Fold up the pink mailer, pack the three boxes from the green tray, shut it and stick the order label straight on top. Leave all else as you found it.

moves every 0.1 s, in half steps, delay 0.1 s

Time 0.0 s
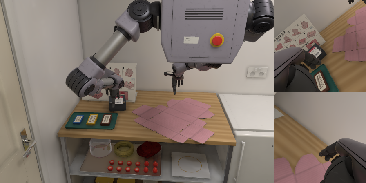C525 R561677643500600500511500599096t515488623i526605624m505606625r484606622l460602603e592593552 L465662572500600500489500401096t515512623i526395624m505394625r484394622l460398603e444591472

hold
Lm500502500
Lm500519499r501511501l500502501
Lm500544485r504542494l505524507
Lm500554462r505562467l511553495
Li500501500m500539457r503548448l512559467
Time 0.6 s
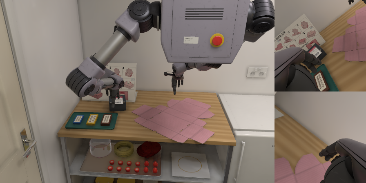C525 R561677643500600500511500599096t515488623i526605624m505606625r484606622l460602603e592593552 L465662572500600500489500401090t515512623i526395624m505418622r486412622l462406607e444591472

Lm500516471r501520459l507536454
Lr500503479l501508468
Li500499500m500501494r500500492l499498486
Lm500500495l500499494
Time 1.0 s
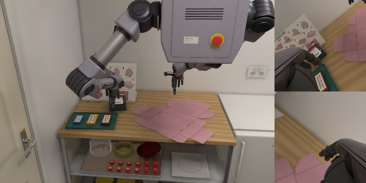C525 R561677643500600500511500599096t515488623i526605624m505606625r484606622l460602603e592593552 L465662572500600500489500401071t515512623i526396625m505457579r489460571l473463566e444591472

Rm500498500
Rm500481499r501490501l500498501
Rm500456485r504458494l505476507
Rm500446462r505437467l511447495
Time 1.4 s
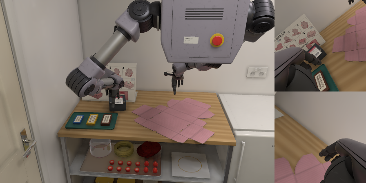C525 R561677643500600500511500599096t515488623i526605624m505600625r484603622l460601604e592593552 L465662572500600500489500401071t515512623i526395625m505457574r489460566l473463560e444591472

Ri500499500m500461457r503451447l512441467
Rm500484471r501480455l507464454
Rl501492468
Ri500501500m500499494r500501493l499502486
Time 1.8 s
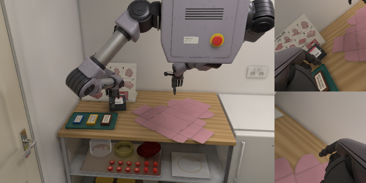C525 R561677643500600500511500599071t515488623i526604625m505544581r489539573l474536575e592593552 L465662572500600500489500401071t515512623i526395625m505457574r489460566l473463560e444591472

Rm500500495l500501494
R501500501r500500499
R512502508506502500500
R529502517514508501500
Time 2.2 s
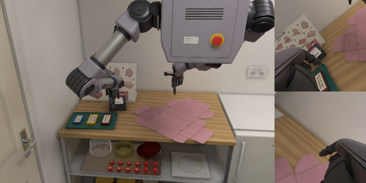C525 R561677643500600500511500599072t515488623i526605624m505543574r489540566l473538560e592593552 L465662572500600500489500401071t515512623i526395625m505457574r489460566l473463560e444591472

R549504523524512500500
R562502530533512500500
R578500532541512503500
R591494531548510505500
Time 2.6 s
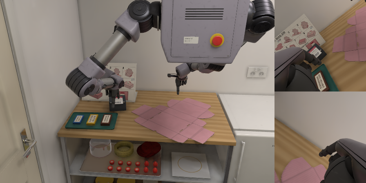C525 R570678649500599515517485597072t515488623i526605625m505543574r489540566l473537560e595597549 L465662572500600500489500401071t515512623i526395625m505457574r489460566l473463560e444591472

R593486521554504505500
R590478507556494505500
R580470492554482505500
R556460481550468501500e541540438
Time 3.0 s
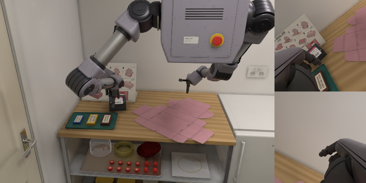C525 R589674655498587550521452585072t515488623i526605625m505543574r489540566l473537560e603607539 L465662572500600500489500401071t515512623i526395625m505457574r489460566l473463560e444590472

R528452474544452492500e536532445
R505456461535440482500
R494468446522434477500
R492490426510432475500
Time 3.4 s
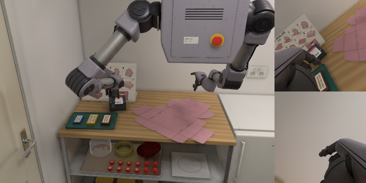C525 R596665651482569570493428569072t515488623i526605625m505543574r489540566l473537560e611614528 L465662572500600500489500401071t515512623i526395625m505457574r489460566l473463560e444590472

R497512411497434473500
R510528399486436470500
R524538393474442469500
R537544390467448467500
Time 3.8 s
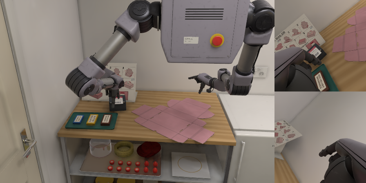C525 R595667632465574557449434555072t515488623i526605625m505543574r489540566l473537560e617617519 L465662572500600500489500401071t515512623i526395625m505457574r489460566l473463560e444590472

R547542394465458467500
R555538398462466467500
R556530410464474470500
R556522425469482475500
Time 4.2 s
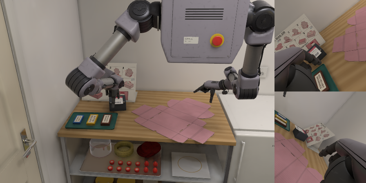C525 R604676609471592526421461547072t515488623i526605625m505543574r489540566l473537560e623619512 L465662572500600500489500401071t515512623i526395625m505457574r489460566l473463560e444590472

R546514441473486479500
R534508458479492484500
R521504475488494490500
R509502489
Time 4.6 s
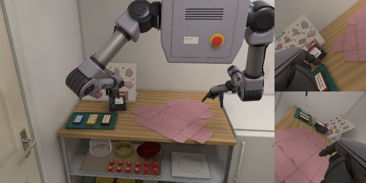C525 R614679595484599505412483544072t515488623i526605625m505543574r489540566l473537560e626619508 L465662572500600500489500401071t515512623i526395625m505457574r489460566l473463560e444591472

hold
hold
hold
Rt500503501i500497501 L502544517490518509500t500497501i500503501
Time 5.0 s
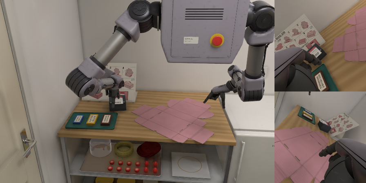C525 R616680593486599503411486543072t515488623i526605625m505543574r489540566l473537560e626619508 L465662572500600500489500401071t515512623i526395625m505457574r489460566l473463560e444591472

Rt500506501i499494501 L508586536478536517500t500494501i499507501
Rt500509501i499491501 L542594549477550510500t500491501i499509501
Rt500510500i499490500 L570580550479558500500t500490501i499509500
Rt500510499i499490498 L595556551488562492500t500490499i499509498
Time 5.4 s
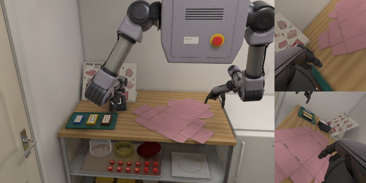C525 R616680593486599503411486543059t515496624i525596626m505543574r489540566l473537560e626619508 L470678579491599488464486408059t515504624i525404626m505457574r489460566l473463560e458606482

R500500500t500510494i499490494 L612534554495562486500t500490494i499510494
Rt500510489i499491489 L612516552501560483500t500489489i499510489
Rt500510486i499491487 L611506550505558482500t500490486i499509487
Rt500509496i500496499l500500499 L614492550511556479500t500491496i500504500r500500499l500500499
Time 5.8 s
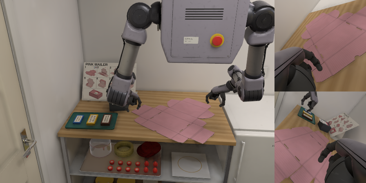C525 R615680593486599503411486543037t515510616i524581617m505543574r489540566l473537560e626619508 L493685590496599488426489433037t515489616i524419617m505457574r489460566l473463560e477618500

Rt500500499i500501500 L614482547514552477500t500501500i500499500
Rt500501497i500498496 L613476546515550475500t500500497i500502496
Rt500506498i499493497m500500499r500500499 L608474544517550477500t501496498i500505498m500500499
Rt500499499i500501499m500500501r500500501l500500501 L572482531512534484500t500501499i500499499m500500501r500500501l500500501
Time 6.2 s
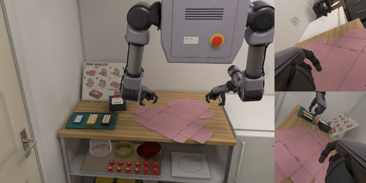C525 R616680593486599503411486543030t515515611i524577612m505543574r489540566l473537559e626619508 L518681600509600497407508465031t515485611i524422612m505457574r489460566l473463559e491620516

Rt500499499i500501499m500500501r500500501 L532492514t500500497i500500497m500500501
Rt501507498i500493497m500500499r500500499l500500499 Lt500493498i499507497m500500499r500500499l500500499
Rt500499499i500501499m500500499r500500499l500501500 Lt500501499i500499499m500500499r500499500l500499500
Rt500501498i500499498l500501500 L500500500500500500500t500501499i500498499r500499500l500500501
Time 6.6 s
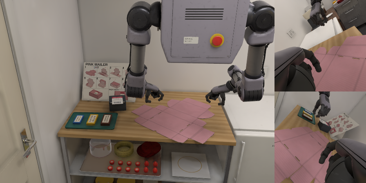C525 R615680593486599503411486543024t516520609i523573610m505544574r489540566l473538559e626619508 L525680603514599500404514476024t516481609i523427610m505457574r489460566l473462559e496619522

Rt499497499i500502499m500500501r500500501l500500501 Lt500503499m500500501r500500501l500500501
Rt500498499i500501499
Rt500498500i500502500 B501501498
B503507492
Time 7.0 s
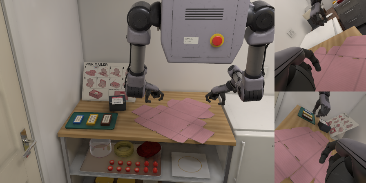C525 R616680593486599503411486543028t515517608i524576609m505543574r489540566l473538560e626619508 L525680603514599500404514477029t516484608i524423609m505457574r489460566l473462560e496619522

B506517482
B510528471
B515537461
B519545452
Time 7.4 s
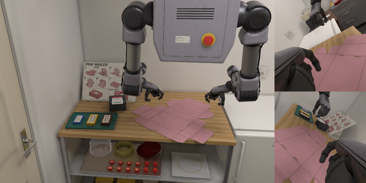C525 R614680593486599504414486549029t515516608i524577609m505543574r489540566l473538560e621619508 L524680608514599499403514482029t516484608i524423609m505457574r489460566l473462560e492619528

B522552444
B524558438
B526561434
B528563431
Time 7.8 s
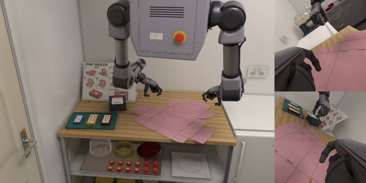C525 R610680595487599506423486562029t516516608i524577609m505543574r489540566l473538560e604619509 L524680625514599497401514499029t516484608i524423609m505457574r489460566l473462560e479619549

B529564429
B528563431
B526560435
B524556439
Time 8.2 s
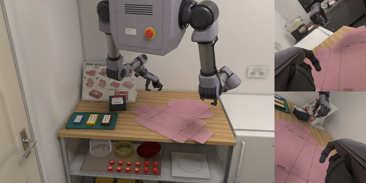C525 R606680597488599509437486577029t516516608i524577609m505543574r489540566l473538560e582619515 L527680644513599494403514519029t516484608i524423609m505457574r489460566l473462560e469619579

B522552444
B518543453
B514534462
B511526471
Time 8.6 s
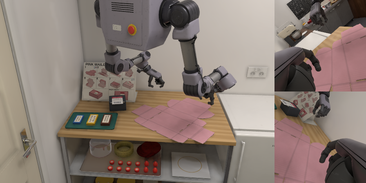C525 R603680600490599511450486585029t516516608i524577609m505543574r489540566l473538560e566619522 L533680658512599492407514534029t516484608i524423609m505457574r489460566l473462560e464619604

L500500500 B506516483
B502507493
hold
hold
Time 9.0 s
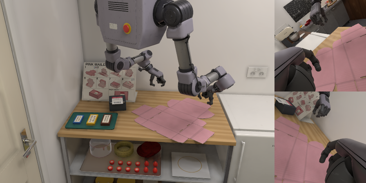C525 R602680600490599511454486588029t516516608i524577609m505543574r489540566l473538560e561619526 L535680662511599491408514538029t516484608i524423609m505457574r489460566l473462560e464619614

hold
hold
R500502500 L500502500
R500510500e500510500 L500510500e500510500
R500522500e500524500 L500522500e500524500
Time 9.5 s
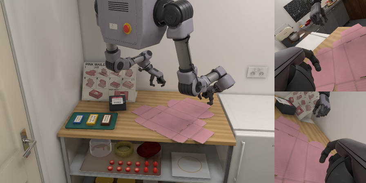C525 R603680600490599511454486587029t516516608i524577609m505543574r489540566l473538560e561619525 L535680662511599491408514538029t516484608i524423609m505457574r489460566l473462560e464619613

R500538500e500538500 L500538500e500538500
R500550500e501544501 L500550500e501542501
R500554500e500544503 L500554500e501544501
R500550500e499542501 L500550500e501542501
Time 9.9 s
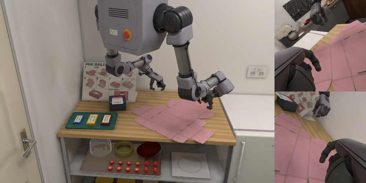C525 R603689600490599511454486587029t516516608i524577609m505543574r489540566l473538560e561626526 L535689662511599491408514538029t516484608i524423609m505457574r489460566l473462560e464626613

R500544500e500542500 L500544500e500542500
R500542500e500544500 L500542500e500544500
R500540500e499544499 L500540500e499544499
R499544499e499544499 L500542500e500544500
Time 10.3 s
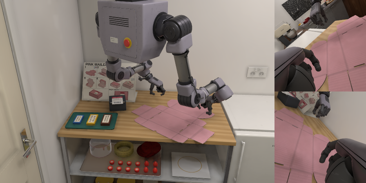C525 R603698600490599511454486587029t516516608i524577609m505543574r489540566l473538560e561635526 L535698662512599491408514538029t516484608i524423609m505457574r489460566l473462560e464635614

R500542500e499544499 L500542500e500544500
R500534500e500544497 L500534500e499544499
R500518500e499532496 L500518500e497532497
hold
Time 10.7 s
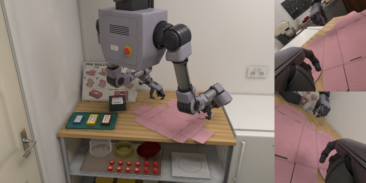C525 R602706600490599511454486587029t516516608i524577609m505543574r489540566l473538560e561644526 L535706662512599491408514538029t516484608i524423609m505457574r489460566l473462560e464644613

hold
R501500501
hold
hold
R503518500 L506518497
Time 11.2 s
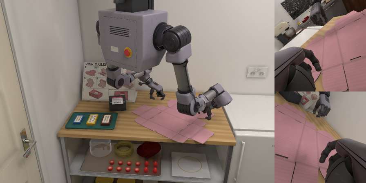C525 R602706600490599511454486587029t516516608i524577609m505543574r489540566l473538560e561645525 L535706662511599491408514538029t516484608i524423609m505457574r489460566l473462560e464646613

R509546498 L513546493
R510558496 L519558491
R510554496 L516554491
R506542500 L510542496
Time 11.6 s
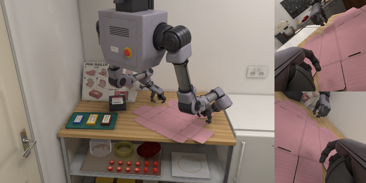C525 R604714600490599511454486587029t516516608i524577609m505543574r489540566l473538560e563645528 L537714661511599491408514538029t516484608i524423609m505457574r489460566l473462560e468645614

R501532501 L503534497
R499520501 L501520499
L500514497
Lt498501501
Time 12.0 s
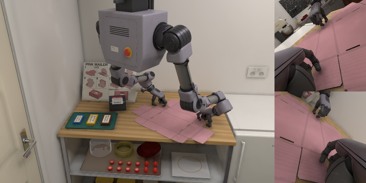C525 R605719600491599510454486588029t517516608i524577609m505543574r489540566l473538560e565644530 L538719661511599492408513538029t517483608i524423609m505457574r489460566l473462560e471644615

Rt497499501 Lt497501501
hold
R490508501t496499501 L502510490t496501501
R484502506 L509502486t496502501
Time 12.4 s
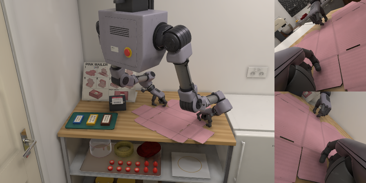C525 R605719600491599510454487588029t517516608i524577609m505543574r489540566l473538560e565644530 L538719661510599492408512537029t518483608i524423609m505457574r489460566l473462560e471645615

R483494511t497499501 L514494482t496501501
R485484511 L513486485t498501501
R487468512 L512468486t500500501
R482450516t501501500 L515450486t502499499
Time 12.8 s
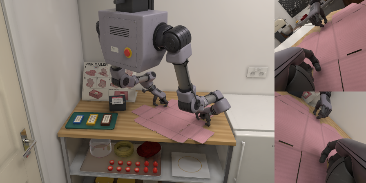C525 R603718602491599510454487588031t513515609i524577609m505543574r489540566l473538560e562645531 L540718658511599492408513538031t513486609i524423609m505457574r489460566l473462560e472645613

R475442523501502501500t502502499 L525442477
R463442531t503504498 L535442468t504496498
R453454540507500505500t504505498 L544452457496500493500t504495498
R446468544515500511500t504506498 L549468450491500484500t504494498
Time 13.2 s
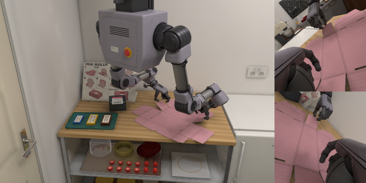C525 R599706605492599510454487588033t513512610i524577609m505543574r489540566l473538560e557646530 L544707655511599493408513538033t513488609i524423609m505457574r489460566l473462560e472646607

R440490544522500515500t503505499 L550492446487500477500
R437512544526500517500t501503499 L551514443486500472500t501497499
R445538537530500518500t500500501 L542538448486500467500t499501501
R455558528533500518500t498495502 L530556459486500464500t498504502
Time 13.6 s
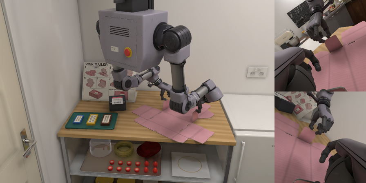C525 R589701615484596523455473585023t518522606i524577609m505543574r489540566l473538560e551646532 L555701646524596487411527537024t518479606i524423609m505457574r489460566l473462560e476646601

R477556519535502517500t499497501 L519556480486500464500t498503501
R494556505530502515500t499497501 L506556495487500468500
R503542494521502511500 L496540504491498478500t499502501
Rt499498501 Lt499502501
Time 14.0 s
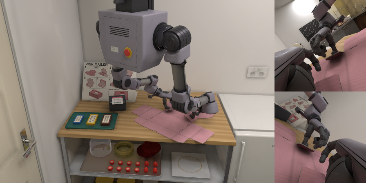C525 R582712620473586543460450577028t516517608i524577609m505543574r489540566l473538560e556646533 L560712640545586477420550534028t516483608i524423609m505457574r489460566l473462560e475645608

R509488486497500497500t498497500 L486490508501500504500
R525454474485498492500t497496500 L471454521505500514500t497504500
R543426464478498488500t498497500 L459426538509500522500t498503500
R551420458474500486500t500499500 L454420548512500527500t500501500
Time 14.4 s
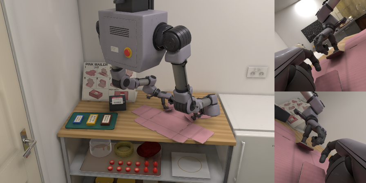C525 R585710617474587541459451577030t515515608i524577609m505543574r489540566l473538560e557646530 L557710642544587478419549533029t515484608i524423609m505457574r489460566l473462560e472646608

R540442466479500489500t501501500 L463442539510500523500t501499500
R519474482489500494500 L481474518505500512500
R504494496 L493494504
hold
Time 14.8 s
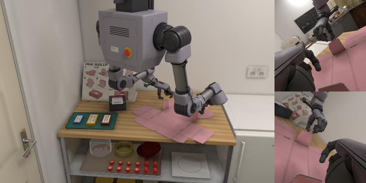C525 R593698610482594529456466583030t515515608i524577609m505543574r489540566l473538560e557646525 L550698650531594484413534536030t515484608i524423609m505457574r489460566l473462560e467647606

hold
hold
R496502493 L493502495
R477514454496500498500 L457514471501500504500
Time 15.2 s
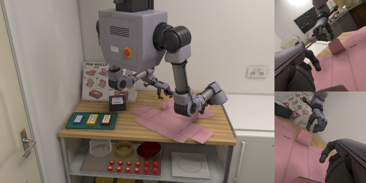C525 R593698610482594529456466583030t516515608i524577609m505543574r489540566l473538560e557646525 L549698650530594484413534536029t515484608i524423609m505457574r489460566l473462560e467647606

R454528409490500495500 L416528444504500510500
R437538381487500495500 L389538426505500514500
R439536383487500495500 L387536427504500513500
R445534390489500494500 L395534433505500512500
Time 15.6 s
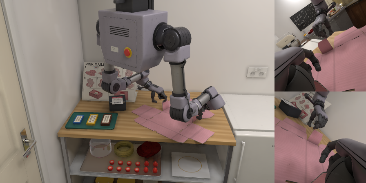C525 R585703594484596523455472585030t516515608i524577609m505543574r489540566l473538560e549647511 L534703640525596486411528536029t515484608i524423609m505457574r489460566l473462560e455648596

R444536386488500492500 L391536432504500513500
R441536386487498495500 L394536429504500513500
R445534396489498494500 L399534435505500512500
R459534423492500497500 L426534451504500510500
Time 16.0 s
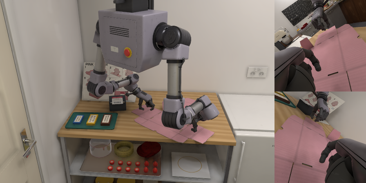C525 R573710570488598515454481587030t516515608i524577609m505543574r489540566l473538560e537643491 L512710626516598489409519537029t515484608i524423609m505457574r489460566l473462560e437644582

R474534454494500497500 L455534468
R485532487 L488532484
R487528507 L506528489501500501500
R487512512 L513514488
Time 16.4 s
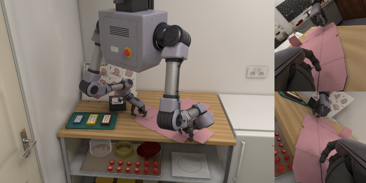C525 R567717559491599511453486587030t516515608i524577609m505543574r489540566l473538560e532640484 L501717619512599491408515537029t515484608i524423609m505457574r489460566l473462560e430641576

R488490514 L516492488
R485468511 L513470488
R482452513t501502499 L516452485
R473442524t502504498 L527442476
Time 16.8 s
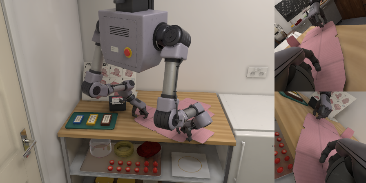C525 R564716561491599510453487587033t514513610i524577609m505543574r489540566l473538560e529640486 L503716617511599492408513538032t514487610i524423609m505457574r489460566l473462560e433641572

R463444534 L537442466497498497500t503495498
R453454543508502506500t503507497 L546452458493498490500t504493497
R444468549516502512500t503507498 L555468450489498483500t504492497
R440492550523502517500t503507498 L558494444488500475500t503493498
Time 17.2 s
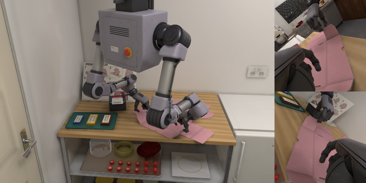C525 R559703566491599511453486587032t514513609i524577609m505543574r489540566l473538560e520639489 L508703612513599492409515538033t514487609i524423609m505457574r489460566l473462560e438639563

R441516548530500518500 L558518444486500470500
R449542539533500518500t500498501 L546542452485500465500t499502501
R459556532536500519500t499495501 L535554465485500463500t499504501
R481556515533500518500t499496501 L515556484486500464500t499503501
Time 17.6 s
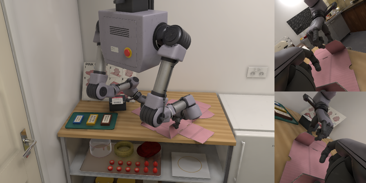C525 R547705576481594529456466583025t517520607i524577609m505543574r489540566l473538560e515640493 L520705601530594483413534536025t517480607i524423609m505457574r489460566l473462560e443639559

R497554500529500517500t498497501 L502554496487498468500t499503501
R504536496519502509500t498497501 L496536504492498480500t499503501
R506508495506502503500 L494508505497500494500
R518474484493500495500t498496501 L481476515504500507500t498504501
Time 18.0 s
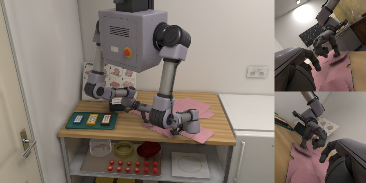C525 R545713579472584546460446575027t517518608i524577609m505543574r489540566l473538560e524641492 L522713599548584477422554531026t517481608i524423609m505457574r489460567l473462560e438642569

R534438472482498489500 L468440530508500517500t498506501
R546420461475500488500 L456422541510500526500
R549428458474500486500t500501500 L454426545510500529500t499500500
R534454472483500491500 L469454531506500519500t500499500
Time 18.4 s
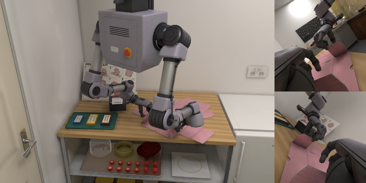C525 R551704573477591536458458580031t515514609i524577609m505543574r489540566l473538560e524639485 L516704604538590481416543534031t515486609i524423609m505457574r489460566l473462560e433639567

hold
L497498503501500501500
hold
R501500501
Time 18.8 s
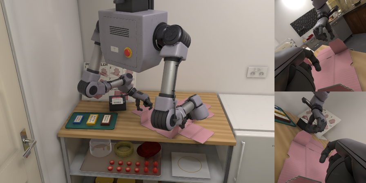C525 R555698569481594529456465583029t515516609i524577609m505543574r489540566l473538560e526637480 L512698608530594484413534535030t515485609i524423609m505457574r489460567l473462560e430638567

hold
hold
R548516494493500495500 L491518546503502506500
R597532490488500492500 L480534594505502512500
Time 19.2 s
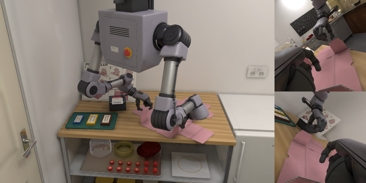C525 R556698569481594529456466583029t515516609i524577609m505543574r489540566l473538560e526637481 L511698609530594484413534535030t515485609i524423609m505457574r489460567l473462560e430638567

R623538493486500494500 L479538625505500514500
R624540490486500494500 L475538623505500514500
R620542485485500492500 L472540621506500516500
R617540488486500491500 L474538616508500514500
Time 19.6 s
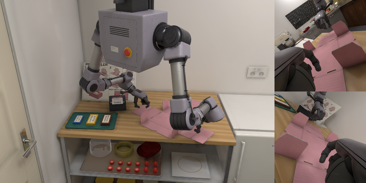C525 R581707566486597519454476586029t515516609i524577609m505543574r489540566l473538560e546639482 L506707633520597487410524537030t515485609i524423609m505457574r489460567l473462560e427642589

R600536490488502492500 L480536600507500513500
R580534492490502493500 L482536579504500510500
R545538496493500495500 L492538545503500506500
R515540502 L498540518503500503500
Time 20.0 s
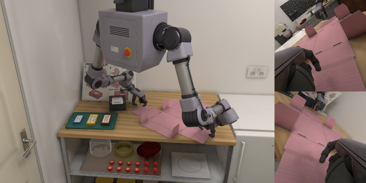C525 R600714564490599511454485588029t515516609i524577609m505543574r489540566l473538560e561640490 L502714653512599490409515538030t515485609i524423609m505457574r489460566l473462560e431643607

R494528508 L509528495
R484508512 L515510486
R485488511 L515488486
R488472508 L510474488
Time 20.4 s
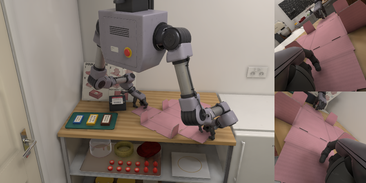C525 R599718566491599510454486588030t515515609i524577609m505543574r489540566l473538560e561642495 L504719653512599491409514538030t515485609i524423609m505457574r489460567l473462560e436644607

R485454514 L515456486t501498499
R478444520t502503498 L523444481
R466442531 L534440469499498499500t503495498
R457448539504502504500t503505497 L543448461497498497500
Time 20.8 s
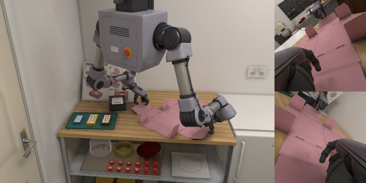C525 R597709568492599510453488587033t513512610i524577609m505543574r489540566l473538560e559641492 L506709650511599492409513538033t514488610i524423609m505457574r489460567l473462560e434644605

R447460546512502508500t504506498 L550460451495498488500t503493497
R444478546519502512500t503506498 L553478449490498480500t503493498
R440500547525500515500 L555498444486500472500t502494498
R444518543528500515500 L552518447487500471500
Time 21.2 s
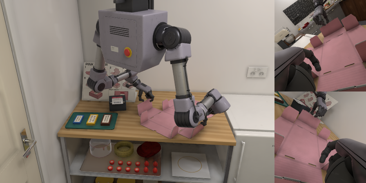C525 R588700577487598518454478586026t517519607i524577609m505543574r489540566l473538560e553643492 L516700642519598489410521537026t518481607i524423609m505457574r489460566l473462560e436645598

R453536535528500515500t499497501 L540536455489498470500t498502501
R464536525522500512500t499496501 L530536467491498476500t498503501
R488500511494500497500t499497501 L510500491503500506500t498503501
R512460495468500483500t499497501 L494460511513502532500t499503501
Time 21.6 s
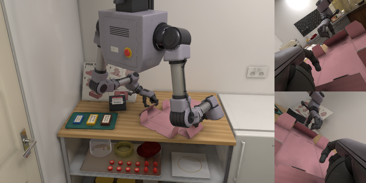C525 R579705584479592532457462582027t517518607i524577609m505543574r489540566l473538560e548645497 L524706634534592483414538535026t516481607i524423609m505457574r489460567l473462560e440646594

R535438473t499498501 L470438533512500527500t499503501
R546438461492502497500 L457438542504498510500t499502501
R533464467 L465464527
R512486486501500501500 L486486508499500499500t500500501
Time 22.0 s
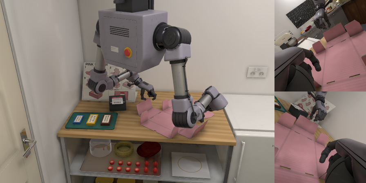C525 R586694578486597519455477586030t516515608i524577609m505543574r489540566l473538560e550643493 L517695640520597488410523537030t515485608i524423609m505457574r489460566l473462560e438646595

Lt501500500
hold
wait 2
R503500500
hold
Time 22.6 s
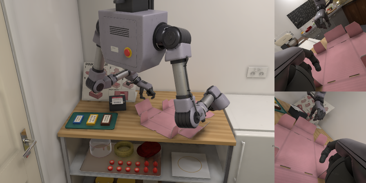C525 R586694577485597520455476586030t516515608i524577609m505543574r489540566l473538560e553642490 L517694640521597488410524537030t516485608i524423609m505457574r489460567l473462560e435645597

hold
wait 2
Lt500501504i500497506m500500504
Lt499508511i501488513m500497520r500501513l500502505
Lt499518515i502479514m500475542r500492537l500499526
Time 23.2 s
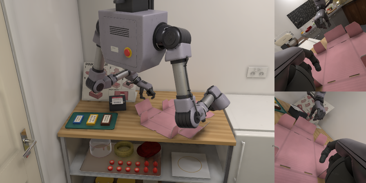C525 R587694577485597520455476586030t516515608i524577609m505543574r489540566l473538560e553642490 L517694640521597488410524537031t516485609i524422611m505457576r489460567l473462560e435645597

Lt500524510i502481508m500452543r497455552l496475546
Li501486501m500444526r495439538l489443538
Lm500468509l488442514
Lt500503499m500482500r498475500l493467497
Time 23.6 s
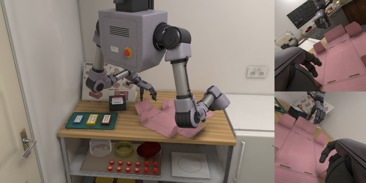C525 R587694577485597520455476586030t516515608i524577609m505543574r489540566l473538560e553642490 L517694640521597488410524537090t515509624i526397625m505411625r486421622l468436609e435645597

Lr499489499l497488495
Ll499493497
hold
hold
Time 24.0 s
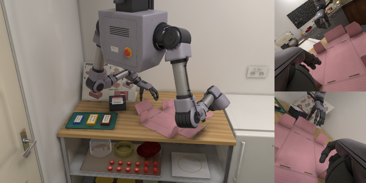C525 R587694577485597520455476586030t516515608i524577609m505543574r489540566l473538560e553642490 L517694640521597488410524537096t515512623i526394624m505394626r484395622l461402605e435645597

Rt500500502i500502504m500500502
Rt500495509i501509511m500502515r500499508l500499502
Rt500485515i501519515m500515536r500505531l501498519
Rt500478512i502520510m500547545r498536552l498516542
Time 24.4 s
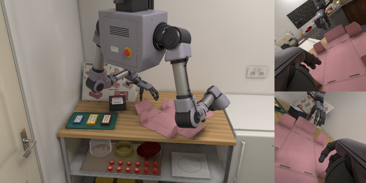C525 R587694577485597520455476586037t515512615i524584619m505544586r489539572l473537562e553642490 L517694640521597488410524537096t515512623i526394624m505394625r484394622l461399604e435645597

Rt500479504i501514503m500558531r495564543l490551543
Rm500537511r495557520l487563520
Ri500505499m500519500r498527501
Rm500508500r499510498l497516495
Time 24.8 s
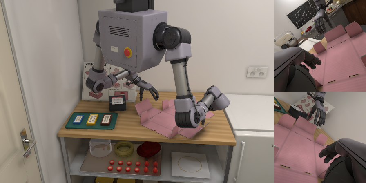C525 R587694577485597520455476586096t515489623i526603625m505599625r484600623l463591608e553642490 L517694640521597488410524537096t515512623i526394624m505394625r484394622l461399604e435645597

Rm500506500l499504498
Rl500502499
hold
Rt500502501i500498501m500499500r500499500l500502499 Lt500498501i500503501l500501501
R485496489500494497500t500509501i499492501m500496500r500496500l500499501 L516490479496508493500t500491501i499507501m500504500r500503500l501503502
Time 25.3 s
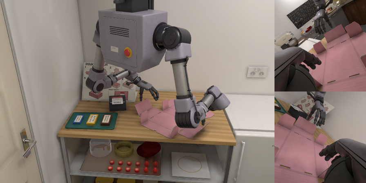C525 R587694577485597520455476586096t515488623i526606624m505606625r484606622l461601604e553642490 L517694640521597488410524537096t515512623i526394624m505394625r484394622l461399604e435645597

R460488474497486494500t500513501i499489501m500492500r501492500l501496502 L541476444491522481500t500488501i499510501m500507500r501507500l501506503
R444482462496480493500t500513500i499489500m500490500r501491500l502493503 L560466418487530474500t500489501i499510500m500510500r501509500l502508503
R439478461498478491500t500511500i499491500m500490500r501490500l501494503 L565466411487532471500t500491501i499509500m500510500r501510500l502508503
R441478462499478493500t500511500i499490500m500490500r501490500l501495502 L567480414487530474500t500495500i499509500m500511500r501510500l502508502
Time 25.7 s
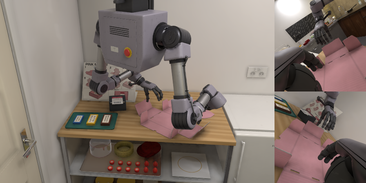C525 R578691572488598517445479581077t515502624i525593625m505596625r485596622l462595606e549641487 L526689628531592478421538548080t515500625i525407625m505403625r485403622l462408608e441646593

R439478461497478494500t500511500i499490500m500489500r501490500l501494503 L566508418488524478500i499510500m500511500r501510500l502508501
R438482462496478493500t500511500i499490500m500489500r501490500l502493502 L564538431492516486500t500499498i499511500m500511500r501510500l502509501
R439486466496478493500t500511500i499490500m500489500r501489500l502491501 L553562446t500495500i499511500m500510500r501511500
R440498476499482496500t500510500i499489500m500490500r501489500l502490500 L543572458t500492500i500505500m500510500r501511500l501505500
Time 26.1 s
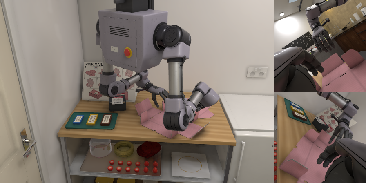C525 R566687564491599513432484572050t515516624i523580625m505582625r486583622l464587609e539639481 L539692612539586467435551556062t515495624i523420626m505417625r486416622l465418609e456647584

R450516489499490499500i500495500m500489500r501489500l502491500 L533568467500500500500t500490500i500504500m500505500r500505500l501504500
R457534501t500501500i500495500m500495500r500495500l502491500 L521560481t500489500m500504500r500504500l501504500
R464542511500498500500t500501500m500496500r500496500l501494500 L510554493t500496500i500505500
R474542510t500507499i500494499l501494500 L501548499t501485497i499510498m500506498
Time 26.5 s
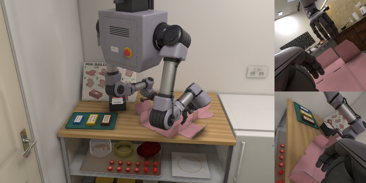C525 R556691562492599512427486567033t515523624i523571626m505571625r487572622l466574609e524639485 L546706606539586466435552556043t515483625i523426626m505425625r487425622l466424609e466647581

R481540506t500499500i500499500l500499500 L499542501t500499500i500499500m500501500
R488538505t500502500i500498500m500499500l500498500 L497532503t499501500m500499500
R494536505t500498500i500502500 L497526503
R497536506t500499500i500501500 L496526501t499506501
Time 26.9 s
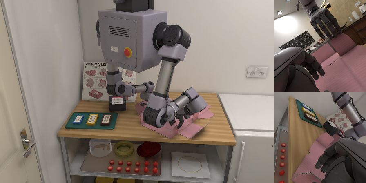C525 R552699564492599513427486566028t515525624i522568625m505570625r487570622l467571609e518640491 L545713607539586466435552556032t516474623i523426625m505426625r487426622l466424610e467647585

R500536503 L499530499t498511502
R500526500 L500528494t497516504
R501512499 Lt496521505
Lt495527506
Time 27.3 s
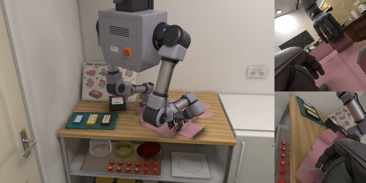C525 R551706565492599513427486566030t515524624i522569625m505569625r487570622l467571609e518641494 L544715608539586467435551556023t519464619i523426626m505426625r487426622l466424610e467647587

Lt494531506
Lt493535505
Lt493538505
Lt492540504
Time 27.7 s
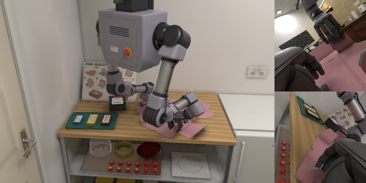C525 R552706565492599513427486567030t515524624i522569625m505569625r487570622l467571609e517641494 L544715608539586467435551556024t518465620i523426626m505426625r487426622l466424610e467647587

R502498493 Lt492541503
R503496492 Lt491543501
Lt490544500
R502498496 Lt490546499
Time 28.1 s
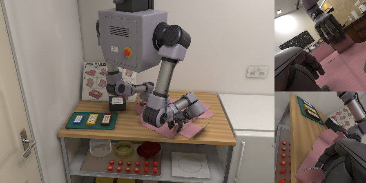C525 R552705564492599513427486567030t515524624i522569625m505569625r487570622l467571609e518641494 L545714608539586466435551556026t518467622i523426626m505426625r487426622l466424610e467647587

Lt490547499
Rt500503500i499494500m500494500 Lt490545499
Rt503517500i499487497m500487496 Lt490543499
Rt503517499i499486496m500486495 Lt490542499
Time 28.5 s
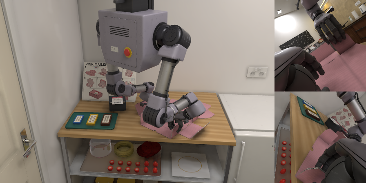C525 R552705564492599512427486567024t515526624i522566625m505566625r487570622l467571609e518640493 L545714608539586466435551556029t518470622i523426626m505426625r487426622l466424610e467647587

Rt502515498i499486495m500487494 Lt490540500
Rt501508498i499489496m500489495 Lt490538501
Rt502510498i499489496m500489495 Lt490537501
Rt503516495i499489495m500489493 Lt490536501
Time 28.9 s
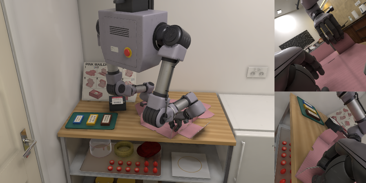C525 R552705564492599512427486567000t517538624i521552621m505552620r487570622l467571609e518641493 L545714607539586466435551556029t517469621i523426626m505426625r487426622l466424610e467647586

Rt504523492i499488494m500488492 Lt491534502
Rt505529488i499487493m500488491 Lt491533502
Rt505530487i499487492 Lt492532502
Rt505530487 Lt492531502
hold
Lt492530503
Lt492529503
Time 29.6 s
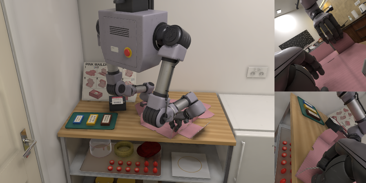C525 R552705564493599512426486566000t518538625i521551621m505551619r487570622l467571609e518641494 L545714607538586467434551556029t517470619i523426626m505426625r487426622l466424610e467647586

hold
Lt493528503
R501498501
R505492509
R511488517503500497500
R520484525504500496500 Lt493527503
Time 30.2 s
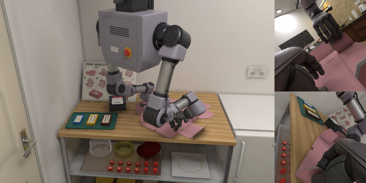C525 R553705565492599512426486566000t519538625i521551621m505551620r487570622l467571609e518641494 L545714607538586467434551556028t517469619i523426626m505426625r487426622l466424610e467647586

R527484532506500495500
R535488538509502495500 Lt494527503
R534494540509502495500 Lt497527504
R532500538509502495500 Lt499526504
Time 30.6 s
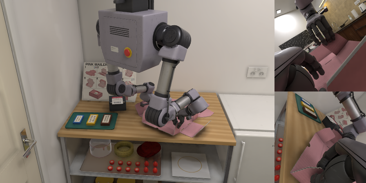C525 R558703570495599515426487566000t520538625i521551621m505552620r487570622l467571609e520643498 L545714608539586468435551556029t512470618i523426626m505426625r487426622l466424610e467647586

R531508540510502493500 Lt501525504
R531518537507500493500 Lt503526504
R527528532506500495500t498509496i499492497m500492495 Lt504526504
R521534529507502496500t499515493i499491497m500489494 Lt505526504
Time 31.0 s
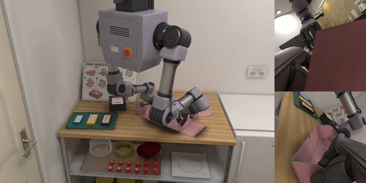C525 R564703577499598519425487565000t520537625i521550620m505550618r487570622l467571609e525645502 L546714608539586468435551556030t512470619i523426626m505426625r487426622l466424610e467647587

R515532519506502497500t501520490 Lt505526504
R507524507t503528487i499490496m500490495
R497516500501500499500t504533484i499489494 Lt505526504
R493512495t503532485i499487493
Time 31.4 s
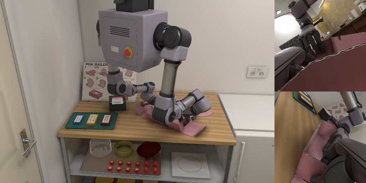C525 R568707581501598522425487565000t520536624i521548621m505548618r487570622l467571609e528646506 L546714609539586468435551557030t515471619i523426626m505426625r487426622l466424610e467647587

hold
Lt505526504
hold
hold
hold
Lt505526504
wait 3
Lt505526504
hold
Lt506526504
hold
hold
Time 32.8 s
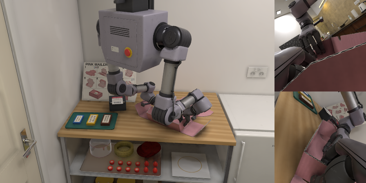C525 R568707581502598522425487565000t520536624i521548621m505548618r487570622l467571609e528646506 L547714609540586468435551557030t517471619i523426626m505426625r487426622l466424610e467647587

R488504490500502503500t501518493i500497498m500498498
R482496484t500502500i500499500m500499500
R477488478498500504500t500499500i500501500m500499500r500501500l500501500
R476484473496500504500m500499500
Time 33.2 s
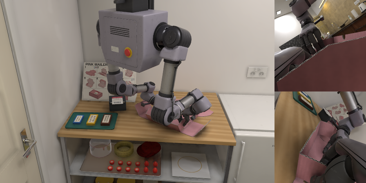C525 R566705580501598521425487565000t520534625i521549621m505550619r487570622l467571609e527646505 L547714609540586468435551557030t517471619i523426626m505426625r487426622l466424610e467647587

R478484474496500504500t501500500i500501500m500501500r500502500l500502500
R482488481494500505500t500501499i500501500r500502500l500502500
R509494510490498509500t500498499i500504501m500505500r500505500l499505500 Lt505527504
R538498541484496515500t497493499i501511503m500512503r499506500l499506500
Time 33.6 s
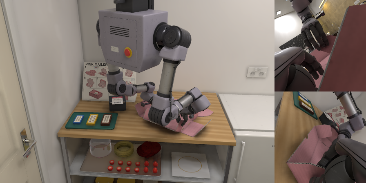C525 R562702576498598518426486565003t520533625i521551621m505551619r487572622l467573609e524644502 L547714609540586468435551557030t517471619i523426626m505426625r487426622l466424610e467647587

R555498560479496516500t496493500i501512504m500514505r500504500l499504500
R555500560478496517500t496496500i501510502r500501500l500501500
R551500559479494519500i501506501m500505502r500498500l500498500
R554500559479494519500m500502501l501497500 Lt506528504
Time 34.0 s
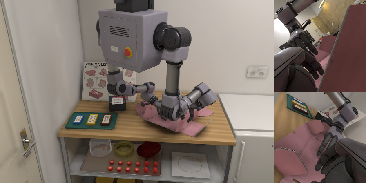C525 R573702588485599504425486565023t516526624i522564624m505565624r487577622l466577609e538648518 L547714609540586468435551557030t517471619i523426626m505426625r487426622l466424610e467647587

R550500557479496516500i500502501m500502501r500497500
R544502551479498516500i500502501r500497500l501498500
R540504547478498517500t499500500i500501500r500497500l501497500
R541506544475500517500r500497500
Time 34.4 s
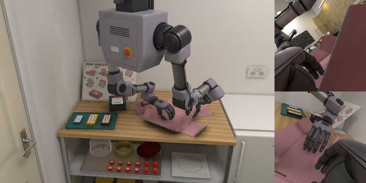C525 R583702600473596489425486565026t516526624i522567626m505567625r487573622l466574609e556645538 L547714609540586468435551557030t517471619i523426626m505426625r487426622l466424610e467647587

R534506540478500515500r500497500l501497500
R527506532482500513500
R522506526484500512500r500498500l501497500 Lt505529504
R514504515r500497500
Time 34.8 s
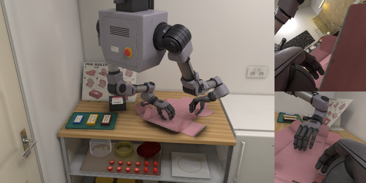C525 R590703608462589475426487566026t515526624i522567625m505567625r487570622l467571609e572634556 L547714609540586468435551557030t517471619i523426626m505426625r487426622l466424610e467647587

R503502503496500501500r500498500
R493506490
hold
hold
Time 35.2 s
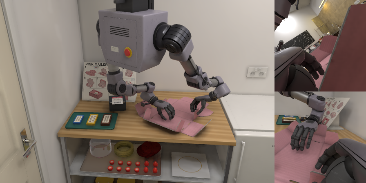C525 R592702610461588472427488567026t515526624i522567625m505567625r487568622l467569609e578627563 L547714609540586468435551557030t517471619i523426626m505426625r487426622l466424610e467647587

Lt504529504
hold
R495504494
R492506494
R490506495
R493504495 Lt504530504
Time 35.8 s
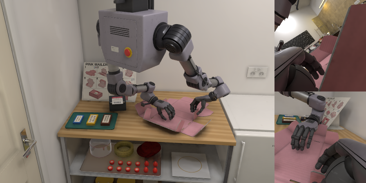C525 R592703610461588472427488567026t515526624i522567625m505567625r487568622l467569609e577627563 L547714609540586468435551557030t517471619i523426626m505426625r487426622l466424610e467647587

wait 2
Rt500502500i500498500m500497500r500497500l501497500
Rt500504500i500496500m500495500r500495500l501495500
Rm500495500r500495500l501495500
Rt500503500i500496500m500495500r500495500l501495500
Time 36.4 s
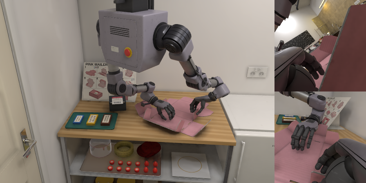C525 R591703610461588472427488567022t515528624i522565625m505565625r488565622l468566609e577627563 L547714609540586468435551556030t517471619i523426626m505426625r487426622l466424610e467647587

Rt500503500i500496500m500495500r500495500l501495500 Lt504531503
Rt500503500i500496500m500495500r500495500l501495500
Rt500503500i500496500m500495500r500495500l501495500
Rt500503500i500496500m500495500r500495500l501495500
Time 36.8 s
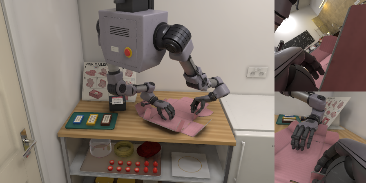C525 R591703610461588472427488567012t515532624i522560625m505558625r488559622l469559609e577627563 L547714609540586468435551556031t517472619i523426626m505426625r487426622l466424610e467647587

Rt500504500i500495500m500495500r500495500l501495500 Lt504529503
Rt500504500i500495500m500495500r500495500l501496500 Lt504528503
Rt500504500i500495500
Rt501505499i500497499m500498499r500496500l501497500 Lt504527503
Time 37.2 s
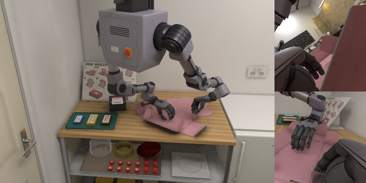C525 R591703610461588472427488567003t515535624i521555625m505552626r489553622l471554610e577627563 L547714609540586468435551557031t517472619i523426626m505426625r487426622l466424610e468647587

Rt502520493i499492496m500495497r500496498l501496500 Lt504526503
Rt504532484i499486492m500492495r500494497l500497499
Rt505535481i499486492m500491494r501493497l500495498 Lt504525504
R496502498t505535482i499485493m500489495r500494497l500495498
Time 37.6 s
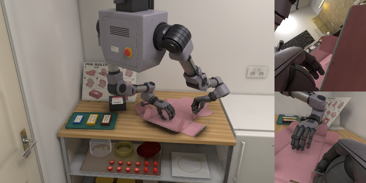C525 R591703610461588472426488566000t515538624i521550624m505551625r489551622l471552610e577627563 L547714609540586468435551557031t517472619i523426626m505426625r487426622l466424610e468647587

R494502500i499484493m500489495l500496499 Lt505525503
R496502501t505533482r501493497l500496499
R494502497501500499500r500494497l500496499
R491500487509500495500
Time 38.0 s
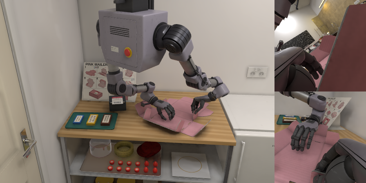C525 R591703610461588472426488566000t515538624i521550624m505550625r489551622l471552610e577627563 L547714609540586468435551557030t517471619i523426626m505426625r487426622l466424610e468647587

R481498474515502489500
R473498462519502485500
R469500460522502483500
R468504459523500481500 Lt503525504
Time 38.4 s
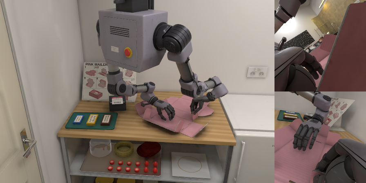C525 R588703607467593481425487565000t515539623i521551625m505550625r489550621l471551610e568637553 L546714608539586467435551557030t518471618i523426626m505426625r487426622l466424610e468647587

R469512458523500481500i499482491l499497499
R469520458525500483500r500496498l499498499 Lt500525504
R468530456525500483500t505532483i498481490m500489494l499498499 Lt498525504
R468540456522500483500t505533482i499482491m500490494l500499500 Lt496525504
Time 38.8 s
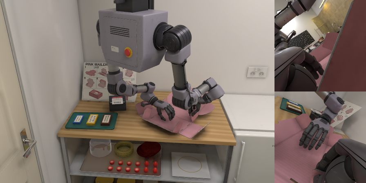C525 R584703601481598499423486562000t515539623i521552625m505550625r489549621l471550609e554645537 L546714608539586467435551556030t522470618i523426626m505426625r487426622l466424610e467647587

R471550456521502484500 Lt495525504
R478558461521502484500 Lt495525504
R484560468516500485500 Lt495525504
R494554481510500491500t503528485r500496498l500497499
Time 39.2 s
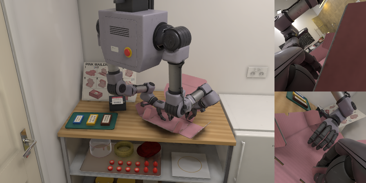C525 R579708595494599516421485560000t516544621i521555626m505553626r489551621l471550609e544648524 L546715608539586467435551556029t519469618i523426626m505426625r487426622l466424610e467647587

R502542490
R507526496500502497500
hold
Lt497527505
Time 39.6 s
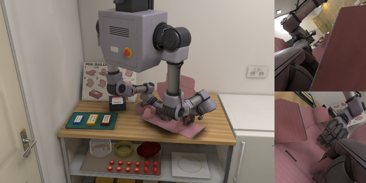C525 R577714592498598521420485559000t518545621i521556626m505553626r489551621l471549609e542648520 L545715607539586467435551556028t517469618i523426626m505426625r487426622l466424610e467647587

hold
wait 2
R514510498 L496506493t498519506i500504500m500503500r500504500l501503500
R519510494 L499488493t498512506i500505500m500504500r500505500l501504500
L499474493499498499500t499507505m500504500l501504500
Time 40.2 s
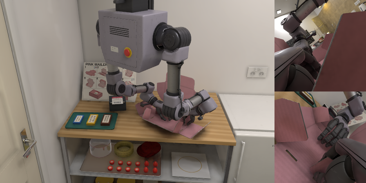C525 R577714592498598522420486559000t518545621i521556626m505554626r489552621l471551609e542648520 L545714607539586467435551556028t516471621i523428626m505427625r487428622l466426610e467647586

L499460496t500507502i500504499m500501500
L490434498t501488498i499509498m500505499
R503510497 L479414503500500500500t502475492i499514496m500508498l500501500
L462412505503500503500t500500501i500497501m500500501
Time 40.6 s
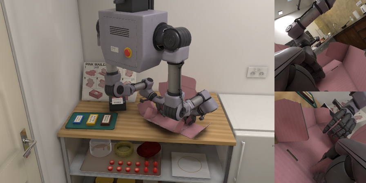C525 R579714592499598522421486559000t517544621i521556626m505553626r489551621l471549609e543648520 L544703607540586467434551555021t516471623i522436624m505432624r487430622l467429610e465647581

Rt503527485i498477489r500497499l500499500 L446426506507502505500
L425448507515502508500t499514504m500496501
L412470508519502509500
L405482509522502512500i500499500
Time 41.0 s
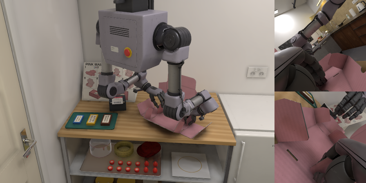C525 R579714592499598522421486559000t518544621i521556626m505553626r489551621l471550609e543648520 L531689608536590475433544560028t515475624i522431625m505431625r487430622l467430610e455646575

L406488510525502515500
L422506507527502524500
L442522502527500529500
L472518499517498522500
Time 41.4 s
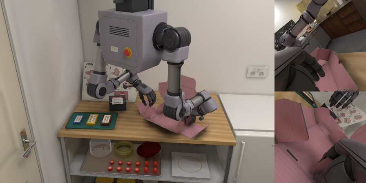C525 R579714592499598522421486559000t518544621i521556626m505553626r489551621l471549609e543648519 L513689611523597492429523567030t515476625i522431625m505431625r487430622l467430610e442643569

hold
hold
hold
hold
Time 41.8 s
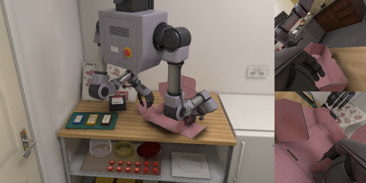C525 R579714592499598522421486559000t518544621i521556626m505553626r489551621l471550609e543648520 L510690611516599497427514567030t515476625i522431625m505431625r487430622l467430610e445641564

hold
L501502499
hold
hold
hold
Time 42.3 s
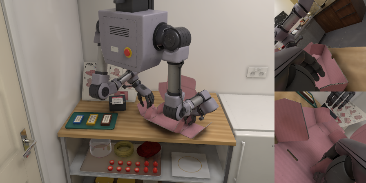C525 R579714592499598522421486559000t518544621i521556626m505553626r489551621l471550609e543648520 L511690611516599497427514567030t515476625i522431625m505431625r487430622l467430610e446641564

Rr500496498l499498499 L511514503500504500500
L521528508
Rl499499500 L521534508500504500500
Rr500497499l499499500 L514538503
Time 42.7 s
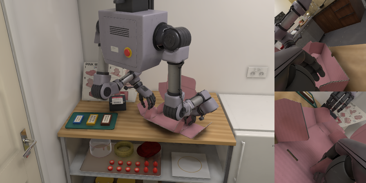C525 R579714592499598522421486559000t518544621i521556626m505553626r489551621l471549609e543648520 L513694612516599497428514568030t515476625i522431625m505431625r487430622l467430610e448642565

L511540500
Rl499498499 L507538499
Rl499498499 L503524497
Rl499499500
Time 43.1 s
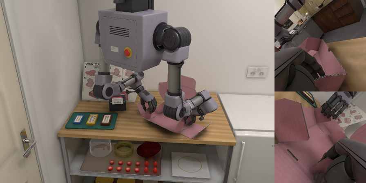C525 R579714592499598522421486559000t518544621i521556626m505553626r489551621l471549609e543648520 L515702612516599496429514569030t515476625i522431625m505431625r487430622l467430610e450643567

Rl499500500 L500500500
Rm500488494l499499500
Rl499498500
Rl499499500
Rl499498499 Lt502483499i499507500m500508501
Rl499498499 Lt503481498i499514496m500513495
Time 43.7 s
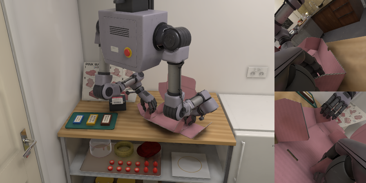C525 R579714592499598522421486559000t518544621i521556626m505553626r489551621l471550609e543648520 L515702612516599497429514569029t515475625i522431625m505431625r487430622l467430610e450643567

Rl499499500 Lt503483498i499515496m500514494
Rl499499500 Li499514495m500514493
Rl499499500 Lt501494499i499511496m500511495
Rl499498499 Lt501490497i499512494m500511494
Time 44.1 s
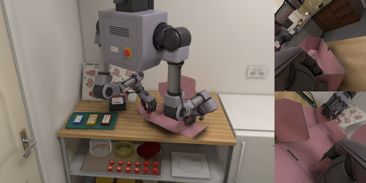C525 R579714592499598522421486559000t518544621i521556626m505553626r489551621l471550609e543648520 L515702612516599497429514569000t518461624i521446622m505447620r487430622l467430610e450643567

Rl499498499 Lt502484494i499513493m500512492
Rl498499500 Lt503478491i499513492m500512491
Rl498500500 Lt504475490i499513493m500512491
Rt503528484l498499500 Lt504472488i499513493m500512491
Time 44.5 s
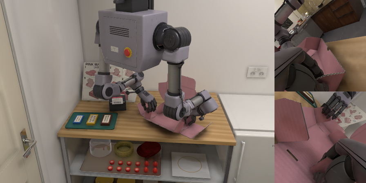C525 R579714592499598522421486559000t518544621i521556626m505553626r489551621l471550609e543648520 L515702612516599497429514569000t518462625i521449621m505450619r487430622l467430610e450643567

Rl498499500 Lt504471487
Rl498499500
Rl498499500
R502508496l498499500 L507500502
R503508494l498499500 L517500506503500497500
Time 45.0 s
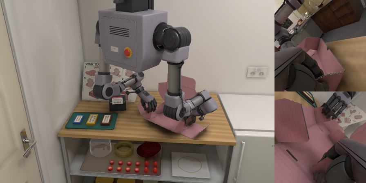C525 R579714592499598522421486559000t518544621i521556626m505553626r489551621l471550609e543648519 L515702612516599497429514569000t519461625i521449621m505450619r487430622l467430610e450643567

R505508493l498499500 L526502514504500496500
R505508493l500498499 L530508521503500494500
R503508494 L529514525503500494500
L527520524506498495500
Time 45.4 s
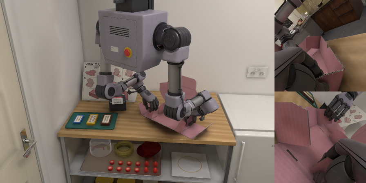C525 R580714591499598522421486559000t518544621i521556626m505552626r489550621l472549609e544648519 L519702615518598499430514570000t520461625i521449620m505450619r487430622l467430610e454644569

L526526520506498495500
L521530516t498490496i499510496m500508496
L516534512502500496500t498485494i499509497m500510495
L512534510502500496500t499480491m500510495
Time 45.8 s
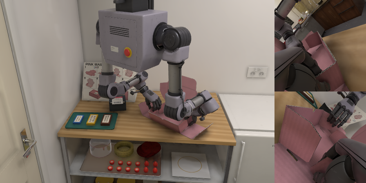C525 R580714591499598522421486559000t518544621i521556626m505552626r489550621l472548608e544648519 L524705621520598502430513570000t521462625i521449620m505451618r487430622l467430610e457645574

L508528506t501473487i499510496m500511493
L501520499t502468484i499512494m500512491
L497514494i499514493
hold
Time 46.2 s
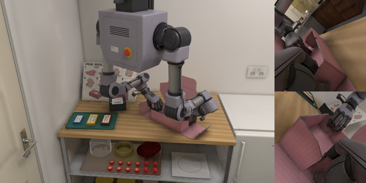C525 R580714591499598522421486559000t518544621i521556626m505552626r489550621l472548608e544648519 L527708623522598503430514570000t521462624i521449621m505452619r487430622l467430610e458646577

hold
hold
B500498503
B500493512
B500485525
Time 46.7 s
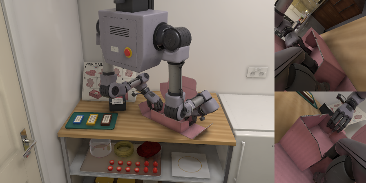C525 R580714591499598522420486559000t518545621i521557626m505552626r489550621l472548608e544648519 L526708623522598503430513570000t521461624i521449622m505452619r487430622l467430610e458646577

B500477539
B500470551
Rt501528484i498475488m500490495r500500501 B500465561
Rm500491496r500498499 L498512491500500500500i499510494m500505496 B500461568
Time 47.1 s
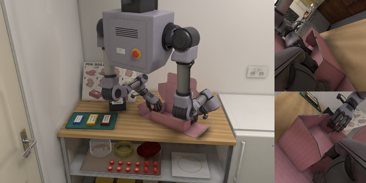C525 R582714595497598521414486549000t518545621i521557626m505552625r489549620l472548608e553648518 L525708620521597506422514560000t521461624i521449622m505452619r487430622l467430610e462646567

Li499514492m500508493 B501457573
Rr500497499 Li499514493m500510492 B502454578
Li499514493m500512491 B502454580
Lm500512491 B501456576
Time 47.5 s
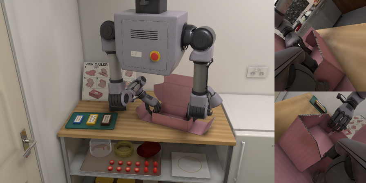C525 R585714601492598520405487530000t518545621i521557626m505552626r489548621l472548608e572648521 L524708614520597510410514542000t522460623i521448622m505451619r487430622l467430610e473646549

B501458573
B501462567
B501468556
B500473546
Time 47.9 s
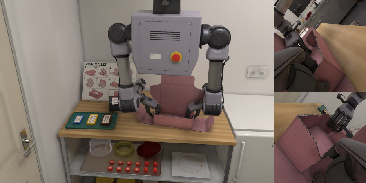C525 R586714608489598518401487510000t518544621i521557627m505551625r489547620l472548608e590648527 L523708608517597514404514523000t522460623i521447622m505451618r487430622l467430610e487646534

B500480534
B500488521
hold
hold
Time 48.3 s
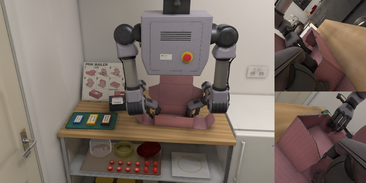C525 R586714612487598516401487501000t518545621i521557627m505551625r489547620l472548608e599648532 L523708606516597516402514515000t522460623i521448622m505451618r487430622l467430610e495646528

hold
hold
hold
R502500496514500498500 L503500497
R502502493526500495500 L507500496
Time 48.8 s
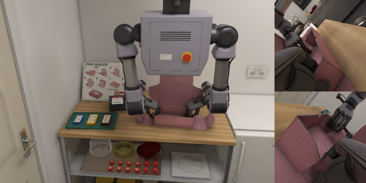C525 R585714612487598517401487501000t518544621i521557627m505551625r489547620l472548608e599648532 L523708606516598516402514515000t522460623i521447622m505451618r487430622l467430610e495646528

R503508489533500494500 L510502496
R503508492536500494500 L511506498
R505508490540500493500 L513506496
R503508492538498495500t500528484r500496498 L513506496
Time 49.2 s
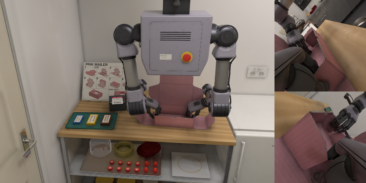C525 R586714611491592538400490499000t518544621i521557626m505552626r489548621l472548608e599647522 L524708606516598515402513515000t522460623i521448621m505451618r487430622l467430610e497646528

R503508492537498493500
R503508494534500493500
R502508496529500493500 L504506496
R502508496524500494500
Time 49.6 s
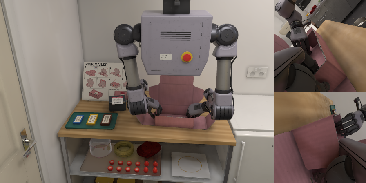C525 R586714611494580560400495497000t517544622i521556626m505552626r489548621l472548608e599646512 L526708606515598515402513515000t521460624i521448621m505450619r487430622l467430610e499646528

R503508497519500497500
R503510497514500498500
R503512497
R500516497
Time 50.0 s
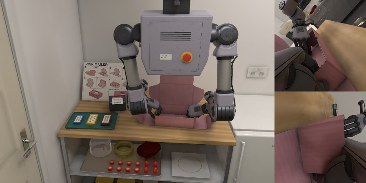C525 R587714611496573568400497497000t517544622i521556626m505552626r489549622l472548608e599645509 L526708606515598515402513515000t521461624i521448621m505450619r487430622l467430610e499646528

R500518497i498477489
R502518496t502528485m500488493
R502518496
hold
hold
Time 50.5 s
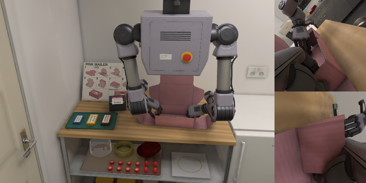C525 R586714611496574567400497497000t518544622i521556626m505552626r489548621l472548608e599645509 L526708606515598515402513515000t521461624i521448621m505450619r487430622l467430610e499646528

R502520496 Lt500484494i500505498m500503499
Lt500499500i500501500m500501500
L502504496t500501500i500499500m500500499r500499500l500499500
R502522496 L499500496497500500500m500500499
L496478498480500499500t500500499r500498500l500498500
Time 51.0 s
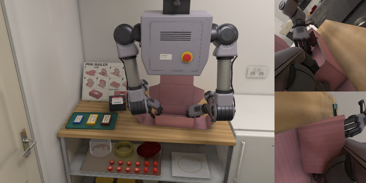C525 R586714611496574567400497497000t518544622i521556626m505552626r489548621l472548608e599645509 L526708606516598516402513515000t521463624i521447622m505448620r487430622l467430610e499646528

L494450503466500499500t500500499i500499500m500499500r500498500l500498500
L493422510472502496500t500504500i501494501m500495501r500495500l499495500
L484412512486502491500t497510500i501488502m500489503l499495500
L451432521495500486500t496509501i501489503m500489505r500498500l499497500
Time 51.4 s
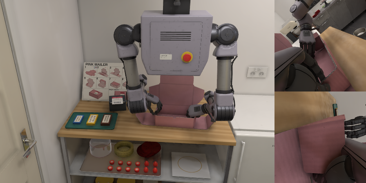C525 R586714611496574567400497497000t518544622i521556626m505552626r489548621l472548608e598645509 L526698606517599500402517513004t521464624i521445622m505446620r487427622l466427610e497647534

L415462532496500484500t496505500i501493502r500501500l500501500
L389488536497498481500t497502500m500496502r500502499
L385508532497496479500m500498501r500503499l501502500
L389530524497490479500r500503500l500502500
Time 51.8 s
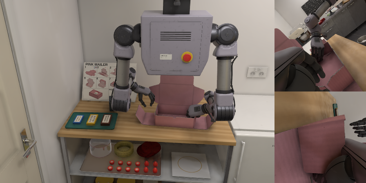C525 R587714611496574567400497497000t518544622i521556626m505552626r489548621l472548608e598645509 L511689612527596497405528513023t517473624i522433625m505435624r487426622l466425610e471647540

L397540518498488480500t499500500r500503500l501503500
L435530508499490487500m500499500r500503500
L477512502500496494500l501503500
L497504497r500502500l501503500
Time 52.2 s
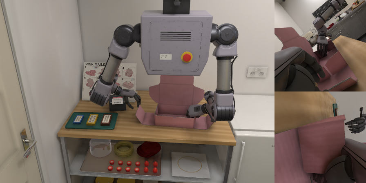C525 R586714611496574567400497497000t518544622i521556626m505551626r489548621l472548608e599645509 L492694616540592497409540506025t515473624i522433625m505434625r487430621l467428610e449640545

Lr500502500
L500504497r500502500l501502500
L511516498500500503500
L523530498
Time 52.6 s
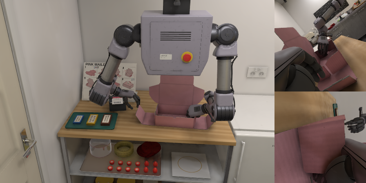C525 R587714611496574567400497497000t518544622i521556626m505551626r489548621l472548608e598645509 L492695616541591498409541506025t515473624i522433625m505433625r487432621l467431610e448640545

L527538497500502503500
L526542495501502504500
L524540494
L524538494500500503500
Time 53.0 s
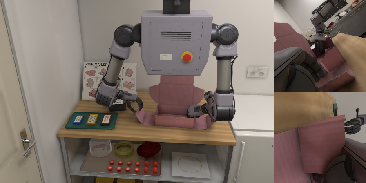C525 R587714611496574567400497497000t518544622i521556626m505552626r489548621l472548608e598645509 L497702616539592498408539507025t515473624i522433625m505433625r487433621l467432610e456643546

L514524495
hold
hold
hold
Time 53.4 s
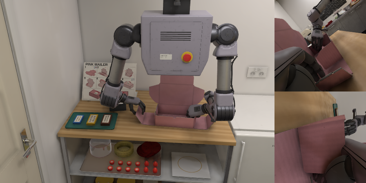C525 R587714611496574567400497497000t518544622i521556626m505552626r489548621l472548608e598645509 L501708616538593498408538507025t515473624i522433625m505433625r487433621l467432610e461645546

hold
hold
hold
L497500497
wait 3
Lt500498500i500502500m500503500r500503500l501504500
Lt500496500i500503500m500504500r500504500l501505500
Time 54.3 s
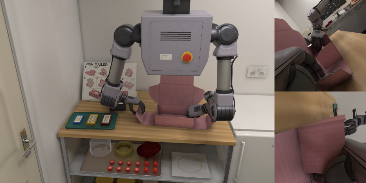C525 R587714611496574567400497497000t518544622i521556626m505552626r489548621l472548608e598645509 L500707615537593498408538507025t515473624i522433625m505433625r487433621l467432610e461644546

Lm500504500r500504500l501506500
Lt500496500i500503500m500505500r500504500l501506500
Lt500497500i500503500m500505500r500504500l501506500
Lt500497500i500503500m500505500r500505500l501506500
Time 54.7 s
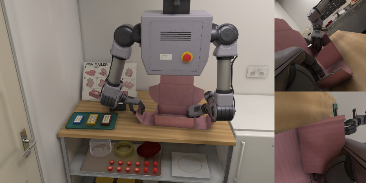C525 R587714611496574567400497497000t518544622i521556626m505552626r489548621l472548608e598645509 L500707615537593498408538507017t515469624i522436625m505438625r488438621l469439610e461644546

Lt500497500i500503500m500505500r500505500l501506500
Lt500497500i500503500m500505500r500505500l501505500
Lt500496500i500503500m500505500r500505500
Lt500496500i500504500m500505500r500505500
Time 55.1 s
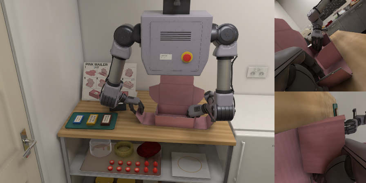C525 R587714611496574567400497497000t518544622i521556626m505552626r489548621l472548608e598645509 L500707615537593498408538507008t515465624i522440625m505445625r488444622l470446610e461644546

Lt500500501i500504500
Lt500501500i500504501m500500499r500500499
Li500504500r500499500
Lt500497499i500504500m500501500r500501500l500501500
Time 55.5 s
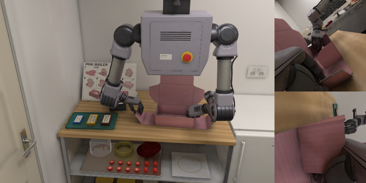C525 R587714611496574567400497497000t518544622i521556626m505552626r489548621l472548608e598645509 L500707615538593498408538507004t515466625i521445626m505448626r489447622l471447610e461644546

Lt501483495i500506497m500505499r500501500l501504500
Lt503470488i499512494m500509497r500504498
Lt505462481i499516491m500511494r500506497l500504499
Lt506464481i499514492m500511493
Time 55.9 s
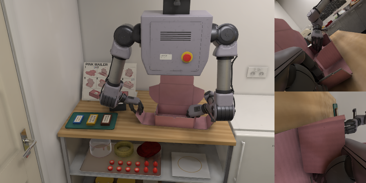C525 R587714611496574567400497497000t518544622i521556626m505552626r489548621l472548608e598645509 L500707615537593498408538507000t514463624i521450624m505448626r489447622l471449610e461644546

Lt506464481i499514493m500512494l500505498
Lm500512494r500505498l500505498
L501494499498498504500l500505498
L506482497498498507500l500504499
L513472496500498511500
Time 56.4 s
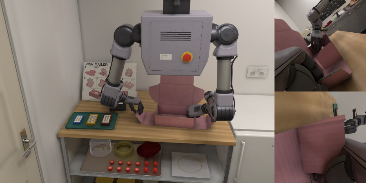C525 R587714611496574567400497497000t518544622i521556626m505552626r489548621l472548608e598645509 L500707615537593498407537507000t514462624i521450624m505448625r489448621l471449610e461645546

L516468496500498511500
L520466495500498511500t507464481m500512493l500506498
L524462494501498513500
L534462493499498514500
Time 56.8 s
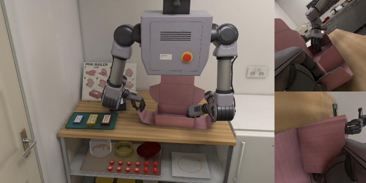C525 R587714611496574567400497497000t518544622i521556626m505551626r489548621l472548608e599645509 L503701615529596498405529508000t514462624i521451624m505449625r489448621l471448610e464645542

L541462492498498515500
L546464491499498517500i499512494m500511494l500507498
L550468489501498518500t507463480l501508497
L551474491501496518500
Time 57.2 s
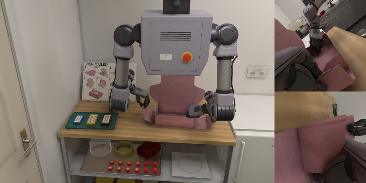C525 R587714611496574568400497497000t518544622i521556626m505551626r489548621l472548608e599645509 L510693614517598499402517508000t514462624i521451624m505449625r489447621l471446611e477647539

L551480491499496517500
L540488493498496513500
hold
hold
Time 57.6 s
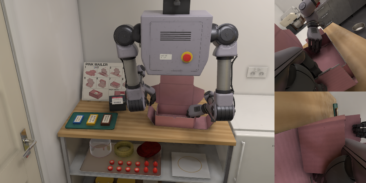C525 R587714611496574567400497497000t518544622i521556626m505551626r489548621l472548608e598645509 L518688612505600501400505508000t514463624i521451624m505450625r489447622l470445611e498647538

hold
L504502499t508463481i499511495l501509497
Lt504481493i500506497m500506497r500503499l500504499
Lt499500500i500500499m500501500r500501500l500500501
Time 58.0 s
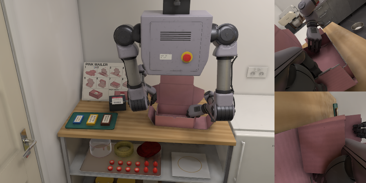C525 R587714611496574567400497497000t518544622i521556626m505551626r489548621l472548608e598645509 L519688612504600500400504508000t514462624i521451624m505450625r489447622l470445611e500647538

Lt500501500i500499500m500499500r500499500l500499500
Ll500498500
Lt500498499i500499500m500498499r500498500
Lt500499499i500498500m500498500l500498500
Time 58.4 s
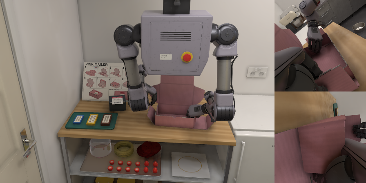C525 R587714611496574567400497497000t518544622i521556626m505551626r489548621l472548608e598645509 L519688612505600500400505507002t513467625i521450624m505449626r489446622l470442611e499647538

Lt500502499i500495500m500495500r500495500l499497499
Lt501505499i501490501m500489500r499491500l498490499
Lt502509500i501487502m500489500r499491500l497487499
Lt502513500i501486502m500488500r499493499l499494499
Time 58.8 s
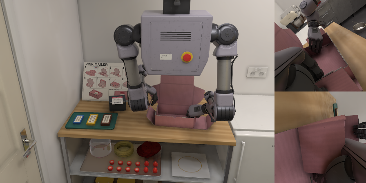C525 R587714611496574567400497497000t518544622i521556626m505551626r489548621l472548608e598645509 L519688612505600500400505507011t514469624i521444624m505443625r488441622l469437610e499647538

Lt502515500i501488501m500490500r499493500l499494499
Lt501516499i501488500m500490500r499492500l498492499
L487500504499500490500i501488500m500489500r499490501l498490500
L463498513500496470500t499506500i501488500m500489500r499490500l498492500
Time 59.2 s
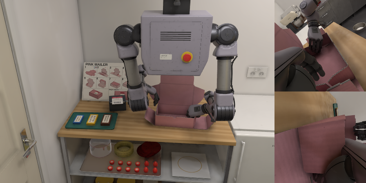C525 R587714611496574567400497497000t518544622i521556626m505551626r489548621l472548608e598645509 L519688612505600500400505507044t516487624i523427626m505428625r487430622l466426609e499647538

L440496520499494452500t499504501i501489500m500488500r499489500l498490500
L446512515498490439500t499506501i501489500m500488500r499488500l498491499
L468538510499484433500t500508500i501490500m500489500r499486500l498491498
L490560501500480429500t500510500i501491500m500489500r499487500l498492497
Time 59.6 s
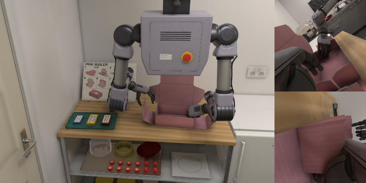C525 R587714611496574567400497497000t518544622i521556626m505551626r489548621l472548608e598645509 L512688616533594500406533503068t515496624i524412626m505413625r486416622l463413609e468646540

L503564497503478429500i501490500m500489500r499489499l498491497
L516546494504484439500t500508499i501490499m500489500r499491500l498491496
L527518491503496453500t500508499i501493499m500492500r499490500l499493497
L529492490503508468500
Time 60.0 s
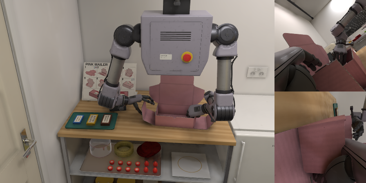C525 R587714611496574567400497497000t518544622i521556626m505551626r489548621l472548608e598645509 L513699616572569507432573493093t515506624i526398625m505398625r485400622l461401605e459644544

L525474488502518476500
L520464490501524480500
L523462490498526480500t501499501
L529466490497524479500t501498501
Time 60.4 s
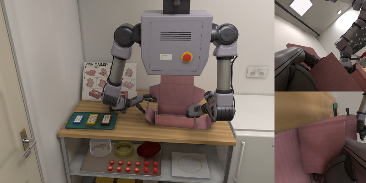C525 R587714611496574567400497497000t518544622i521556626m505551626r489548621l472548608e598645509 L519693614585553500447585501096t514514622i526396625m505394625r484394622l460399604e464645551

L536470489497522479500t501497501
L539478489498516483500t501496502
L540486490498510489500
L527492494t501496502
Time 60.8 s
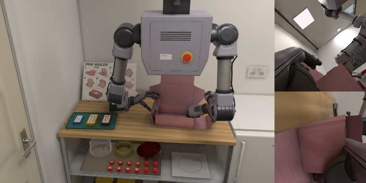C525 R587714611496574568400497497000t518544622i521556626m505551626r489548621l472548608e598645509 L526687612590540486460591507096t515514622i526396625m505394625r484394622l460399604e470645557

hold
L500500497t501495502
hold
hold
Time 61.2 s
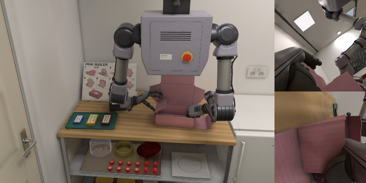C525 R587714611496574568400497497000t518544622i521556626m505551626r489548621l472548608e599645509 L530685611591538484462592507096t515513623i526396625m505394625r484394622l460399604e472646558

hold
L497504497499500496500i500501500m500501500r500501500l500501501
L496508498t500496501i500504500m500504500r500505500l501504502
L494510500499500496500t500493501i499506500m500508500r501508500l501506503
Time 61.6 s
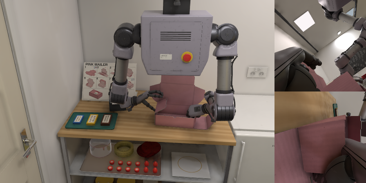C525 R587714611496574568400497497000t518544622i521556626m505551626r489548621l472548608e599645509 L530686611591537484463593507096t515511623i526397625m505394625r484394622l460399604e472646558

L494512500499500496500t500490501i499506499m500510500r501509500l501507503
L494510497t500489501i500506499m500510500r501510500l501507503
L497508497t500488500i499506499m500510500r501510500l502507503
L499508499t500487500i499508500m500510500r501510500l502508502
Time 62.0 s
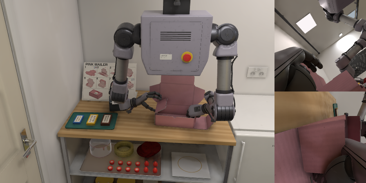C525 R587714611496574568400497497000t518544622i521556626m505551626r489548621l472548608e599645509 L529688611592535484466594506082t515504624i525407626m505405625r485405622l462407608e473645561

L497508500t500488500i499510500m500511500r501510500l502508501
Lt500494500i500504500m500505500r500505500
L497506497t500495500i500504500m500505500r500505500l501504500
L499508499500500503500t500495500i500504500
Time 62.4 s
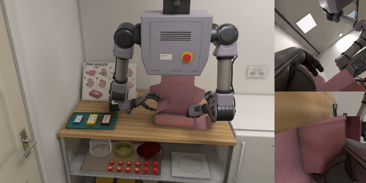C525 R587714611496574568400497497000t518544622i521556626m505551626r489548621l472548608e599645509 L528689611592535484466594506060t515493624i524417626m505418625r486417622l464417610e473645563

L500508497501500507500t500495500
L501508499501500510500t500499500i500500499l500501500
L500508497502500511500t500491500i500504500m500503500
L500508497502500511500t501482498i499508499m500505499
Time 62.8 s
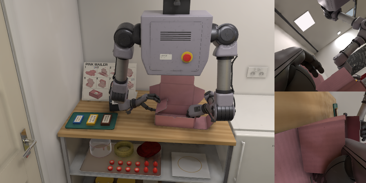C525 R587714611496574568400497497000t518544622i521556626m505551626r489548621l472548608e599645509 L528691611591539484462592507054t515489624i523421625m505420625r486420622l465420610e473645562

L500508497502500511500t501477497i499511499m500506499
L501506499502500514500t500503500i500496500m500498500
L503506497502500517500t500510501
L504506496503500521500t500513502
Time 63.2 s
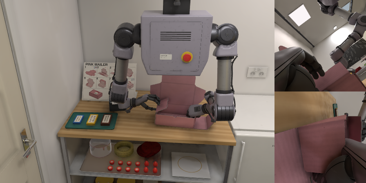C525 R587714611496573568400497497000t518544622i521556626m505551626r489548621l472548608e599645509 L528693611587547485453588508034t515476623i523428625m505425625r486420622l465420610e472645559

L504508496505500526500t500508500
L509510495506500530500t500505500m500499500
R500522497510498499500 L513512496506500536500t500502500
L513516496507500540500t500499500i500501500
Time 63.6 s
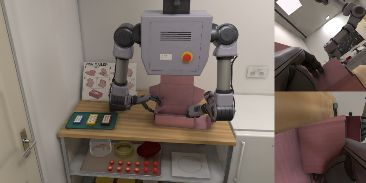C525 R587714611496574567400497497000t518544622i521556626m505551626r489548621l472548608e598645509 L529695611577563486438578511054t515490624i523421625m505421625r486420622l465420610e473646553

L511520498508500544500t501490500i500504500m500502500
L511524500508498544500t501481498i499508499m500505499
L514530503508498544500t501480497i499509499m500506499r501506500l501506500
L513534505507500540500t500493499i500504500m500503500
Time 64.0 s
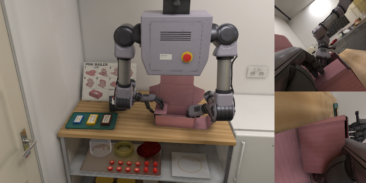C525 R587714611496574567400498497000t518544622i521556626m505551626r489548621l472548608e598645509 L530699611554584491418555514044t516482624i523424625m505422625r486420622l465420610e481648546

L511532506507500534500t499501500i500503500m500503500r501507500l501507500
L508522503503500521500r501506500l501505500
Li500503500m500503500r501506500l501505500
Li500502500r500501500
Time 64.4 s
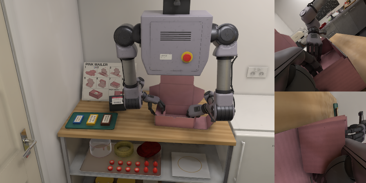C525 R587714611496574567400498497000t518544622i521556626m505551626r489548621l472548608e598645509 L531705613533594495407533516036t516478623i523427625m505427625r487428622l467428610e492648545

Lt499500500r500501500
Ll500502500
L501504499t499497500i500503500m500501500
L500508500503500503500t500495500
L499512501505500506500i500503500m500502500
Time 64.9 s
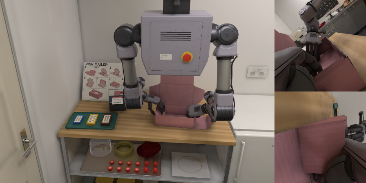C525 R587714611496574567400498497000t518544622i521556626m505551626r489548621l472548608e598645509 L531706613532595495407532516035t515478624i523429625m505428625r487430622l468432610e493648545

L500514503505500506500t500494499i500504499m500503500r500502499l500501500
L500514503505502506500t500494499i500505499m500503500l500502500
L497514503508500506500t500493499i500505499m500503500
L497514503508500506500t500493499i500505499m500503499l500502500
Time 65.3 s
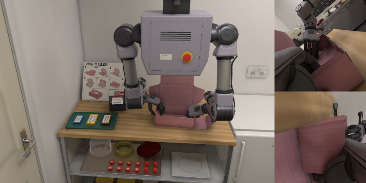C525 R587714611496574567400498497000t518544622i521556626m505551626r489548621l472548608e598645509 L531708614528596498406528517028t515474623i522432625m505431625r487432621l468433610e494647545

L497514503508500506500t500492499i500506499m500503499
L496516504508500506500t500493499i500507499m500504500r500501500
L494516503508500506500t500492498i500508498m500504499l500501500
L494516503510500505500t500492498i499510498m500505499l500502500
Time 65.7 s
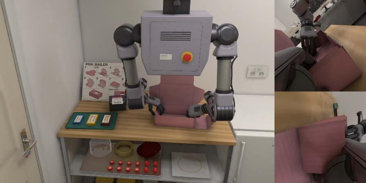C525 R587714611496574568400498497000t518544622i521556626m505551626r489548621l472548608e598645509 L530710615524597504405523519022t515470623i522433625m505432624r487432621l468435610e496647544

L494514503508498503500t500492498i499510498m500506499r500501500
L494514503508498503500t500492498i499510498m500506499
L494512503508500503500t500491498i499510498r500501500l500503499
L494510503510500502500t500491498i499510498m500506499r500501500l500504499
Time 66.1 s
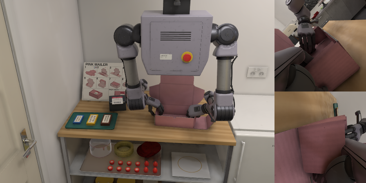C525 R587714611496574567400498497000t518544622i521556626m505551626r489548621l472548608e598645509 L530712615522597510404520519014t515466622i522436624m505436624r487433621l468436610e496647542

L496510504510500499500t500490498i499511497r500502500l500503499
L496510504511500498500t500490497i499512496m500507498l500502500
L496508501517500498500t500488497i499512496m500507498r500502500l499502500
L497508500524498497500t500488496i499513496m500507498r500502500l499502500
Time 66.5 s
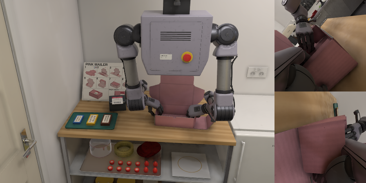C525 R587714611496574567400498497000t518544622i521556626m505551626r489548621l472548608e598645509 L529712616522596516404519521009t516463622i522439624m505439624r488435621l469438609e496647540

L499508499526498495500t500488496l499503499
L497508497527500494500t500486495i499513496m500507497r500502500l499504499
L499506499529500496500t501485495m500507497r500502499l499503499
L499506499529500496500t501484494i499513495m500508497r500502499l499502500
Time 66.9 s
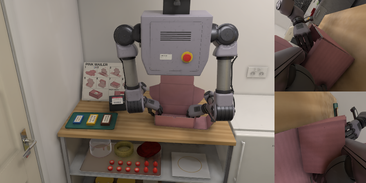C525 R587714611497574567400498497000t518544622i521556626m505551626r489548621l472548608e598645509 L529713616525591532404518524005t515461622i522441624m505441624r488437621l469439609e495647533

L499506499527500494500t501483494i499514495m500508497r500502500l498502500
L499506499526500495500t501482493i499514495m500509497l498503500
L499506499517500498500t502480492i499515494m500509496l498504499
Lt502478491i499516494m500510495r500503499l498504499
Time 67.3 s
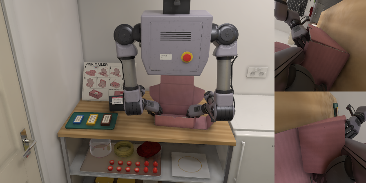C525 R587714611497574568400498497000t518544622i521556626m505551626r489548621l472548608e598645509 L529713616527584547405516527004t515461622i521442624m505442625r488439621l469439609e493646527

Lt502477490i499517493m500511495l498503499
Lt502476489i499518493m500511494l498503499
Rt501522489i499483493m500492495r500497499 Lt502475488l497503500
R500518497504498502500t500508497i500494498m500497498r500499500 L500508500510500502500t502474488i499518492m500512494l497502500
R500514497499498501500t500499500i500501500m500501500r500501500 L503510500510500507500l497502500
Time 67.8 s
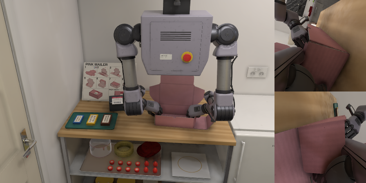C525 R587714611497574568400498497000t518544622i521556626m505551626r489548621l472548608e598645509 L529713616527583548405516527003t515461622i521443625m505442625r488440621l469439609e493646527

R500510497491498502500l500501500 L504512499509500510500l497503499
R500506500483498505500i500501500m500501500r500501500l500502500 L506514500509500513500t502475488l497503499
R501500501473498506500t500501499i500502500m500501500r500502500 L507516499509500513500t504471484i499518492m500509495l499500500
R503494503466500507500t500499499i500504500m500503500r500503500l499504500 L507518499511500512500
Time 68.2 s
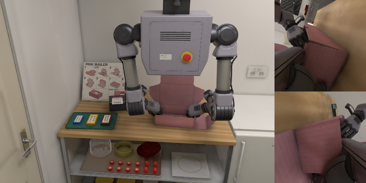C525 R587714611495579561400495497000t518540622i521556626m505552626r489549621l472548608e599646511 L529713616522584549404509528003t515460622i521442625m505442625r488441620l469440608e497646526

R503480506454508509500t499493501i501507500m500508500r499508500l498507500
R504466507444516513500t498486501i501509499m500512499r499516501l497516501 L504516499506500503500
R505458509438520516500t498486502i501507500m500511500r499513500
R507456507440520514500t498492501i500503500m500507500r499509500l498510501
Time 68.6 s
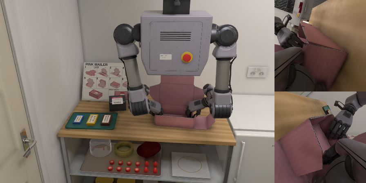C525 R586711610491594534401488505014t517533623i522564625m505560626r488558622l470558609e599647520 L529713616517584552404503527003t515461622i521443624m505443624r488442620l469440609e501645525

R507442499457514512500l499504500
R506424489478506512500t499501501
R521420475492502512500
R540428466498500513500
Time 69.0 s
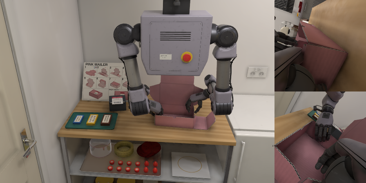C525 R587698609483598506403483520027t515525624i522567625m505567626r487567622l468567609e604648527 L529713616517584552404503527003t515461622i521443624m505443624r488442620l469440609e501645525

R571454456502500514500
R594482452504500516500
R607504454504502516500
R608518461505506517500
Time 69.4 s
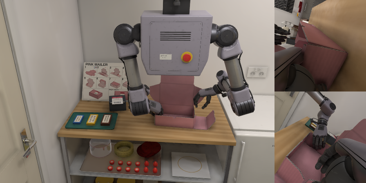C525 R599688601475597506406474520025t515527625i522567625m505567626r487567622l468568609e629640517 L529713616517584552404503527003t515461622i521443624m505443624r488442620l469440609e501645525

R605532469505510520500
R596540477503512519500
R561528490502508511500
R521510497
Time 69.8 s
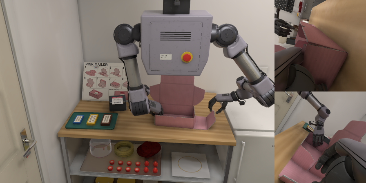C525 R620694594463592511411461524025t515527625i522567625m505567626r487567622l468568609e651626514 L529713616517584552404503527003t515461622i521443624m505443624r488442620l469440609e501645525

R503502500
hold
R499504499
R489516497500502497500
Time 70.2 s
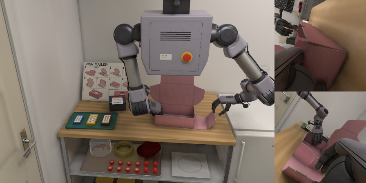C525 R623695594461592511412460525025t515527625i522567625m505567626r487567622l468568609e652626514 L529713616517584552404502527003t515461622i521443624m505443624r488442620l469440609e501645525

R480530496
R475538499499502496500
R473540503
R473542503
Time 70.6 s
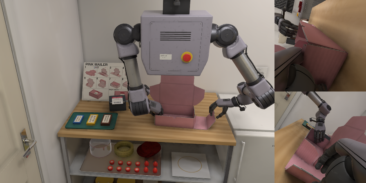C525 R618701594463592512411462526025t515527625i522567625m505567626r487567622l468568609e647630514 L529713616517584552404502527003t515461622i521443624m505443624r488442620l469440609e501645525

R479538503500500497500
R487522504
hold
hold
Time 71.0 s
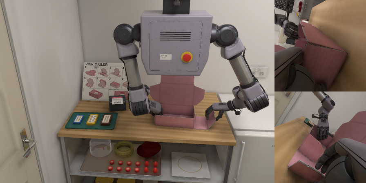C525 R614708595464593512411463526025t515527625i522567625m505567626r487567622l468568609e639635516 L529713616517584552404502527003t515461622i521443624m505443624r488442620l469440609e501645525

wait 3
R503498503
R504498504
R504498504
hold
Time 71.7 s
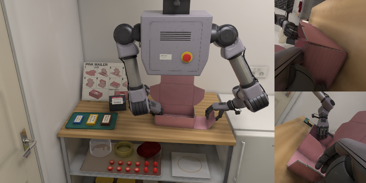C525 R614707595465593512411463526025t515527625i522567625m505567626r487567622l468568609e639635516 L529713616517584552404502527003t515461622i521443624m505443624r488442620l469440609e501645525

hold
Rt500502500i500499500m500498500r500499500l500499500
Rt500506500i500495500m500495500r500496500l501496500
Rt500506500m500494500r500495500l501495500
Rt500506500i499494500m500494500r500495500l501495500
Rt500506500i499494500m500494500r500495500l501495500
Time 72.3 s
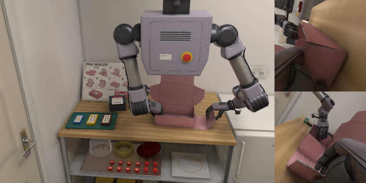C525 R614707595465593512411463526017t515531625i522563626m505563626r488564622l468564609e639635516 L529713616517584552404502527003t515461622i521443624m505443624r488442620l469440609e501645525

Rt500506500i499494500m500494500r500495500l501495500
Rt500500499i499494499m500494499r500495500l501495500
Ri499494499m500494499r500495500l501495500
Rt500503499i500497500m500499500r500495500l501495500
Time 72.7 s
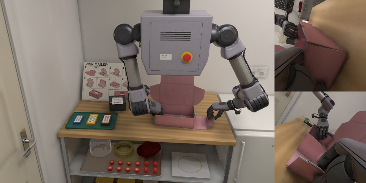C525 R614707595465593512411463526004t515536625i521556625m505555626r488558622l470558609e639635516 L529713616517584552404502527003t515461622i521443624m505443624r488442620l469440609e501645525

Rt502517495i500495498m500498498r500495500l501496500
Rt503530488i499489494m500494496r500495500l501496500
R497488500497500497500t505537481i499484491m500491495r501494497l500497499
R490476501496502493500t505535481i499485492r501492496l500495499
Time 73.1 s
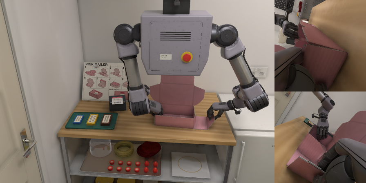C525 R614707595465593512411463526000t515539624i521551624m505553624r489554623l471554610e639635516 L529713616517584552404502527003t515461622i521443624m505443624r488442620l469440609e501645525

R486468502496502490500
R484466504496502490500t506535481i499486493r501493497
R480462505495502488500l501494498
R474462507495502488500
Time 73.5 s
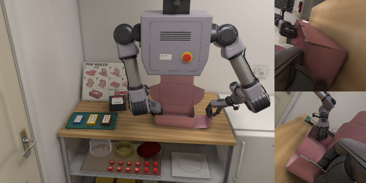C525 R612702595471595510409469527000t514539624i521551624m505553624r489554622l470554610e639635513 L529713616517584552404503527003t515461622i521443624m505443624r488442620l469440609e501645525

R464462508496502487500t507535481l501493498
R457462509495502486500l501493498
R453464511494502484500i499487494l501492498
R451468512492502483500l501492497
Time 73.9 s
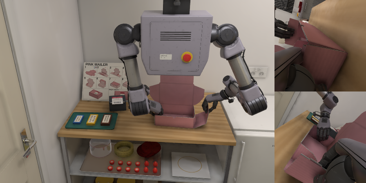C525 R606694596482598507406480527000t514539624i521551624m505552624r489554622l470555610e633637511 L529713616517583553404503527003t515461622i521443624m505443624r488442620l469440609e501645525

R449474512494504484500m500493496
R453482511495504486500l501492497
R470490509496504490500m500493497l501492498
Rl501492498
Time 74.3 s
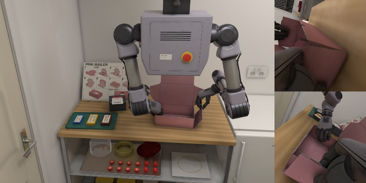C525 R597688598494600503404493527000t514539624i521550624m505552624r489554622l470556610e614644514 L529713616516583553404502527003t515461622i521443624m505443624r488442620l469440609e501645525

R496502504l501492497
Rl501491497
Rr501492496l501492497
Rt506530486i499489495m500494497r500494497l500496499
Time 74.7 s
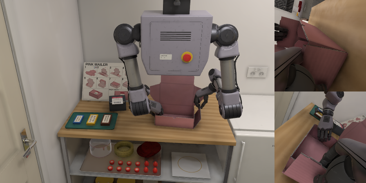C525 R596688599497600502404496527000t514539624i521551624m505552625r489554622l470557610e609645515 L529713616516583553404502527003t515461622i521443624m505443624r488442620l469440609e501645525

Rt502513495i500495498m500498499r500497499l500497499
Rt500499500i500500499m500501500r500500501l500499500
R499502501i500501500r500501500l500501500
Rm500501500
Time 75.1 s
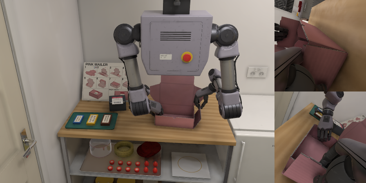C525 R596688599496600502404496528000t514537624i521551624m505553625r489554623l470558610e609646515 L529713616516583553404502527003t515461622i521443624m505443624r488442620l469440609e501645525

Rt500501499i500501500m500501500r500501499l500501500
Rt500500499i500502500m500503500r500502500l500502500
Rt501497499i501507500m500507500r499507500l499505499
Rt501493500i501510501m500508500r499509500l499506499
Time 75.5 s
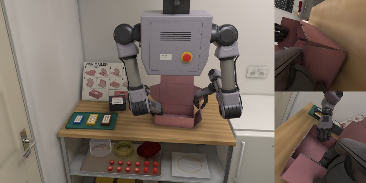C525 R595688599496600502404495529004t514534624i521552624m505554625r488556622l469560610e609645515 L529713616517583553404502527003t515461622i521443624m505443624r488442620l469440609e501645525

Rt501489500i501513501m500509500r499506499l498508499
Rt501485500i501512501m500509500r499510499l498509500
Rt501484499i501513500m500510500r499511500l498509500
Rt501484499i501512501m500511501l498510500
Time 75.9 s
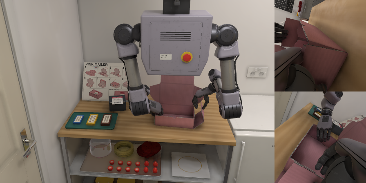C525 R595688599496600502404495529029t515522624i522567625m505566625r488566621l467570609e609645515 L529713616517583553404502527003t515461622i521443624m505443624r488442620l469440609e501645525

R520500501504502513500t500491500i501512501m500511501r499510500l498510500
R547496501511504533500t500495500i501511500m500512500r499511500l498509500
R565494497515506546500t500496501i501511500m500512500r499514500l498507500
R552516498519512556500t500493501i501511500m500513500r499513500l499507499
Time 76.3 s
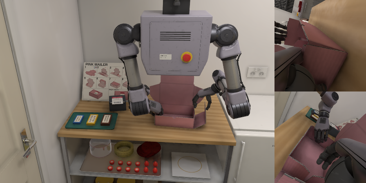C525 R599688599486599506406485529059t515507624i524582626m505580626r486580622l464583610e623641512 L529713616517583553404502527003t515461622i521443624m505443624r488442620l469440609e501645525

R531544501523518563500t500491501i501510500m500512500r499512500l498507498
R510562502525522566500t500491500i501508500m500512500r499510500l498508497
R494562503528522564500t500490499i501507500m500511500r499508500l498509497
R479538503523512552500t500491498i501509498m500510499r499507500l498508497
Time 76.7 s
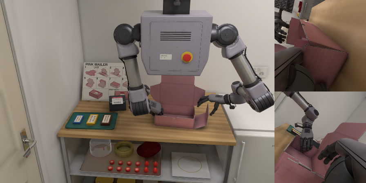C525 R604694600448582523425443533084t515497625i525596626m505596626r485596622l462592608e641633512 L529713616517583553404502527003t515461622i521443624m505443624r488442620l469440609e501645525

R470510503518500538500i501507499r499506500l499506497
R472486502514488528500t500497499m500503500r500505500l499504498
R476470498508482520500
R479460498506478519500
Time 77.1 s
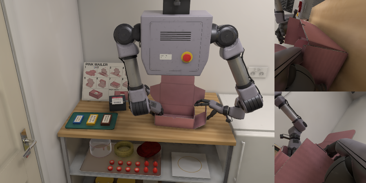C525 R598697601427558535447419524096t515488623i526606624m505606625r484605622l461600605e634639521 L529713616517583553404502527003t514461622i521443624m505443624r488442620l469440609e501645525

R477460499506476519500
R474462502506476521500
R469466504506478524500t501502501
R464474506505484523500t501503501
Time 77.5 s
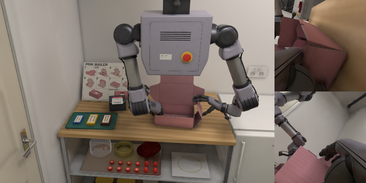C525 R593688600415546525456411512096t514486622i526606624m505606625r484606622l460602603e632640527 L529713616517583553404503527003t515461622i521443624m505443624r488442620l469440609e501645525

R463482507503490519500
R476490503502494511500t501505501
R490496501
Rt501505501
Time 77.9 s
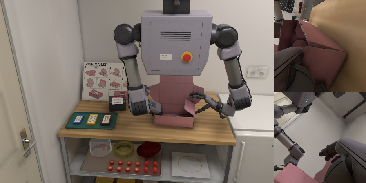C525 R586684601408533519467406506096t515486622i526606624m505606625r484606622l460602603e627642533 L529713616517583553404503527003t515461622i521443624m505443624r488442620l469440609e501645525

Rt501504501
Rt501504501
hold
hold
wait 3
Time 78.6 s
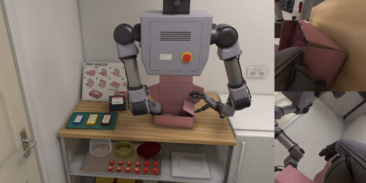C525 R586684601408533518467406506096t516490623i526606624m505606625r484606622l460602603e627642533 L529713616517583553404503527003t515461622i521443624m505443624r488442620l469440609e501645525

Rt501503501
Rt501502500
hold
Rt501503501
Rt500502500
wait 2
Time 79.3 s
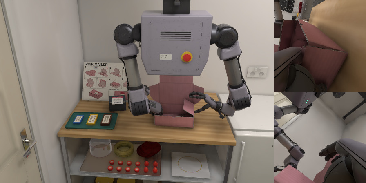C525 R586684601407533518467406506096t516490622i526606624m505606625r484606622l460602603e627642533 L529713616517583553404503527003t515461622i521443624m505443624r488442620l469440609e501645525

hold
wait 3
R504506499500500506500t500507503i500496501m500499500r500499500l500499500
R507510499500500508500t499512503i499492501m500496500r500496500l501497502
R509514498501500510500t500515502i499490501m500492500r501492500l501495503
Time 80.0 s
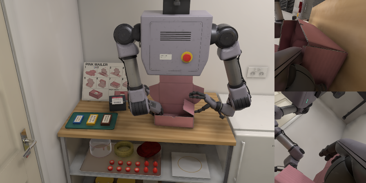C525 R586684601407532518468405506096t515491623i526604625m505606625r484606622l460602603e626642534 L529713616517583553404503527003t515461622i521443624m505443624r488442620l469440609e501645525

R506514497502500509500t500513500i499490500m500490500r501491500l502493504
R501512499t500510500i499490500m500490500r501490500l502493503
R500508500501500504500t500510500i499490500m500490500r501490500l502493503
R500508500t500507500i499490500m500489500r501490500l502492502
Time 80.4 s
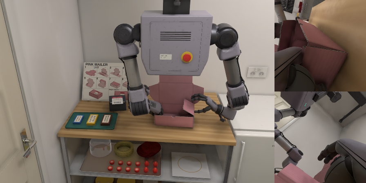C525 R588686601406527519473404505075t515503624i524590625m505595625r485595622l462594607e626642539 L529713616517583553404503527003t515461622i521443624m505443624r488442620l469440609e501645525

R497508500t500506500i500495500m500489500r501490500l502491502
R497506500t500505500i500495500m500495500r500496500
R497506500500500500500t500505500m500495500r500495500l501496500
R496506501500500497500l501497500
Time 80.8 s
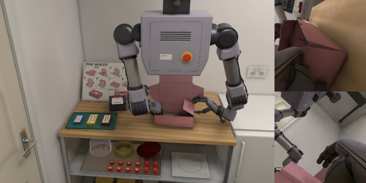C525 R588688601405527519474404505060t515507624i524581626m505582625r486583622l464584610e626642541 L529713616517583553404503527003t515461622i521443624m505443624r488442620l469440609e500645525

R496508501499500493500t500505500l501497500
R494508500498500491500t500502500
R494508500499500490500t500509500i500496500m500498500
R496508501499500490500t501517499i499492499m500495499
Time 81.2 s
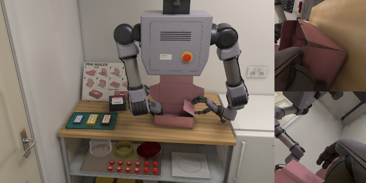C525 R588690601407531518469405506054t515510624i523579626m505580625r486580622l465580610e626642539 L529713616517583553404503527003t514461622i521443624m505443624r488442620l469440609e501645525

R496508501498500489500t501523497i499490498m500494498 L501514499
R494506500496500487500t500499500i500504500m500502500
R492504500498500486500t500491501
R492504500498500483500t500487501
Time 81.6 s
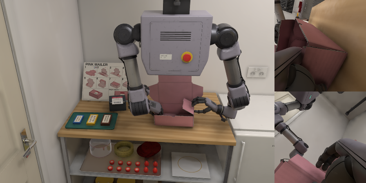C525 R588691601410540518461408508034t515525623i523572624m505575624r486580622l465580610e627642536 L529713616517583553404503527003t515461622i521443624m505443624r488442620l469440609e500645525

R492502500497500481500t500493500
R492504500494500476500t500496500i500501500
R490504501494500470500
R489506502494500467500t500499501
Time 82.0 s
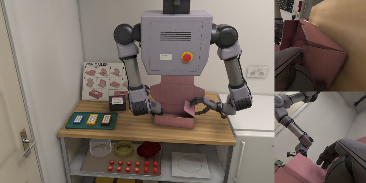C525 R587692601417553516448415510053t515511624i523579625m505579625r486580622l465580610e627642530 L529713616516583553404502527003t514461622i521443624m505443624r488442620l469440609e501645525

R489510502493500463500t500501501
R489518502492500459500
R487522504492500456500t500502500i500499500m500499500r500498500l500501500
R487526507492500456500t500507499i500496500m500498500r500495500l501497500
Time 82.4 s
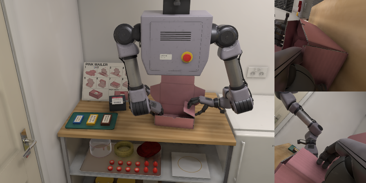C525 R585695601434574512427433514054t515511625i523579625m505580625r486580622l465580610e625643523 L529713616516583553404502527003t514461622i521443624m505443624r488442620l469440609e501645525

R490530509493500457500r501494500l501494500
R493534510493500460500t500507499i500496500m500496500r500495500l501494500
R493532510496500466500t500506500i500496500m500496500r500495500l501495500
R495522507497500479500t500505500i500496500m500496500r500496500l501496500
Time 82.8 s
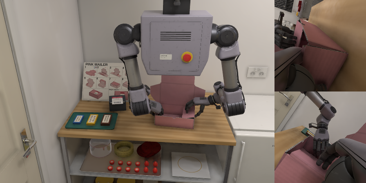C525 R584702603459591508411459517046t515516624i523576625m505577625r487574622l466575610e614646522 L529713616516583553404502526003t514461622i521443624m505443624r488442620l469440609e501645525

Rt500506500i500496500m500497500r500496500l501496500
R499504501500500497500i500496499m500497499
Rt500504500i500497500m500498500r500498499l500498500
Rt499502500i500498500
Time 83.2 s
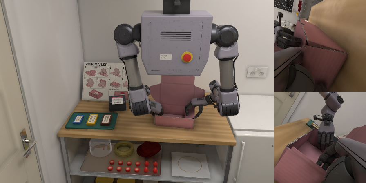C525 R584705603469595506407468518040t515518624i523573625m505573625r487570622l467570610e609647523 L529713616516583553404502526003t514461622i521443624m505443624r488442620l469440609e501645525

Rt499505499i500498500m500499500
R499508501501500499500t499507499i500497500
R500514503503500494500
R500518503505500493500
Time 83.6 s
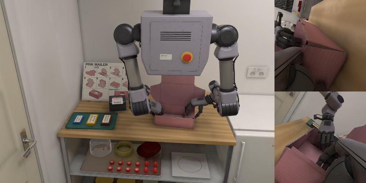C525 R585705604470595507407469518038t515519624i523572625m505572625r487569621l467569610e608647523 L529713616516583553404502526003t514461622i521443624m505443624r488442620l469440609e501645525

R501518504505500493500i500498499m500499500
R501516504505500493500t500509499i500494499m500496500l501497499
R503514503505500493500t501509499
R503514503506500492500t500509498i500493499m500496499l501497500
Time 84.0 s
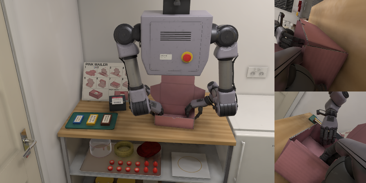C525 R585708604475596510405474517033t515522624i523570625m505570625r487569621l468568610e606647523 L529713616516583553404502526003t514461622i521443624m505443624r488442620l469440609e501645525

R503514503507500493500t500510498i500493499m500496499l501498500
R503514503507500493500t500510498i500492498m500496499r500499500
R504516502507500493500t500510498i500492498l500498500
R506516503506500495500t499510498i499491498m500496499
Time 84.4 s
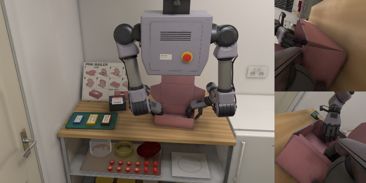C525 R587710605481597514404478517025t516527623i522567625m505567624r487569621l468565609e605647522 L529713616516583553404502526003t514461622i521443624m505443624r488442620l469440609e501645525

R506516503506500495500t499510498i499491498r500499500
R503512503507500496500t500510498i499490498m500496499l500499500
R503510503510500496500t500510497i499490497m500495499r500499500l500498500
R503510503511498498500t500512497i499489497m500495499r500499500
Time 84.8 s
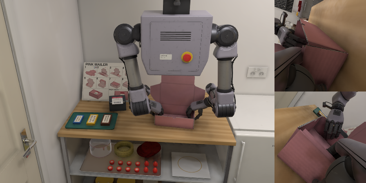C525 R588712605484597518403481516018t515531622i522564624m505564624r487567621l469563609e604647521 L529713616516583553404502526003t514461622i521443624m505443624r488442620l469440609e501645525

R501508504511498498500t500512497m500495499r500498500
R500508503517500498500t500512497i499489497l500499500
R499508499521500497500t500513497i499488497m500495499r500498500l500498500
R499508496526500495500t501515496i499488497m500494499r500498500 L500514497499502493500
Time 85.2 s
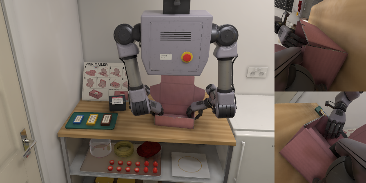C525 R588712606486595527403482514013t515534622i522562624m505562624r488566621l469561609e603647518 L529713616516583553404502526003t514461622i521443624m505443624r488442620l469440609e501645525

R497508497527500497500t501516495i499487496m500494498r500498500l500498500 L499514499498502489500
R497508497527500497500t501518494i499486495m500493497r500498500l501498500 L496514498499504487500
R497508497527498494500t502519493m500493497r500498499l501497500 L496514498499504484500
R497508497527498494500t502519493i499486495m500493497r500498499 L494514500499504484500
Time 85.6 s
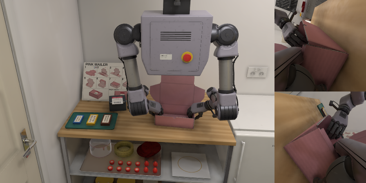C525 R588712606490589544402483512009t514536622i522559624m505559624r488563621l469559609e603645511 L529713616520583552404507526003t514461622i521444624m505443624r488442620l469440609e498645525

R496508498526500495500t502520492i499485495m500493497r500498500l500497499 L493514498499506484500
R499510499517500498500t503521492m500492497l500496499 L494516497
R499514499t503522491i499485494r500499500l500497499 L493518498502508490500
R499516499t502524490i499486494m500493497r500498500l499497499 L493520498
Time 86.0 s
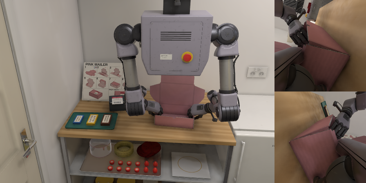C525 R589712606493582556402485509004t515537622i521556624m505557623r488561621l470558609e603644506 L529713616524583551404513524003t514462622i521445624m505443624r488441620l469439609e495646526

R499520499t504527487m500493497 L493522498
R499522499t504528487i499485494r500498500l500498500 L493524498
R500524497t504528486r500497499
L493524498
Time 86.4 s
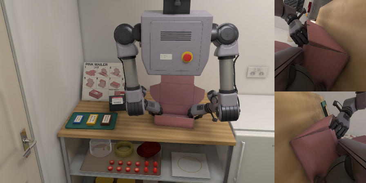C525 R589713606493583555402485510003t515538622i521556624m505557624r488559621l469559609e602644506 L529713616523583551404513523003t513462622i521445624m505443624r488441620l469439609e495646526

hold
Rt505528486i499483493m500492497l500496499
R499524499
hold
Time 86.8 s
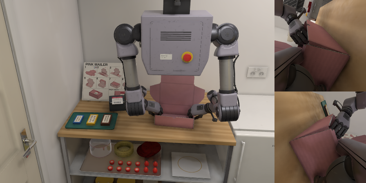C525 R589713606493583555402485510003t514539622i521557624m505557624r488558620l469559610e602644506 L529713616523583551404513523003t513462622i521445624m505443624r488441620l469439609e495646525

hold
hold
R500528497 L493528498
R501532499 L493530498
R501534499 L494532497
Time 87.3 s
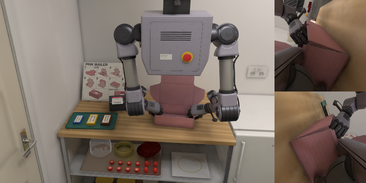C525 R589713606493583555402485510003t514539622i521556624m505557624r488558620l469559610e602644506 L529713616523583551404513523003t513462622i521445624m505443624r488441620l469439609e495646526

R501536499 L494534497
hold
hold
hold
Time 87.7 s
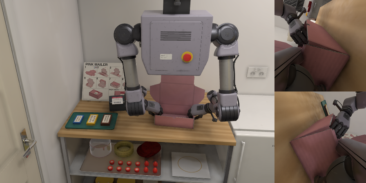C525 R589713606494583555402485511003t514539622i521557624m505557624r488558620l469559610e602644506 L529713616523583551403513522003t513462622i521445624m505443624r488441620l469439609e495646525

hold
hold
hold
hold
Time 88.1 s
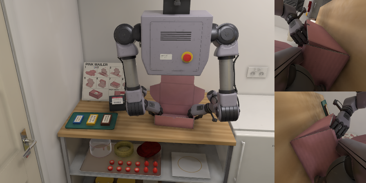C525 R589713606494583555402486511003t514539621i521557624m505557624r488559621l469559610e602644506 L529713616523583551403513522003t513462622i521445624m505443624r488441620l469439609e496646525

hold
R501534499
hold
hold
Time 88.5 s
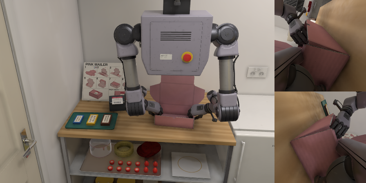C525 R589713606494583555402486511003t514539621i521557624m505557624r488559621l469559610e602644506 L529713616523583551403513522003t513462622i521445624m505443624r488441620l469439609e496646525

R501536499 L494534497
L496536498
R503538497
hold
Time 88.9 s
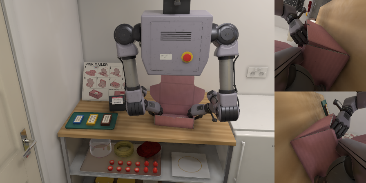C525 R589713606494583555402486511003t514539621i521557624m505557624r488559621l469559610e602644506 L529713616523583551403513522003t513462622i521445624m505443624r488441620l469439609e496646525

hold
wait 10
L497536497
hold
L497538497
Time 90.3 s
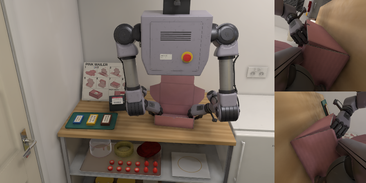C525 R589713606494583555402486511003t513539621i521557625m505557624r488559621l469559610e602644506 L529713616523583551403513522003t513462622i521445624m505443624r488441620l469439609e496646525

hold
hold
hold
hold
hold
R503538497
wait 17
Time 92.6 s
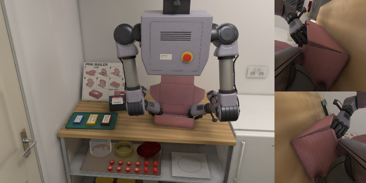C525 R589713606494583555402486511003t513539621i521557625m505557624r488559621l469559610e602644506 L529713616523583551403513522003t513462622i521445624m505443624r488441620l469439609e496646525

hold
hold
hold
hold
hold
hold
R503540497
hold
L499538496
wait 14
L499538496505512493500
L499538496504512496500
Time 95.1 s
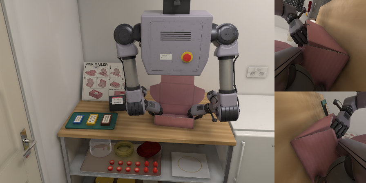C525 R589713606494583555402486511003t513539621i521557625m505557624r488559621l469559610e602644506 L529713616523583551403513522003t513462622i521445624m505443624r488441620l469439609e496646525

L500538497506512497500
L500538497506510497500
L502536496506510497500
L502536496
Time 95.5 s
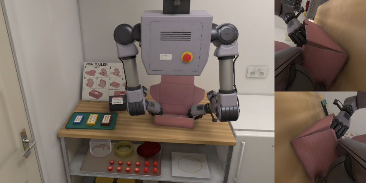C525 R589713606494583555402486511003t513539621i521557625m505557624r488559621l469559610e602644506 L529714616521583551403510523003t512461622i521444624m505443624r488441620l469439609e497645525

L502536496504510496500
hold
hold
hold
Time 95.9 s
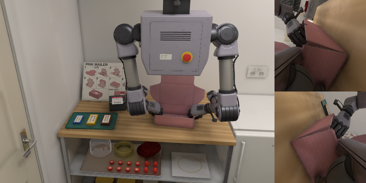C525 R589713606494583555402486511003t513539621i521557625m505557624r488559621l469559610e602644506 L529714616521583551403509524003t512461622i521444624m505443624r488441620l469439609e497645525

hold
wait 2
R504530499507496502500t503514494i499491496m500496498r500499500l500498500 L499528496503506494500t503484494i499508497m500504498r500501500
R503522500506496500500t500499500i500499500m500499500r500499500l500500501 L499520496502506493500t500501500i500501500m500501500r500501500
R503514500506498500500i500501500m500501500r500501500l500501500 L497512497502504493500i500499500m500499500r500499500l500499500
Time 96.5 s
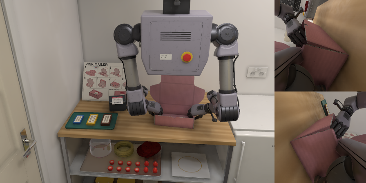C525 R589713606494583555402486511003t513539621i521557625m505558624r488559621l469560610e602644506 L529714616520584551403510523003t512461622i521444624m505442624r488441620l469439609e497645525

R501506501506498500500l500501500 L496506498502504493500
R501500501504498502500t500499500r500501500l500502500 L494500500503502494500t501499500i500499500m500499500r500498500l500498500
R500498503503498500500i500500499m500501500r500501500l500501500 L496498501t501500500i500499500m500499500r500498500l500498500
R501498501t500495500i500504499m500505499r500505500l499505499 L497498500t500504500i500495500m500495500r500495500l499495500
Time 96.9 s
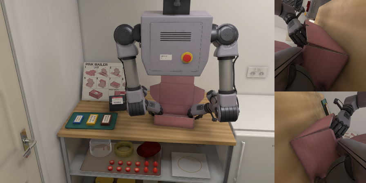C525 R589713606495584555402486512008t513537622i522560625m505560625r488561621l469562610e602645506 L529713616522584550403511522008t512465622i521442625m505441624r488440621l469438609e497646525

R500494500t501490502i501510500m500510500r499510500l498509499 L497496500500502494500t501511501i501490500m500490500r499491501l498492500
R501470499501500501500t501486502i501515500m500512500r499511500 L494472500499502490500t502514501i501487500m500488500r499489501l498489500
R500442497499500501500t501485502i501513501m500511501r499512500l498510500 L492444500496502487500t502514502i501487501m500488501r499488501l498489500
R503424497489502502500t501486501i501510500m500510500r499511501l498511500 L486424499488500487500t501512501i501489501m500489501r499488500l498490500
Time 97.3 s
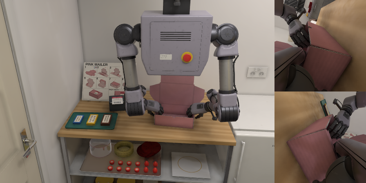C525 R589709606495583555402486511027t514527623i523570625m505570625r487570621l467570610e602644505 L528710616525583550404515523028t513474623i522432625m505431625r487430621l467429609e494646525

R507424493476504503500t501487501i501509501m500510501r499511501l498511500 L482424501476500492500t501511501i501489501m500489501r499488500l498489500
R515424489459508502500t500488500i501509500m500511500r499511500l498510500 L469424501457498501500t501511500i501490500m500489500r499489500l498492501
R519432485443510503500t500488500i501510500m500511500r499510500l498509499 L462430500444498508500t500511500i501489500m500489500r499489500l498490499
R522434485436510504500t500489500i501510500m500511500r499510500l498508498 L456430500436498513500t500512500i501489500m500489500r499489500l498491498
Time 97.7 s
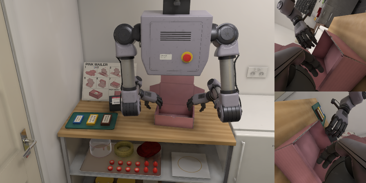C525 R591693604495591541402487516058t515510624i524583626m505583626r486585622l464584610e604643504 L524694615529589536405523519057t515489625i524417626m505417626r486415622l464415609e489646526

R520444487439510504500t500489500i501511500m500511500r499510500l498508497 L459440500439500513500t500511500i501489500m500490500r499489500l498491497
R513466491459506502500t500489500i501509500m500511500r499511500l498509496 L473464500459500508500t500509500i501492500m500491500r499492500l499493497
R506488495t500490499i501510500m500510500r499509500l498509496 Lr500496500l499497499
Rt500493499i501508499m500509500r499508500 Lr500499500
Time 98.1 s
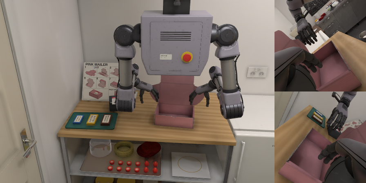C525 R594682600494600504404493527087t515495624i525597625m505598626r485598622l462595606e611645515 L516682614521598500403521510085t515503625i525403626m505403626r485401622l462404606e482648540

Rt500496499l499504498
L501500501
hold
R497504500
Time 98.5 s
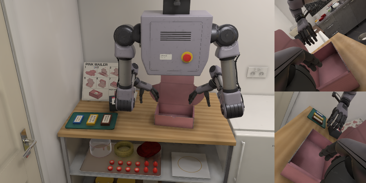C525 R595682599494600502404493527096t515488623i526605624m505606626r484606622l460602603e612645516 L516682613521598498403521510089t515505625i525401626m505400626r484400622l461403606e482648541

R496504501
hold
R499502501 L500502500
hold
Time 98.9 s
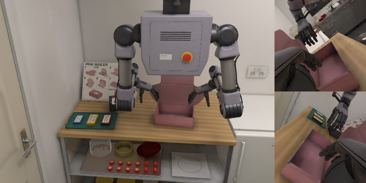C525 R594682599494600502404493527096t515488623i526605624m505607626r484606622l460602603e611645516 L516682613521598498403521510089t515505625i525401626m505400626r484400622l461403606e482648541

hold
B498499497
B489495487
B475489471
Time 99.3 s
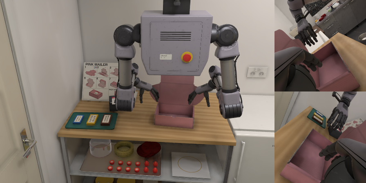C525 R594682599494600503404493527096t515488623i526605624m505607626r484606622l460602603e610646516 L516682613521598498403521510089t515505625i525401626m505400626r484400622l461403606e482648541

B460483455
B451479444
B446478439
B449479442
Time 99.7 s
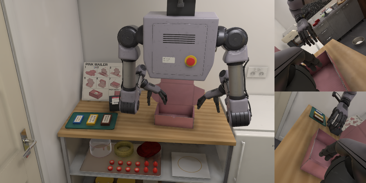C525 R607682578494600503408493538096t515488623i526605624m505607626r484606622l460602603e613646493 L531682601521598496405521521089t515505625i525401626m505400626r484400622l461403606e488648532

B457482451
B469487465
B484493482
hold
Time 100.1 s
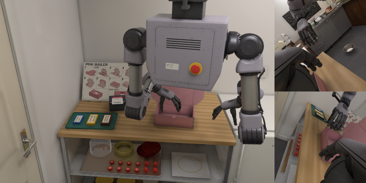C525 R619682547495600504414493551096t515488623i526605624m505607626r484606622l460602603e613645463 L547682581520598493409521535089t515505625i525401626m505400626r484400622l461403606e495648520

hold
hold
hold
hold
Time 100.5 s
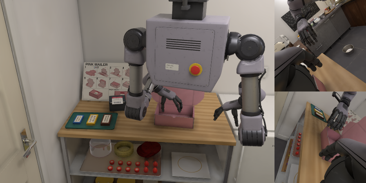C525 R619682546495600504415493552096t515488623i526605624m505607626r484606622l460602603e613646462 L548682581520598493409521535089t515505625i525401626m505400626r484400622l461403606e495648520

hold
L467496503500466508500
L436494507499432517500
L415494508498416521500
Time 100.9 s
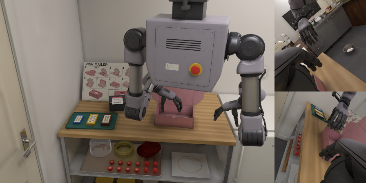C525 R620682546495600504415493552096t515488623i526605624m505607626r484606622l460602603e613646462 L546682581518598494406519528089t515505625i525401626m505400626r484400622l461403606e493648518

L420494511499416520500
L420492514499414517500
L417494513499414514500
L417496516500414511500
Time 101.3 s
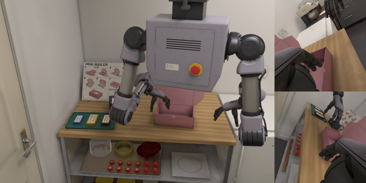C525 R619682546495600504415493552096t515488623i526605624m505607626r484606622l460602603e613646462 L529681583506600499406505468089t515505625i525401626m505400626r484400622l461403606e477643503

L419498518500414508500
L416500520500412506500
L416502520500414503500
L415504523501414501500
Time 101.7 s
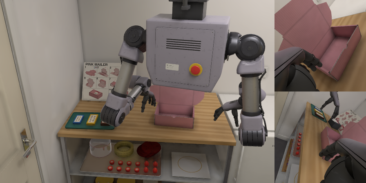C525 R619682546495600504415493552096t515488623i526605624m505607626r484606622l460602603e613646462 L511680587501600499442500419089t515505625i525401626m505400626r484400622l461403606e470638493

L415506526503412503500
L418508529503412503500
L418510532501410501500
L418510535501412501500
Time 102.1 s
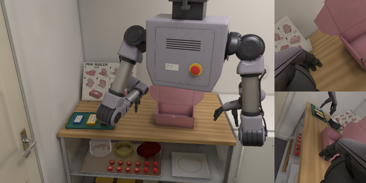C525 R619682546495600504415493552096t515488623i526605624m505607626r484606622l460602603e613646462 L494681592501600499500499400089t515505625i525401626m505400626r484400622l461403606e466636491

L419512536500414503500
L419514539500412503500
L418516540500410503500
L419516542500412503500
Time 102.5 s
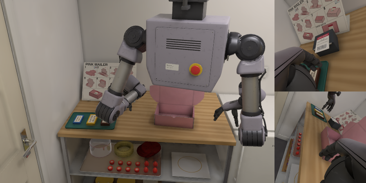C525 R619682546495600504415493552096t515488623i526605624m505607626r484606622l460602603e613646462 L478684599501600499559499419089t515505625i525401626m505400626r484400622l461403606e464638502

L419518542500414503500
L420518543500412503500
L425516539500416503500
L452508525500448503500
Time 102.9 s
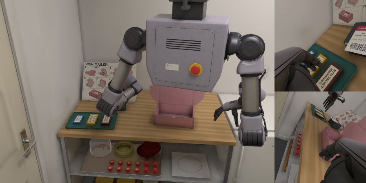C525 R619682546495600504415493552096t515488623i526605624m505607626r484606622l460602603e612646462 L461688608501600500595499469089t515505625i525401626m505400626r484400622l461403606e462640521

L480502510500480503500
L497502500499496501500
hold
hold
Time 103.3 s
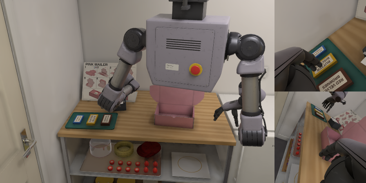C525 R619682546495600504415493552096t515488623i526605624m505607626r484606622l460602603e612646462 L455689611500600500600500492089t515505625i525401626m505400626r484400622l461403606e462639529

hold
hold
L501500501
hold
hold
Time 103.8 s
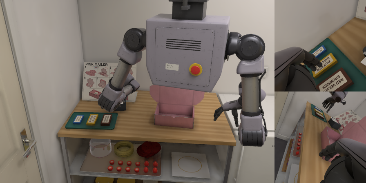C525 R619682546495600504415493552096t515488623i526605624m505607626r484606622l460602603e612646462 L455689611500600500600500492089t515505625i525401626m505400626r484400622l461403606e463639529

hold
L480532499t500497500i500502500m500503500r500503500l500501500
L462564500500498500500t500494500i500505500m500506500r501506500l501503502
L456574497t500491500i499508500m500509500r501509500l501506503
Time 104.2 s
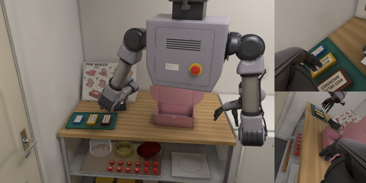C525 R619682546495600504415493552096t515488623i526605624m505607626r484606622l460602603e612646462 L452693611500600500600500492086t515503625i525403626m505402626r485402622l462404606e463639529

L466568499t500490500i499509500m500510500r501510500l502507503
L480560499t500490500i499509500m500510500r501511500l502507502
L492552500t500490500i499509500m500511500r501511500l502507501
L497546500t500497500i499508500m500505500r500505500l501504500
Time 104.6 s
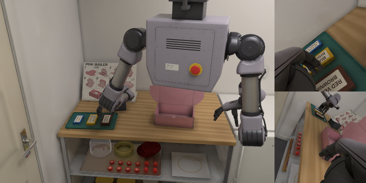C525 R619682546495600504415493552096t515488623i526605624m505607626r484606622l460602603e612646462 L446707611500600500600499493061t515491625i524415626m505415626r486415622l464414610e463640529

L499542499t500498500i500502500m500504500r500504500l500500499
L500528500t500497500i500503500m500502500l499497498
L503516497500498500500t500499500i500501500m500501500r500501500l500498498
Lt501491499i500505499m500502499l500501498
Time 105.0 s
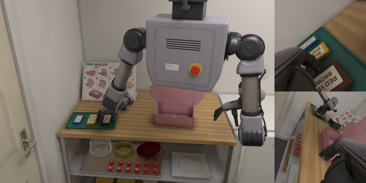C525 R619682546495600504415493552096t515488623i526605624m505607626r484606622l460602603e612646462 L446714611500600500600500493055t515489625i524419626m505419626r486420622l465419611e467641531

Lt501484498i499508499m500504499r500502500l501506498
Lt501482498i499509499m500505499
L500496500t501482498i499510499m500506499r500503499
L500472500l500502500
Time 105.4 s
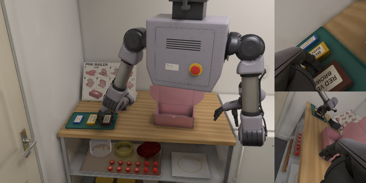C525 R619682546495600504415493552096t515488623i526605624m505607626r484606622l460602603e612646462 L446714611500600500600500494053t515488624i524419626m505419625r486419622l466424609e468641531

L503444500500504500500
L516430499500516500500m500506499r500502500
L536434494500532500500
L564434490500554500500
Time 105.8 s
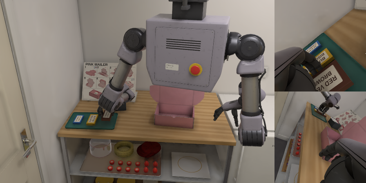C525 R619682546495600504415493552096t515488623i526605624m505607626r484606622l460602603e613646462 L448703611500600500599500486053t515488625i523420626m505420625r486420621l466426609e463640528

L584436485500574500500
L598440483499586499500
L600450484499588499500
L598460489500586497500
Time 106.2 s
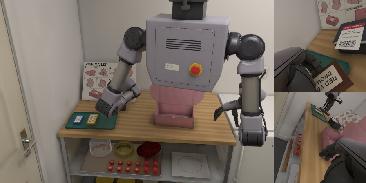C525 R619682546495600504415493552096t515488623i526605624m505607626r484606622l460602603e613646462 L466690608499600500578500438053t515488625i523420626m505420625r486420622l466426609e462639515

L597470490501586499500
L601480492501588499500
L601486494499588499500
L602492496499588499500
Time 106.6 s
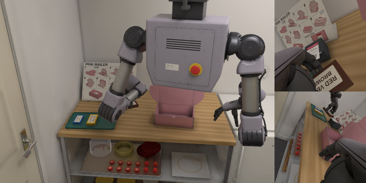C525 R619682546495600504415493552096t515488623i526605624m505607626r484606622l460602603e612646462 L486684606499600500527500404053t515488625i523420626m505420625r486420622l466426609e466640505

L602494499500588497500
L602498502500588497500
L602498504500586497500
L606500509500588497500
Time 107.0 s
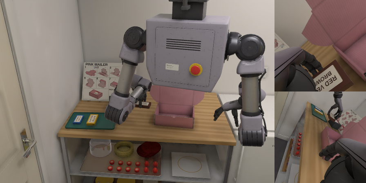C525 R619682546495600504415494552096t515488623i526605624m505607626r484606622l460602603e612646462 L507683605499600500465500406053t515488625i523420626m505420625r486420622l466426609e474643505

L607504510499588499500
L603506512499586499500
L606506512497588497500
L608506515497590497500
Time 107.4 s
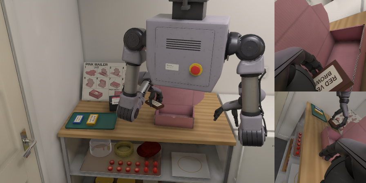C525 R619682546495600504415494552096t515488623i526605624m505607626r484606622l460602603e612646462 L528684607499600501417499444053t515488625i523420626m505420625r486420622l466426609e486647516

L608508517499588499500
L610510519499588499500
L601508516499582499500
L565502508499552499500
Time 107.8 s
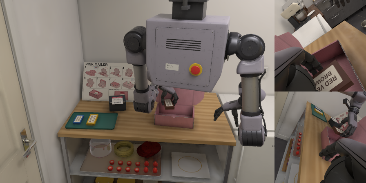C525 R619682546495600504415494552096t515488623i526605624m505607626r484606622l460602603e612646462 L550686610499600500400499504053t515488625i523420626m505420625r486420622l466426609e506647534

L527500503499522499500
hold
hold
hold
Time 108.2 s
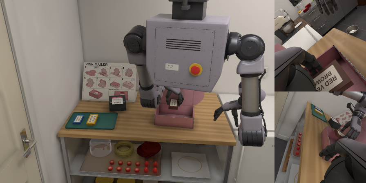C525 R619682546495600504415493552096t515488623i526605624m505607626r484606622l460602603e612646462 L556687610500600500402500520053t515488625i523420626m505420625r486420622l466426609e514644542

hold
L499540499
L499580499
L499596499
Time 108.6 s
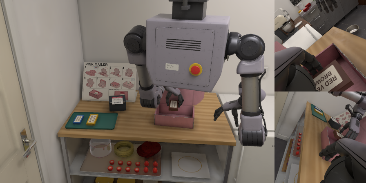C525 R619682546495600504415493552096t515488623i526605624m505607626r484606622l460602603e612646462 L556692610500600500402500520053t515488625i523420626m505420625r486420622l466426609e514644542

L500590500
L500572500t502482498
L499556499
L500540500
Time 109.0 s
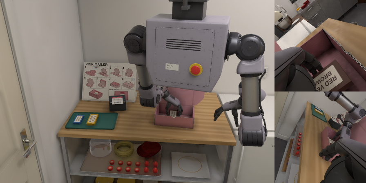C525 R619682546495600504415493552096t515488623i526605624m505607626r484606622l460602603e612646462 L556709610500600499402500520053t515488625i523420626m505420625r486420622l466426609e513644543

L500530500
L500516500
hold
hold
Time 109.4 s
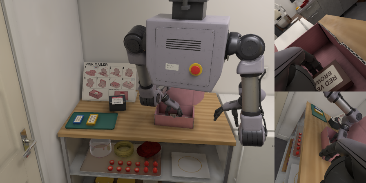C525 R619682546495600504415493552096t515488623i526605624m505607626r484606622l460602603e612646462 L556714610500600500402500520053t515488625i524420626m505420625r486420622l466426609e514643545

Lt501486498i499507499m500504499
Lt500495500i500503500m500502500r500501500
Lt500501500i500499500m500499500r500499500
Ll500499500
Lt500501500i500499500m500499500r500499500l500498500
Li500499500m500499500r500498500
Lt500503500i500497500m500497500r500497500l499497500
Lt500506500i501494500m500494500r499493500l499494500
Lt500508500i501491500m500491500r499491500l497486499
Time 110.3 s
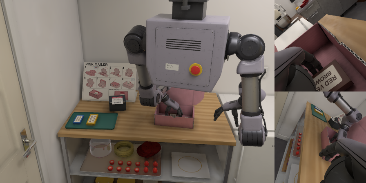C525 R619682546495600504415493552096t515488623i526605624m505607626r484606622l460602603e612646462 L556715610500600500402500520059t515491625i524417626m505417625r486417622l466423609e514643545

L501500501t500509500i501490500m500490500r499490500l497485498
Lt500509500i501491500m500490500r499491500l497488497
hold
hold
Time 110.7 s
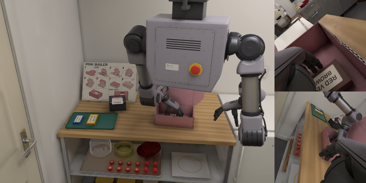C525 R619682546495600504415493552096t515488623i526605624m505607626r484606622l460602603e612646462 L556715610500600500402500520082t515502625i525405626m505405625r485405622l462406607e514643545

Lr500499500
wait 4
L500492500
L500454500
L500416500
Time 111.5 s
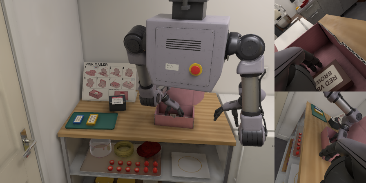C525 R619682546495600504415493552096t515488623i526605624m505607626r484606622l460602603e612646462 L556714610500600500402500520087t515505625i525402626m505402625r485402622l462405607e514643545

L497394500
L490398498500494500500
L459418497500470500500
L424442491499444501500
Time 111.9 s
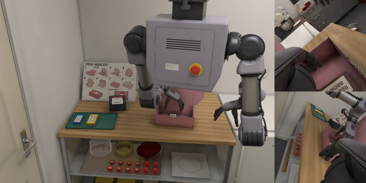C525 R619682546495600504415493552096t515488623i526605624m505607626r484606622l460602603e613646462 L555695610500600501402500519087t515505625i525402626m505402625r485402622l462405607e513644541

L396466484497426500500
L390480484499420499500
L385488487500416500500
L386492488500416500500
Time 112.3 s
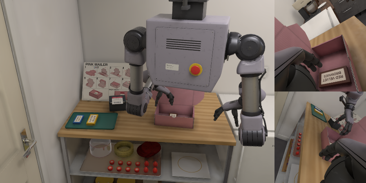C525 R619682546495600504415493552096t515488623i526605624m505607626r484606622l460602603e613646462 L537686608500600500404500472087t515505625i525402626m505402625r485402622l462405607e493648527

L387492489500416500500
L387492492500418500500
L387494495501418501500
L388498497501418501500
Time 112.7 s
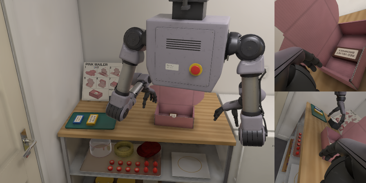C525 R619682546494600504415493552096t515488623i526605624m505607626r484606622l460602603e613646462 L513684606500600499437499422087t515505625i525402626m505402625r485402622l462405607e471643513

L388500497501414501500
L388500499501414501500
L389502504501416501500
L389504507501416501500
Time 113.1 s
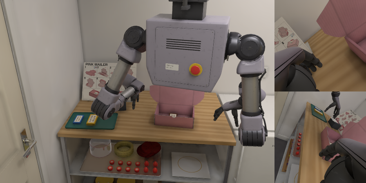C525 R619682546495600504415493552096t515488623i526605624m505607626r484606622l460602603e613646462 L491684605501600499492499400087t515505625i525402626m505402625r485402622l462405607e457636506

L388508508501416501500
L389508509500418503500
L389510512500416503500
L390510514500416503500
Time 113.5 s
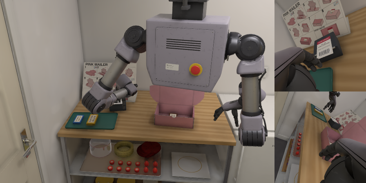C525 R619682546495600504415493552096t515488623i526605624m505607626r484606622l460602603e613646462 L468685607501600499549499413087t515505625i525402626m505402625r485402622l462405607e447630510

L392512515500416503500
L390512517500416503500
L392514518500416503500
L397512515500420503500
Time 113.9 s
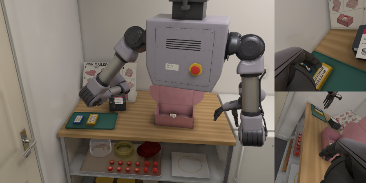C525 R619682546495600504415493552096t515488623i526605624m505607626r484606622l460602603e613646462 L445687610501600500590499456087t515505625i525402626m505402625r485402622l462405607e442627521

L436506510500450503500
L473502503
L496502498500496500500
hold
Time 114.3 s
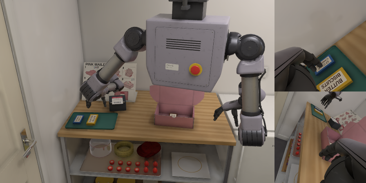C525 R619682546495600504415493552096t515488623i526605624m505607626r484606622l460602603e612646462 L432689612500600500600500492087t515505625i525402626m505402625r485402622l462405607e442626530

hold
hold
hold
L480532502t500497500i500502500m500503500r500503500l501503501
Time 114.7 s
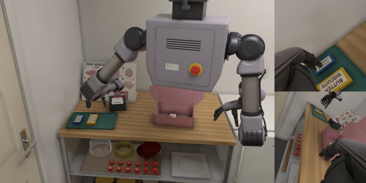C525 R619682546495600504415493552096t515488623i526605624m505607626r484606622l460602603e612646462 L432689612501600500600499492087t515505625i525402626m505402625r485402622l462405607e442625530

L460564504500498500500t500494500i499506500m500507500r501507500l501506502
L456576502t500491500i499509500m500510500r501510500l502508502
L467566503501498501500t500490500i499510500m500510500r501510500l501507501
L480560502t500490500i499510500m500510500r501510500l501507499
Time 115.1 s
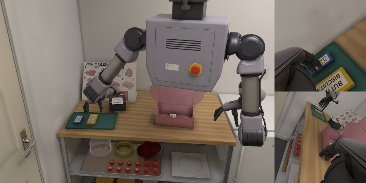C525 R619682546495600504415493552096t515488623i526605624m505607626r484606622l460602603e612646462 L425701613501600500600499493071t515497625i524410626m505411625r485411622l464416610e446629531

L493552501t500490500i499510500m500510500r501506500l501505499
L497548500t500492500i500503500m500505500r500505500
L497544500t500498500i500504500m500504500r500504500l500498499
L500528500t500498500l500500499
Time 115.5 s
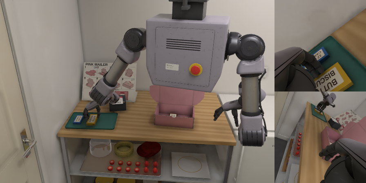C525 R619682546495600504415493552096t515488623i526605624m505607626r484606622l460602603e612646462 L422711613500600500600500493049t515485625i523420626m505422624r486420622l466422610e453633534

Lt500498499i500503499r500505500l501503500
L510520496t500493499i500503499m500498503r500505500l501505500
hold
Lt500492500i500503500m500499503r500503500l501502500
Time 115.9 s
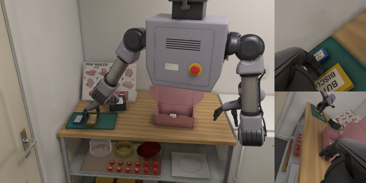C525 R619683546495600504415493552096t515488623i526605624m505607626r484606622l460602603e612645462 L421712613498600500600502494047t515486624i523423625m505425622r487426622l466426609e455634535

L510514496
L510490496
L510464496500502494500
L519444497500514497500t501494499i500503500m500501501r500498500l500498500
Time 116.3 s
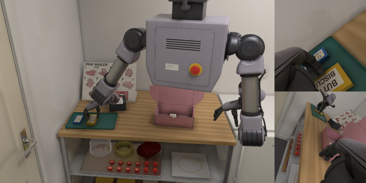C525 R619683546495600504415493552096t515488623i526605624m505607626r484606622l460602603e612646462 L423710613499600500600501494041t515480624i523425625m505424625r487428622l466427609e454634534

L536434497499528499500t500504500i500498500m500499500r500495500l499495500
L568438489499550499500i500497500
L558458490499542499500m500499500
L527486494501520499500
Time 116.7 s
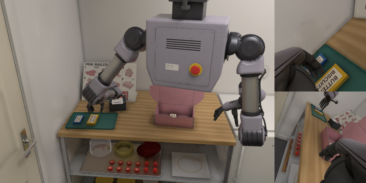C525 R619682546495600504415493552096t515488623i526605624m505607626r484606622l460602603e613646462 L433697612499600500595500469044t515482624i523423625m505423625r487423622l465422609e445628526

L504498502501504499500t500501500
L500500500
hold
hold
L490508501500492500500t500503500i500498500m500497500r500497500l500498500
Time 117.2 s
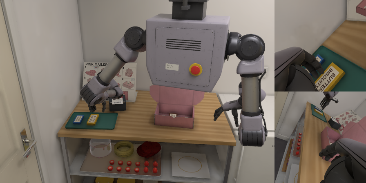C525 R619682546495600504415493552096t515488623i526605624m505607626r484606622l460602603e613646462 L434697611500600500594500466045t515483624i523423625m505423625r487423622l465422609e443627524

L479518503500486500500t500506500i501494500m500494500r499494500l499495500
L474522505500482500500t500509500i501491500m500491500r499491500l498492500
L473522503500482500500t500510500i501490500m500490500r499490500l499493500
L474522502500480500500t500509500i501492500m500492500r499492500l499495500
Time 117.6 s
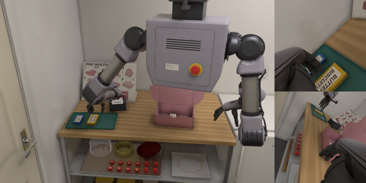C525 R619682546495600504415493552096t515488623i526605624m505607626r484606622l460602603e612646462 L430700612500600500596500473057t515489624i524417625m505417625r486417622l464416610e445629526

L474522502500482500500
L474522505500482500500l499497499
L476522503500484500500
L484528504500488500500
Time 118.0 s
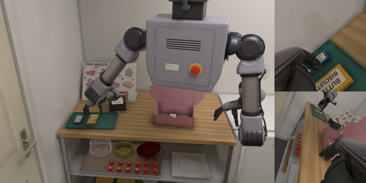C525 R619682546495600504415493552096t515488623i526605624m505607626r484606622l460602603e612646462 L425704612501600500599499487073t515498624i525409625m505409625r485409622l463412609e448630530

L494536500
L501542499
L501538499
L500524500
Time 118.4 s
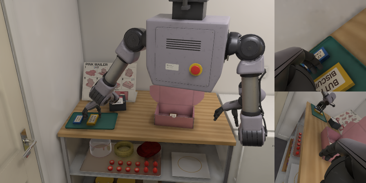C525 R619682546495600504415493552096t515488623i526605624m505607626r484606622l460602603e612646462 L423711613501600500600499492074t515498624i525409625m505409625r485409622l463409608e453633533

hold
hold
hold
Lt500498500i500503500m500502500r500501500l500502501
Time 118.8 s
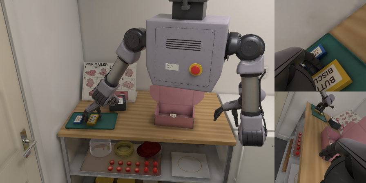C525 R619682546495600504415493552096t515488623i526605624m505607626r484606622l460602603e612646462 L423714613501600500600499492074t515498624i525409625m505409625r485409622l463409608e455634534

Lt500494500i499506500m500505500r500505500l501505501
Lt500491500i499509500m500509500r501508500l502508501
L500502500t500490500i499510500m500510500r501510500l502509500
Lt500489500i499505500m500511500r501510500l502509500
Lt500496500i500505500m500505500r500505500l501504500
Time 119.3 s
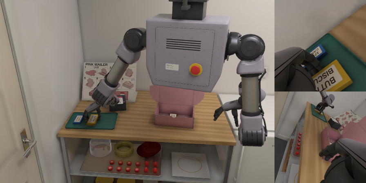C525 R619682546495600504415493552096t515488623i526605624m505607626r484606622l460602603e612646462 L423714613500600500600500492056t515489624i524419625m505418625r486417622l465418610e455634534

Li500502500m500499500l501504500
Lt501489499i500506500m500501500
Lt502480497i499509499m500504499r500502499
Lt502478497i499510499m500506499r500503499
Lt501477496i499513498m500508498
Ll501503500
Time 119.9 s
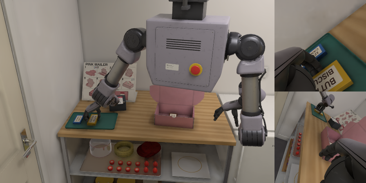C525 R619682546495600504415493552096t515488623i526605624m505607626r484606622l460602603e612646462 L423715613501600500600499492050t515486624i523421625m505421625r486421622l466425609e455635534

hold
hold
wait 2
L500494500
L500470500
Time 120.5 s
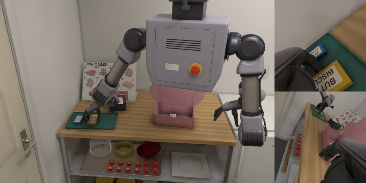C525 R619682546495600504415493552096t515488623i526605624m505607626r484606622l460602603e612646462 L423715613501600500600499492049t515486624i523422625m505421625r486421621l467428609e455635534

L503446500499502501500
L514436498500512500500
L536438494500528500500
L571434489500552500500
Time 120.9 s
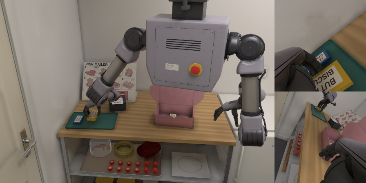C525 R619682546495600504415493552096t515488623i526605624m505607626r484606622l460602603e613646462 L425704612500600500599500486049t514486624i523422625m505421625r486421621l467428609e449631531

L603432485500574500500
L620438483499586499500
L622446483499590499500
L624456487499590499500
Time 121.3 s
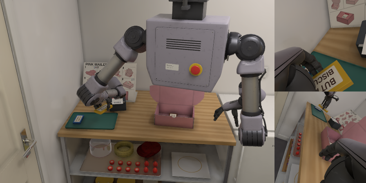C525 R619683546495600504415493552096t515488623i526605624m505607626r484606622l460602603e613646462 L446691609499600500579501439049t514486624i523422625m505421625r486421621l467428609e441625518

L622468488499588499500
L625478488500590497500
L622486491500588497500
L625492494500588497500
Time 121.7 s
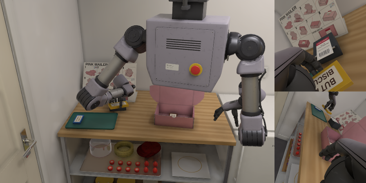C525 R619682546495600504415493552096t515488623i526605624m505607626r484606622l460602603e612646462 L471684606499600500527500404049t514486624i523422625m505421625r486421621l467428609e442626509

L626494498500588497500
L627496500500590497500
L624498503500588497500
L626500507500588497500
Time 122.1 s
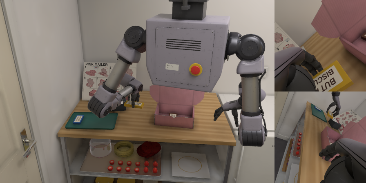C525 R619682546495600504415494552096t515488623i526605624m505607626r484606622l460602603e612646462 L497684605499600500465499406049t514486624i523422625m505421625r486421621l467428609e455635507

L626502510500588497500
L627504511500588497500
L628504513499588499500
L631506513499590499500
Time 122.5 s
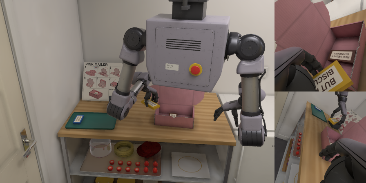C525 R619682546495600504415494552096t515488623i526605624m505607626r484606622l460602603e612646462 L522684607499600500417499444049t514486624i523422625m505421625r486421621l467428609e474644517

L634508516500590497500
L629510517500588497500
L620508515499582499500
L580502511500554500500
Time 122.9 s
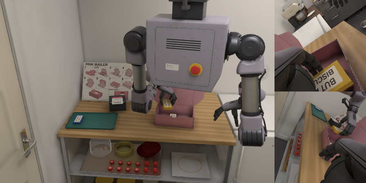C525 R619682546495600504415494552096t515488623i526605624m505607626r484606622l460602603e612646462 L549687609500600500400500505049t514486624i523422625m505421625r486421621l467428609e503647534

L532498503500520500500
hold
hold
L499546501
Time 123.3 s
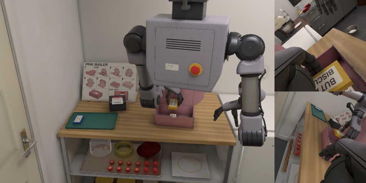C525 R619683546495600504415493552096t515488623i526605624m505607626r484606622l460602603e612646462 L556687610500600500402500521049t514486624i523422625m505421625r486421621l467428609e514644541

L497590500
L496600496
L499584499
L500558500
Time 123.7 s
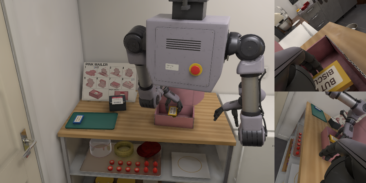C525 R619682546495600504415493552096t515488623i526605624m505607626r484606622l460602603e612646462 L555703610500600499402500521049t514486624i523422625m505421625r486421621l467428609e513644542

L500540500t503478496m500507499
L500520500
hold
hold
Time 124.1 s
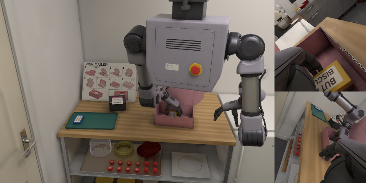C525 R619682546495600504415493552096t515488623i526605624m505607626r484606622l460602603e612646462 L555710610500600500402500521049t515486624i523422625m505421625r486421621l467428609e513644543

Lt501483497i499510498m500505499r500502500
L500500500t500494500i500503500m500502500r500501500
Lt500501500i500499500m500499500r500499500
Ll500499500
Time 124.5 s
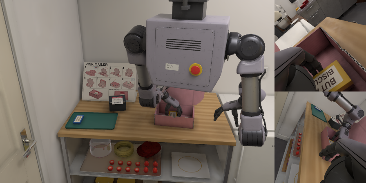C525 R619682546495600504415493552096t515488623i526605624m505607626r484606622l460602603e612646462 L555710610500600500402500520051t515487624i523421625m505421625r486421622l467428609e513644543

Li500499500m500499500r500499500l500498500
Lt500500499i500499500m500499500r500498500
Lt500502500i500497500m500497500r500497500l499496500
Lt500506500i501494500m500494500r499494500l498493500
Lt500509500i501491500m500491500r499491500l497486500
Lt500510500i501490500m500490500r499489500l497485498
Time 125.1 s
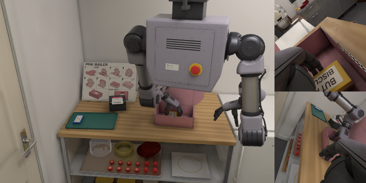C525 R619682546495600504415493552096t515488623i526605624m505607626r484606622l460602603e612646462 L555710610500600500402500520062t515492624i524415625m505415626r486415622l465420610e513644543

Lt500508500i501492500m500491500r499491500l498489497
hold
hold
hold
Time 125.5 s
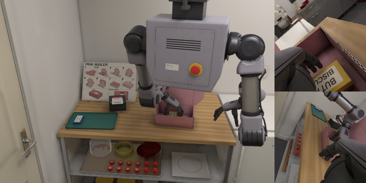C525 R619682546495600504415493552096t515488623i526605624m505607626r484606622l460602603e612646462 L555710610500600500402500520082t515502624i525405626m505404626r485404622l463409608e513644543

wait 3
L500498500
L500490500
L500454500
L497414500500498500500
L483394499500488500500
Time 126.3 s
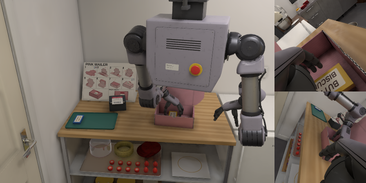C525 R619682546495600504415493552096t515488623i526605624m505607626r484606622l460602603e612646462 L555704610500600500402500520082t515502624i525405626m505404626r485404622l463409608e513644542

L459406497500474500500
L414438492497450500500
L376468489497426500500
L358486487500414500500
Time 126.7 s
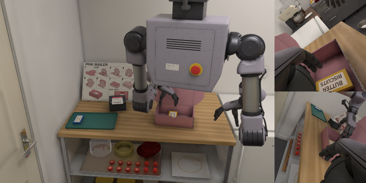C525 R619682546495600504415493552096t515488623i526605624m505607626r484606622l460602603e613646462 L543687609500600500400500494082t515502624i525405626m505404626r485404622l463409608e504647535

L355488487500410500500
L356490491500410500500
L357492492500412500500
L360492495501414499500
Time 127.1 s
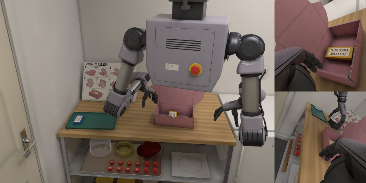C525 R619682546494600504415493552096t515488623i526605624m505607626r484606622l460602603e613645462 L513685607499600499424499436082t515502624i525405626m505404626r485404622l463409608e470643519

L361494497501412499500
L358496500501412501500
L363498501501414501500
L363502504501412501500
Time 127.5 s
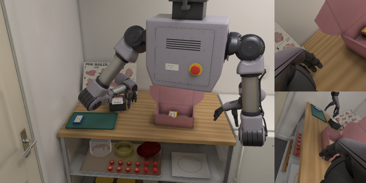C525 R619682546494600504415493552096t515488623i526605624m505607626r484606622l460602603e613646462 L485684606500600499475499403082t515502624i525405626m505404626r485404622l463409608e444627511

L358504508501410501500
L361506511501412501500
L362508512501412501500
L358510514501410501500
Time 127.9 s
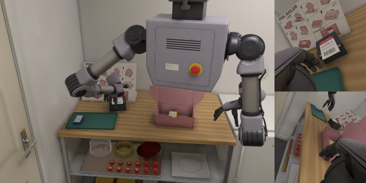C525 R619682546495600504415493552096t515488623i526605624m505607626r484606622l460602603e613646462 L456685608501600499538499407082t515502624i525405626m505404626r485404622l463409608e429612515

L362510515500412503500
L359512518500410503500
L359512521500408503500
L359514521500410503500
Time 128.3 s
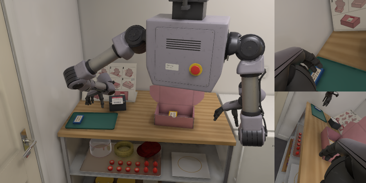C525 R619682546495600504415493552096t515488623i526605624m505607626r484606622l460602603e613646462 L428687612501600500585499447082t515502624i525405626m505404626r485404622l463409608e425606524

L369512520500416503500
L417508511500446503500
L472504502500478503500
L496502498
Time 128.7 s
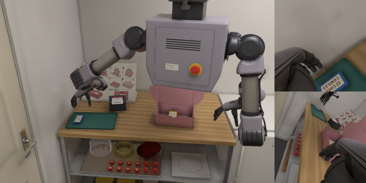C525 R619682546495600504415493552096t515488623i526605624m505607626r484606622l460602603e612646462 L407689615501600500600499492082t515502624i525405626m505404626r485404622l463409608e430612534

hold
L496504501t500497500i500501500m500501500r500502500l500502501
L482534498t500494500i500505500m500505500r500505500l501505501
L466562496t500491500i499508500m500508500r501509500l502508501
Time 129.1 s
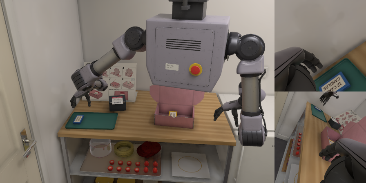C525 R619682546495600504415493552096t515488623i526605624m505607626r484606622l460602603e612646462 L406690615500600500600500493079t515500624i525406626m505405626r485405622l463411609e431613535

L463574496t500490500i499510500m500510500r501510500l502509500
L470568497t500489500i499510500m500511500r501510500l502509500
L483558499t500489500i499510500m500511500r501510500l502508500
L492554500501498501500t500490500i499511500m500511500r501511500l501504500
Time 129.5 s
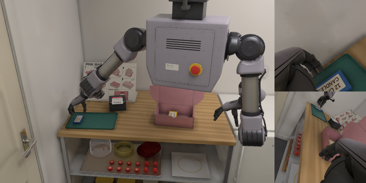C525 R619682546495600504415493552096t515488623i526605624m505607626r484606622l460602603e612646462 L399704614500600500600500493054t515487624i524419626m505418626r486418622l466423610e440623538

L497548500t500497500i500505500m500505500r500505500l501503500
L500544500t500498500i500504500m500504500r500504500
L501528499t500501500m500501500
Lt500494499i500504499m500500501r500505500l501504500
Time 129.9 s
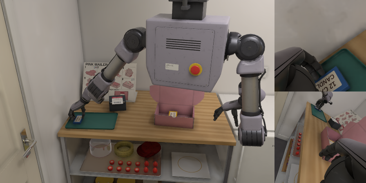C525 R619682546495600504415493552096t515488623i526605624m505607626r484606622l460602603e612645462 L397712614499600500600501494039t515483624i523427626m505429623r487426622l466427610e448628543

L509520495500500497500r500505500
Lt501492499i500504499m500499502r500505500l501504500
L509518495r500497500l499497500
Lt501491499
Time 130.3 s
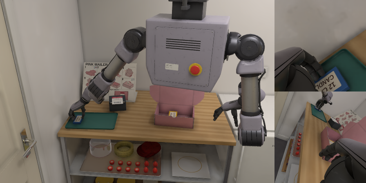C525 R619683546495600504415493552096t515488623i526605624m505607626r484606622l460602603e612645462 L397712615499600500600501494037t514482624i523428625m505430622r487432622l467431610e449628543

hold
L507514493t502489498i500505499m500500502
L507490493t502488498i500506499
L510462493500502497500t502489499m500501502
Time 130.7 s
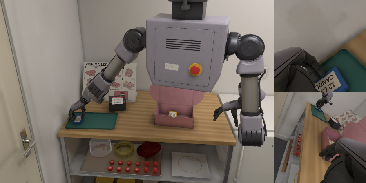C525 R619683546495600504415493552096t515488623i526605624m505607626r484606622l460602603e612646462 L398712615499600500600501494033t514478623i523430625m505430623r487427622l467427610e449628543

L520442495501512499500t501490498i500506499r501506500l501506500
L536436497500524500500t499508502i500494501m500497501r500501500l500500499
L573438490500546500500t499510502r500499500l500498500
L567460490499540499500
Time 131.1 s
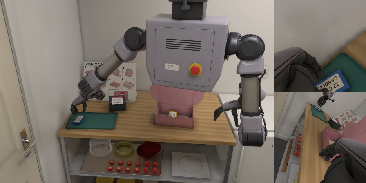C525 R619682546495600504415493552096t515488623i526605624m505607626r484606622l460602603e613646462 L404701614499600500598501482028t515473623i522431625m505429625r487430622l467429609e439622534

L534484493499520499500l500499500
hold
hold
hold
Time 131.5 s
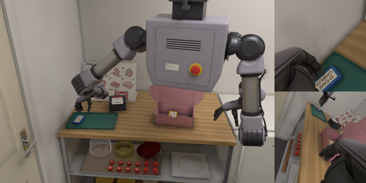C525 R619682546495600504415493552096t515488623i526605624m505607626r484606622l460602603e613646462 L411697613499600500595501468036t515478624i523428625m505427625r487428622l467427609e433616528

L490506501500498500500t500503500i500497500m500497500r500497500l499497500
L483514502500494500500t500507500i501494500m500494500r499493500l499494500
L479518500500492500500t500509500i501491500m500491500r499491500l498491500
L479518500500492500500t500511500i501490500m500490500r499490500l498491500
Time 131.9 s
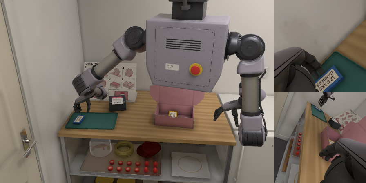C525 R619682546495600504415493552096t515488623i526605624m505607626r484606622l460602603e612646462 L408699613500600500596500471045t515483624i523423625m505423625r487423622l466422609e434617529

L477516502500492500500t500511500i501490500m500490500r499490500l499493500
L479516503500492500500
L479518503500494500500
L479518500500494500500
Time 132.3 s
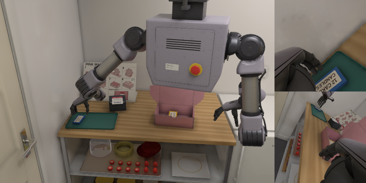C525 R619682546495600504415493552096t515488623i526605624m505607626r484606622l460602603e612646462 L404703613500600500597500476068t515495624i524412625m505412625r486412622l464414609e437620531

L479516500500492500500
L479518500500492500500
L487526501
L494536500
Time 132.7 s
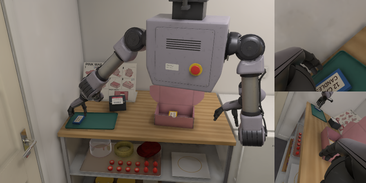C525 R619682546495600504415493552096t515488623i526605624m505607626r484606622l460602603e612646462 L399706613500600500598500481069t515495624i524412625m505411625r485411622l464414609e440623535

L500540500
L501538499
L500524500
L500508500
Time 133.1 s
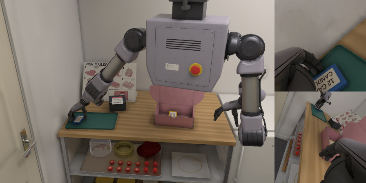C525 R619682546495600504415493552096t515488623i526605624m505607626r484606622l460602603e612646462 L399714613500600500598500481069t515495624i524412625m505411625r485411622l464414609e446628539

hold
hold
Lt500496500i500503500m500502500r500502500l500502500
Lt500493500i499507500m500505500r500505500l501505500
Lt500490500i499509500m500508500r501508500l502508500
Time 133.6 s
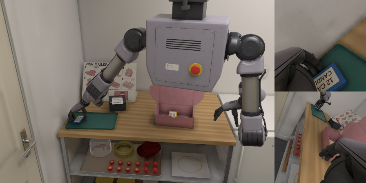C525 R619682546495600504415493552096t515488623i526605624m505607626r484606622l460602603e612646462 L399715613500600500598500481065t515493624i524413625m505413625r486412622l464415610e447628539

Lt500489500i499510500m500510500r501510500l502509500
Lt500490500i500505500m500511500r501510500l501504500
Lt500497500i500505500m500505500r500505500l501504500
Li500502500m500500499r500501500
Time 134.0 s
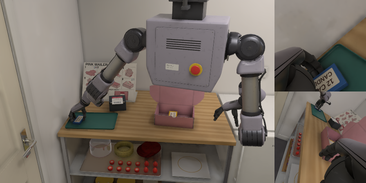C525 R619682546495600504415493552096t515488623i526605624m505607626r484606622l460602603e612646462 L399715613500600500598500481047t515485624i523422625m505423626r487423622l466424610e447628539

Lt501489499i500505500m500501499r500501500
Lt502480497i499508499m500504499r500502499
Lt502478496i499510499m500505499r500503499
Lt501478495i499513498m500508499l500501500
Ll501503500
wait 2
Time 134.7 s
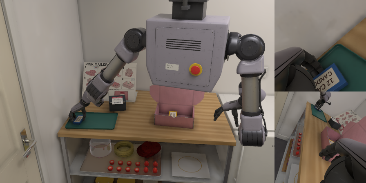C525 R619682546495600504415493552096t515488623i526605624m505607626r484606622l460602603e612646462 L399715613500600500598500481044t515482624i523423626m505423626r487423622l467428610e447628539

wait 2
L500496500
L500472500
L503446500500502500500
L514436498500510500500
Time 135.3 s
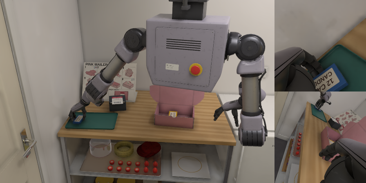C525 R619682546495600504415493552096t515488623i526605624m505607626r484606622l460602603e613646462 L399712613500600500598500481044t515483624i523424626m505423626r487423622l467429610e445627538

L536440494500522500500
L575438491500544500500
L610436486499566499500
L630440482499578499500
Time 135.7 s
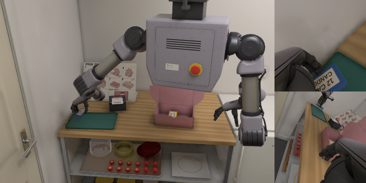C525 R619682546495600504415493552096t515488623i526605624m505607626r484606622l460602603e613646462 L407699612499600501594501465044t515483624i523424626m505423626r487423622l467429610e433616528

L638446482499582499500
L647454482497586497500
L652462485497588497500
L648476487499586496500
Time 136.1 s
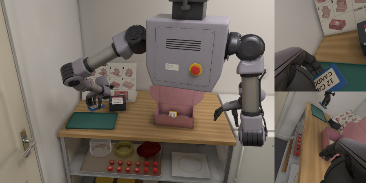C525 R619682546495600504415493552096t515488623i526605624m505607626r484606622l460602603e613646462 L435688609499600500559501420044t515483624i523424626m505423626r487423622l467429610e422600522

L649486488500586497500
L652490491500588497500
L650492495499588499500
L647494501499588499500
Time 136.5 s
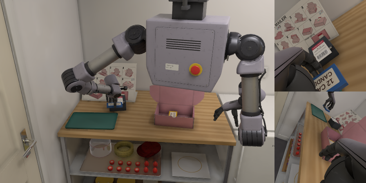C525 R619682546495600504415494552096t515488623i526605624m505607626r484606622l460602603e612646462 L465684606499600500503500400044t515483624i523424626m505423626r487423622l467429610e427608515

L649498502500586497500
L648500505500586497500
L653502507500588497500
L654502508500588497500
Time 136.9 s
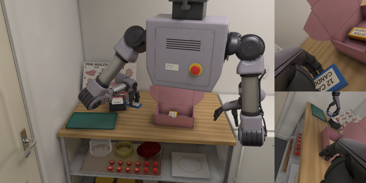C525 R619683546495600504415494552096t515488623i526605624m505607626r484606622l460602603e612646462 L495684606499600499444499417044t515483624i523424626m505423626r487423622l467429610e447630513

L655504510499590499500
L655506512499588499500
L658506515500588497500
L652506515500586497500
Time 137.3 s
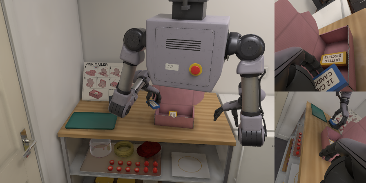C525 R619683546495600504415494552096t515488623i526605624m505607626r484606622l460602603e612646462 L527685607499600500406499466044t515483624i523424626m505423626r487423622l467429610e481646525

L648506513499584499500
L600502509500556500500
L540500502500522500500
hold
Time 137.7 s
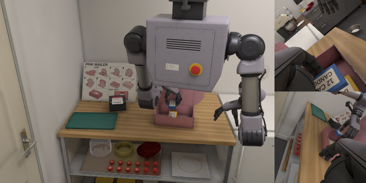C525 R620682546495600504415494552096t515488623i526605624m505607626r484606622l460602603e612646462 L555686610500600500402500519044t514483624i523424626m505423626r487423622l467429610e513644541

hold
L500540503
L500578503
L499586499
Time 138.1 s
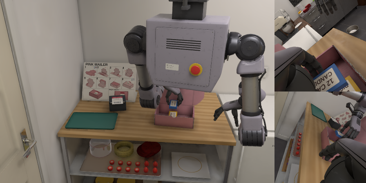C525 R619682546495600504415493552096t515488623i526605624m505607626r484606622l460602603e612646462 L556689610500600500402500521044t514483624i523424626m505423626r487423622l467429610e513644541

L500568500
L500548500
L500534500
L500516500
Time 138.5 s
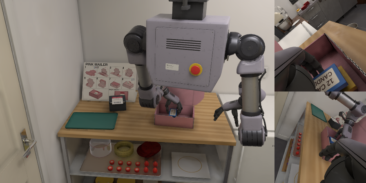C525 R619682546495600504415493552096t515488623i526605624m505607626r484606622l460602603e612646462 L555704610500600499402500521044t514483624i523424626m505423626r487423622l467429610e513644542

hold
hold
hold
R485506498504500504500 Lt501489498i500506499m500504499r500501500
R471512494507502510500 Lt500501500i500501500m500501500r500501500
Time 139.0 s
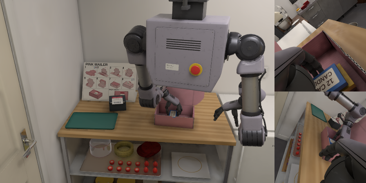C525 R619682546495600504415493552096t515488623i526605624m505607626r484606622l460602603e612646462 L555706610500600500402500520044t514483624i523424626m505423626r487423622l467429610e513644542

R461516493509502513500 Li500499500m500499500r500499500l500499500
R461514493509502513500 Li500499500
R461514493508502512500 Lt500499500i500499500m500498500r500498500l500498500
R462516491508502512500 L500492500t500500499i500499500r500498500l500498500
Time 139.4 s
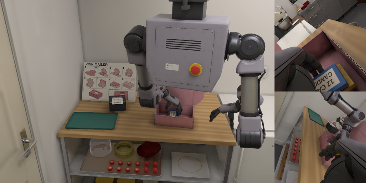C525 R612685545487599510416484552096t515488623i526605624m505607626r484606622l460602603e608645457 L555706610500600500402500520048t514485624i523422626m505422626r486422622l467429610e513644542

R464516493509502513500 L499458496t500504500i500495500m500495500r500495500l499495500
R462514491509504513500 L500422489500500497500t500508500i501491500m500493500r499492500l498489500
R462512491509504513500 L505410476500496489500t501510501i501490500m500491500r499490500l497485499
R461512490509506513500 L512414459502490476500t501510501i501490500m500490500r499490500l497486498
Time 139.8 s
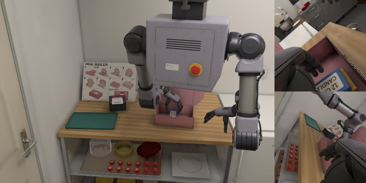C525 R604688544479596516419473552096t515488623i526605624m505607626r484606622l460602603e603644453 L555698609501600500402501520057t514489624i524417626m505417626r486417622l465422610e513645540

R461512490509506513500 L525434436505484455500t500510500i501491500m500490500r499490500l498489497
R459512488508508512500 L535450419506478438500t500510500i501490500m500489500r499490500l498491497
R461512487508510512500 L533446415502472428500t500510499i501490499m500489499r499489500l498492497
R461512487509510513500 L527430423498468426500t500509498m500490499r499491500l498493497
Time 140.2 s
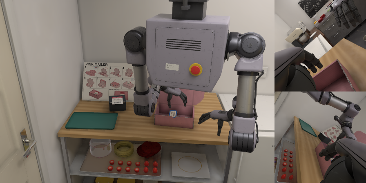C525 R595690542471593523424463554096t515488623i526605624m505607626r484606622l460602603e597642448 L561683598528596506405528511084t515503625i525403626m505404626r485403622l462405607e504648524

R462512488509512513500 L517412438492464426500i501495499
R461510487508514512500 L506400451486464429500m500497500
R461510487508514512500 L496392463483464431500
R464510487508514512500 L491392473480466434500
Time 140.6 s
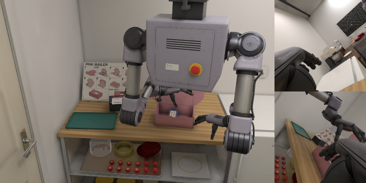C525 R587693540465588532433453557096t515488623i526605624m505607626r484606622l460602603e590639443 L567665585569571514430570488096t515511623i526395624m505394625r484394622l461400604e488645502

R478506491 L494428484485478457500
hold
R503498503501500501500 L501496501499498496500
R501500501
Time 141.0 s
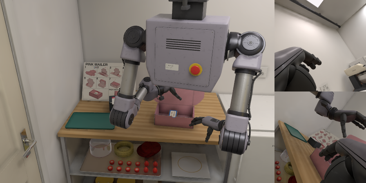C525 R582694538463585537439448560096t515488623i526605624m505607626r484606622l460602603e585636440 L566649581584550521457585471096t515512623i526395624m505394625r484394622l461400604e480642493

hold
L500500500
hold
R501498499
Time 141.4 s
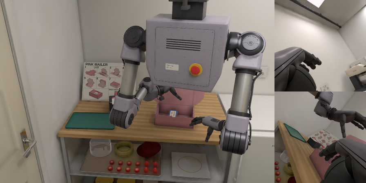C525 R582694538462585537440447560096t515488623i526605624m505607626r484606622l460602603e586636440 L566649581584549521457586471096t515512623i526395624m505394625r484394622l461400604e480642493

hold
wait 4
B501501501
B509504506
B521510514
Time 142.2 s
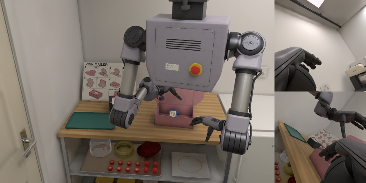C525 R582694538462585537440447559096t515488623i526605624m505607626r484606622l460602603e586636440 L566649581584549521457586470096t515512623i526395624m505394625r484394622l461400604e480642493

B535517523
B545523529
B551526533
B552526534
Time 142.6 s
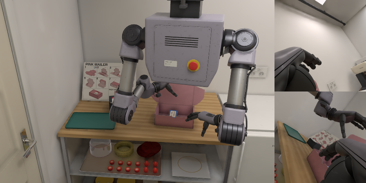C525 R578694554460585535436447556096t515488623i526605624m505607626r484606622l460602603e588636456 L559649596583549526459586468096t515512623i526395624m505394625r484394622l461400604e479642504

B549525533
B540520527
B527514518
B513507509
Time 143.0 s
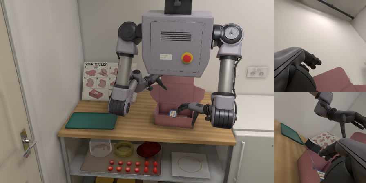C525 R569693580457585531431447550096t515488623i526605624m505607626r484606622l460602603e588636483 L547649620580549534462586465096t515512623i526395624m505394625r484394622l461400604e475642520

hold
hold
hold
hold
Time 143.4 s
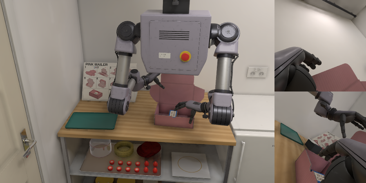C525 R567694583457585530431447549096t515488623i526605624m505607626r484606622l460602603e588636487 L544649623580549535463586464096t515512623i526395624m505394625r484394622l461400604e474642522

hold
hold
hold
hold
hold
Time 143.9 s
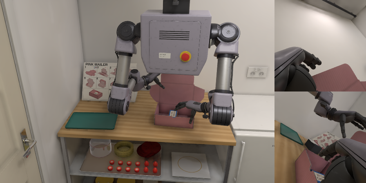C525 R567694583456585531431447549096t515488623i526605624m505607626r484606622l460602603e588636487 L544649623580549535463586464096t515512623i526395624m505394625r484394622l461400604e474642522

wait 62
R500504503 L501500504
R504520516497502497500 L506504527
R507538529495502494500 L513508553
R509544530496502493500 L518508567
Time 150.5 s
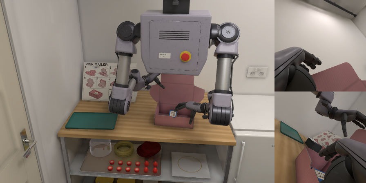C525 R568697585458586530430448550096t515488623i526605624m505607626r484606622l460602603e588637488 L545650626580549535463586464096t515512623i526395624m505394625r484394622l461400604e475642524

R508544523496498493500 L517510563
R504542510496494493500 L510518534
R503538503496492493500 L501524507
R501522499497494497500 L495522480504498499500
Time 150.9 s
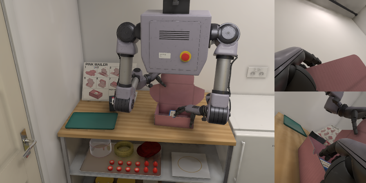C525 R569706589461588527427453549096t515488623i526605624m505607626r484606622l460602603e588641496 L548653637580549534463586464096t515512623i526395624m505394625r484394622l461400604e480646535

L492516464509498498500
L492508459511500498500
L491508457516502496500
L492516453529502496500
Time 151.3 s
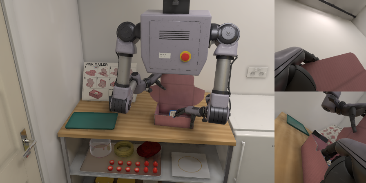C525 R569708589462589525425454548096t515488623i526605624m505607626r484606622l460602603e588642498 L547655630580545538465588469096t515512623i526393624m505394625r484394622l461400604e477644530

L491524451540500493500
L489538456546500491500
L489550467546500491500i499506502
L491564484540500493500i499511504
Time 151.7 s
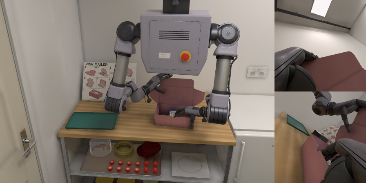C525 R569708589462589525425454548096t515488623i526605624m505607626r484606622l460602603e588642498 L545659621583528549470595496096t515512623i527384620m505394625r484394622l461400604e470642528

L493574498529500496500i498518507
L495572510519500497500i498522509
L498562515514502498500i498521507
L497554514510502499500i498516505
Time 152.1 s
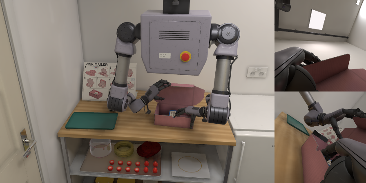C525 R569708589462589525425454549096t515488623i526605624m505607626r484606622l460602603e588642498 L543672620583514553474596514096t515512623i526393624m505394625r484394622l461400604e472645536

L498544510506500500500
L498528504i499508502
Li499506501
L499504501i500504501
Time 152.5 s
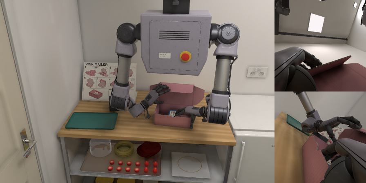C525 R569708589462589525425454549096t515488623i526605624m505607626r484606622l460602603e588642498 L543679622584512554475595518096t515512623i525400626m505394625r484394622l461400604e475647544

Li500503500
hold
Ri500501500
R499500499 Li499507502
Li499509502
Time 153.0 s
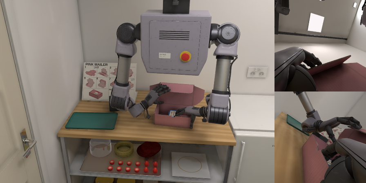C525 R569708589462589525425454549096t515488623i526606624m505607626r484606622l460602603e588642498 L543679622584512554475595518096t515512623i526399625m505394625r484394622l461400604e475647544

R500502497
R500502497 Li499507502
Li499508502
R499500499i500499500 Li499507501
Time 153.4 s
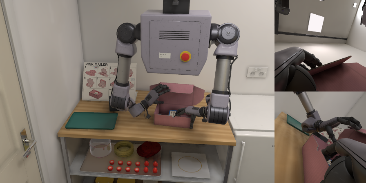C525 R569708589462589525426454549096t515488623i526606624m505607626r484606622l460602603e588642498 L543679622584512554475595518096t515512623i525401626m505394625r484394622l461400604e475647544

Li499506501
hold
hold
hold
Ri500502499
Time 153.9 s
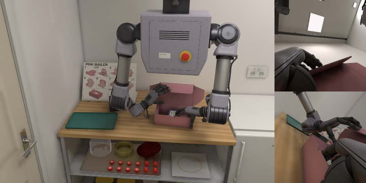C525 R569708589462589525426454549096t515488623i526605625m505607626r484606622l460602603e588642498 L543679622584512554475595518096t515512623i525402626m505394625r484394622l461400604e475647544

Ri500503499
hold
Ri500503499
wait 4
Li500505501
hold
hold
Li500504501
Ri500499500
hold
hold
hold
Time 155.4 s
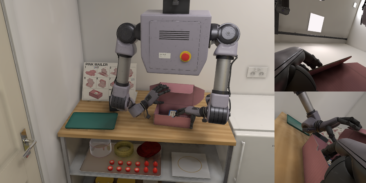C525 R569708589462589525426454549096t515488623i526605624m505607626r484606622l460602603e588642498 L543679622584512554475595518096t515512623i525402626m505394625r484394622l461400604e475647544

Li500504500
Li500503500
hold
hold
Li500505501
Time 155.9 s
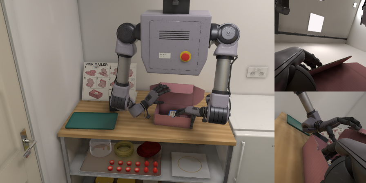C525 R569708589462589525425454549096t515488623i526606624m505607626r484606622l460602603e588642498 L543679622584512554475595518096t515512623i525401626m505394625r484394622l461400604e475647544

hold
Li499506501
Li499507502
hold
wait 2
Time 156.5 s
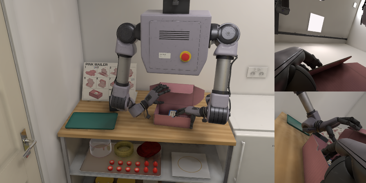C525 R569708589462589525425454549096t515488623i526606624m505607626r484606622l460602603e588642498 L543679622584512554475595518096t515512623i525403627m505394625r484394622l461400604e475647544

hold
Li500504500
hold
Li500503500
Li499506502
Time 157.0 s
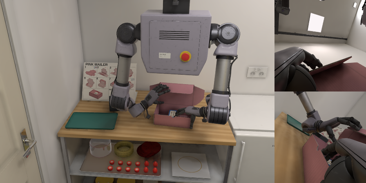C525 R569708589462589525425454549096t515488623i526606624m505607626r484606622l460602603e588642498 L543679622584512554475595518096t515512623i525403626m505394625r484394622l461400604e475647544

hold
Li499505501
Li500503500
Li500501500
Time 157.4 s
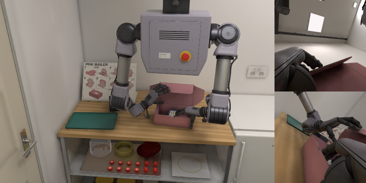C525 R569708589462589525425454549096t515488623i526606624m505607626r484606622l460602603e588642498 L543679622584512554475595518096t515512623i525404627m505394625r484394622l461400604e475647544

L496482501i500501500
L487450501501500501500i500501500
R510484496501506501500 L464430506502500509500
R527454491505516506500 L436432513505498520500
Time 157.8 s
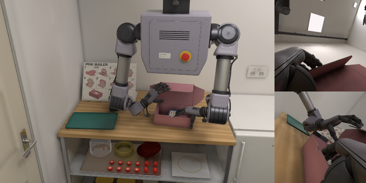C525 R569708589462589525425454549096t515488623i526606624m505607626r484606622l460602603e588642498 L542674622584512553474595518096t515512623i525402626m505394625r484394622l461400604e473646542

R557436488510518507500 L414444522509496530500i500502501
R591436490514510503500 L400454530511496539500i500499500
R616444505520500492500 L405470547514494547500i501493498
R622454524531494480500 L418494567516494556500i501492498
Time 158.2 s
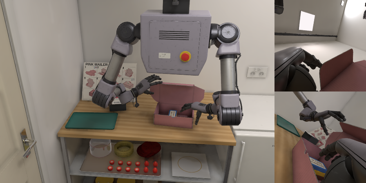C525 R580697587462586534432449553096t515488623i526606624m505607626r484606622l460602603e603637487 L526663627579526556455587522096t515512623i525403627m505394625r484394622l461400604e450638540

R620462539535492473500 L434514582517494560500i501494498
R623464545538490471500 L441522589517492563500
R617466550540490469500 L452528587517492560500i500499500
R604468557538492471500 L467538579515492554500
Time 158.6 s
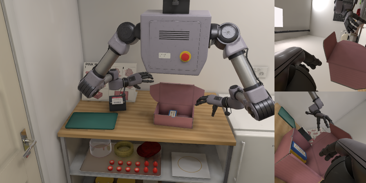C525 R606688594473582551421451537096t515488623i526606624m505607626r484606622l460602603e635628488 L510665642560549563423558528096t515512623i526398625m505394625r484394622l461400604e435629550

R582474571537496472500 L493550561510492540500
R561478590534498472500 L527560538505496523500
R541482598531498474500 L539552516
R521484597529500479500 L524526505
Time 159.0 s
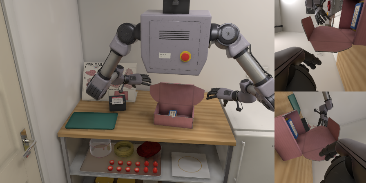C525 R624681609487570570410461521096t515488623i526606624m505607626r484606622l460602603e648624498 L507675656542559569409531529096t515512623i526395624m505394625r484394622l461400604e446637555

R494488585522500483500
R460494563
R454498539503500497500
R472500517 L500502497
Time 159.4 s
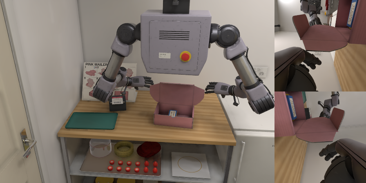C525 R624679627494560580406469515096t515488623i526606624m505607626r484606622l460602603e639635510 L510678656542559569409530529096t515512623i526394624m505394625r484394622l461400604e452640555

hold
hold
hold
hold
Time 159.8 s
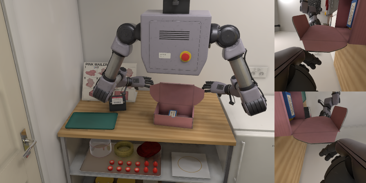C525 R621679629494559580406470515096t515488623i526606624m505607626r484606622l460602603e634638511 L510679656542559569409530529096t515512623i526394624m505394625r484394622l461400604e452640555

hold
hold
L500498500
hold
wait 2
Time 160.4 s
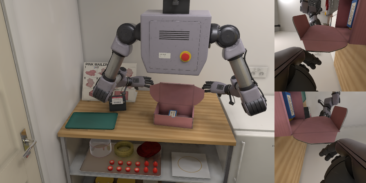C525 R621679629494559580406469515096t515488623i526606624m505607626r484606622l460602603e634638511 L510678656542559569409530529096t515512623i526394624m505394625r484394622l461400604e451640555

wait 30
R497500481 L497500481
R492502464500502500500 L493502466500498500500
R491504454500508500500 L489504456500492500500
R492504459500518500500 L489504461500482500500
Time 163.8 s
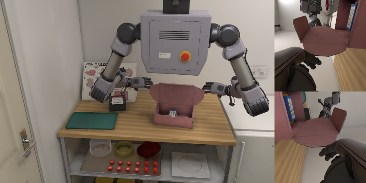C525 R620679625495560580406469517096t515488623i526606624m505607626r484606622l460602603e635636508 L509679651541560569409530528096t515512623i526395624m505394625r484394622l461400604e449639551

R492504459500534500500 L488504460500468500500
R491506454500548500500 L488506457500454500500
R489504453500558500500 L488504454500442500500
R489502456501558499500 L491502454503440500500
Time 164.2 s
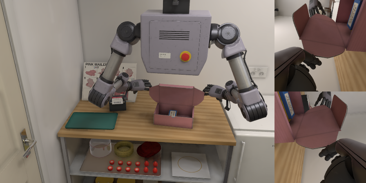C525 R619680616516560578414469541096t515488623i526604625m505607626r484606622l460602603e626635494 L506680644522560577405531503096t515512623i526396625m505394625r484394622l461400604e449637536

R486502461501546499500i500503499 L495500459503454500500i500497499
R480502467500530497500 L502502460501470501500
R474502472500518497500 L510502464501482501500i500495498
R470504473502512496500i500503499 L516504461503488503500
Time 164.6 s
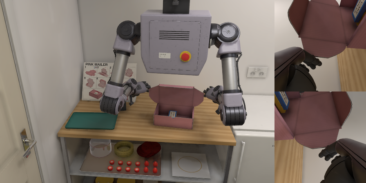C525 R617680608537560571429469563096t515488623i526602625m505607626r484606622l460602603e600635484 L504680635500559580408531476096t515512623i526397625m505394625r484394622l461400604e466637516

R467502479505506493500i500502499 L521502467507496505500i501494498
R467500487507500490500 L525498474511502506500
R465496494510496488500i500501500 L528498480514504506500i500496498
R463496496509494486500i500499501 L529498481514504506500i500498499
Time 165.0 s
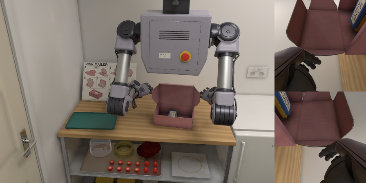C525 R611680604542555573429470564096t515488623i526603625m505607626r484606622l460602603e588633481 L508679629497555584408530476096t515512623i526392624m505394625r484394622l461400604e475635508

R466496499508496488500 L530498483514504506500i500501500
R469496501507496490500i500499500 L530496486513504505500i500501500
R469498504510498493500i500503499m500501499 L530498489511502503500m500498500
R469500504510498496500 L529498490508502500500
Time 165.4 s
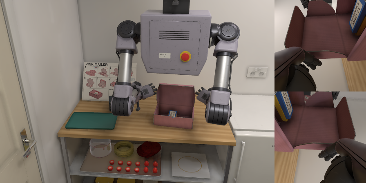C525 R604678604544547577425472560096t515488623i525601626m505606626r484606622l460602603e582631480 L514678626496546589406529481096t515512623i526398625m505395626r484394622l461400604e480634504

R480502502 L519500494506502500500
R493500501
Rm500502499
L500500500500500500500m500498499
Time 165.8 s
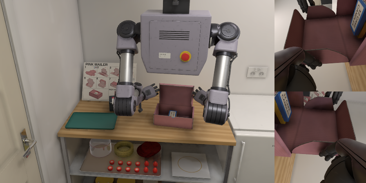C525 R601678605544543579424470558096t515488623i526605625m505606625r484606622l460602603e580631480 L517678625497543590406529483096t515512623i525399626m505394626r484394622l461400604e483633503

hold
hold
Rm500502500
hold
hold
hold
Lm500499499
hold
hold
Lm500499500
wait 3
Rm500501500 Lm500500501
Rm500500501
Rm500499500
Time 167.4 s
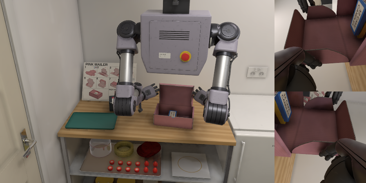C525 R601678605544544579424470558096t515488623i526605624m505607625r484606622l460602603e580631480 L517678625497543590406530483096t515512623i525399626m505393626r484394622l461400604e483633503

Lm500500499
Rm500500499
Lm500500499
hold
Rm500502500
hold
hold
hold
Lm500498500
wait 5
Rm500501499
hold
hold
R505502509488480514500 L498502510482520492500
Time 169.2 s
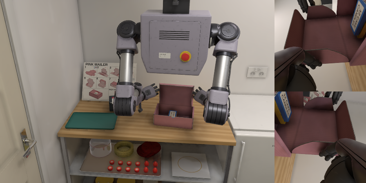C525 R601678605544543579424470558096t515488623i526605624m505606625r484606622l460602603e580631480 L517678625497543590406530483096t515512623i526399626m505393625r484394622l461400604e483633503

R511504517473458530500m500502500 L493504520462540486500
R516506526464448538500 L494506529451552482500m500499500
R517510528460442542500 L497512530446558479500
R514516528458440544500i500503499 L497516530443560479500
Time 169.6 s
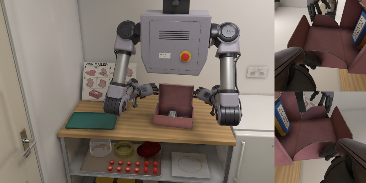C525 R602680607515561578418464544096t515488623i526603625m505607625r484606622l460602603e599636484 L517680628522561576407536498096t515512623i526399626m505394626r484394622l461400604e467637516

R513516529457438545500i500504498m500499500 L499516531441560480500i501494498
R507518529457438545500i501505498 L503518530443560479500i501492497
R503520527457440545500 L510520526444560478500i501492497
R498522524461442544500i501507497 L513520520447558478500i501492497m500501500
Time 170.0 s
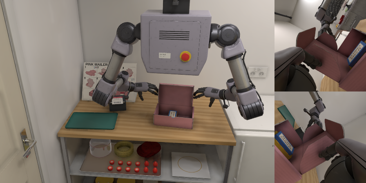C525 R602684612464578552417448521096t515488623i526602626m505607625r484606622l460602603e629639507 L518684632555578531417552518096t515512623i526399626m505393625r484394622l461400604e453640548

R493520522469448537500 L516520515453550481500i501492497
R488520508482464525500i501507497 L514520501471536486500i501493497
R485520495500482508500 L510520488495518491500
R484522482513494499500i501507497 L507522478512506495500m500497500
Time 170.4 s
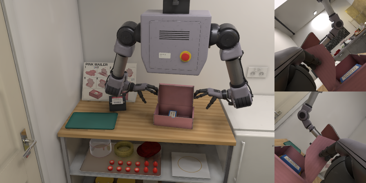C525 R602688615432572517428431506096t515488623i526604625m505604625r484606622l460602603e629642537 L521688634568572485433569526096t515512623i526394624m505396625r484394622l461400604e466641576

R484522479517500495500m500504501 L505524476519500497500m500496500
R484522482517502495500 L505522479520500498500m500495499
R482524481517500495500m500505500 L505524476518500499500
R481526477514500495500i500502499m500506500 L504526472516500499500m500494500
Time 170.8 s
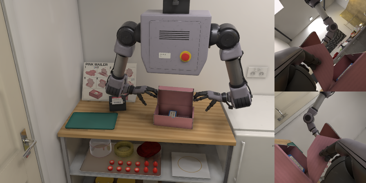C525 R600691611432570523428431498096t515488623i526606624m505603626r484606622l460602603e628642534 L520691630571570490436569534096t515512623i526394624m505396625r484394622l461400604e466642574

R483530475509500495500i500499500m500507500 L504528469510500499500m500494500
R483532475504500496500m500508500 L504532469i500499499
R483532475503500497500m500508499 L504534469i500501500m500493500
R484530477m500508499 L504532472
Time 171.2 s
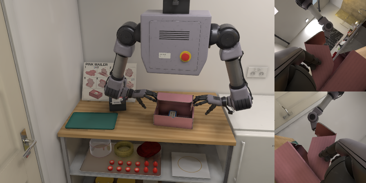C525 R599696606433570527427433493096t515488623i526602625m505604626r484606622l460602603e627643531 L519696625572569495438568539096t515512623i526394624m505396625r484394622l461400604e465643569

R484528479m500508499 L505528473m500493500
R488520487m500508499r500498500 L508520482m500493499
R489512494r500497500
R493506495m500509498 L507506496
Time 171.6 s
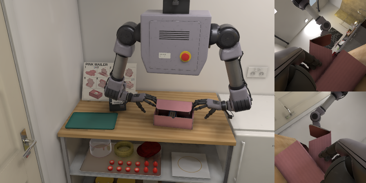C525 R598701602434569528426433492096t515488623i526601626m505605626r484609621l460602603e626643529 L518701621572569495437568539096t515512623i525399626m505395626r484393621l461400604e465643567

R497504497r500496501 L503502497
R510498496r500495502 L490498501m500493499
R526492493m500508498r501494502 L474492505
R540482488r501494502 L461482508503498500500
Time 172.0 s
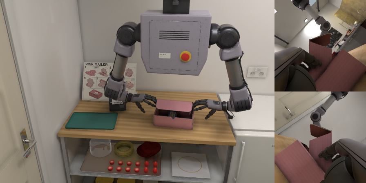C525 R599701602434570528426433492096t515488623i526601626m505609625r484610620l460602603e627643528 L517701621572570495437567539096t515512623i525399626m505391625r484393622l461400604e464643567

R549470488m500497501r500501500 L451470509m500503500
R539472492m500493501 L460472507m500505500
R519486497 L481486506m500505500
hold
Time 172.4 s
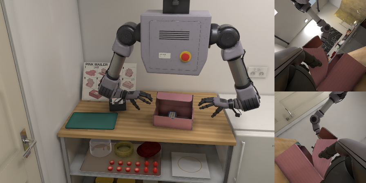C525 R608696599434570528426434492096t515488623i526601626m505610625r484606622l460602603e634640525 L508695623571570496437567539096t515512623i525399626m505391625r484394622l461400604e456640567

hold
hold
L500500500
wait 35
R497498506499500499500 L502496493499498501500t500498501i500498500m500502501l500501500
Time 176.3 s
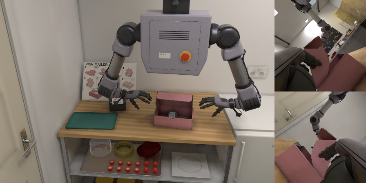C525 R608695599434570528426433492096t515488623i526601626m505607625r484606622l460602603e635640525 L507695623572570496437567539096t515512623i526398626m505393625r484394622l461400604e456640567

R483484535490494495500 L509476459493488498500t500491502i500501500m500505501r500504500l501503502
R467468565479488492500 L516456420485474495500t500487501i499506500m500508500r501507500l501505502
R458458585472484487500 L521442396479468492500t500487501i499509500m500510500r501509500l501504502
R457460583472484487500 L526438395478466491500t500497500i499509500m500510500r501510500l501505502
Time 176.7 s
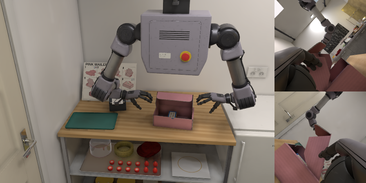C525 R604691608436575517424436494096t515488623i526601626m505607625r484606622l460602603e631641532 L510689613572569500434570527084t515501625i525403626m505400625r484400622l462405606e449639555

R450466576476486489500 L527438396479466489500t500497500i500504500m500505500r500505500l501506502
R438476562481490491500 L528440398481468491500i500504500m500505500r500505500l500502501
R423488543489494494500 L541444406482472492500i500501500m500501500r500504500l500502501
R417498528 L562452419486476494500t501490500i500505500m500503500
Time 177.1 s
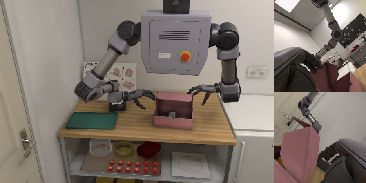C525 R593685622441581499420441497096t515488623i526601626m505607625r484606622l460602603e620642551 L516677592575566507434575501072t515497625i524410626m505409625r485408622l463409608e435626530

R417506516 L586468443492486494500t500501500i500499500m500501500
R422510512 L599482466t500493500i500504500m500503500
R430512510 L595492486499500499500t500504500i500499500m500501500
R443512503 L578500493
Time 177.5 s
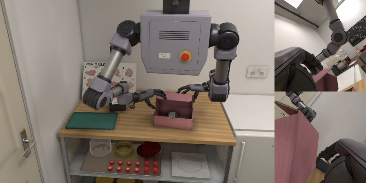C525 R576687625441581498419441497096t515488623i526601626m505607625r484606622l460602603e606643555 L534671581576564511437577491065t515491625i524413626m505411625r485410622l463411609e449626510

R445514499500500500500 L568506497
R452516498 L564510499
R470510500 L541508500
R489504500
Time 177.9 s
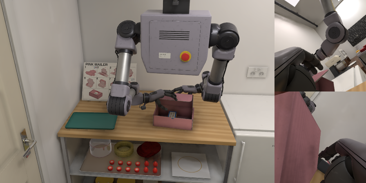C525 R565690625441581498419441497096t515488623i526601626m505607625r484606622l460602603e597644556 L548672581576564511437577491070t515496625i524411626m505411625r485410622l463411609e476632503

hold
hold
R495510494 L496518496500498500500
R491520490500498500500 L492536491
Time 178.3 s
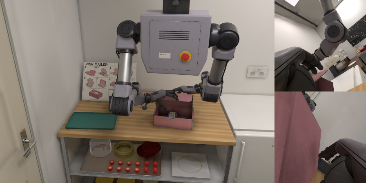C525 R565690625441581498419441497096t515488623i526601626m505607625r484606622l460602603e596644556 L548672581576564510437577491070t515496625i524411626m505411625r485410622l463411609e480633503

R489526488 L489550483
R495526494 L492556477
R499524499i500504499 L494556476
R499522499i500504499 L492554477r500501500
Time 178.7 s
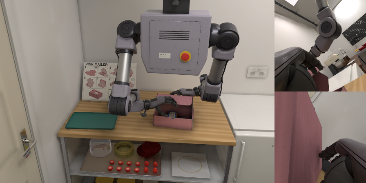C525 R563695624441581498419441496096t514488623i526603625m505607625r484606622l460602603e595644556 L547683577576564511437577491070t515496625i524411626m505411625r485410622l463411609e477633504

R499516499t501500500i500504498 L496546487
R499512499 L500544494
R501510499 L501540504
R501510499t502500500 L502540511
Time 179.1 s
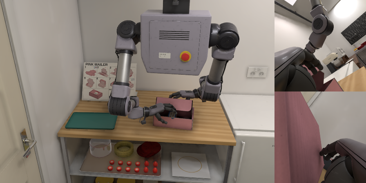C525 R563698624441581498419441496096t514488623i526608623m505607625r484606622l460602603e595643557 L546693575576564511437577491070t515496625i524411626m505411625r485410622l463410609e477634506

R500510500i500498501 L504538513
R499512499i500497502 L504534513l500502501
R499516499 L501526507
R499520499i499494502 L499520501
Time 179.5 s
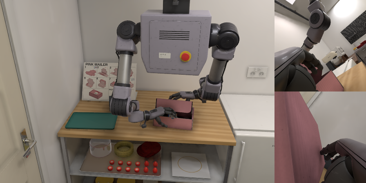C525 R563700624441581498419441496096t515488623i526610622m505607625r484606622l460602603e596643558 L547700577576564511437577491070t515496625i524411626m505411625r485410622l463410609e478638512

R499522499i499492503 L497514497
R499524496 L497512494
R499526496i499488505 L498510491l500501500
R497524497i498484506 L498510491
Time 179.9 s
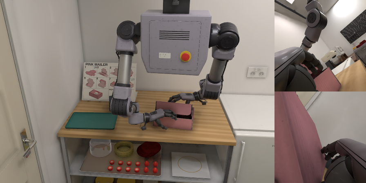C525 R563703624440580497420440496096t515488623i527615620m505607625r484606622l460602603e597642560 L547703577576564511437577491070t515496625i524411626m505411625r485410622l463412609e478639514

R497524497i498481507 L498510491l500499500
R499522496t501500500i498480507 L496510493
R500520497t501501500i498479507 L499506496l500498500
R500516497t502502500i498479507m500499501 Ll499498499
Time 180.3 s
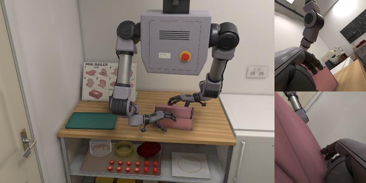C525 R563705624439579497421439496096t515487623i527612621m505607625r484606622l460602603e598641563 L546705575576564511437577491070t515496625i524411626m505411625r485410622l464413610e478639514

Ri498478507 Ll499497499
Rt502502501i498477507 Ll499497499
Rt502503501i498476507m500498501 Ll499494498
Rt502504501i497475507 Ll499496499
Rt502505501i497474507 Ll499495499
Ri497473507m500498500 Ll499495498
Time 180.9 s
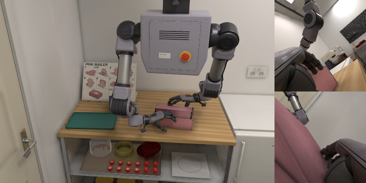C525 R563705624439579497421439496096t515489623i526611622m505607625r484606622l460602603e598641563 L546705575576564511437577491070t515496625i524411626m505411625r485410622l464414610e478639514

Rt502503500m500498500 Ll499494498
Ri497473507
Rt502502501
Rt502502501i497473507 Ll499493498
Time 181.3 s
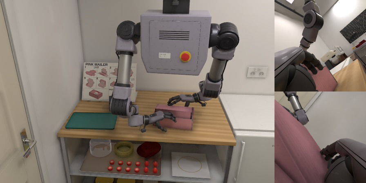C525 R563705624439579497421438496096t515491623i526610623m505606625r484606622l460602603e598641563 L546705575576564511437577491070t515496625i524411626m505411625r485410622l463412610e478639514

hold
Ri497472507 Ll499494498
Ll499496499
hold
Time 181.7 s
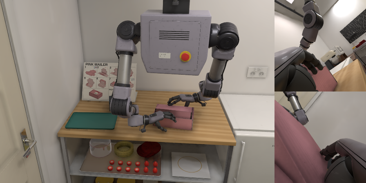C525 R563705624438579497421438496096t515490623i526609623m505606625r484606622l460602603e598641563 L546705575576564511437577491070t515496625i524411626m505411625r485410622l463410609e478639514

Ri497472506 Ll499496499
Rt502502500i497471506 Ll499497499
Ri497471506 Ll499496499
Rt503502501m500501500
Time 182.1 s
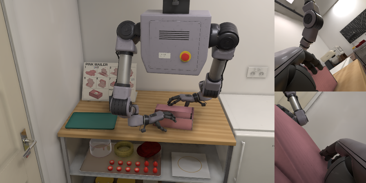C525 R562704624438579497422438496096t515491623i526607624m505605625r484606622l460602603e598641563 L546705575576564511436577491070t515496625i524411626m505411625r485410622l463410609e478639514

Rt503502501i497472506
hold
Ri497471506
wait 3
Ri497470506
Ri497470505
hold
Rt503502501
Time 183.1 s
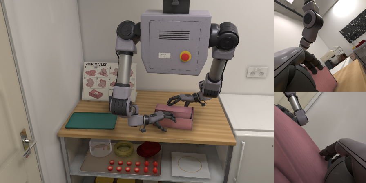C525 R562704624438579497422438496096t515490623i526607624m505606625r484606622l460602603e598641563 L546705575576564511436577491070t515496625i524411626m505411625r485410622l463411609e478639514

Ri497469505
Rt503501500i497468505
hold
Ri497467505
hold
Ri497466506
Rt504501501
hold
Ri497467505 L500496497i500501500m500502500r500502500l500499500
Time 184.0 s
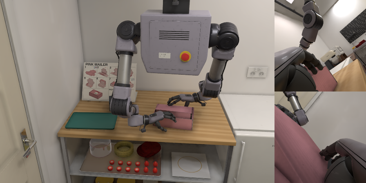C525 R562704624438579497421438496096t515490623i526606624m505606625r484606622l460602603e598641563 L546705575576564511436577491070t515496625i524411626m505411625r485410622l463411609e478639514

Rt503503501 L496486484t500496500i500504500m500506500r500505500l501504500
L491468473t500493500i499507500m500509500r501508500l502508500
Rt503501500i497472503 L487432471t500490500i499510500m500510500r501510500l502509500
Ri498475503 L484400482t500490500i499510500m500510500r501511500l502510500
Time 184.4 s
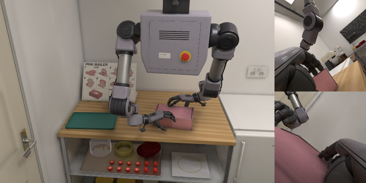C525 R562705624439579497421439495096t516491623i525600626m505606625r484606622l460602603e598641563 L545702572576564511436577491061t515492625i524415626m505417625r486416622l464416609e477637510

Ri498476503 L487390507500504500500t500490500i499511500m500510500r501511500l502510500
Ri498478503 L494398535500510500500t500490500i499505500m500505500r500505500l501504500
Ri498479503 L508430574501516501500t500497500i500505500m500504500r500504500l501504500
Ri498480503 L517456604500520503500t500496500
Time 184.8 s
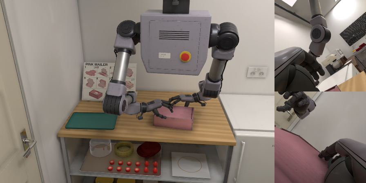C525 R562705624439579497421439495096t516491623i525600626m505606625r484606622l460602603e597641563 L542681574576565509435576493037t515480625i523428626m505428625r487428622l467428609e471631502

Rt503501501i498480503 L520470620500522503500t500497499i500504499l500502500
Ri498481503 L518484608500520503500t500490498i500506499m500503499
Rt503501500i498482503 L512516573500512503500t500499500i500500499m500501500
Ri498483503 L507550531499506501500i500498500
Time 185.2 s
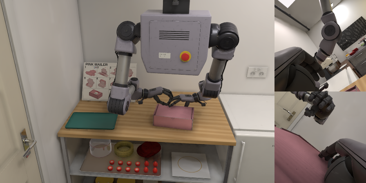C525 R563705624440580497420440495096t516492624i525601626m505606625r484606622l460602603e597641563 L546674596575567498434575503027t515474624i522432625m505431625r487430622l467430610e475642524

Rt502500500i498483503 L500560500
Ri498484503 L498554489m500499500
Rt502501500 L496544487
Rt503500500i498485503 L498538489
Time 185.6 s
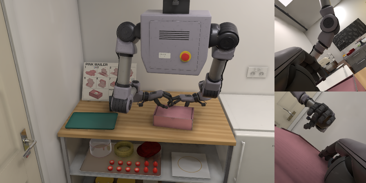C525 R563705624440580497420440496096t516492623i526602625m505607625r484606622l460602603e597641563 L546685599574567495433574504029t515475625i522431625m505431625r487430622l467430610e477645531

Ri499486503 L499536493
Rt503500500 L499532493
Ri499487503 L500518494
hold
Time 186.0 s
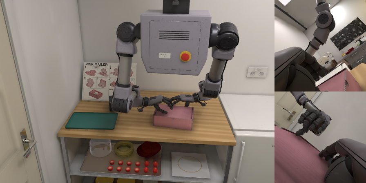C525 R563705624440580497420440496096t516492623i526603625m505607625r484606622l460602603e597641563 L546692598574567495433574504030t515475625i522431625m505431625r487430622l467430610e478645533

Ri499487503m500499500
Ri499488503
hold
Ri499489503
Rm500498500 L500502497t499501500
hold
Ri499490502 Lt500501500
Lt500501500
Ri499491502
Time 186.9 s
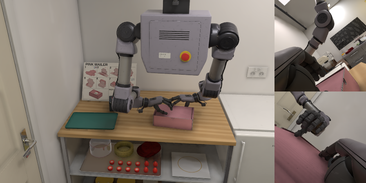C525 R563705624440580497420440496096t516493623i526602625m505606625r484606622l460602603e597641563 L546693597574567495433574504029t515475624i522431625m505431625r487430622l467430610e478645533

Ri499492502
Ri499493502
Ri499494502m500499501
Lt500502500
Ri499494502
hold
Ri499494501m500498500
hold
Ri499495501m500497500
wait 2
Ri500496501m500498501
Lt500502501
Ri500497501
Ri500498500
Ri500499500
Lt499503500
Ri500500499m500497500
Ri500501499
hold
Ri500502499
Ri500502499m500496501
Ri500503498
hold
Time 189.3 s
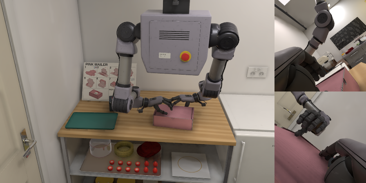C525 R563706624441580498420441496096t516493623i526606624m505608625r484606622l460602603e597641563 L546693597574567495433574504030t515476624i522431625m505431625r487430622l467430610e478645533

Ri500503498 Lt500503500
Rm500495501
Ri500504498
Rt502499500
Rm500494502 Lt499503501
Ri500504498
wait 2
Ri500504498m500493501 L500502497
Lt499504500
Ri501505497
Rm500493501
Lt500504501
Ri500499500m500492501
Ri500498501
hold
Ri500499500
Rm500492502
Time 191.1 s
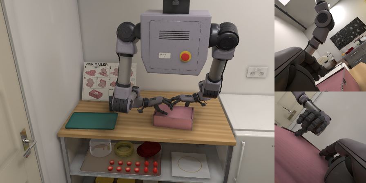C525 R563706624441580498420441496096t516493623i526607624m505607625r484606622l460602603e597641563 L546693597574567495433574504030t515475624i522431625m505431625r487430622l467430610e478645532

Ri500498501
hold
hold
Ri500498501
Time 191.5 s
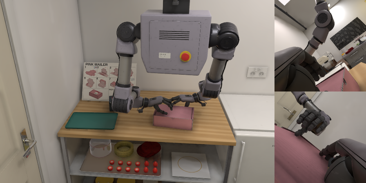C525 R563706624441580498420441496096t516493623i526607624m505607625r484606622l460602603e597641563 L546693597574567495433574504030t515475625i522431625m505431625r487430622l467430610e478645532

hold
Ri500497501 Lt500505500
hold
hold
Rm500491501
hold
hold
hold
Lt500504501
hold
hold
Rm500492502
hold
hold
hold
Lt499505501
hold
Rm500492501
Ri500499500
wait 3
R513474502t500508503i500498501m500496501r500498500l500499501 L504460507501494499500t499507501i500498501m500498500r500498500l500498500
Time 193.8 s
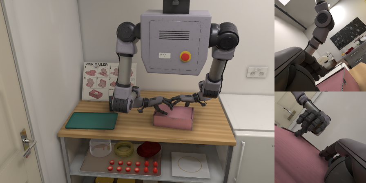C525 R563705624440580498420440496096t516493623i526605625m505606625r484606622l460602603e597641563 L546693597574567495433574504030t515475625i522431625m505431625r487430622l467430610e478645532

R524438508t499510501i500499500m500499500r500495500l501496502 L509424524503486494500t500511500i500495500m500495500r500495500l499495500
R539418507t499512500m500503499r501492500l501494503 L519434553506468489500t500506500i501494500m500494500r499494500l499494500
R551418502501504501500t499508499r501491500l502493503 L526464585508452485500t501501499l499495500
R554426497501516510500t500507500r501490500l501495503 L524490594508442485500
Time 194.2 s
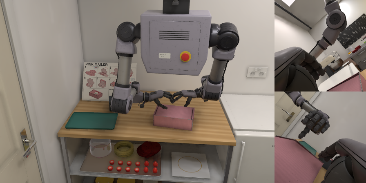C525 R567695625441581498419441496085t515503625i525600626m505605625r484601622l461598605e599643558 L548682603576564505436577498043t515485625i523426625m505426625r487426622l466425610e477644529

R550428495502530520500t500508500m500501500r501490500l501495502 L516500600506438486500m500499500r500499500
R540438496503538527500t500510500r501490500l501494503 L504510596503438492500t500499500
R530448500506540530500t500511500r501490500l502491502 L495514592500438494500
R525454501506544530500t500511500r501489500l502490501 L485522590497436497500
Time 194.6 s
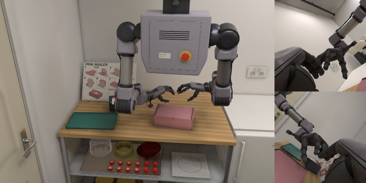C525 R577680625434574510426433509075t515513625i525600626m505606625r486588622l463591608e609646545 L551681624573557539448582477044t515483624i523424625m505424625r487424622l466423610e483645530

R523460501504542529500t500510500r501489500l502491500 L480526581494440500500
R514474501503526519500t500509500r501489500l501494499 L485518549496460501500
R504488502502512509500t500508500r501489500l501494499
Rt500503498i500499500m500496500r498521500l497514498
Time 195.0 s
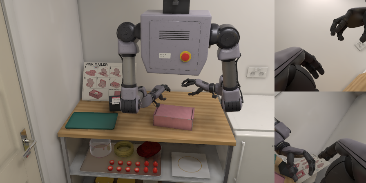C525 R582672626427562530443421524062t515526625i525600626m505607625r487573622l465578610e616646532 L547685640555557561462582457044t515483624i523424625m505424625r487423622l466423610e489646531

Rt501516494i499490502m500490501r498527500l496519497 L500502500
Rt500499500i500503499m500498500r501492499l501494500
Ri500504498m500498500r501492499l503485501
Rt499493503i500503497m500496500
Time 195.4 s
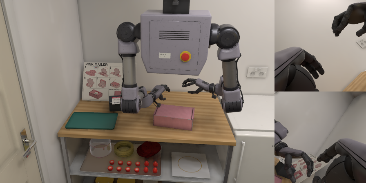C525 R581672626427561532445420524044t516537622i524591628m505600626r486587623l463588609e616646531 L547685641553558562462582456044t515483624i523424625m505424625r487423622l466423610e489645531

Ri500498498m500491500r500502499l501494500
Rt500501500m500490500r500495499l502493500
Rt500502500i500496499m500490500r501491500l502490500
Rt500502500i499493500m500490500r501490500l501494500 B500500503
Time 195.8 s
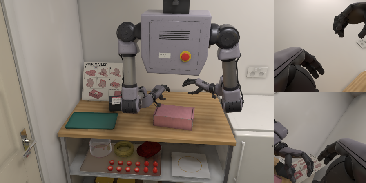C525 R581672626427561532445420524047t515530624i525592626m505592625r486578622l467572610e616646531 L547685641553558562462582456044t515483624i523424625m505424625r487423622l466423610e489645531

Ri499490500m500489500r501490500l501496500 B500500511
Rt500501500i499490500m500489500r500495500l501497500 B501500523
Ri499490500m500489500r500495500 B503500535
Ri499490500m500489500r500496500 B504500547
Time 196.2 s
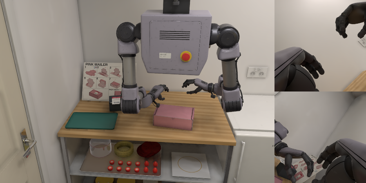C525 R578672627426561530444420523033t515532625i524581626m505579626r488566622l468564610e616646533 L544685641551558564464582455044t515483624i523424625m505424625r487423622l466423610e489645529

Ri499489500m500489500 B504500557
Ri499489500m500494500 B504500564
Ri499494500m500494500 B505500570
Ri499494500m500496500 B506500575
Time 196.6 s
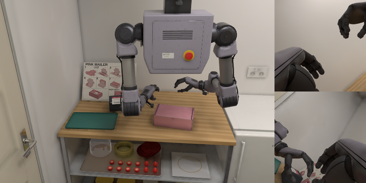C525 R563672634422561518441420514019t515532624i522568626m505566626r488562622l469563610e615646547 L526685642541558571471582450044t515483624i523424625m505424625r487423622l466423610e490645523

Rt501512496i499493498m500496498 B506500579
Rt502524491i499487495m500494497 B506500582
Rt500497501i500499500m500499500 B506500583
Ri500504502m500502502 B506500580
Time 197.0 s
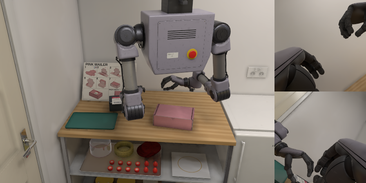C525 R539672639420561500439420500000t516544621i521557623m505560624r488562622l469563610e610646565 L502685638524558578483582445044t515483624i523424625m505424625r487423622l466423610e494645514

L500500500 B505500576
Rm500501500 B505500571
Ri500501500 B505500563
B504500554
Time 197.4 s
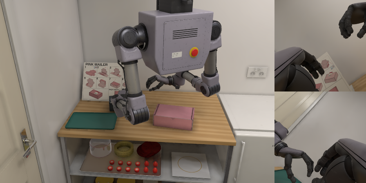C525 R515672638422560482441420486013t515533625i522561625m505561626r488562622l469563610e601646582 L479685629506558582496582443044t515483624i523424625m505424625r487423622l466423610e499645506

R501500501 B503500545
B502500534
B502500522
B501500511
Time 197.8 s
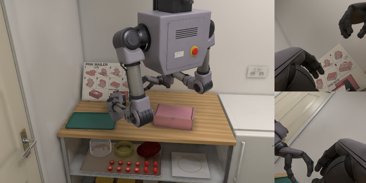C525 R502672635426561472443420479014t515532625i522561625m505561625r488562622l469563610e594646591 L467685621495558582504582443044t515483624i523424625m505424625r487423622l466423610e503645502

hold
hold
hold
hold
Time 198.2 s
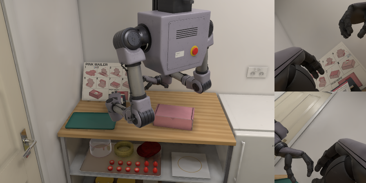C525 R500672634426561470444420477014t515532625i522561625m505561625r488562622l469563610e592646592 L465685620493558581505582443044t515483624i523424625m505424625r487423622l466423610e503645502

L498528518507500502500t500499500i500501500m500501500r500501500
L496558537514500501500t500495500i500504500m500505500r500505500l501503500
L489568548517500501500i500505500l501504500
L487564548517500501500t500495500i500505500m500505500r500505500l501504500
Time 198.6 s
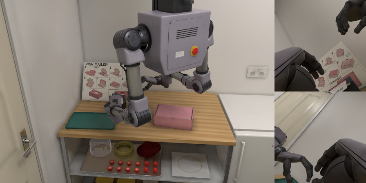C525 R500672634426561470444420478014t515532625i522561625m505561625r488562622l469563610e593646592 L465691623493554584504584447040t515481624i523426625m505425625r487425622l466423610e498647506

L490544545513498502500t500496500i500505500m500505500r500505500l501504500
L493526542t500496500i500505500m500505500r500505500l501504500
L495512542501500499500t500496500i500505500m500505500r500505500l501505500
L497504538t500496500i500505500m500505500r500505500l501505500
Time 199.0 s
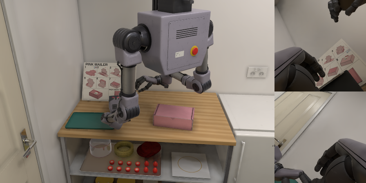C525 R500672634426561471444420477014t515532625i522561625m505561625r488562622l469563610e593646592 L463700633491545589504589455028t515475625i522432625m505432625r487432622l467429610e486648522

L499500525t500495500i500505500m500505500r500505500l501505500
Lt500495500i500505500m500505500r500505500l501506500
Lt500495500i500505500m500505500r500506500l501506500
Lt500495500i500505500m500506500r500506500l501506500
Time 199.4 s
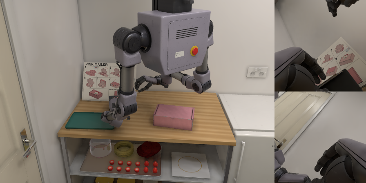C525 R500672634426561470444420477014t515532625i522561625m505561625r488562622l469563610e593646592 L463700639492545589505589455016t515470625i522439625m505439626r488438622l468436610e484647528

Lt500495500i500505500m500506500r501506500l501506500
Lt500495500i499505500m500503500r501506500l501506500
Lt500495500i500502500m500500499r500505500l501506500
Lt500495500i500500499r500501499
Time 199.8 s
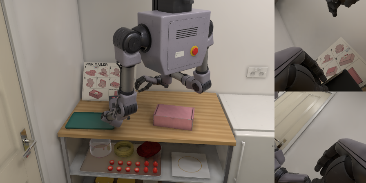C525 R500672634426561470444420477014t515532625i522561625m505561625r488562622l469563610e593646592 L463700639492545589505589455005t515464625i521444626m505444626r489446622l470444610e484647528

Lt500495500
L499502499t500496498i500505499m500503499r500503499l501503499
L500492497t501493497i499508498m500504499r500502499
L500484494t501493497i499508498m500504499r500503499
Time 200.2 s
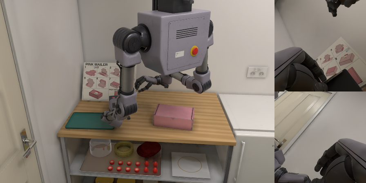C525 R500672634426561470444420477014t515532625i522561625m505561625r488562622l469563610e592646592 L463700639492545589505589455001t515460625i521443625m505443625r489445622l471448609e484647528

L500474492t501491497i499508498m500504499r500503499l500501500
L500468489t501491497r500502499
L504452483t501489496i499507497m500503499
L505434482501502501500t501488496i499508497m500504499
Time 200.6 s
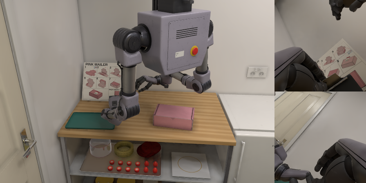C525 R500672634426561470444420477014t515532625i522561625m505561625r488562622l469563610e592646593 L462696637492546589505589454000t515458624i521447626m505446625r489448621l471450609e487648523

L511426476501504501500m500504498
L520428471501506501500
L546438458501514499500
L570446446503522500500
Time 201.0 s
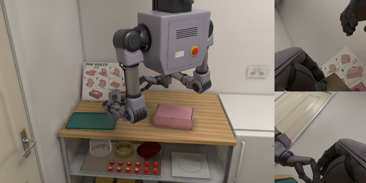C525 R500672634426560470444420478014t515532625i522561625m505561625r488562622l469563610e592646593 L465682633494546589503589455000t515458624i521447626m505446625r489449621l471450609e497648513

L584458434501526499500
L581464437500526500500
L550480460499518499500
L518492487500508500500
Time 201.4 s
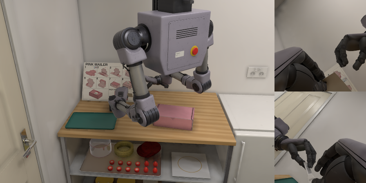C525 R500672634426560470444420478014t515532625i522561625m505561625r488562622l469563610e592646593 L481672620509545589495589455000t515458624i521447626m505446625r489449621l471450609e510644501

hold
hold
hold
hold
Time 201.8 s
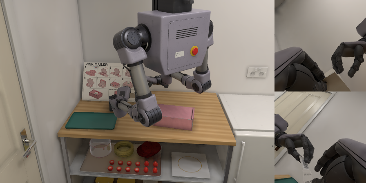C525 R500672634426561470444420477014t515532625i522561625m505561625r488562622l469563610e592646593 L483671618512546588494589455000t515458624i521447626m505446625r489449621l471450609e511643500

L500500503
hold
hold
hold
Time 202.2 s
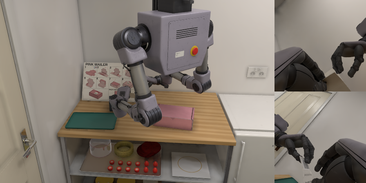C525 R500672634426561470444420477014t515532625i522561625m505561625r488562622l469563610e593646592 L483671619512545588494589455000t515458624i521447626m505446625r489449621l471450609e511643500

B499500500
B495496498
B487488495
B476479491
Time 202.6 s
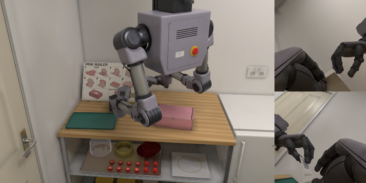C525 R500672634426560471444420478014t515532625i522561625m505561625r488562622l469563610e593646592 L483671618512545588494589455000t515458624i521447626m505446625r489449621l471450609e512643500

B467471487
B459465484
B454461483
B450458481
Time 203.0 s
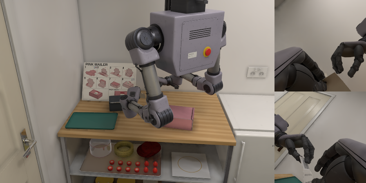C525 R520672631425561473443420479014t515532625i522561625m505561625r488562622l469563610e611646586 L503671616515546588492589455000t515458624i521447626m505446625r489449621l471450609e527643497

B450458481
B451459481
B454461483
B460465485
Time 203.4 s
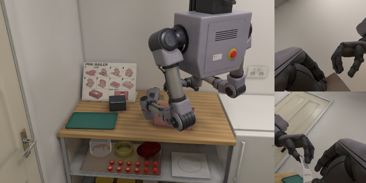C525 R551672624424561477442420483014t515532625i522561625m505561625r488562622l469563610e640646574 L533671610520545587490589456000t515458624i521447626m505446625r489449621l471450609e551643489

B467471487
B475479490
B485488494
hold
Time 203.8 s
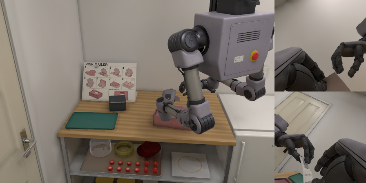C525 R574672618423561480441421485014t515532625i522561625m505561625r488562622l469563610e660646565 L555671605523545586488589456000t515458624i521447626m505446625r489449621l471450609e567643484

hold
hold
hold
Lt502490496i499509496m500505498
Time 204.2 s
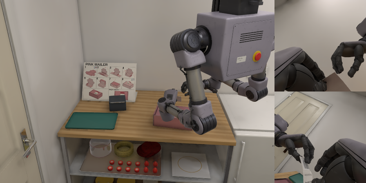C525 R575672618423560481441420485014t515532625i522561625m505561625r488562622l469563610e661646564 L556671604523545586488589456000t515458624i521447626m505446625r489449621l471450609e569643483

hold
hold
R492508500 L497524494
R484516501 L495548488
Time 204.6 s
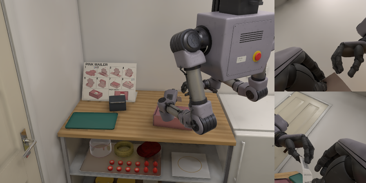C525 R575672618423561481441420485014t515532625i522561625m505561625r488562622l469563610e661646564 L556671604523545586488589456000t515458624i521448625m505447625r489449621l471450609e569643483

R479520500 L491554481
R480520502 L492546480
R482520501 L494540479
R480520499 L494534479
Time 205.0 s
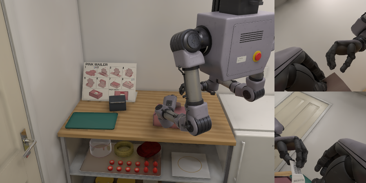C525 R571676618423560480441420485014t515532625i522561625m505561625r488562622l469563610e657646564 L555681601523545586488589456000t515458624i521448625m505447625r489449621l471450609e562644482

R480520499 L495530480
R480520502 L494530481
R482518501 L495530486
R480518499 L496530487
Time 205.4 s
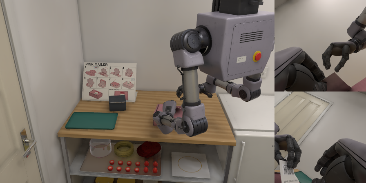C525 R567680618423560480441420485014t515532625i522561625m505561625r488562622l469563610e652647565 L554688597523545586488589456000t515458624i521448625m505447625r489449621l471450609e558645481

R482520501 L498528489
R479522498 L498526489
R471532483 L499518493
R466544466 L499508496
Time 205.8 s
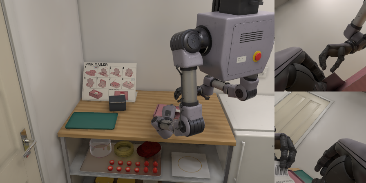C525 R563684618423560480441420485014t515532625i522561625m505561625r488562622l469563610e647647567 L553693594523545586488589456000t515458624i521448625m505447625r489449621l471450609e555645482

R470546465500500500500
R481542474
R491528490
R497518497
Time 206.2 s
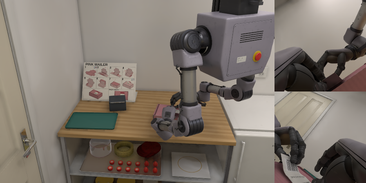C525 R557693612422560480442420485014t515532625i522561625m505561625r488562622l469563610e641647565 L553694594523545586488589456000t515458624i521448625m505447625r489449621l471450609e555645482

R497514500
R497514500t499494501
Rt498491502
R499508499t498489502
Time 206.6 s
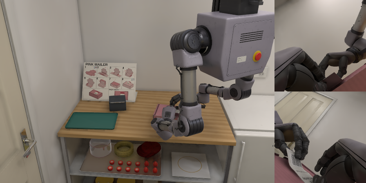C525 R557695612423560480442420485007t517540622i522561625m505561625r488562622l469563610e640646567 L553694594523545586488589456000t515458624i521448625m505447625r489449621l471450609e555645482

Rt497487503
Rt497485503
Rt497483504
Rt496481504
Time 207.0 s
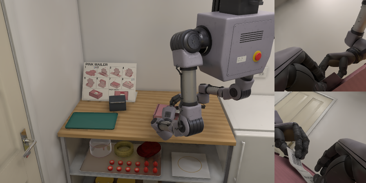C525 R556696612423560480442420485006t517541622i522561625m505561625r488562622l469563610e640646567 L553694594523545586488589456000t515458624i521448625m505447625r489449621l471450609e555645482

Rt496480504
Rt496478504 L497500500
Rt496477504
Rt495476504
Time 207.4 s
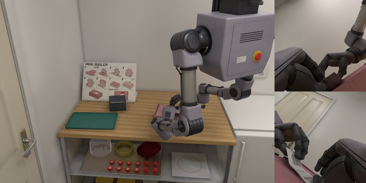C525 R556695612423560480442420485007t517539622i522561625m505561625r488562622l469563610e640646567 L553694594523545586488589456000t515458624i521448625m505447625r489449621l471450609e555645482

Rt495474504
Rt495473504
R501512499t494473503 Lt501495499i500504499m500502499
R501516499t494472503 L500498500t501500500i500501500m500501500
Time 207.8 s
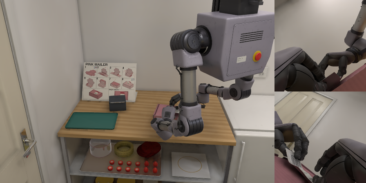C525 R556695612422560480442420485009t517538623i522561625m505561625r488562622l469563610e640646567 L553694594523545586488589456000t515458624i521448625m505447625r489449621l471450609e555645482

R501518499t494471503 L500496500497500500500t500501500i500499500m500499500r500499500l500499500
R500520497t493469503 L500496500
Rt493467503 L501494499496500501500t500501500i500499500m500498500r500498500l500498500
Rt492465503 L501492499494500503500i500498500m500498500r500498500l500498500
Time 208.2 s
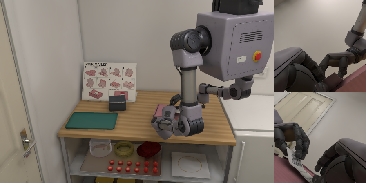C525 R556695612422560480442420485007t517539623i522561625m505561625r488562622l469563610e640646567 L553694594523546585488589455000t515460624i521447625m505446625r489448621l471450609e555645482

Rt492463503 L501488499491500502500t500505500i501495500m500495500r500494500l499495500
Rt491462502 L500488500489500502500t500511500i501491500m500492500r499491501l498491500
Rt491461502 L499488496491500502500t500515499i501489500m500490500r499490501l498489500
Rt491460502 L496492490493500501500t500513499r499492501
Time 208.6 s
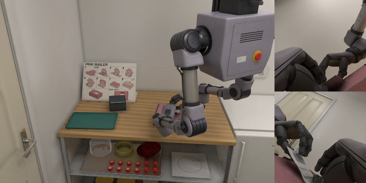C525 R556695612422560480442420485007t517539622i522561625m505561625r488562622l469563610e640646567 L553692594523552583486586450010t515466624i521442625m505441625r488442621l470444609e558644479

R500518497t490459502 L494498481493498501500t500509499l498493500
L493500474491500502500
Rt490461502 L493498466491500502500t499503499
L492496459490500504500t499501500
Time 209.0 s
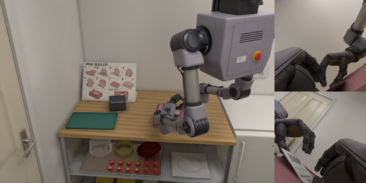C525 R556695612422560480442420485009t514537623i522561625m505561625r488562622l469563610e639646567 L553691594522555580486583447029t516478624i522434625m505434625r488434622l468434609e559644477

Rt492461501 L491484451487504504500t499500500
L489464453484512504500t500498500
L494462476489512502500t500495500
Rt494461502 L499478490494506503500t500495501
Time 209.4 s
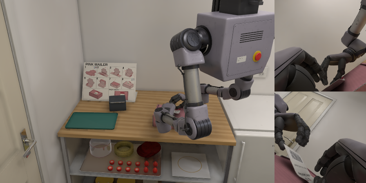C525 R556695612422560480442420485008t514538623i522561625m505561625r488562622l469563610e639646567 L551688585523562575481578441029t515478624i522434625m505434625r488434622l468433609e560641469

Rt494461502 L502496496499502501500
hold
Rt495460502 L500500500
L488502514501502499500
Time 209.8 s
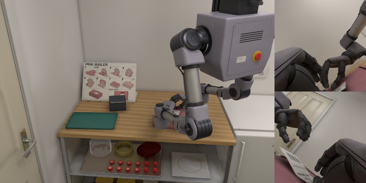C525 R555695612422560480442420485009t515538623i522561625m505561625r488562622l469563610e639646567 L550685584525564572479576439024t515473625i522434625m505434625r488434622l468433609e560640467

L464504541504506499500
Rt495460502 L444506563504508499500
L436506569504508499500
Rt495461502 L447512557504508499500
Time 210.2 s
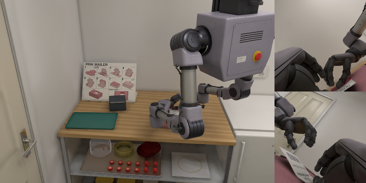C525 R555695612422560480442420485009t515538623i522561625m505561625r488562622l469563610e639646567 L544686592528563573477578442024t515473625i522434625m505434625r488434622l468433609e551644475

L456522546504506499500
L472530529
L490534509
L500534500
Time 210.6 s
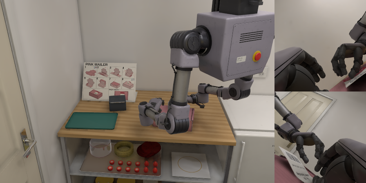C525 R555695612422560480442420485009t516538623i522561625m505561625r488562622l469563610e639646567 L534689602532560573476580445024t515473625i522434625m505434625r488434622l468433609e540646487

L503528497500500500500
L503518497
R506522495 L502512496t500504500
Lt500508501
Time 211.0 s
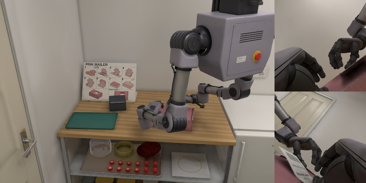C525 R555695612422560480442420485009t516538623i522561625m505561625r488562622l469563610e639646567 L534694602532560573476580445018t515466623i522434625m505434625r488434622l468433609e539647490

Rt495460502 Lt500510502
L504506499t499511502
L504508499t499513502
L504512499t499514503
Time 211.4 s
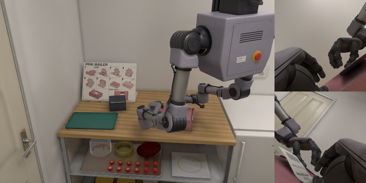C525 R555695612422560480442420485009t516538623i522561625m505561625r488562622l469563610e639646567 L534695602532560573476580445017t516466623i522434625m505434625r488434622l468433609e539647490

L504514499t499515503
Lt499517503
Lt498520503
Lt498522504
Lt498523504
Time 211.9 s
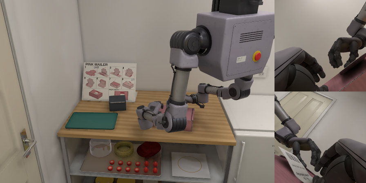C525 R555695612422560480442420485009t516538623i522561625m505561625r488562622l469563610e639646567 L534695602532560573476580445016t516465622i522434625m505434625r488434622l468433609e539647490

L504512499t497524503
Lt497525503
R506516495 Lt497527503
R506506495 Lt497528502
R510502499 Lt496529502
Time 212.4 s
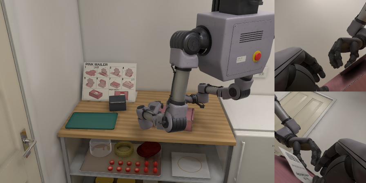C525 R555695612422560480442420485009t516537623i522561625m505561625r488562622l469563610e639646567 L534695602532560573476580445017t516466623i522434625m505434625r488434622l468433609e539647490

R515508508 Lt496530502
R517512504 Lt495531502
R511514482t494468500 Lt495532502
R503512462 Lt495533501
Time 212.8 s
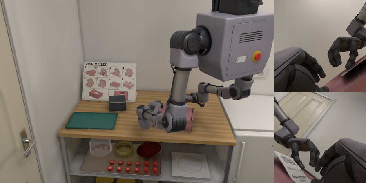C525 R556693613422559480442420485016t516531625i522561625m505561625r488562622l469563610e640646567 L534694602532560573476580445019t517467623i522434625m505434625r488434622l468433609e539647490

R501514450t496470500 Lt494533501
R497516443t502473501 Lt494534501
R495516442t505476502
R494514443t507478502 Lt494534500
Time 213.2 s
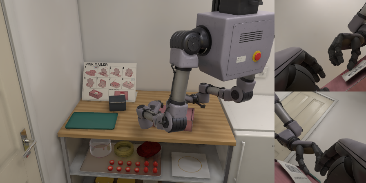C525 R555693606422560481442420484020t507526624i522561625m505561625r488562622l469563610e640647559 L534694602532560573476580445021t516469624i522434625m505434625r488434622l468433609e539647490

R494514443t509479502 Lt494535500
R494512443t511481502
R494512446t510483501 Lt493536499
R496510457t507485501
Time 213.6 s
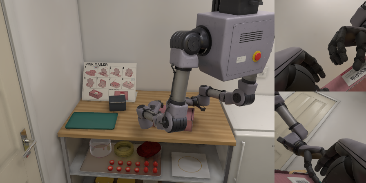C525 R553692596422560481442420484021t513525625i522561625m505561625r488562622l469563610e639648549 L534694602532560573476580445021t516470624i522434625m505434625r488434622l468433609e539647490

R500510473t505487501 Lt493535500
Rt503488501 Lt494534500
Rt502490501
Rt501491501 Lt494533500
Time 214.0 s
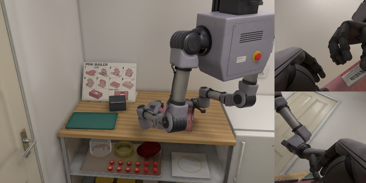C525 R552693592423560481442420485021t517526625i522561625m505561625r488562622l469563610e638647545 L534694602532560573476580445021t515470623i522434625m505434625r488434622l468433609e539647490

Rt500492501 Lt494532501
Rt500493501 Lt494531501
Rt500495501
Rt499496501
R506490495t499490501i500505500m500505500r500505500l499505500 L497504497t495538500i501495500m500494500r499494500l499494500
R513464493t499486500i501509500m500509500r499508500l498508500 L490478498t496542499i501491500m500491500r499491500l498491500
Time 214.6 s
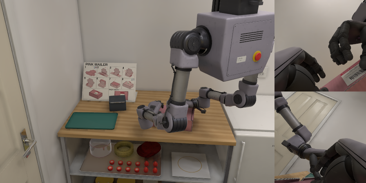C525 R552693591423560481442420485019t517527625i522562625m505562625r488562622l469563610e638647545 L534694602532560573476580445021t515469623i522433625m505433625r487433622l468433609e539647490

R522444491t499484499i501511500m500511500r499510500l498509500 L479458498t496543497i501489500m500489500r499489500l498489500
R526440490t499494498i501511500m500511500r499511500l498510500 L466450496t497537494i501489500m500489500r499489500l498491500
R532444490t499498499i501511500m500511500r499511500l498510500 L462448494t499525494i501489500m500489500r499489500l498490500
R536444489t500497499i501510500m500511500r499511500l498510500 L459444497t501510497i501489500m500489500r499489500l498492501
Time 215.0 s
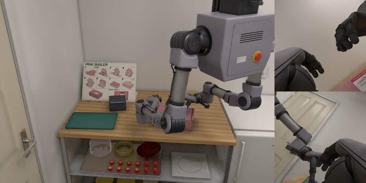C525 R557682590423561481441421485048t515512624i523575625m505575625r487575622l466576610e641647539 L529685602532561573476580445078t512513621i524420625m505419625r486419622l465420609e536646487

R539446489t500493500i501510500m500511500r499511500l498510500 L458446498t502494502i501490500m500490500r499490500l499493500
R539448489t500491500i501510500m500511500r499511500l498509499 L458448495t502487504i501490500m500490500r499490500l499494498
R542448489t500490500i501511500m500510500r499510500l498508498 L456446497t502491504i501490500m500490500r499490500l498490496
R540448488t500489500i501511500m500510500r499510500l498508497 L456446497t501498502i501493500m500489500r499490500l498490496
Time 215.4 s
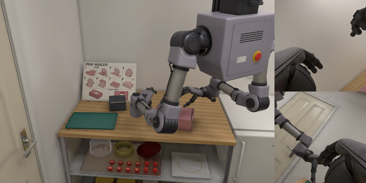C525 R565670587423561481441421485070t515505624i524589625m505590625r485590622l463589609e649646533 L520673601532560573476580445087t514508623i525406626m505406625r485406622l463410609e528643482

R530460491t500489500m500510500r499510500l498508497 L468458497t501505500i501491499m500490500r499490499
R514480495t500490499i501510499m500511500r499509500l498508496 L485480498t500505499l499494497
Rt500493499i501508499m500509500r499508500l499507497 Lm500497500
R500502500t500496499m500505500 Lr500499500
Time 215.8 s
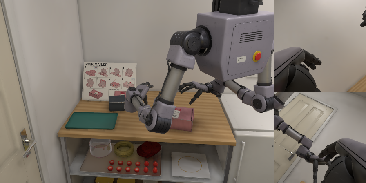C525 R570663586423560481441420485096t515491624i526603625m505603625r484603622l461598605e657645531 L514666601532560573476580445096t515512623i526395624m505394625r484394621l461399604e520640480

hold
hold
L500502500
R499502501 L500504500
hold
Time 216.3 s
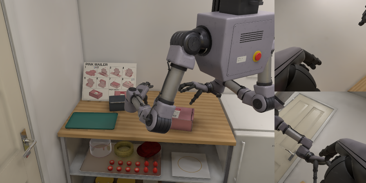C525 R570663586423560480442420485096t515488623i526605624m505606625r484606622l460602603e657645531 L515666601532560573476580445096t515512623i526395624m505394625r484394621l460398603e520640480

R499502501
L500500500
hold
hold
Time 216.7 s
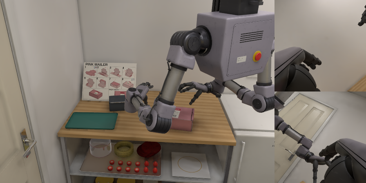C525 R570664586423560480442420485096t515488623i526605624m505606625r484606622l460602603e656645531 L515667601532560573476580445096t515512623i526395624m505394625r484394621l460398603e520640480

hold
hold
hold
hold
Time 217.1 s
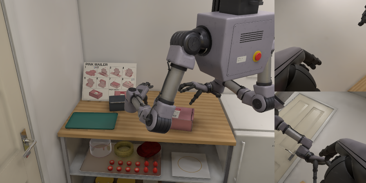C525 R570664586423560480442420485096t515488623i526605624m505606625r484606622l460602603e656645531 L514667601532560573476580445096t515512623i526395624m505394625r484394621l460398603e520640480

hold
hold
hold
hold
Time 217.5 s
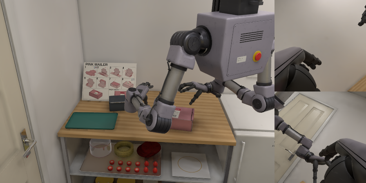C525 R570664586423560480442420485096t515488623i526605624m505606625r484606622l460602603e656645531 L514667601532560573476580445096t515512623i526395624m505394625r484394621l460398603e520640480

done
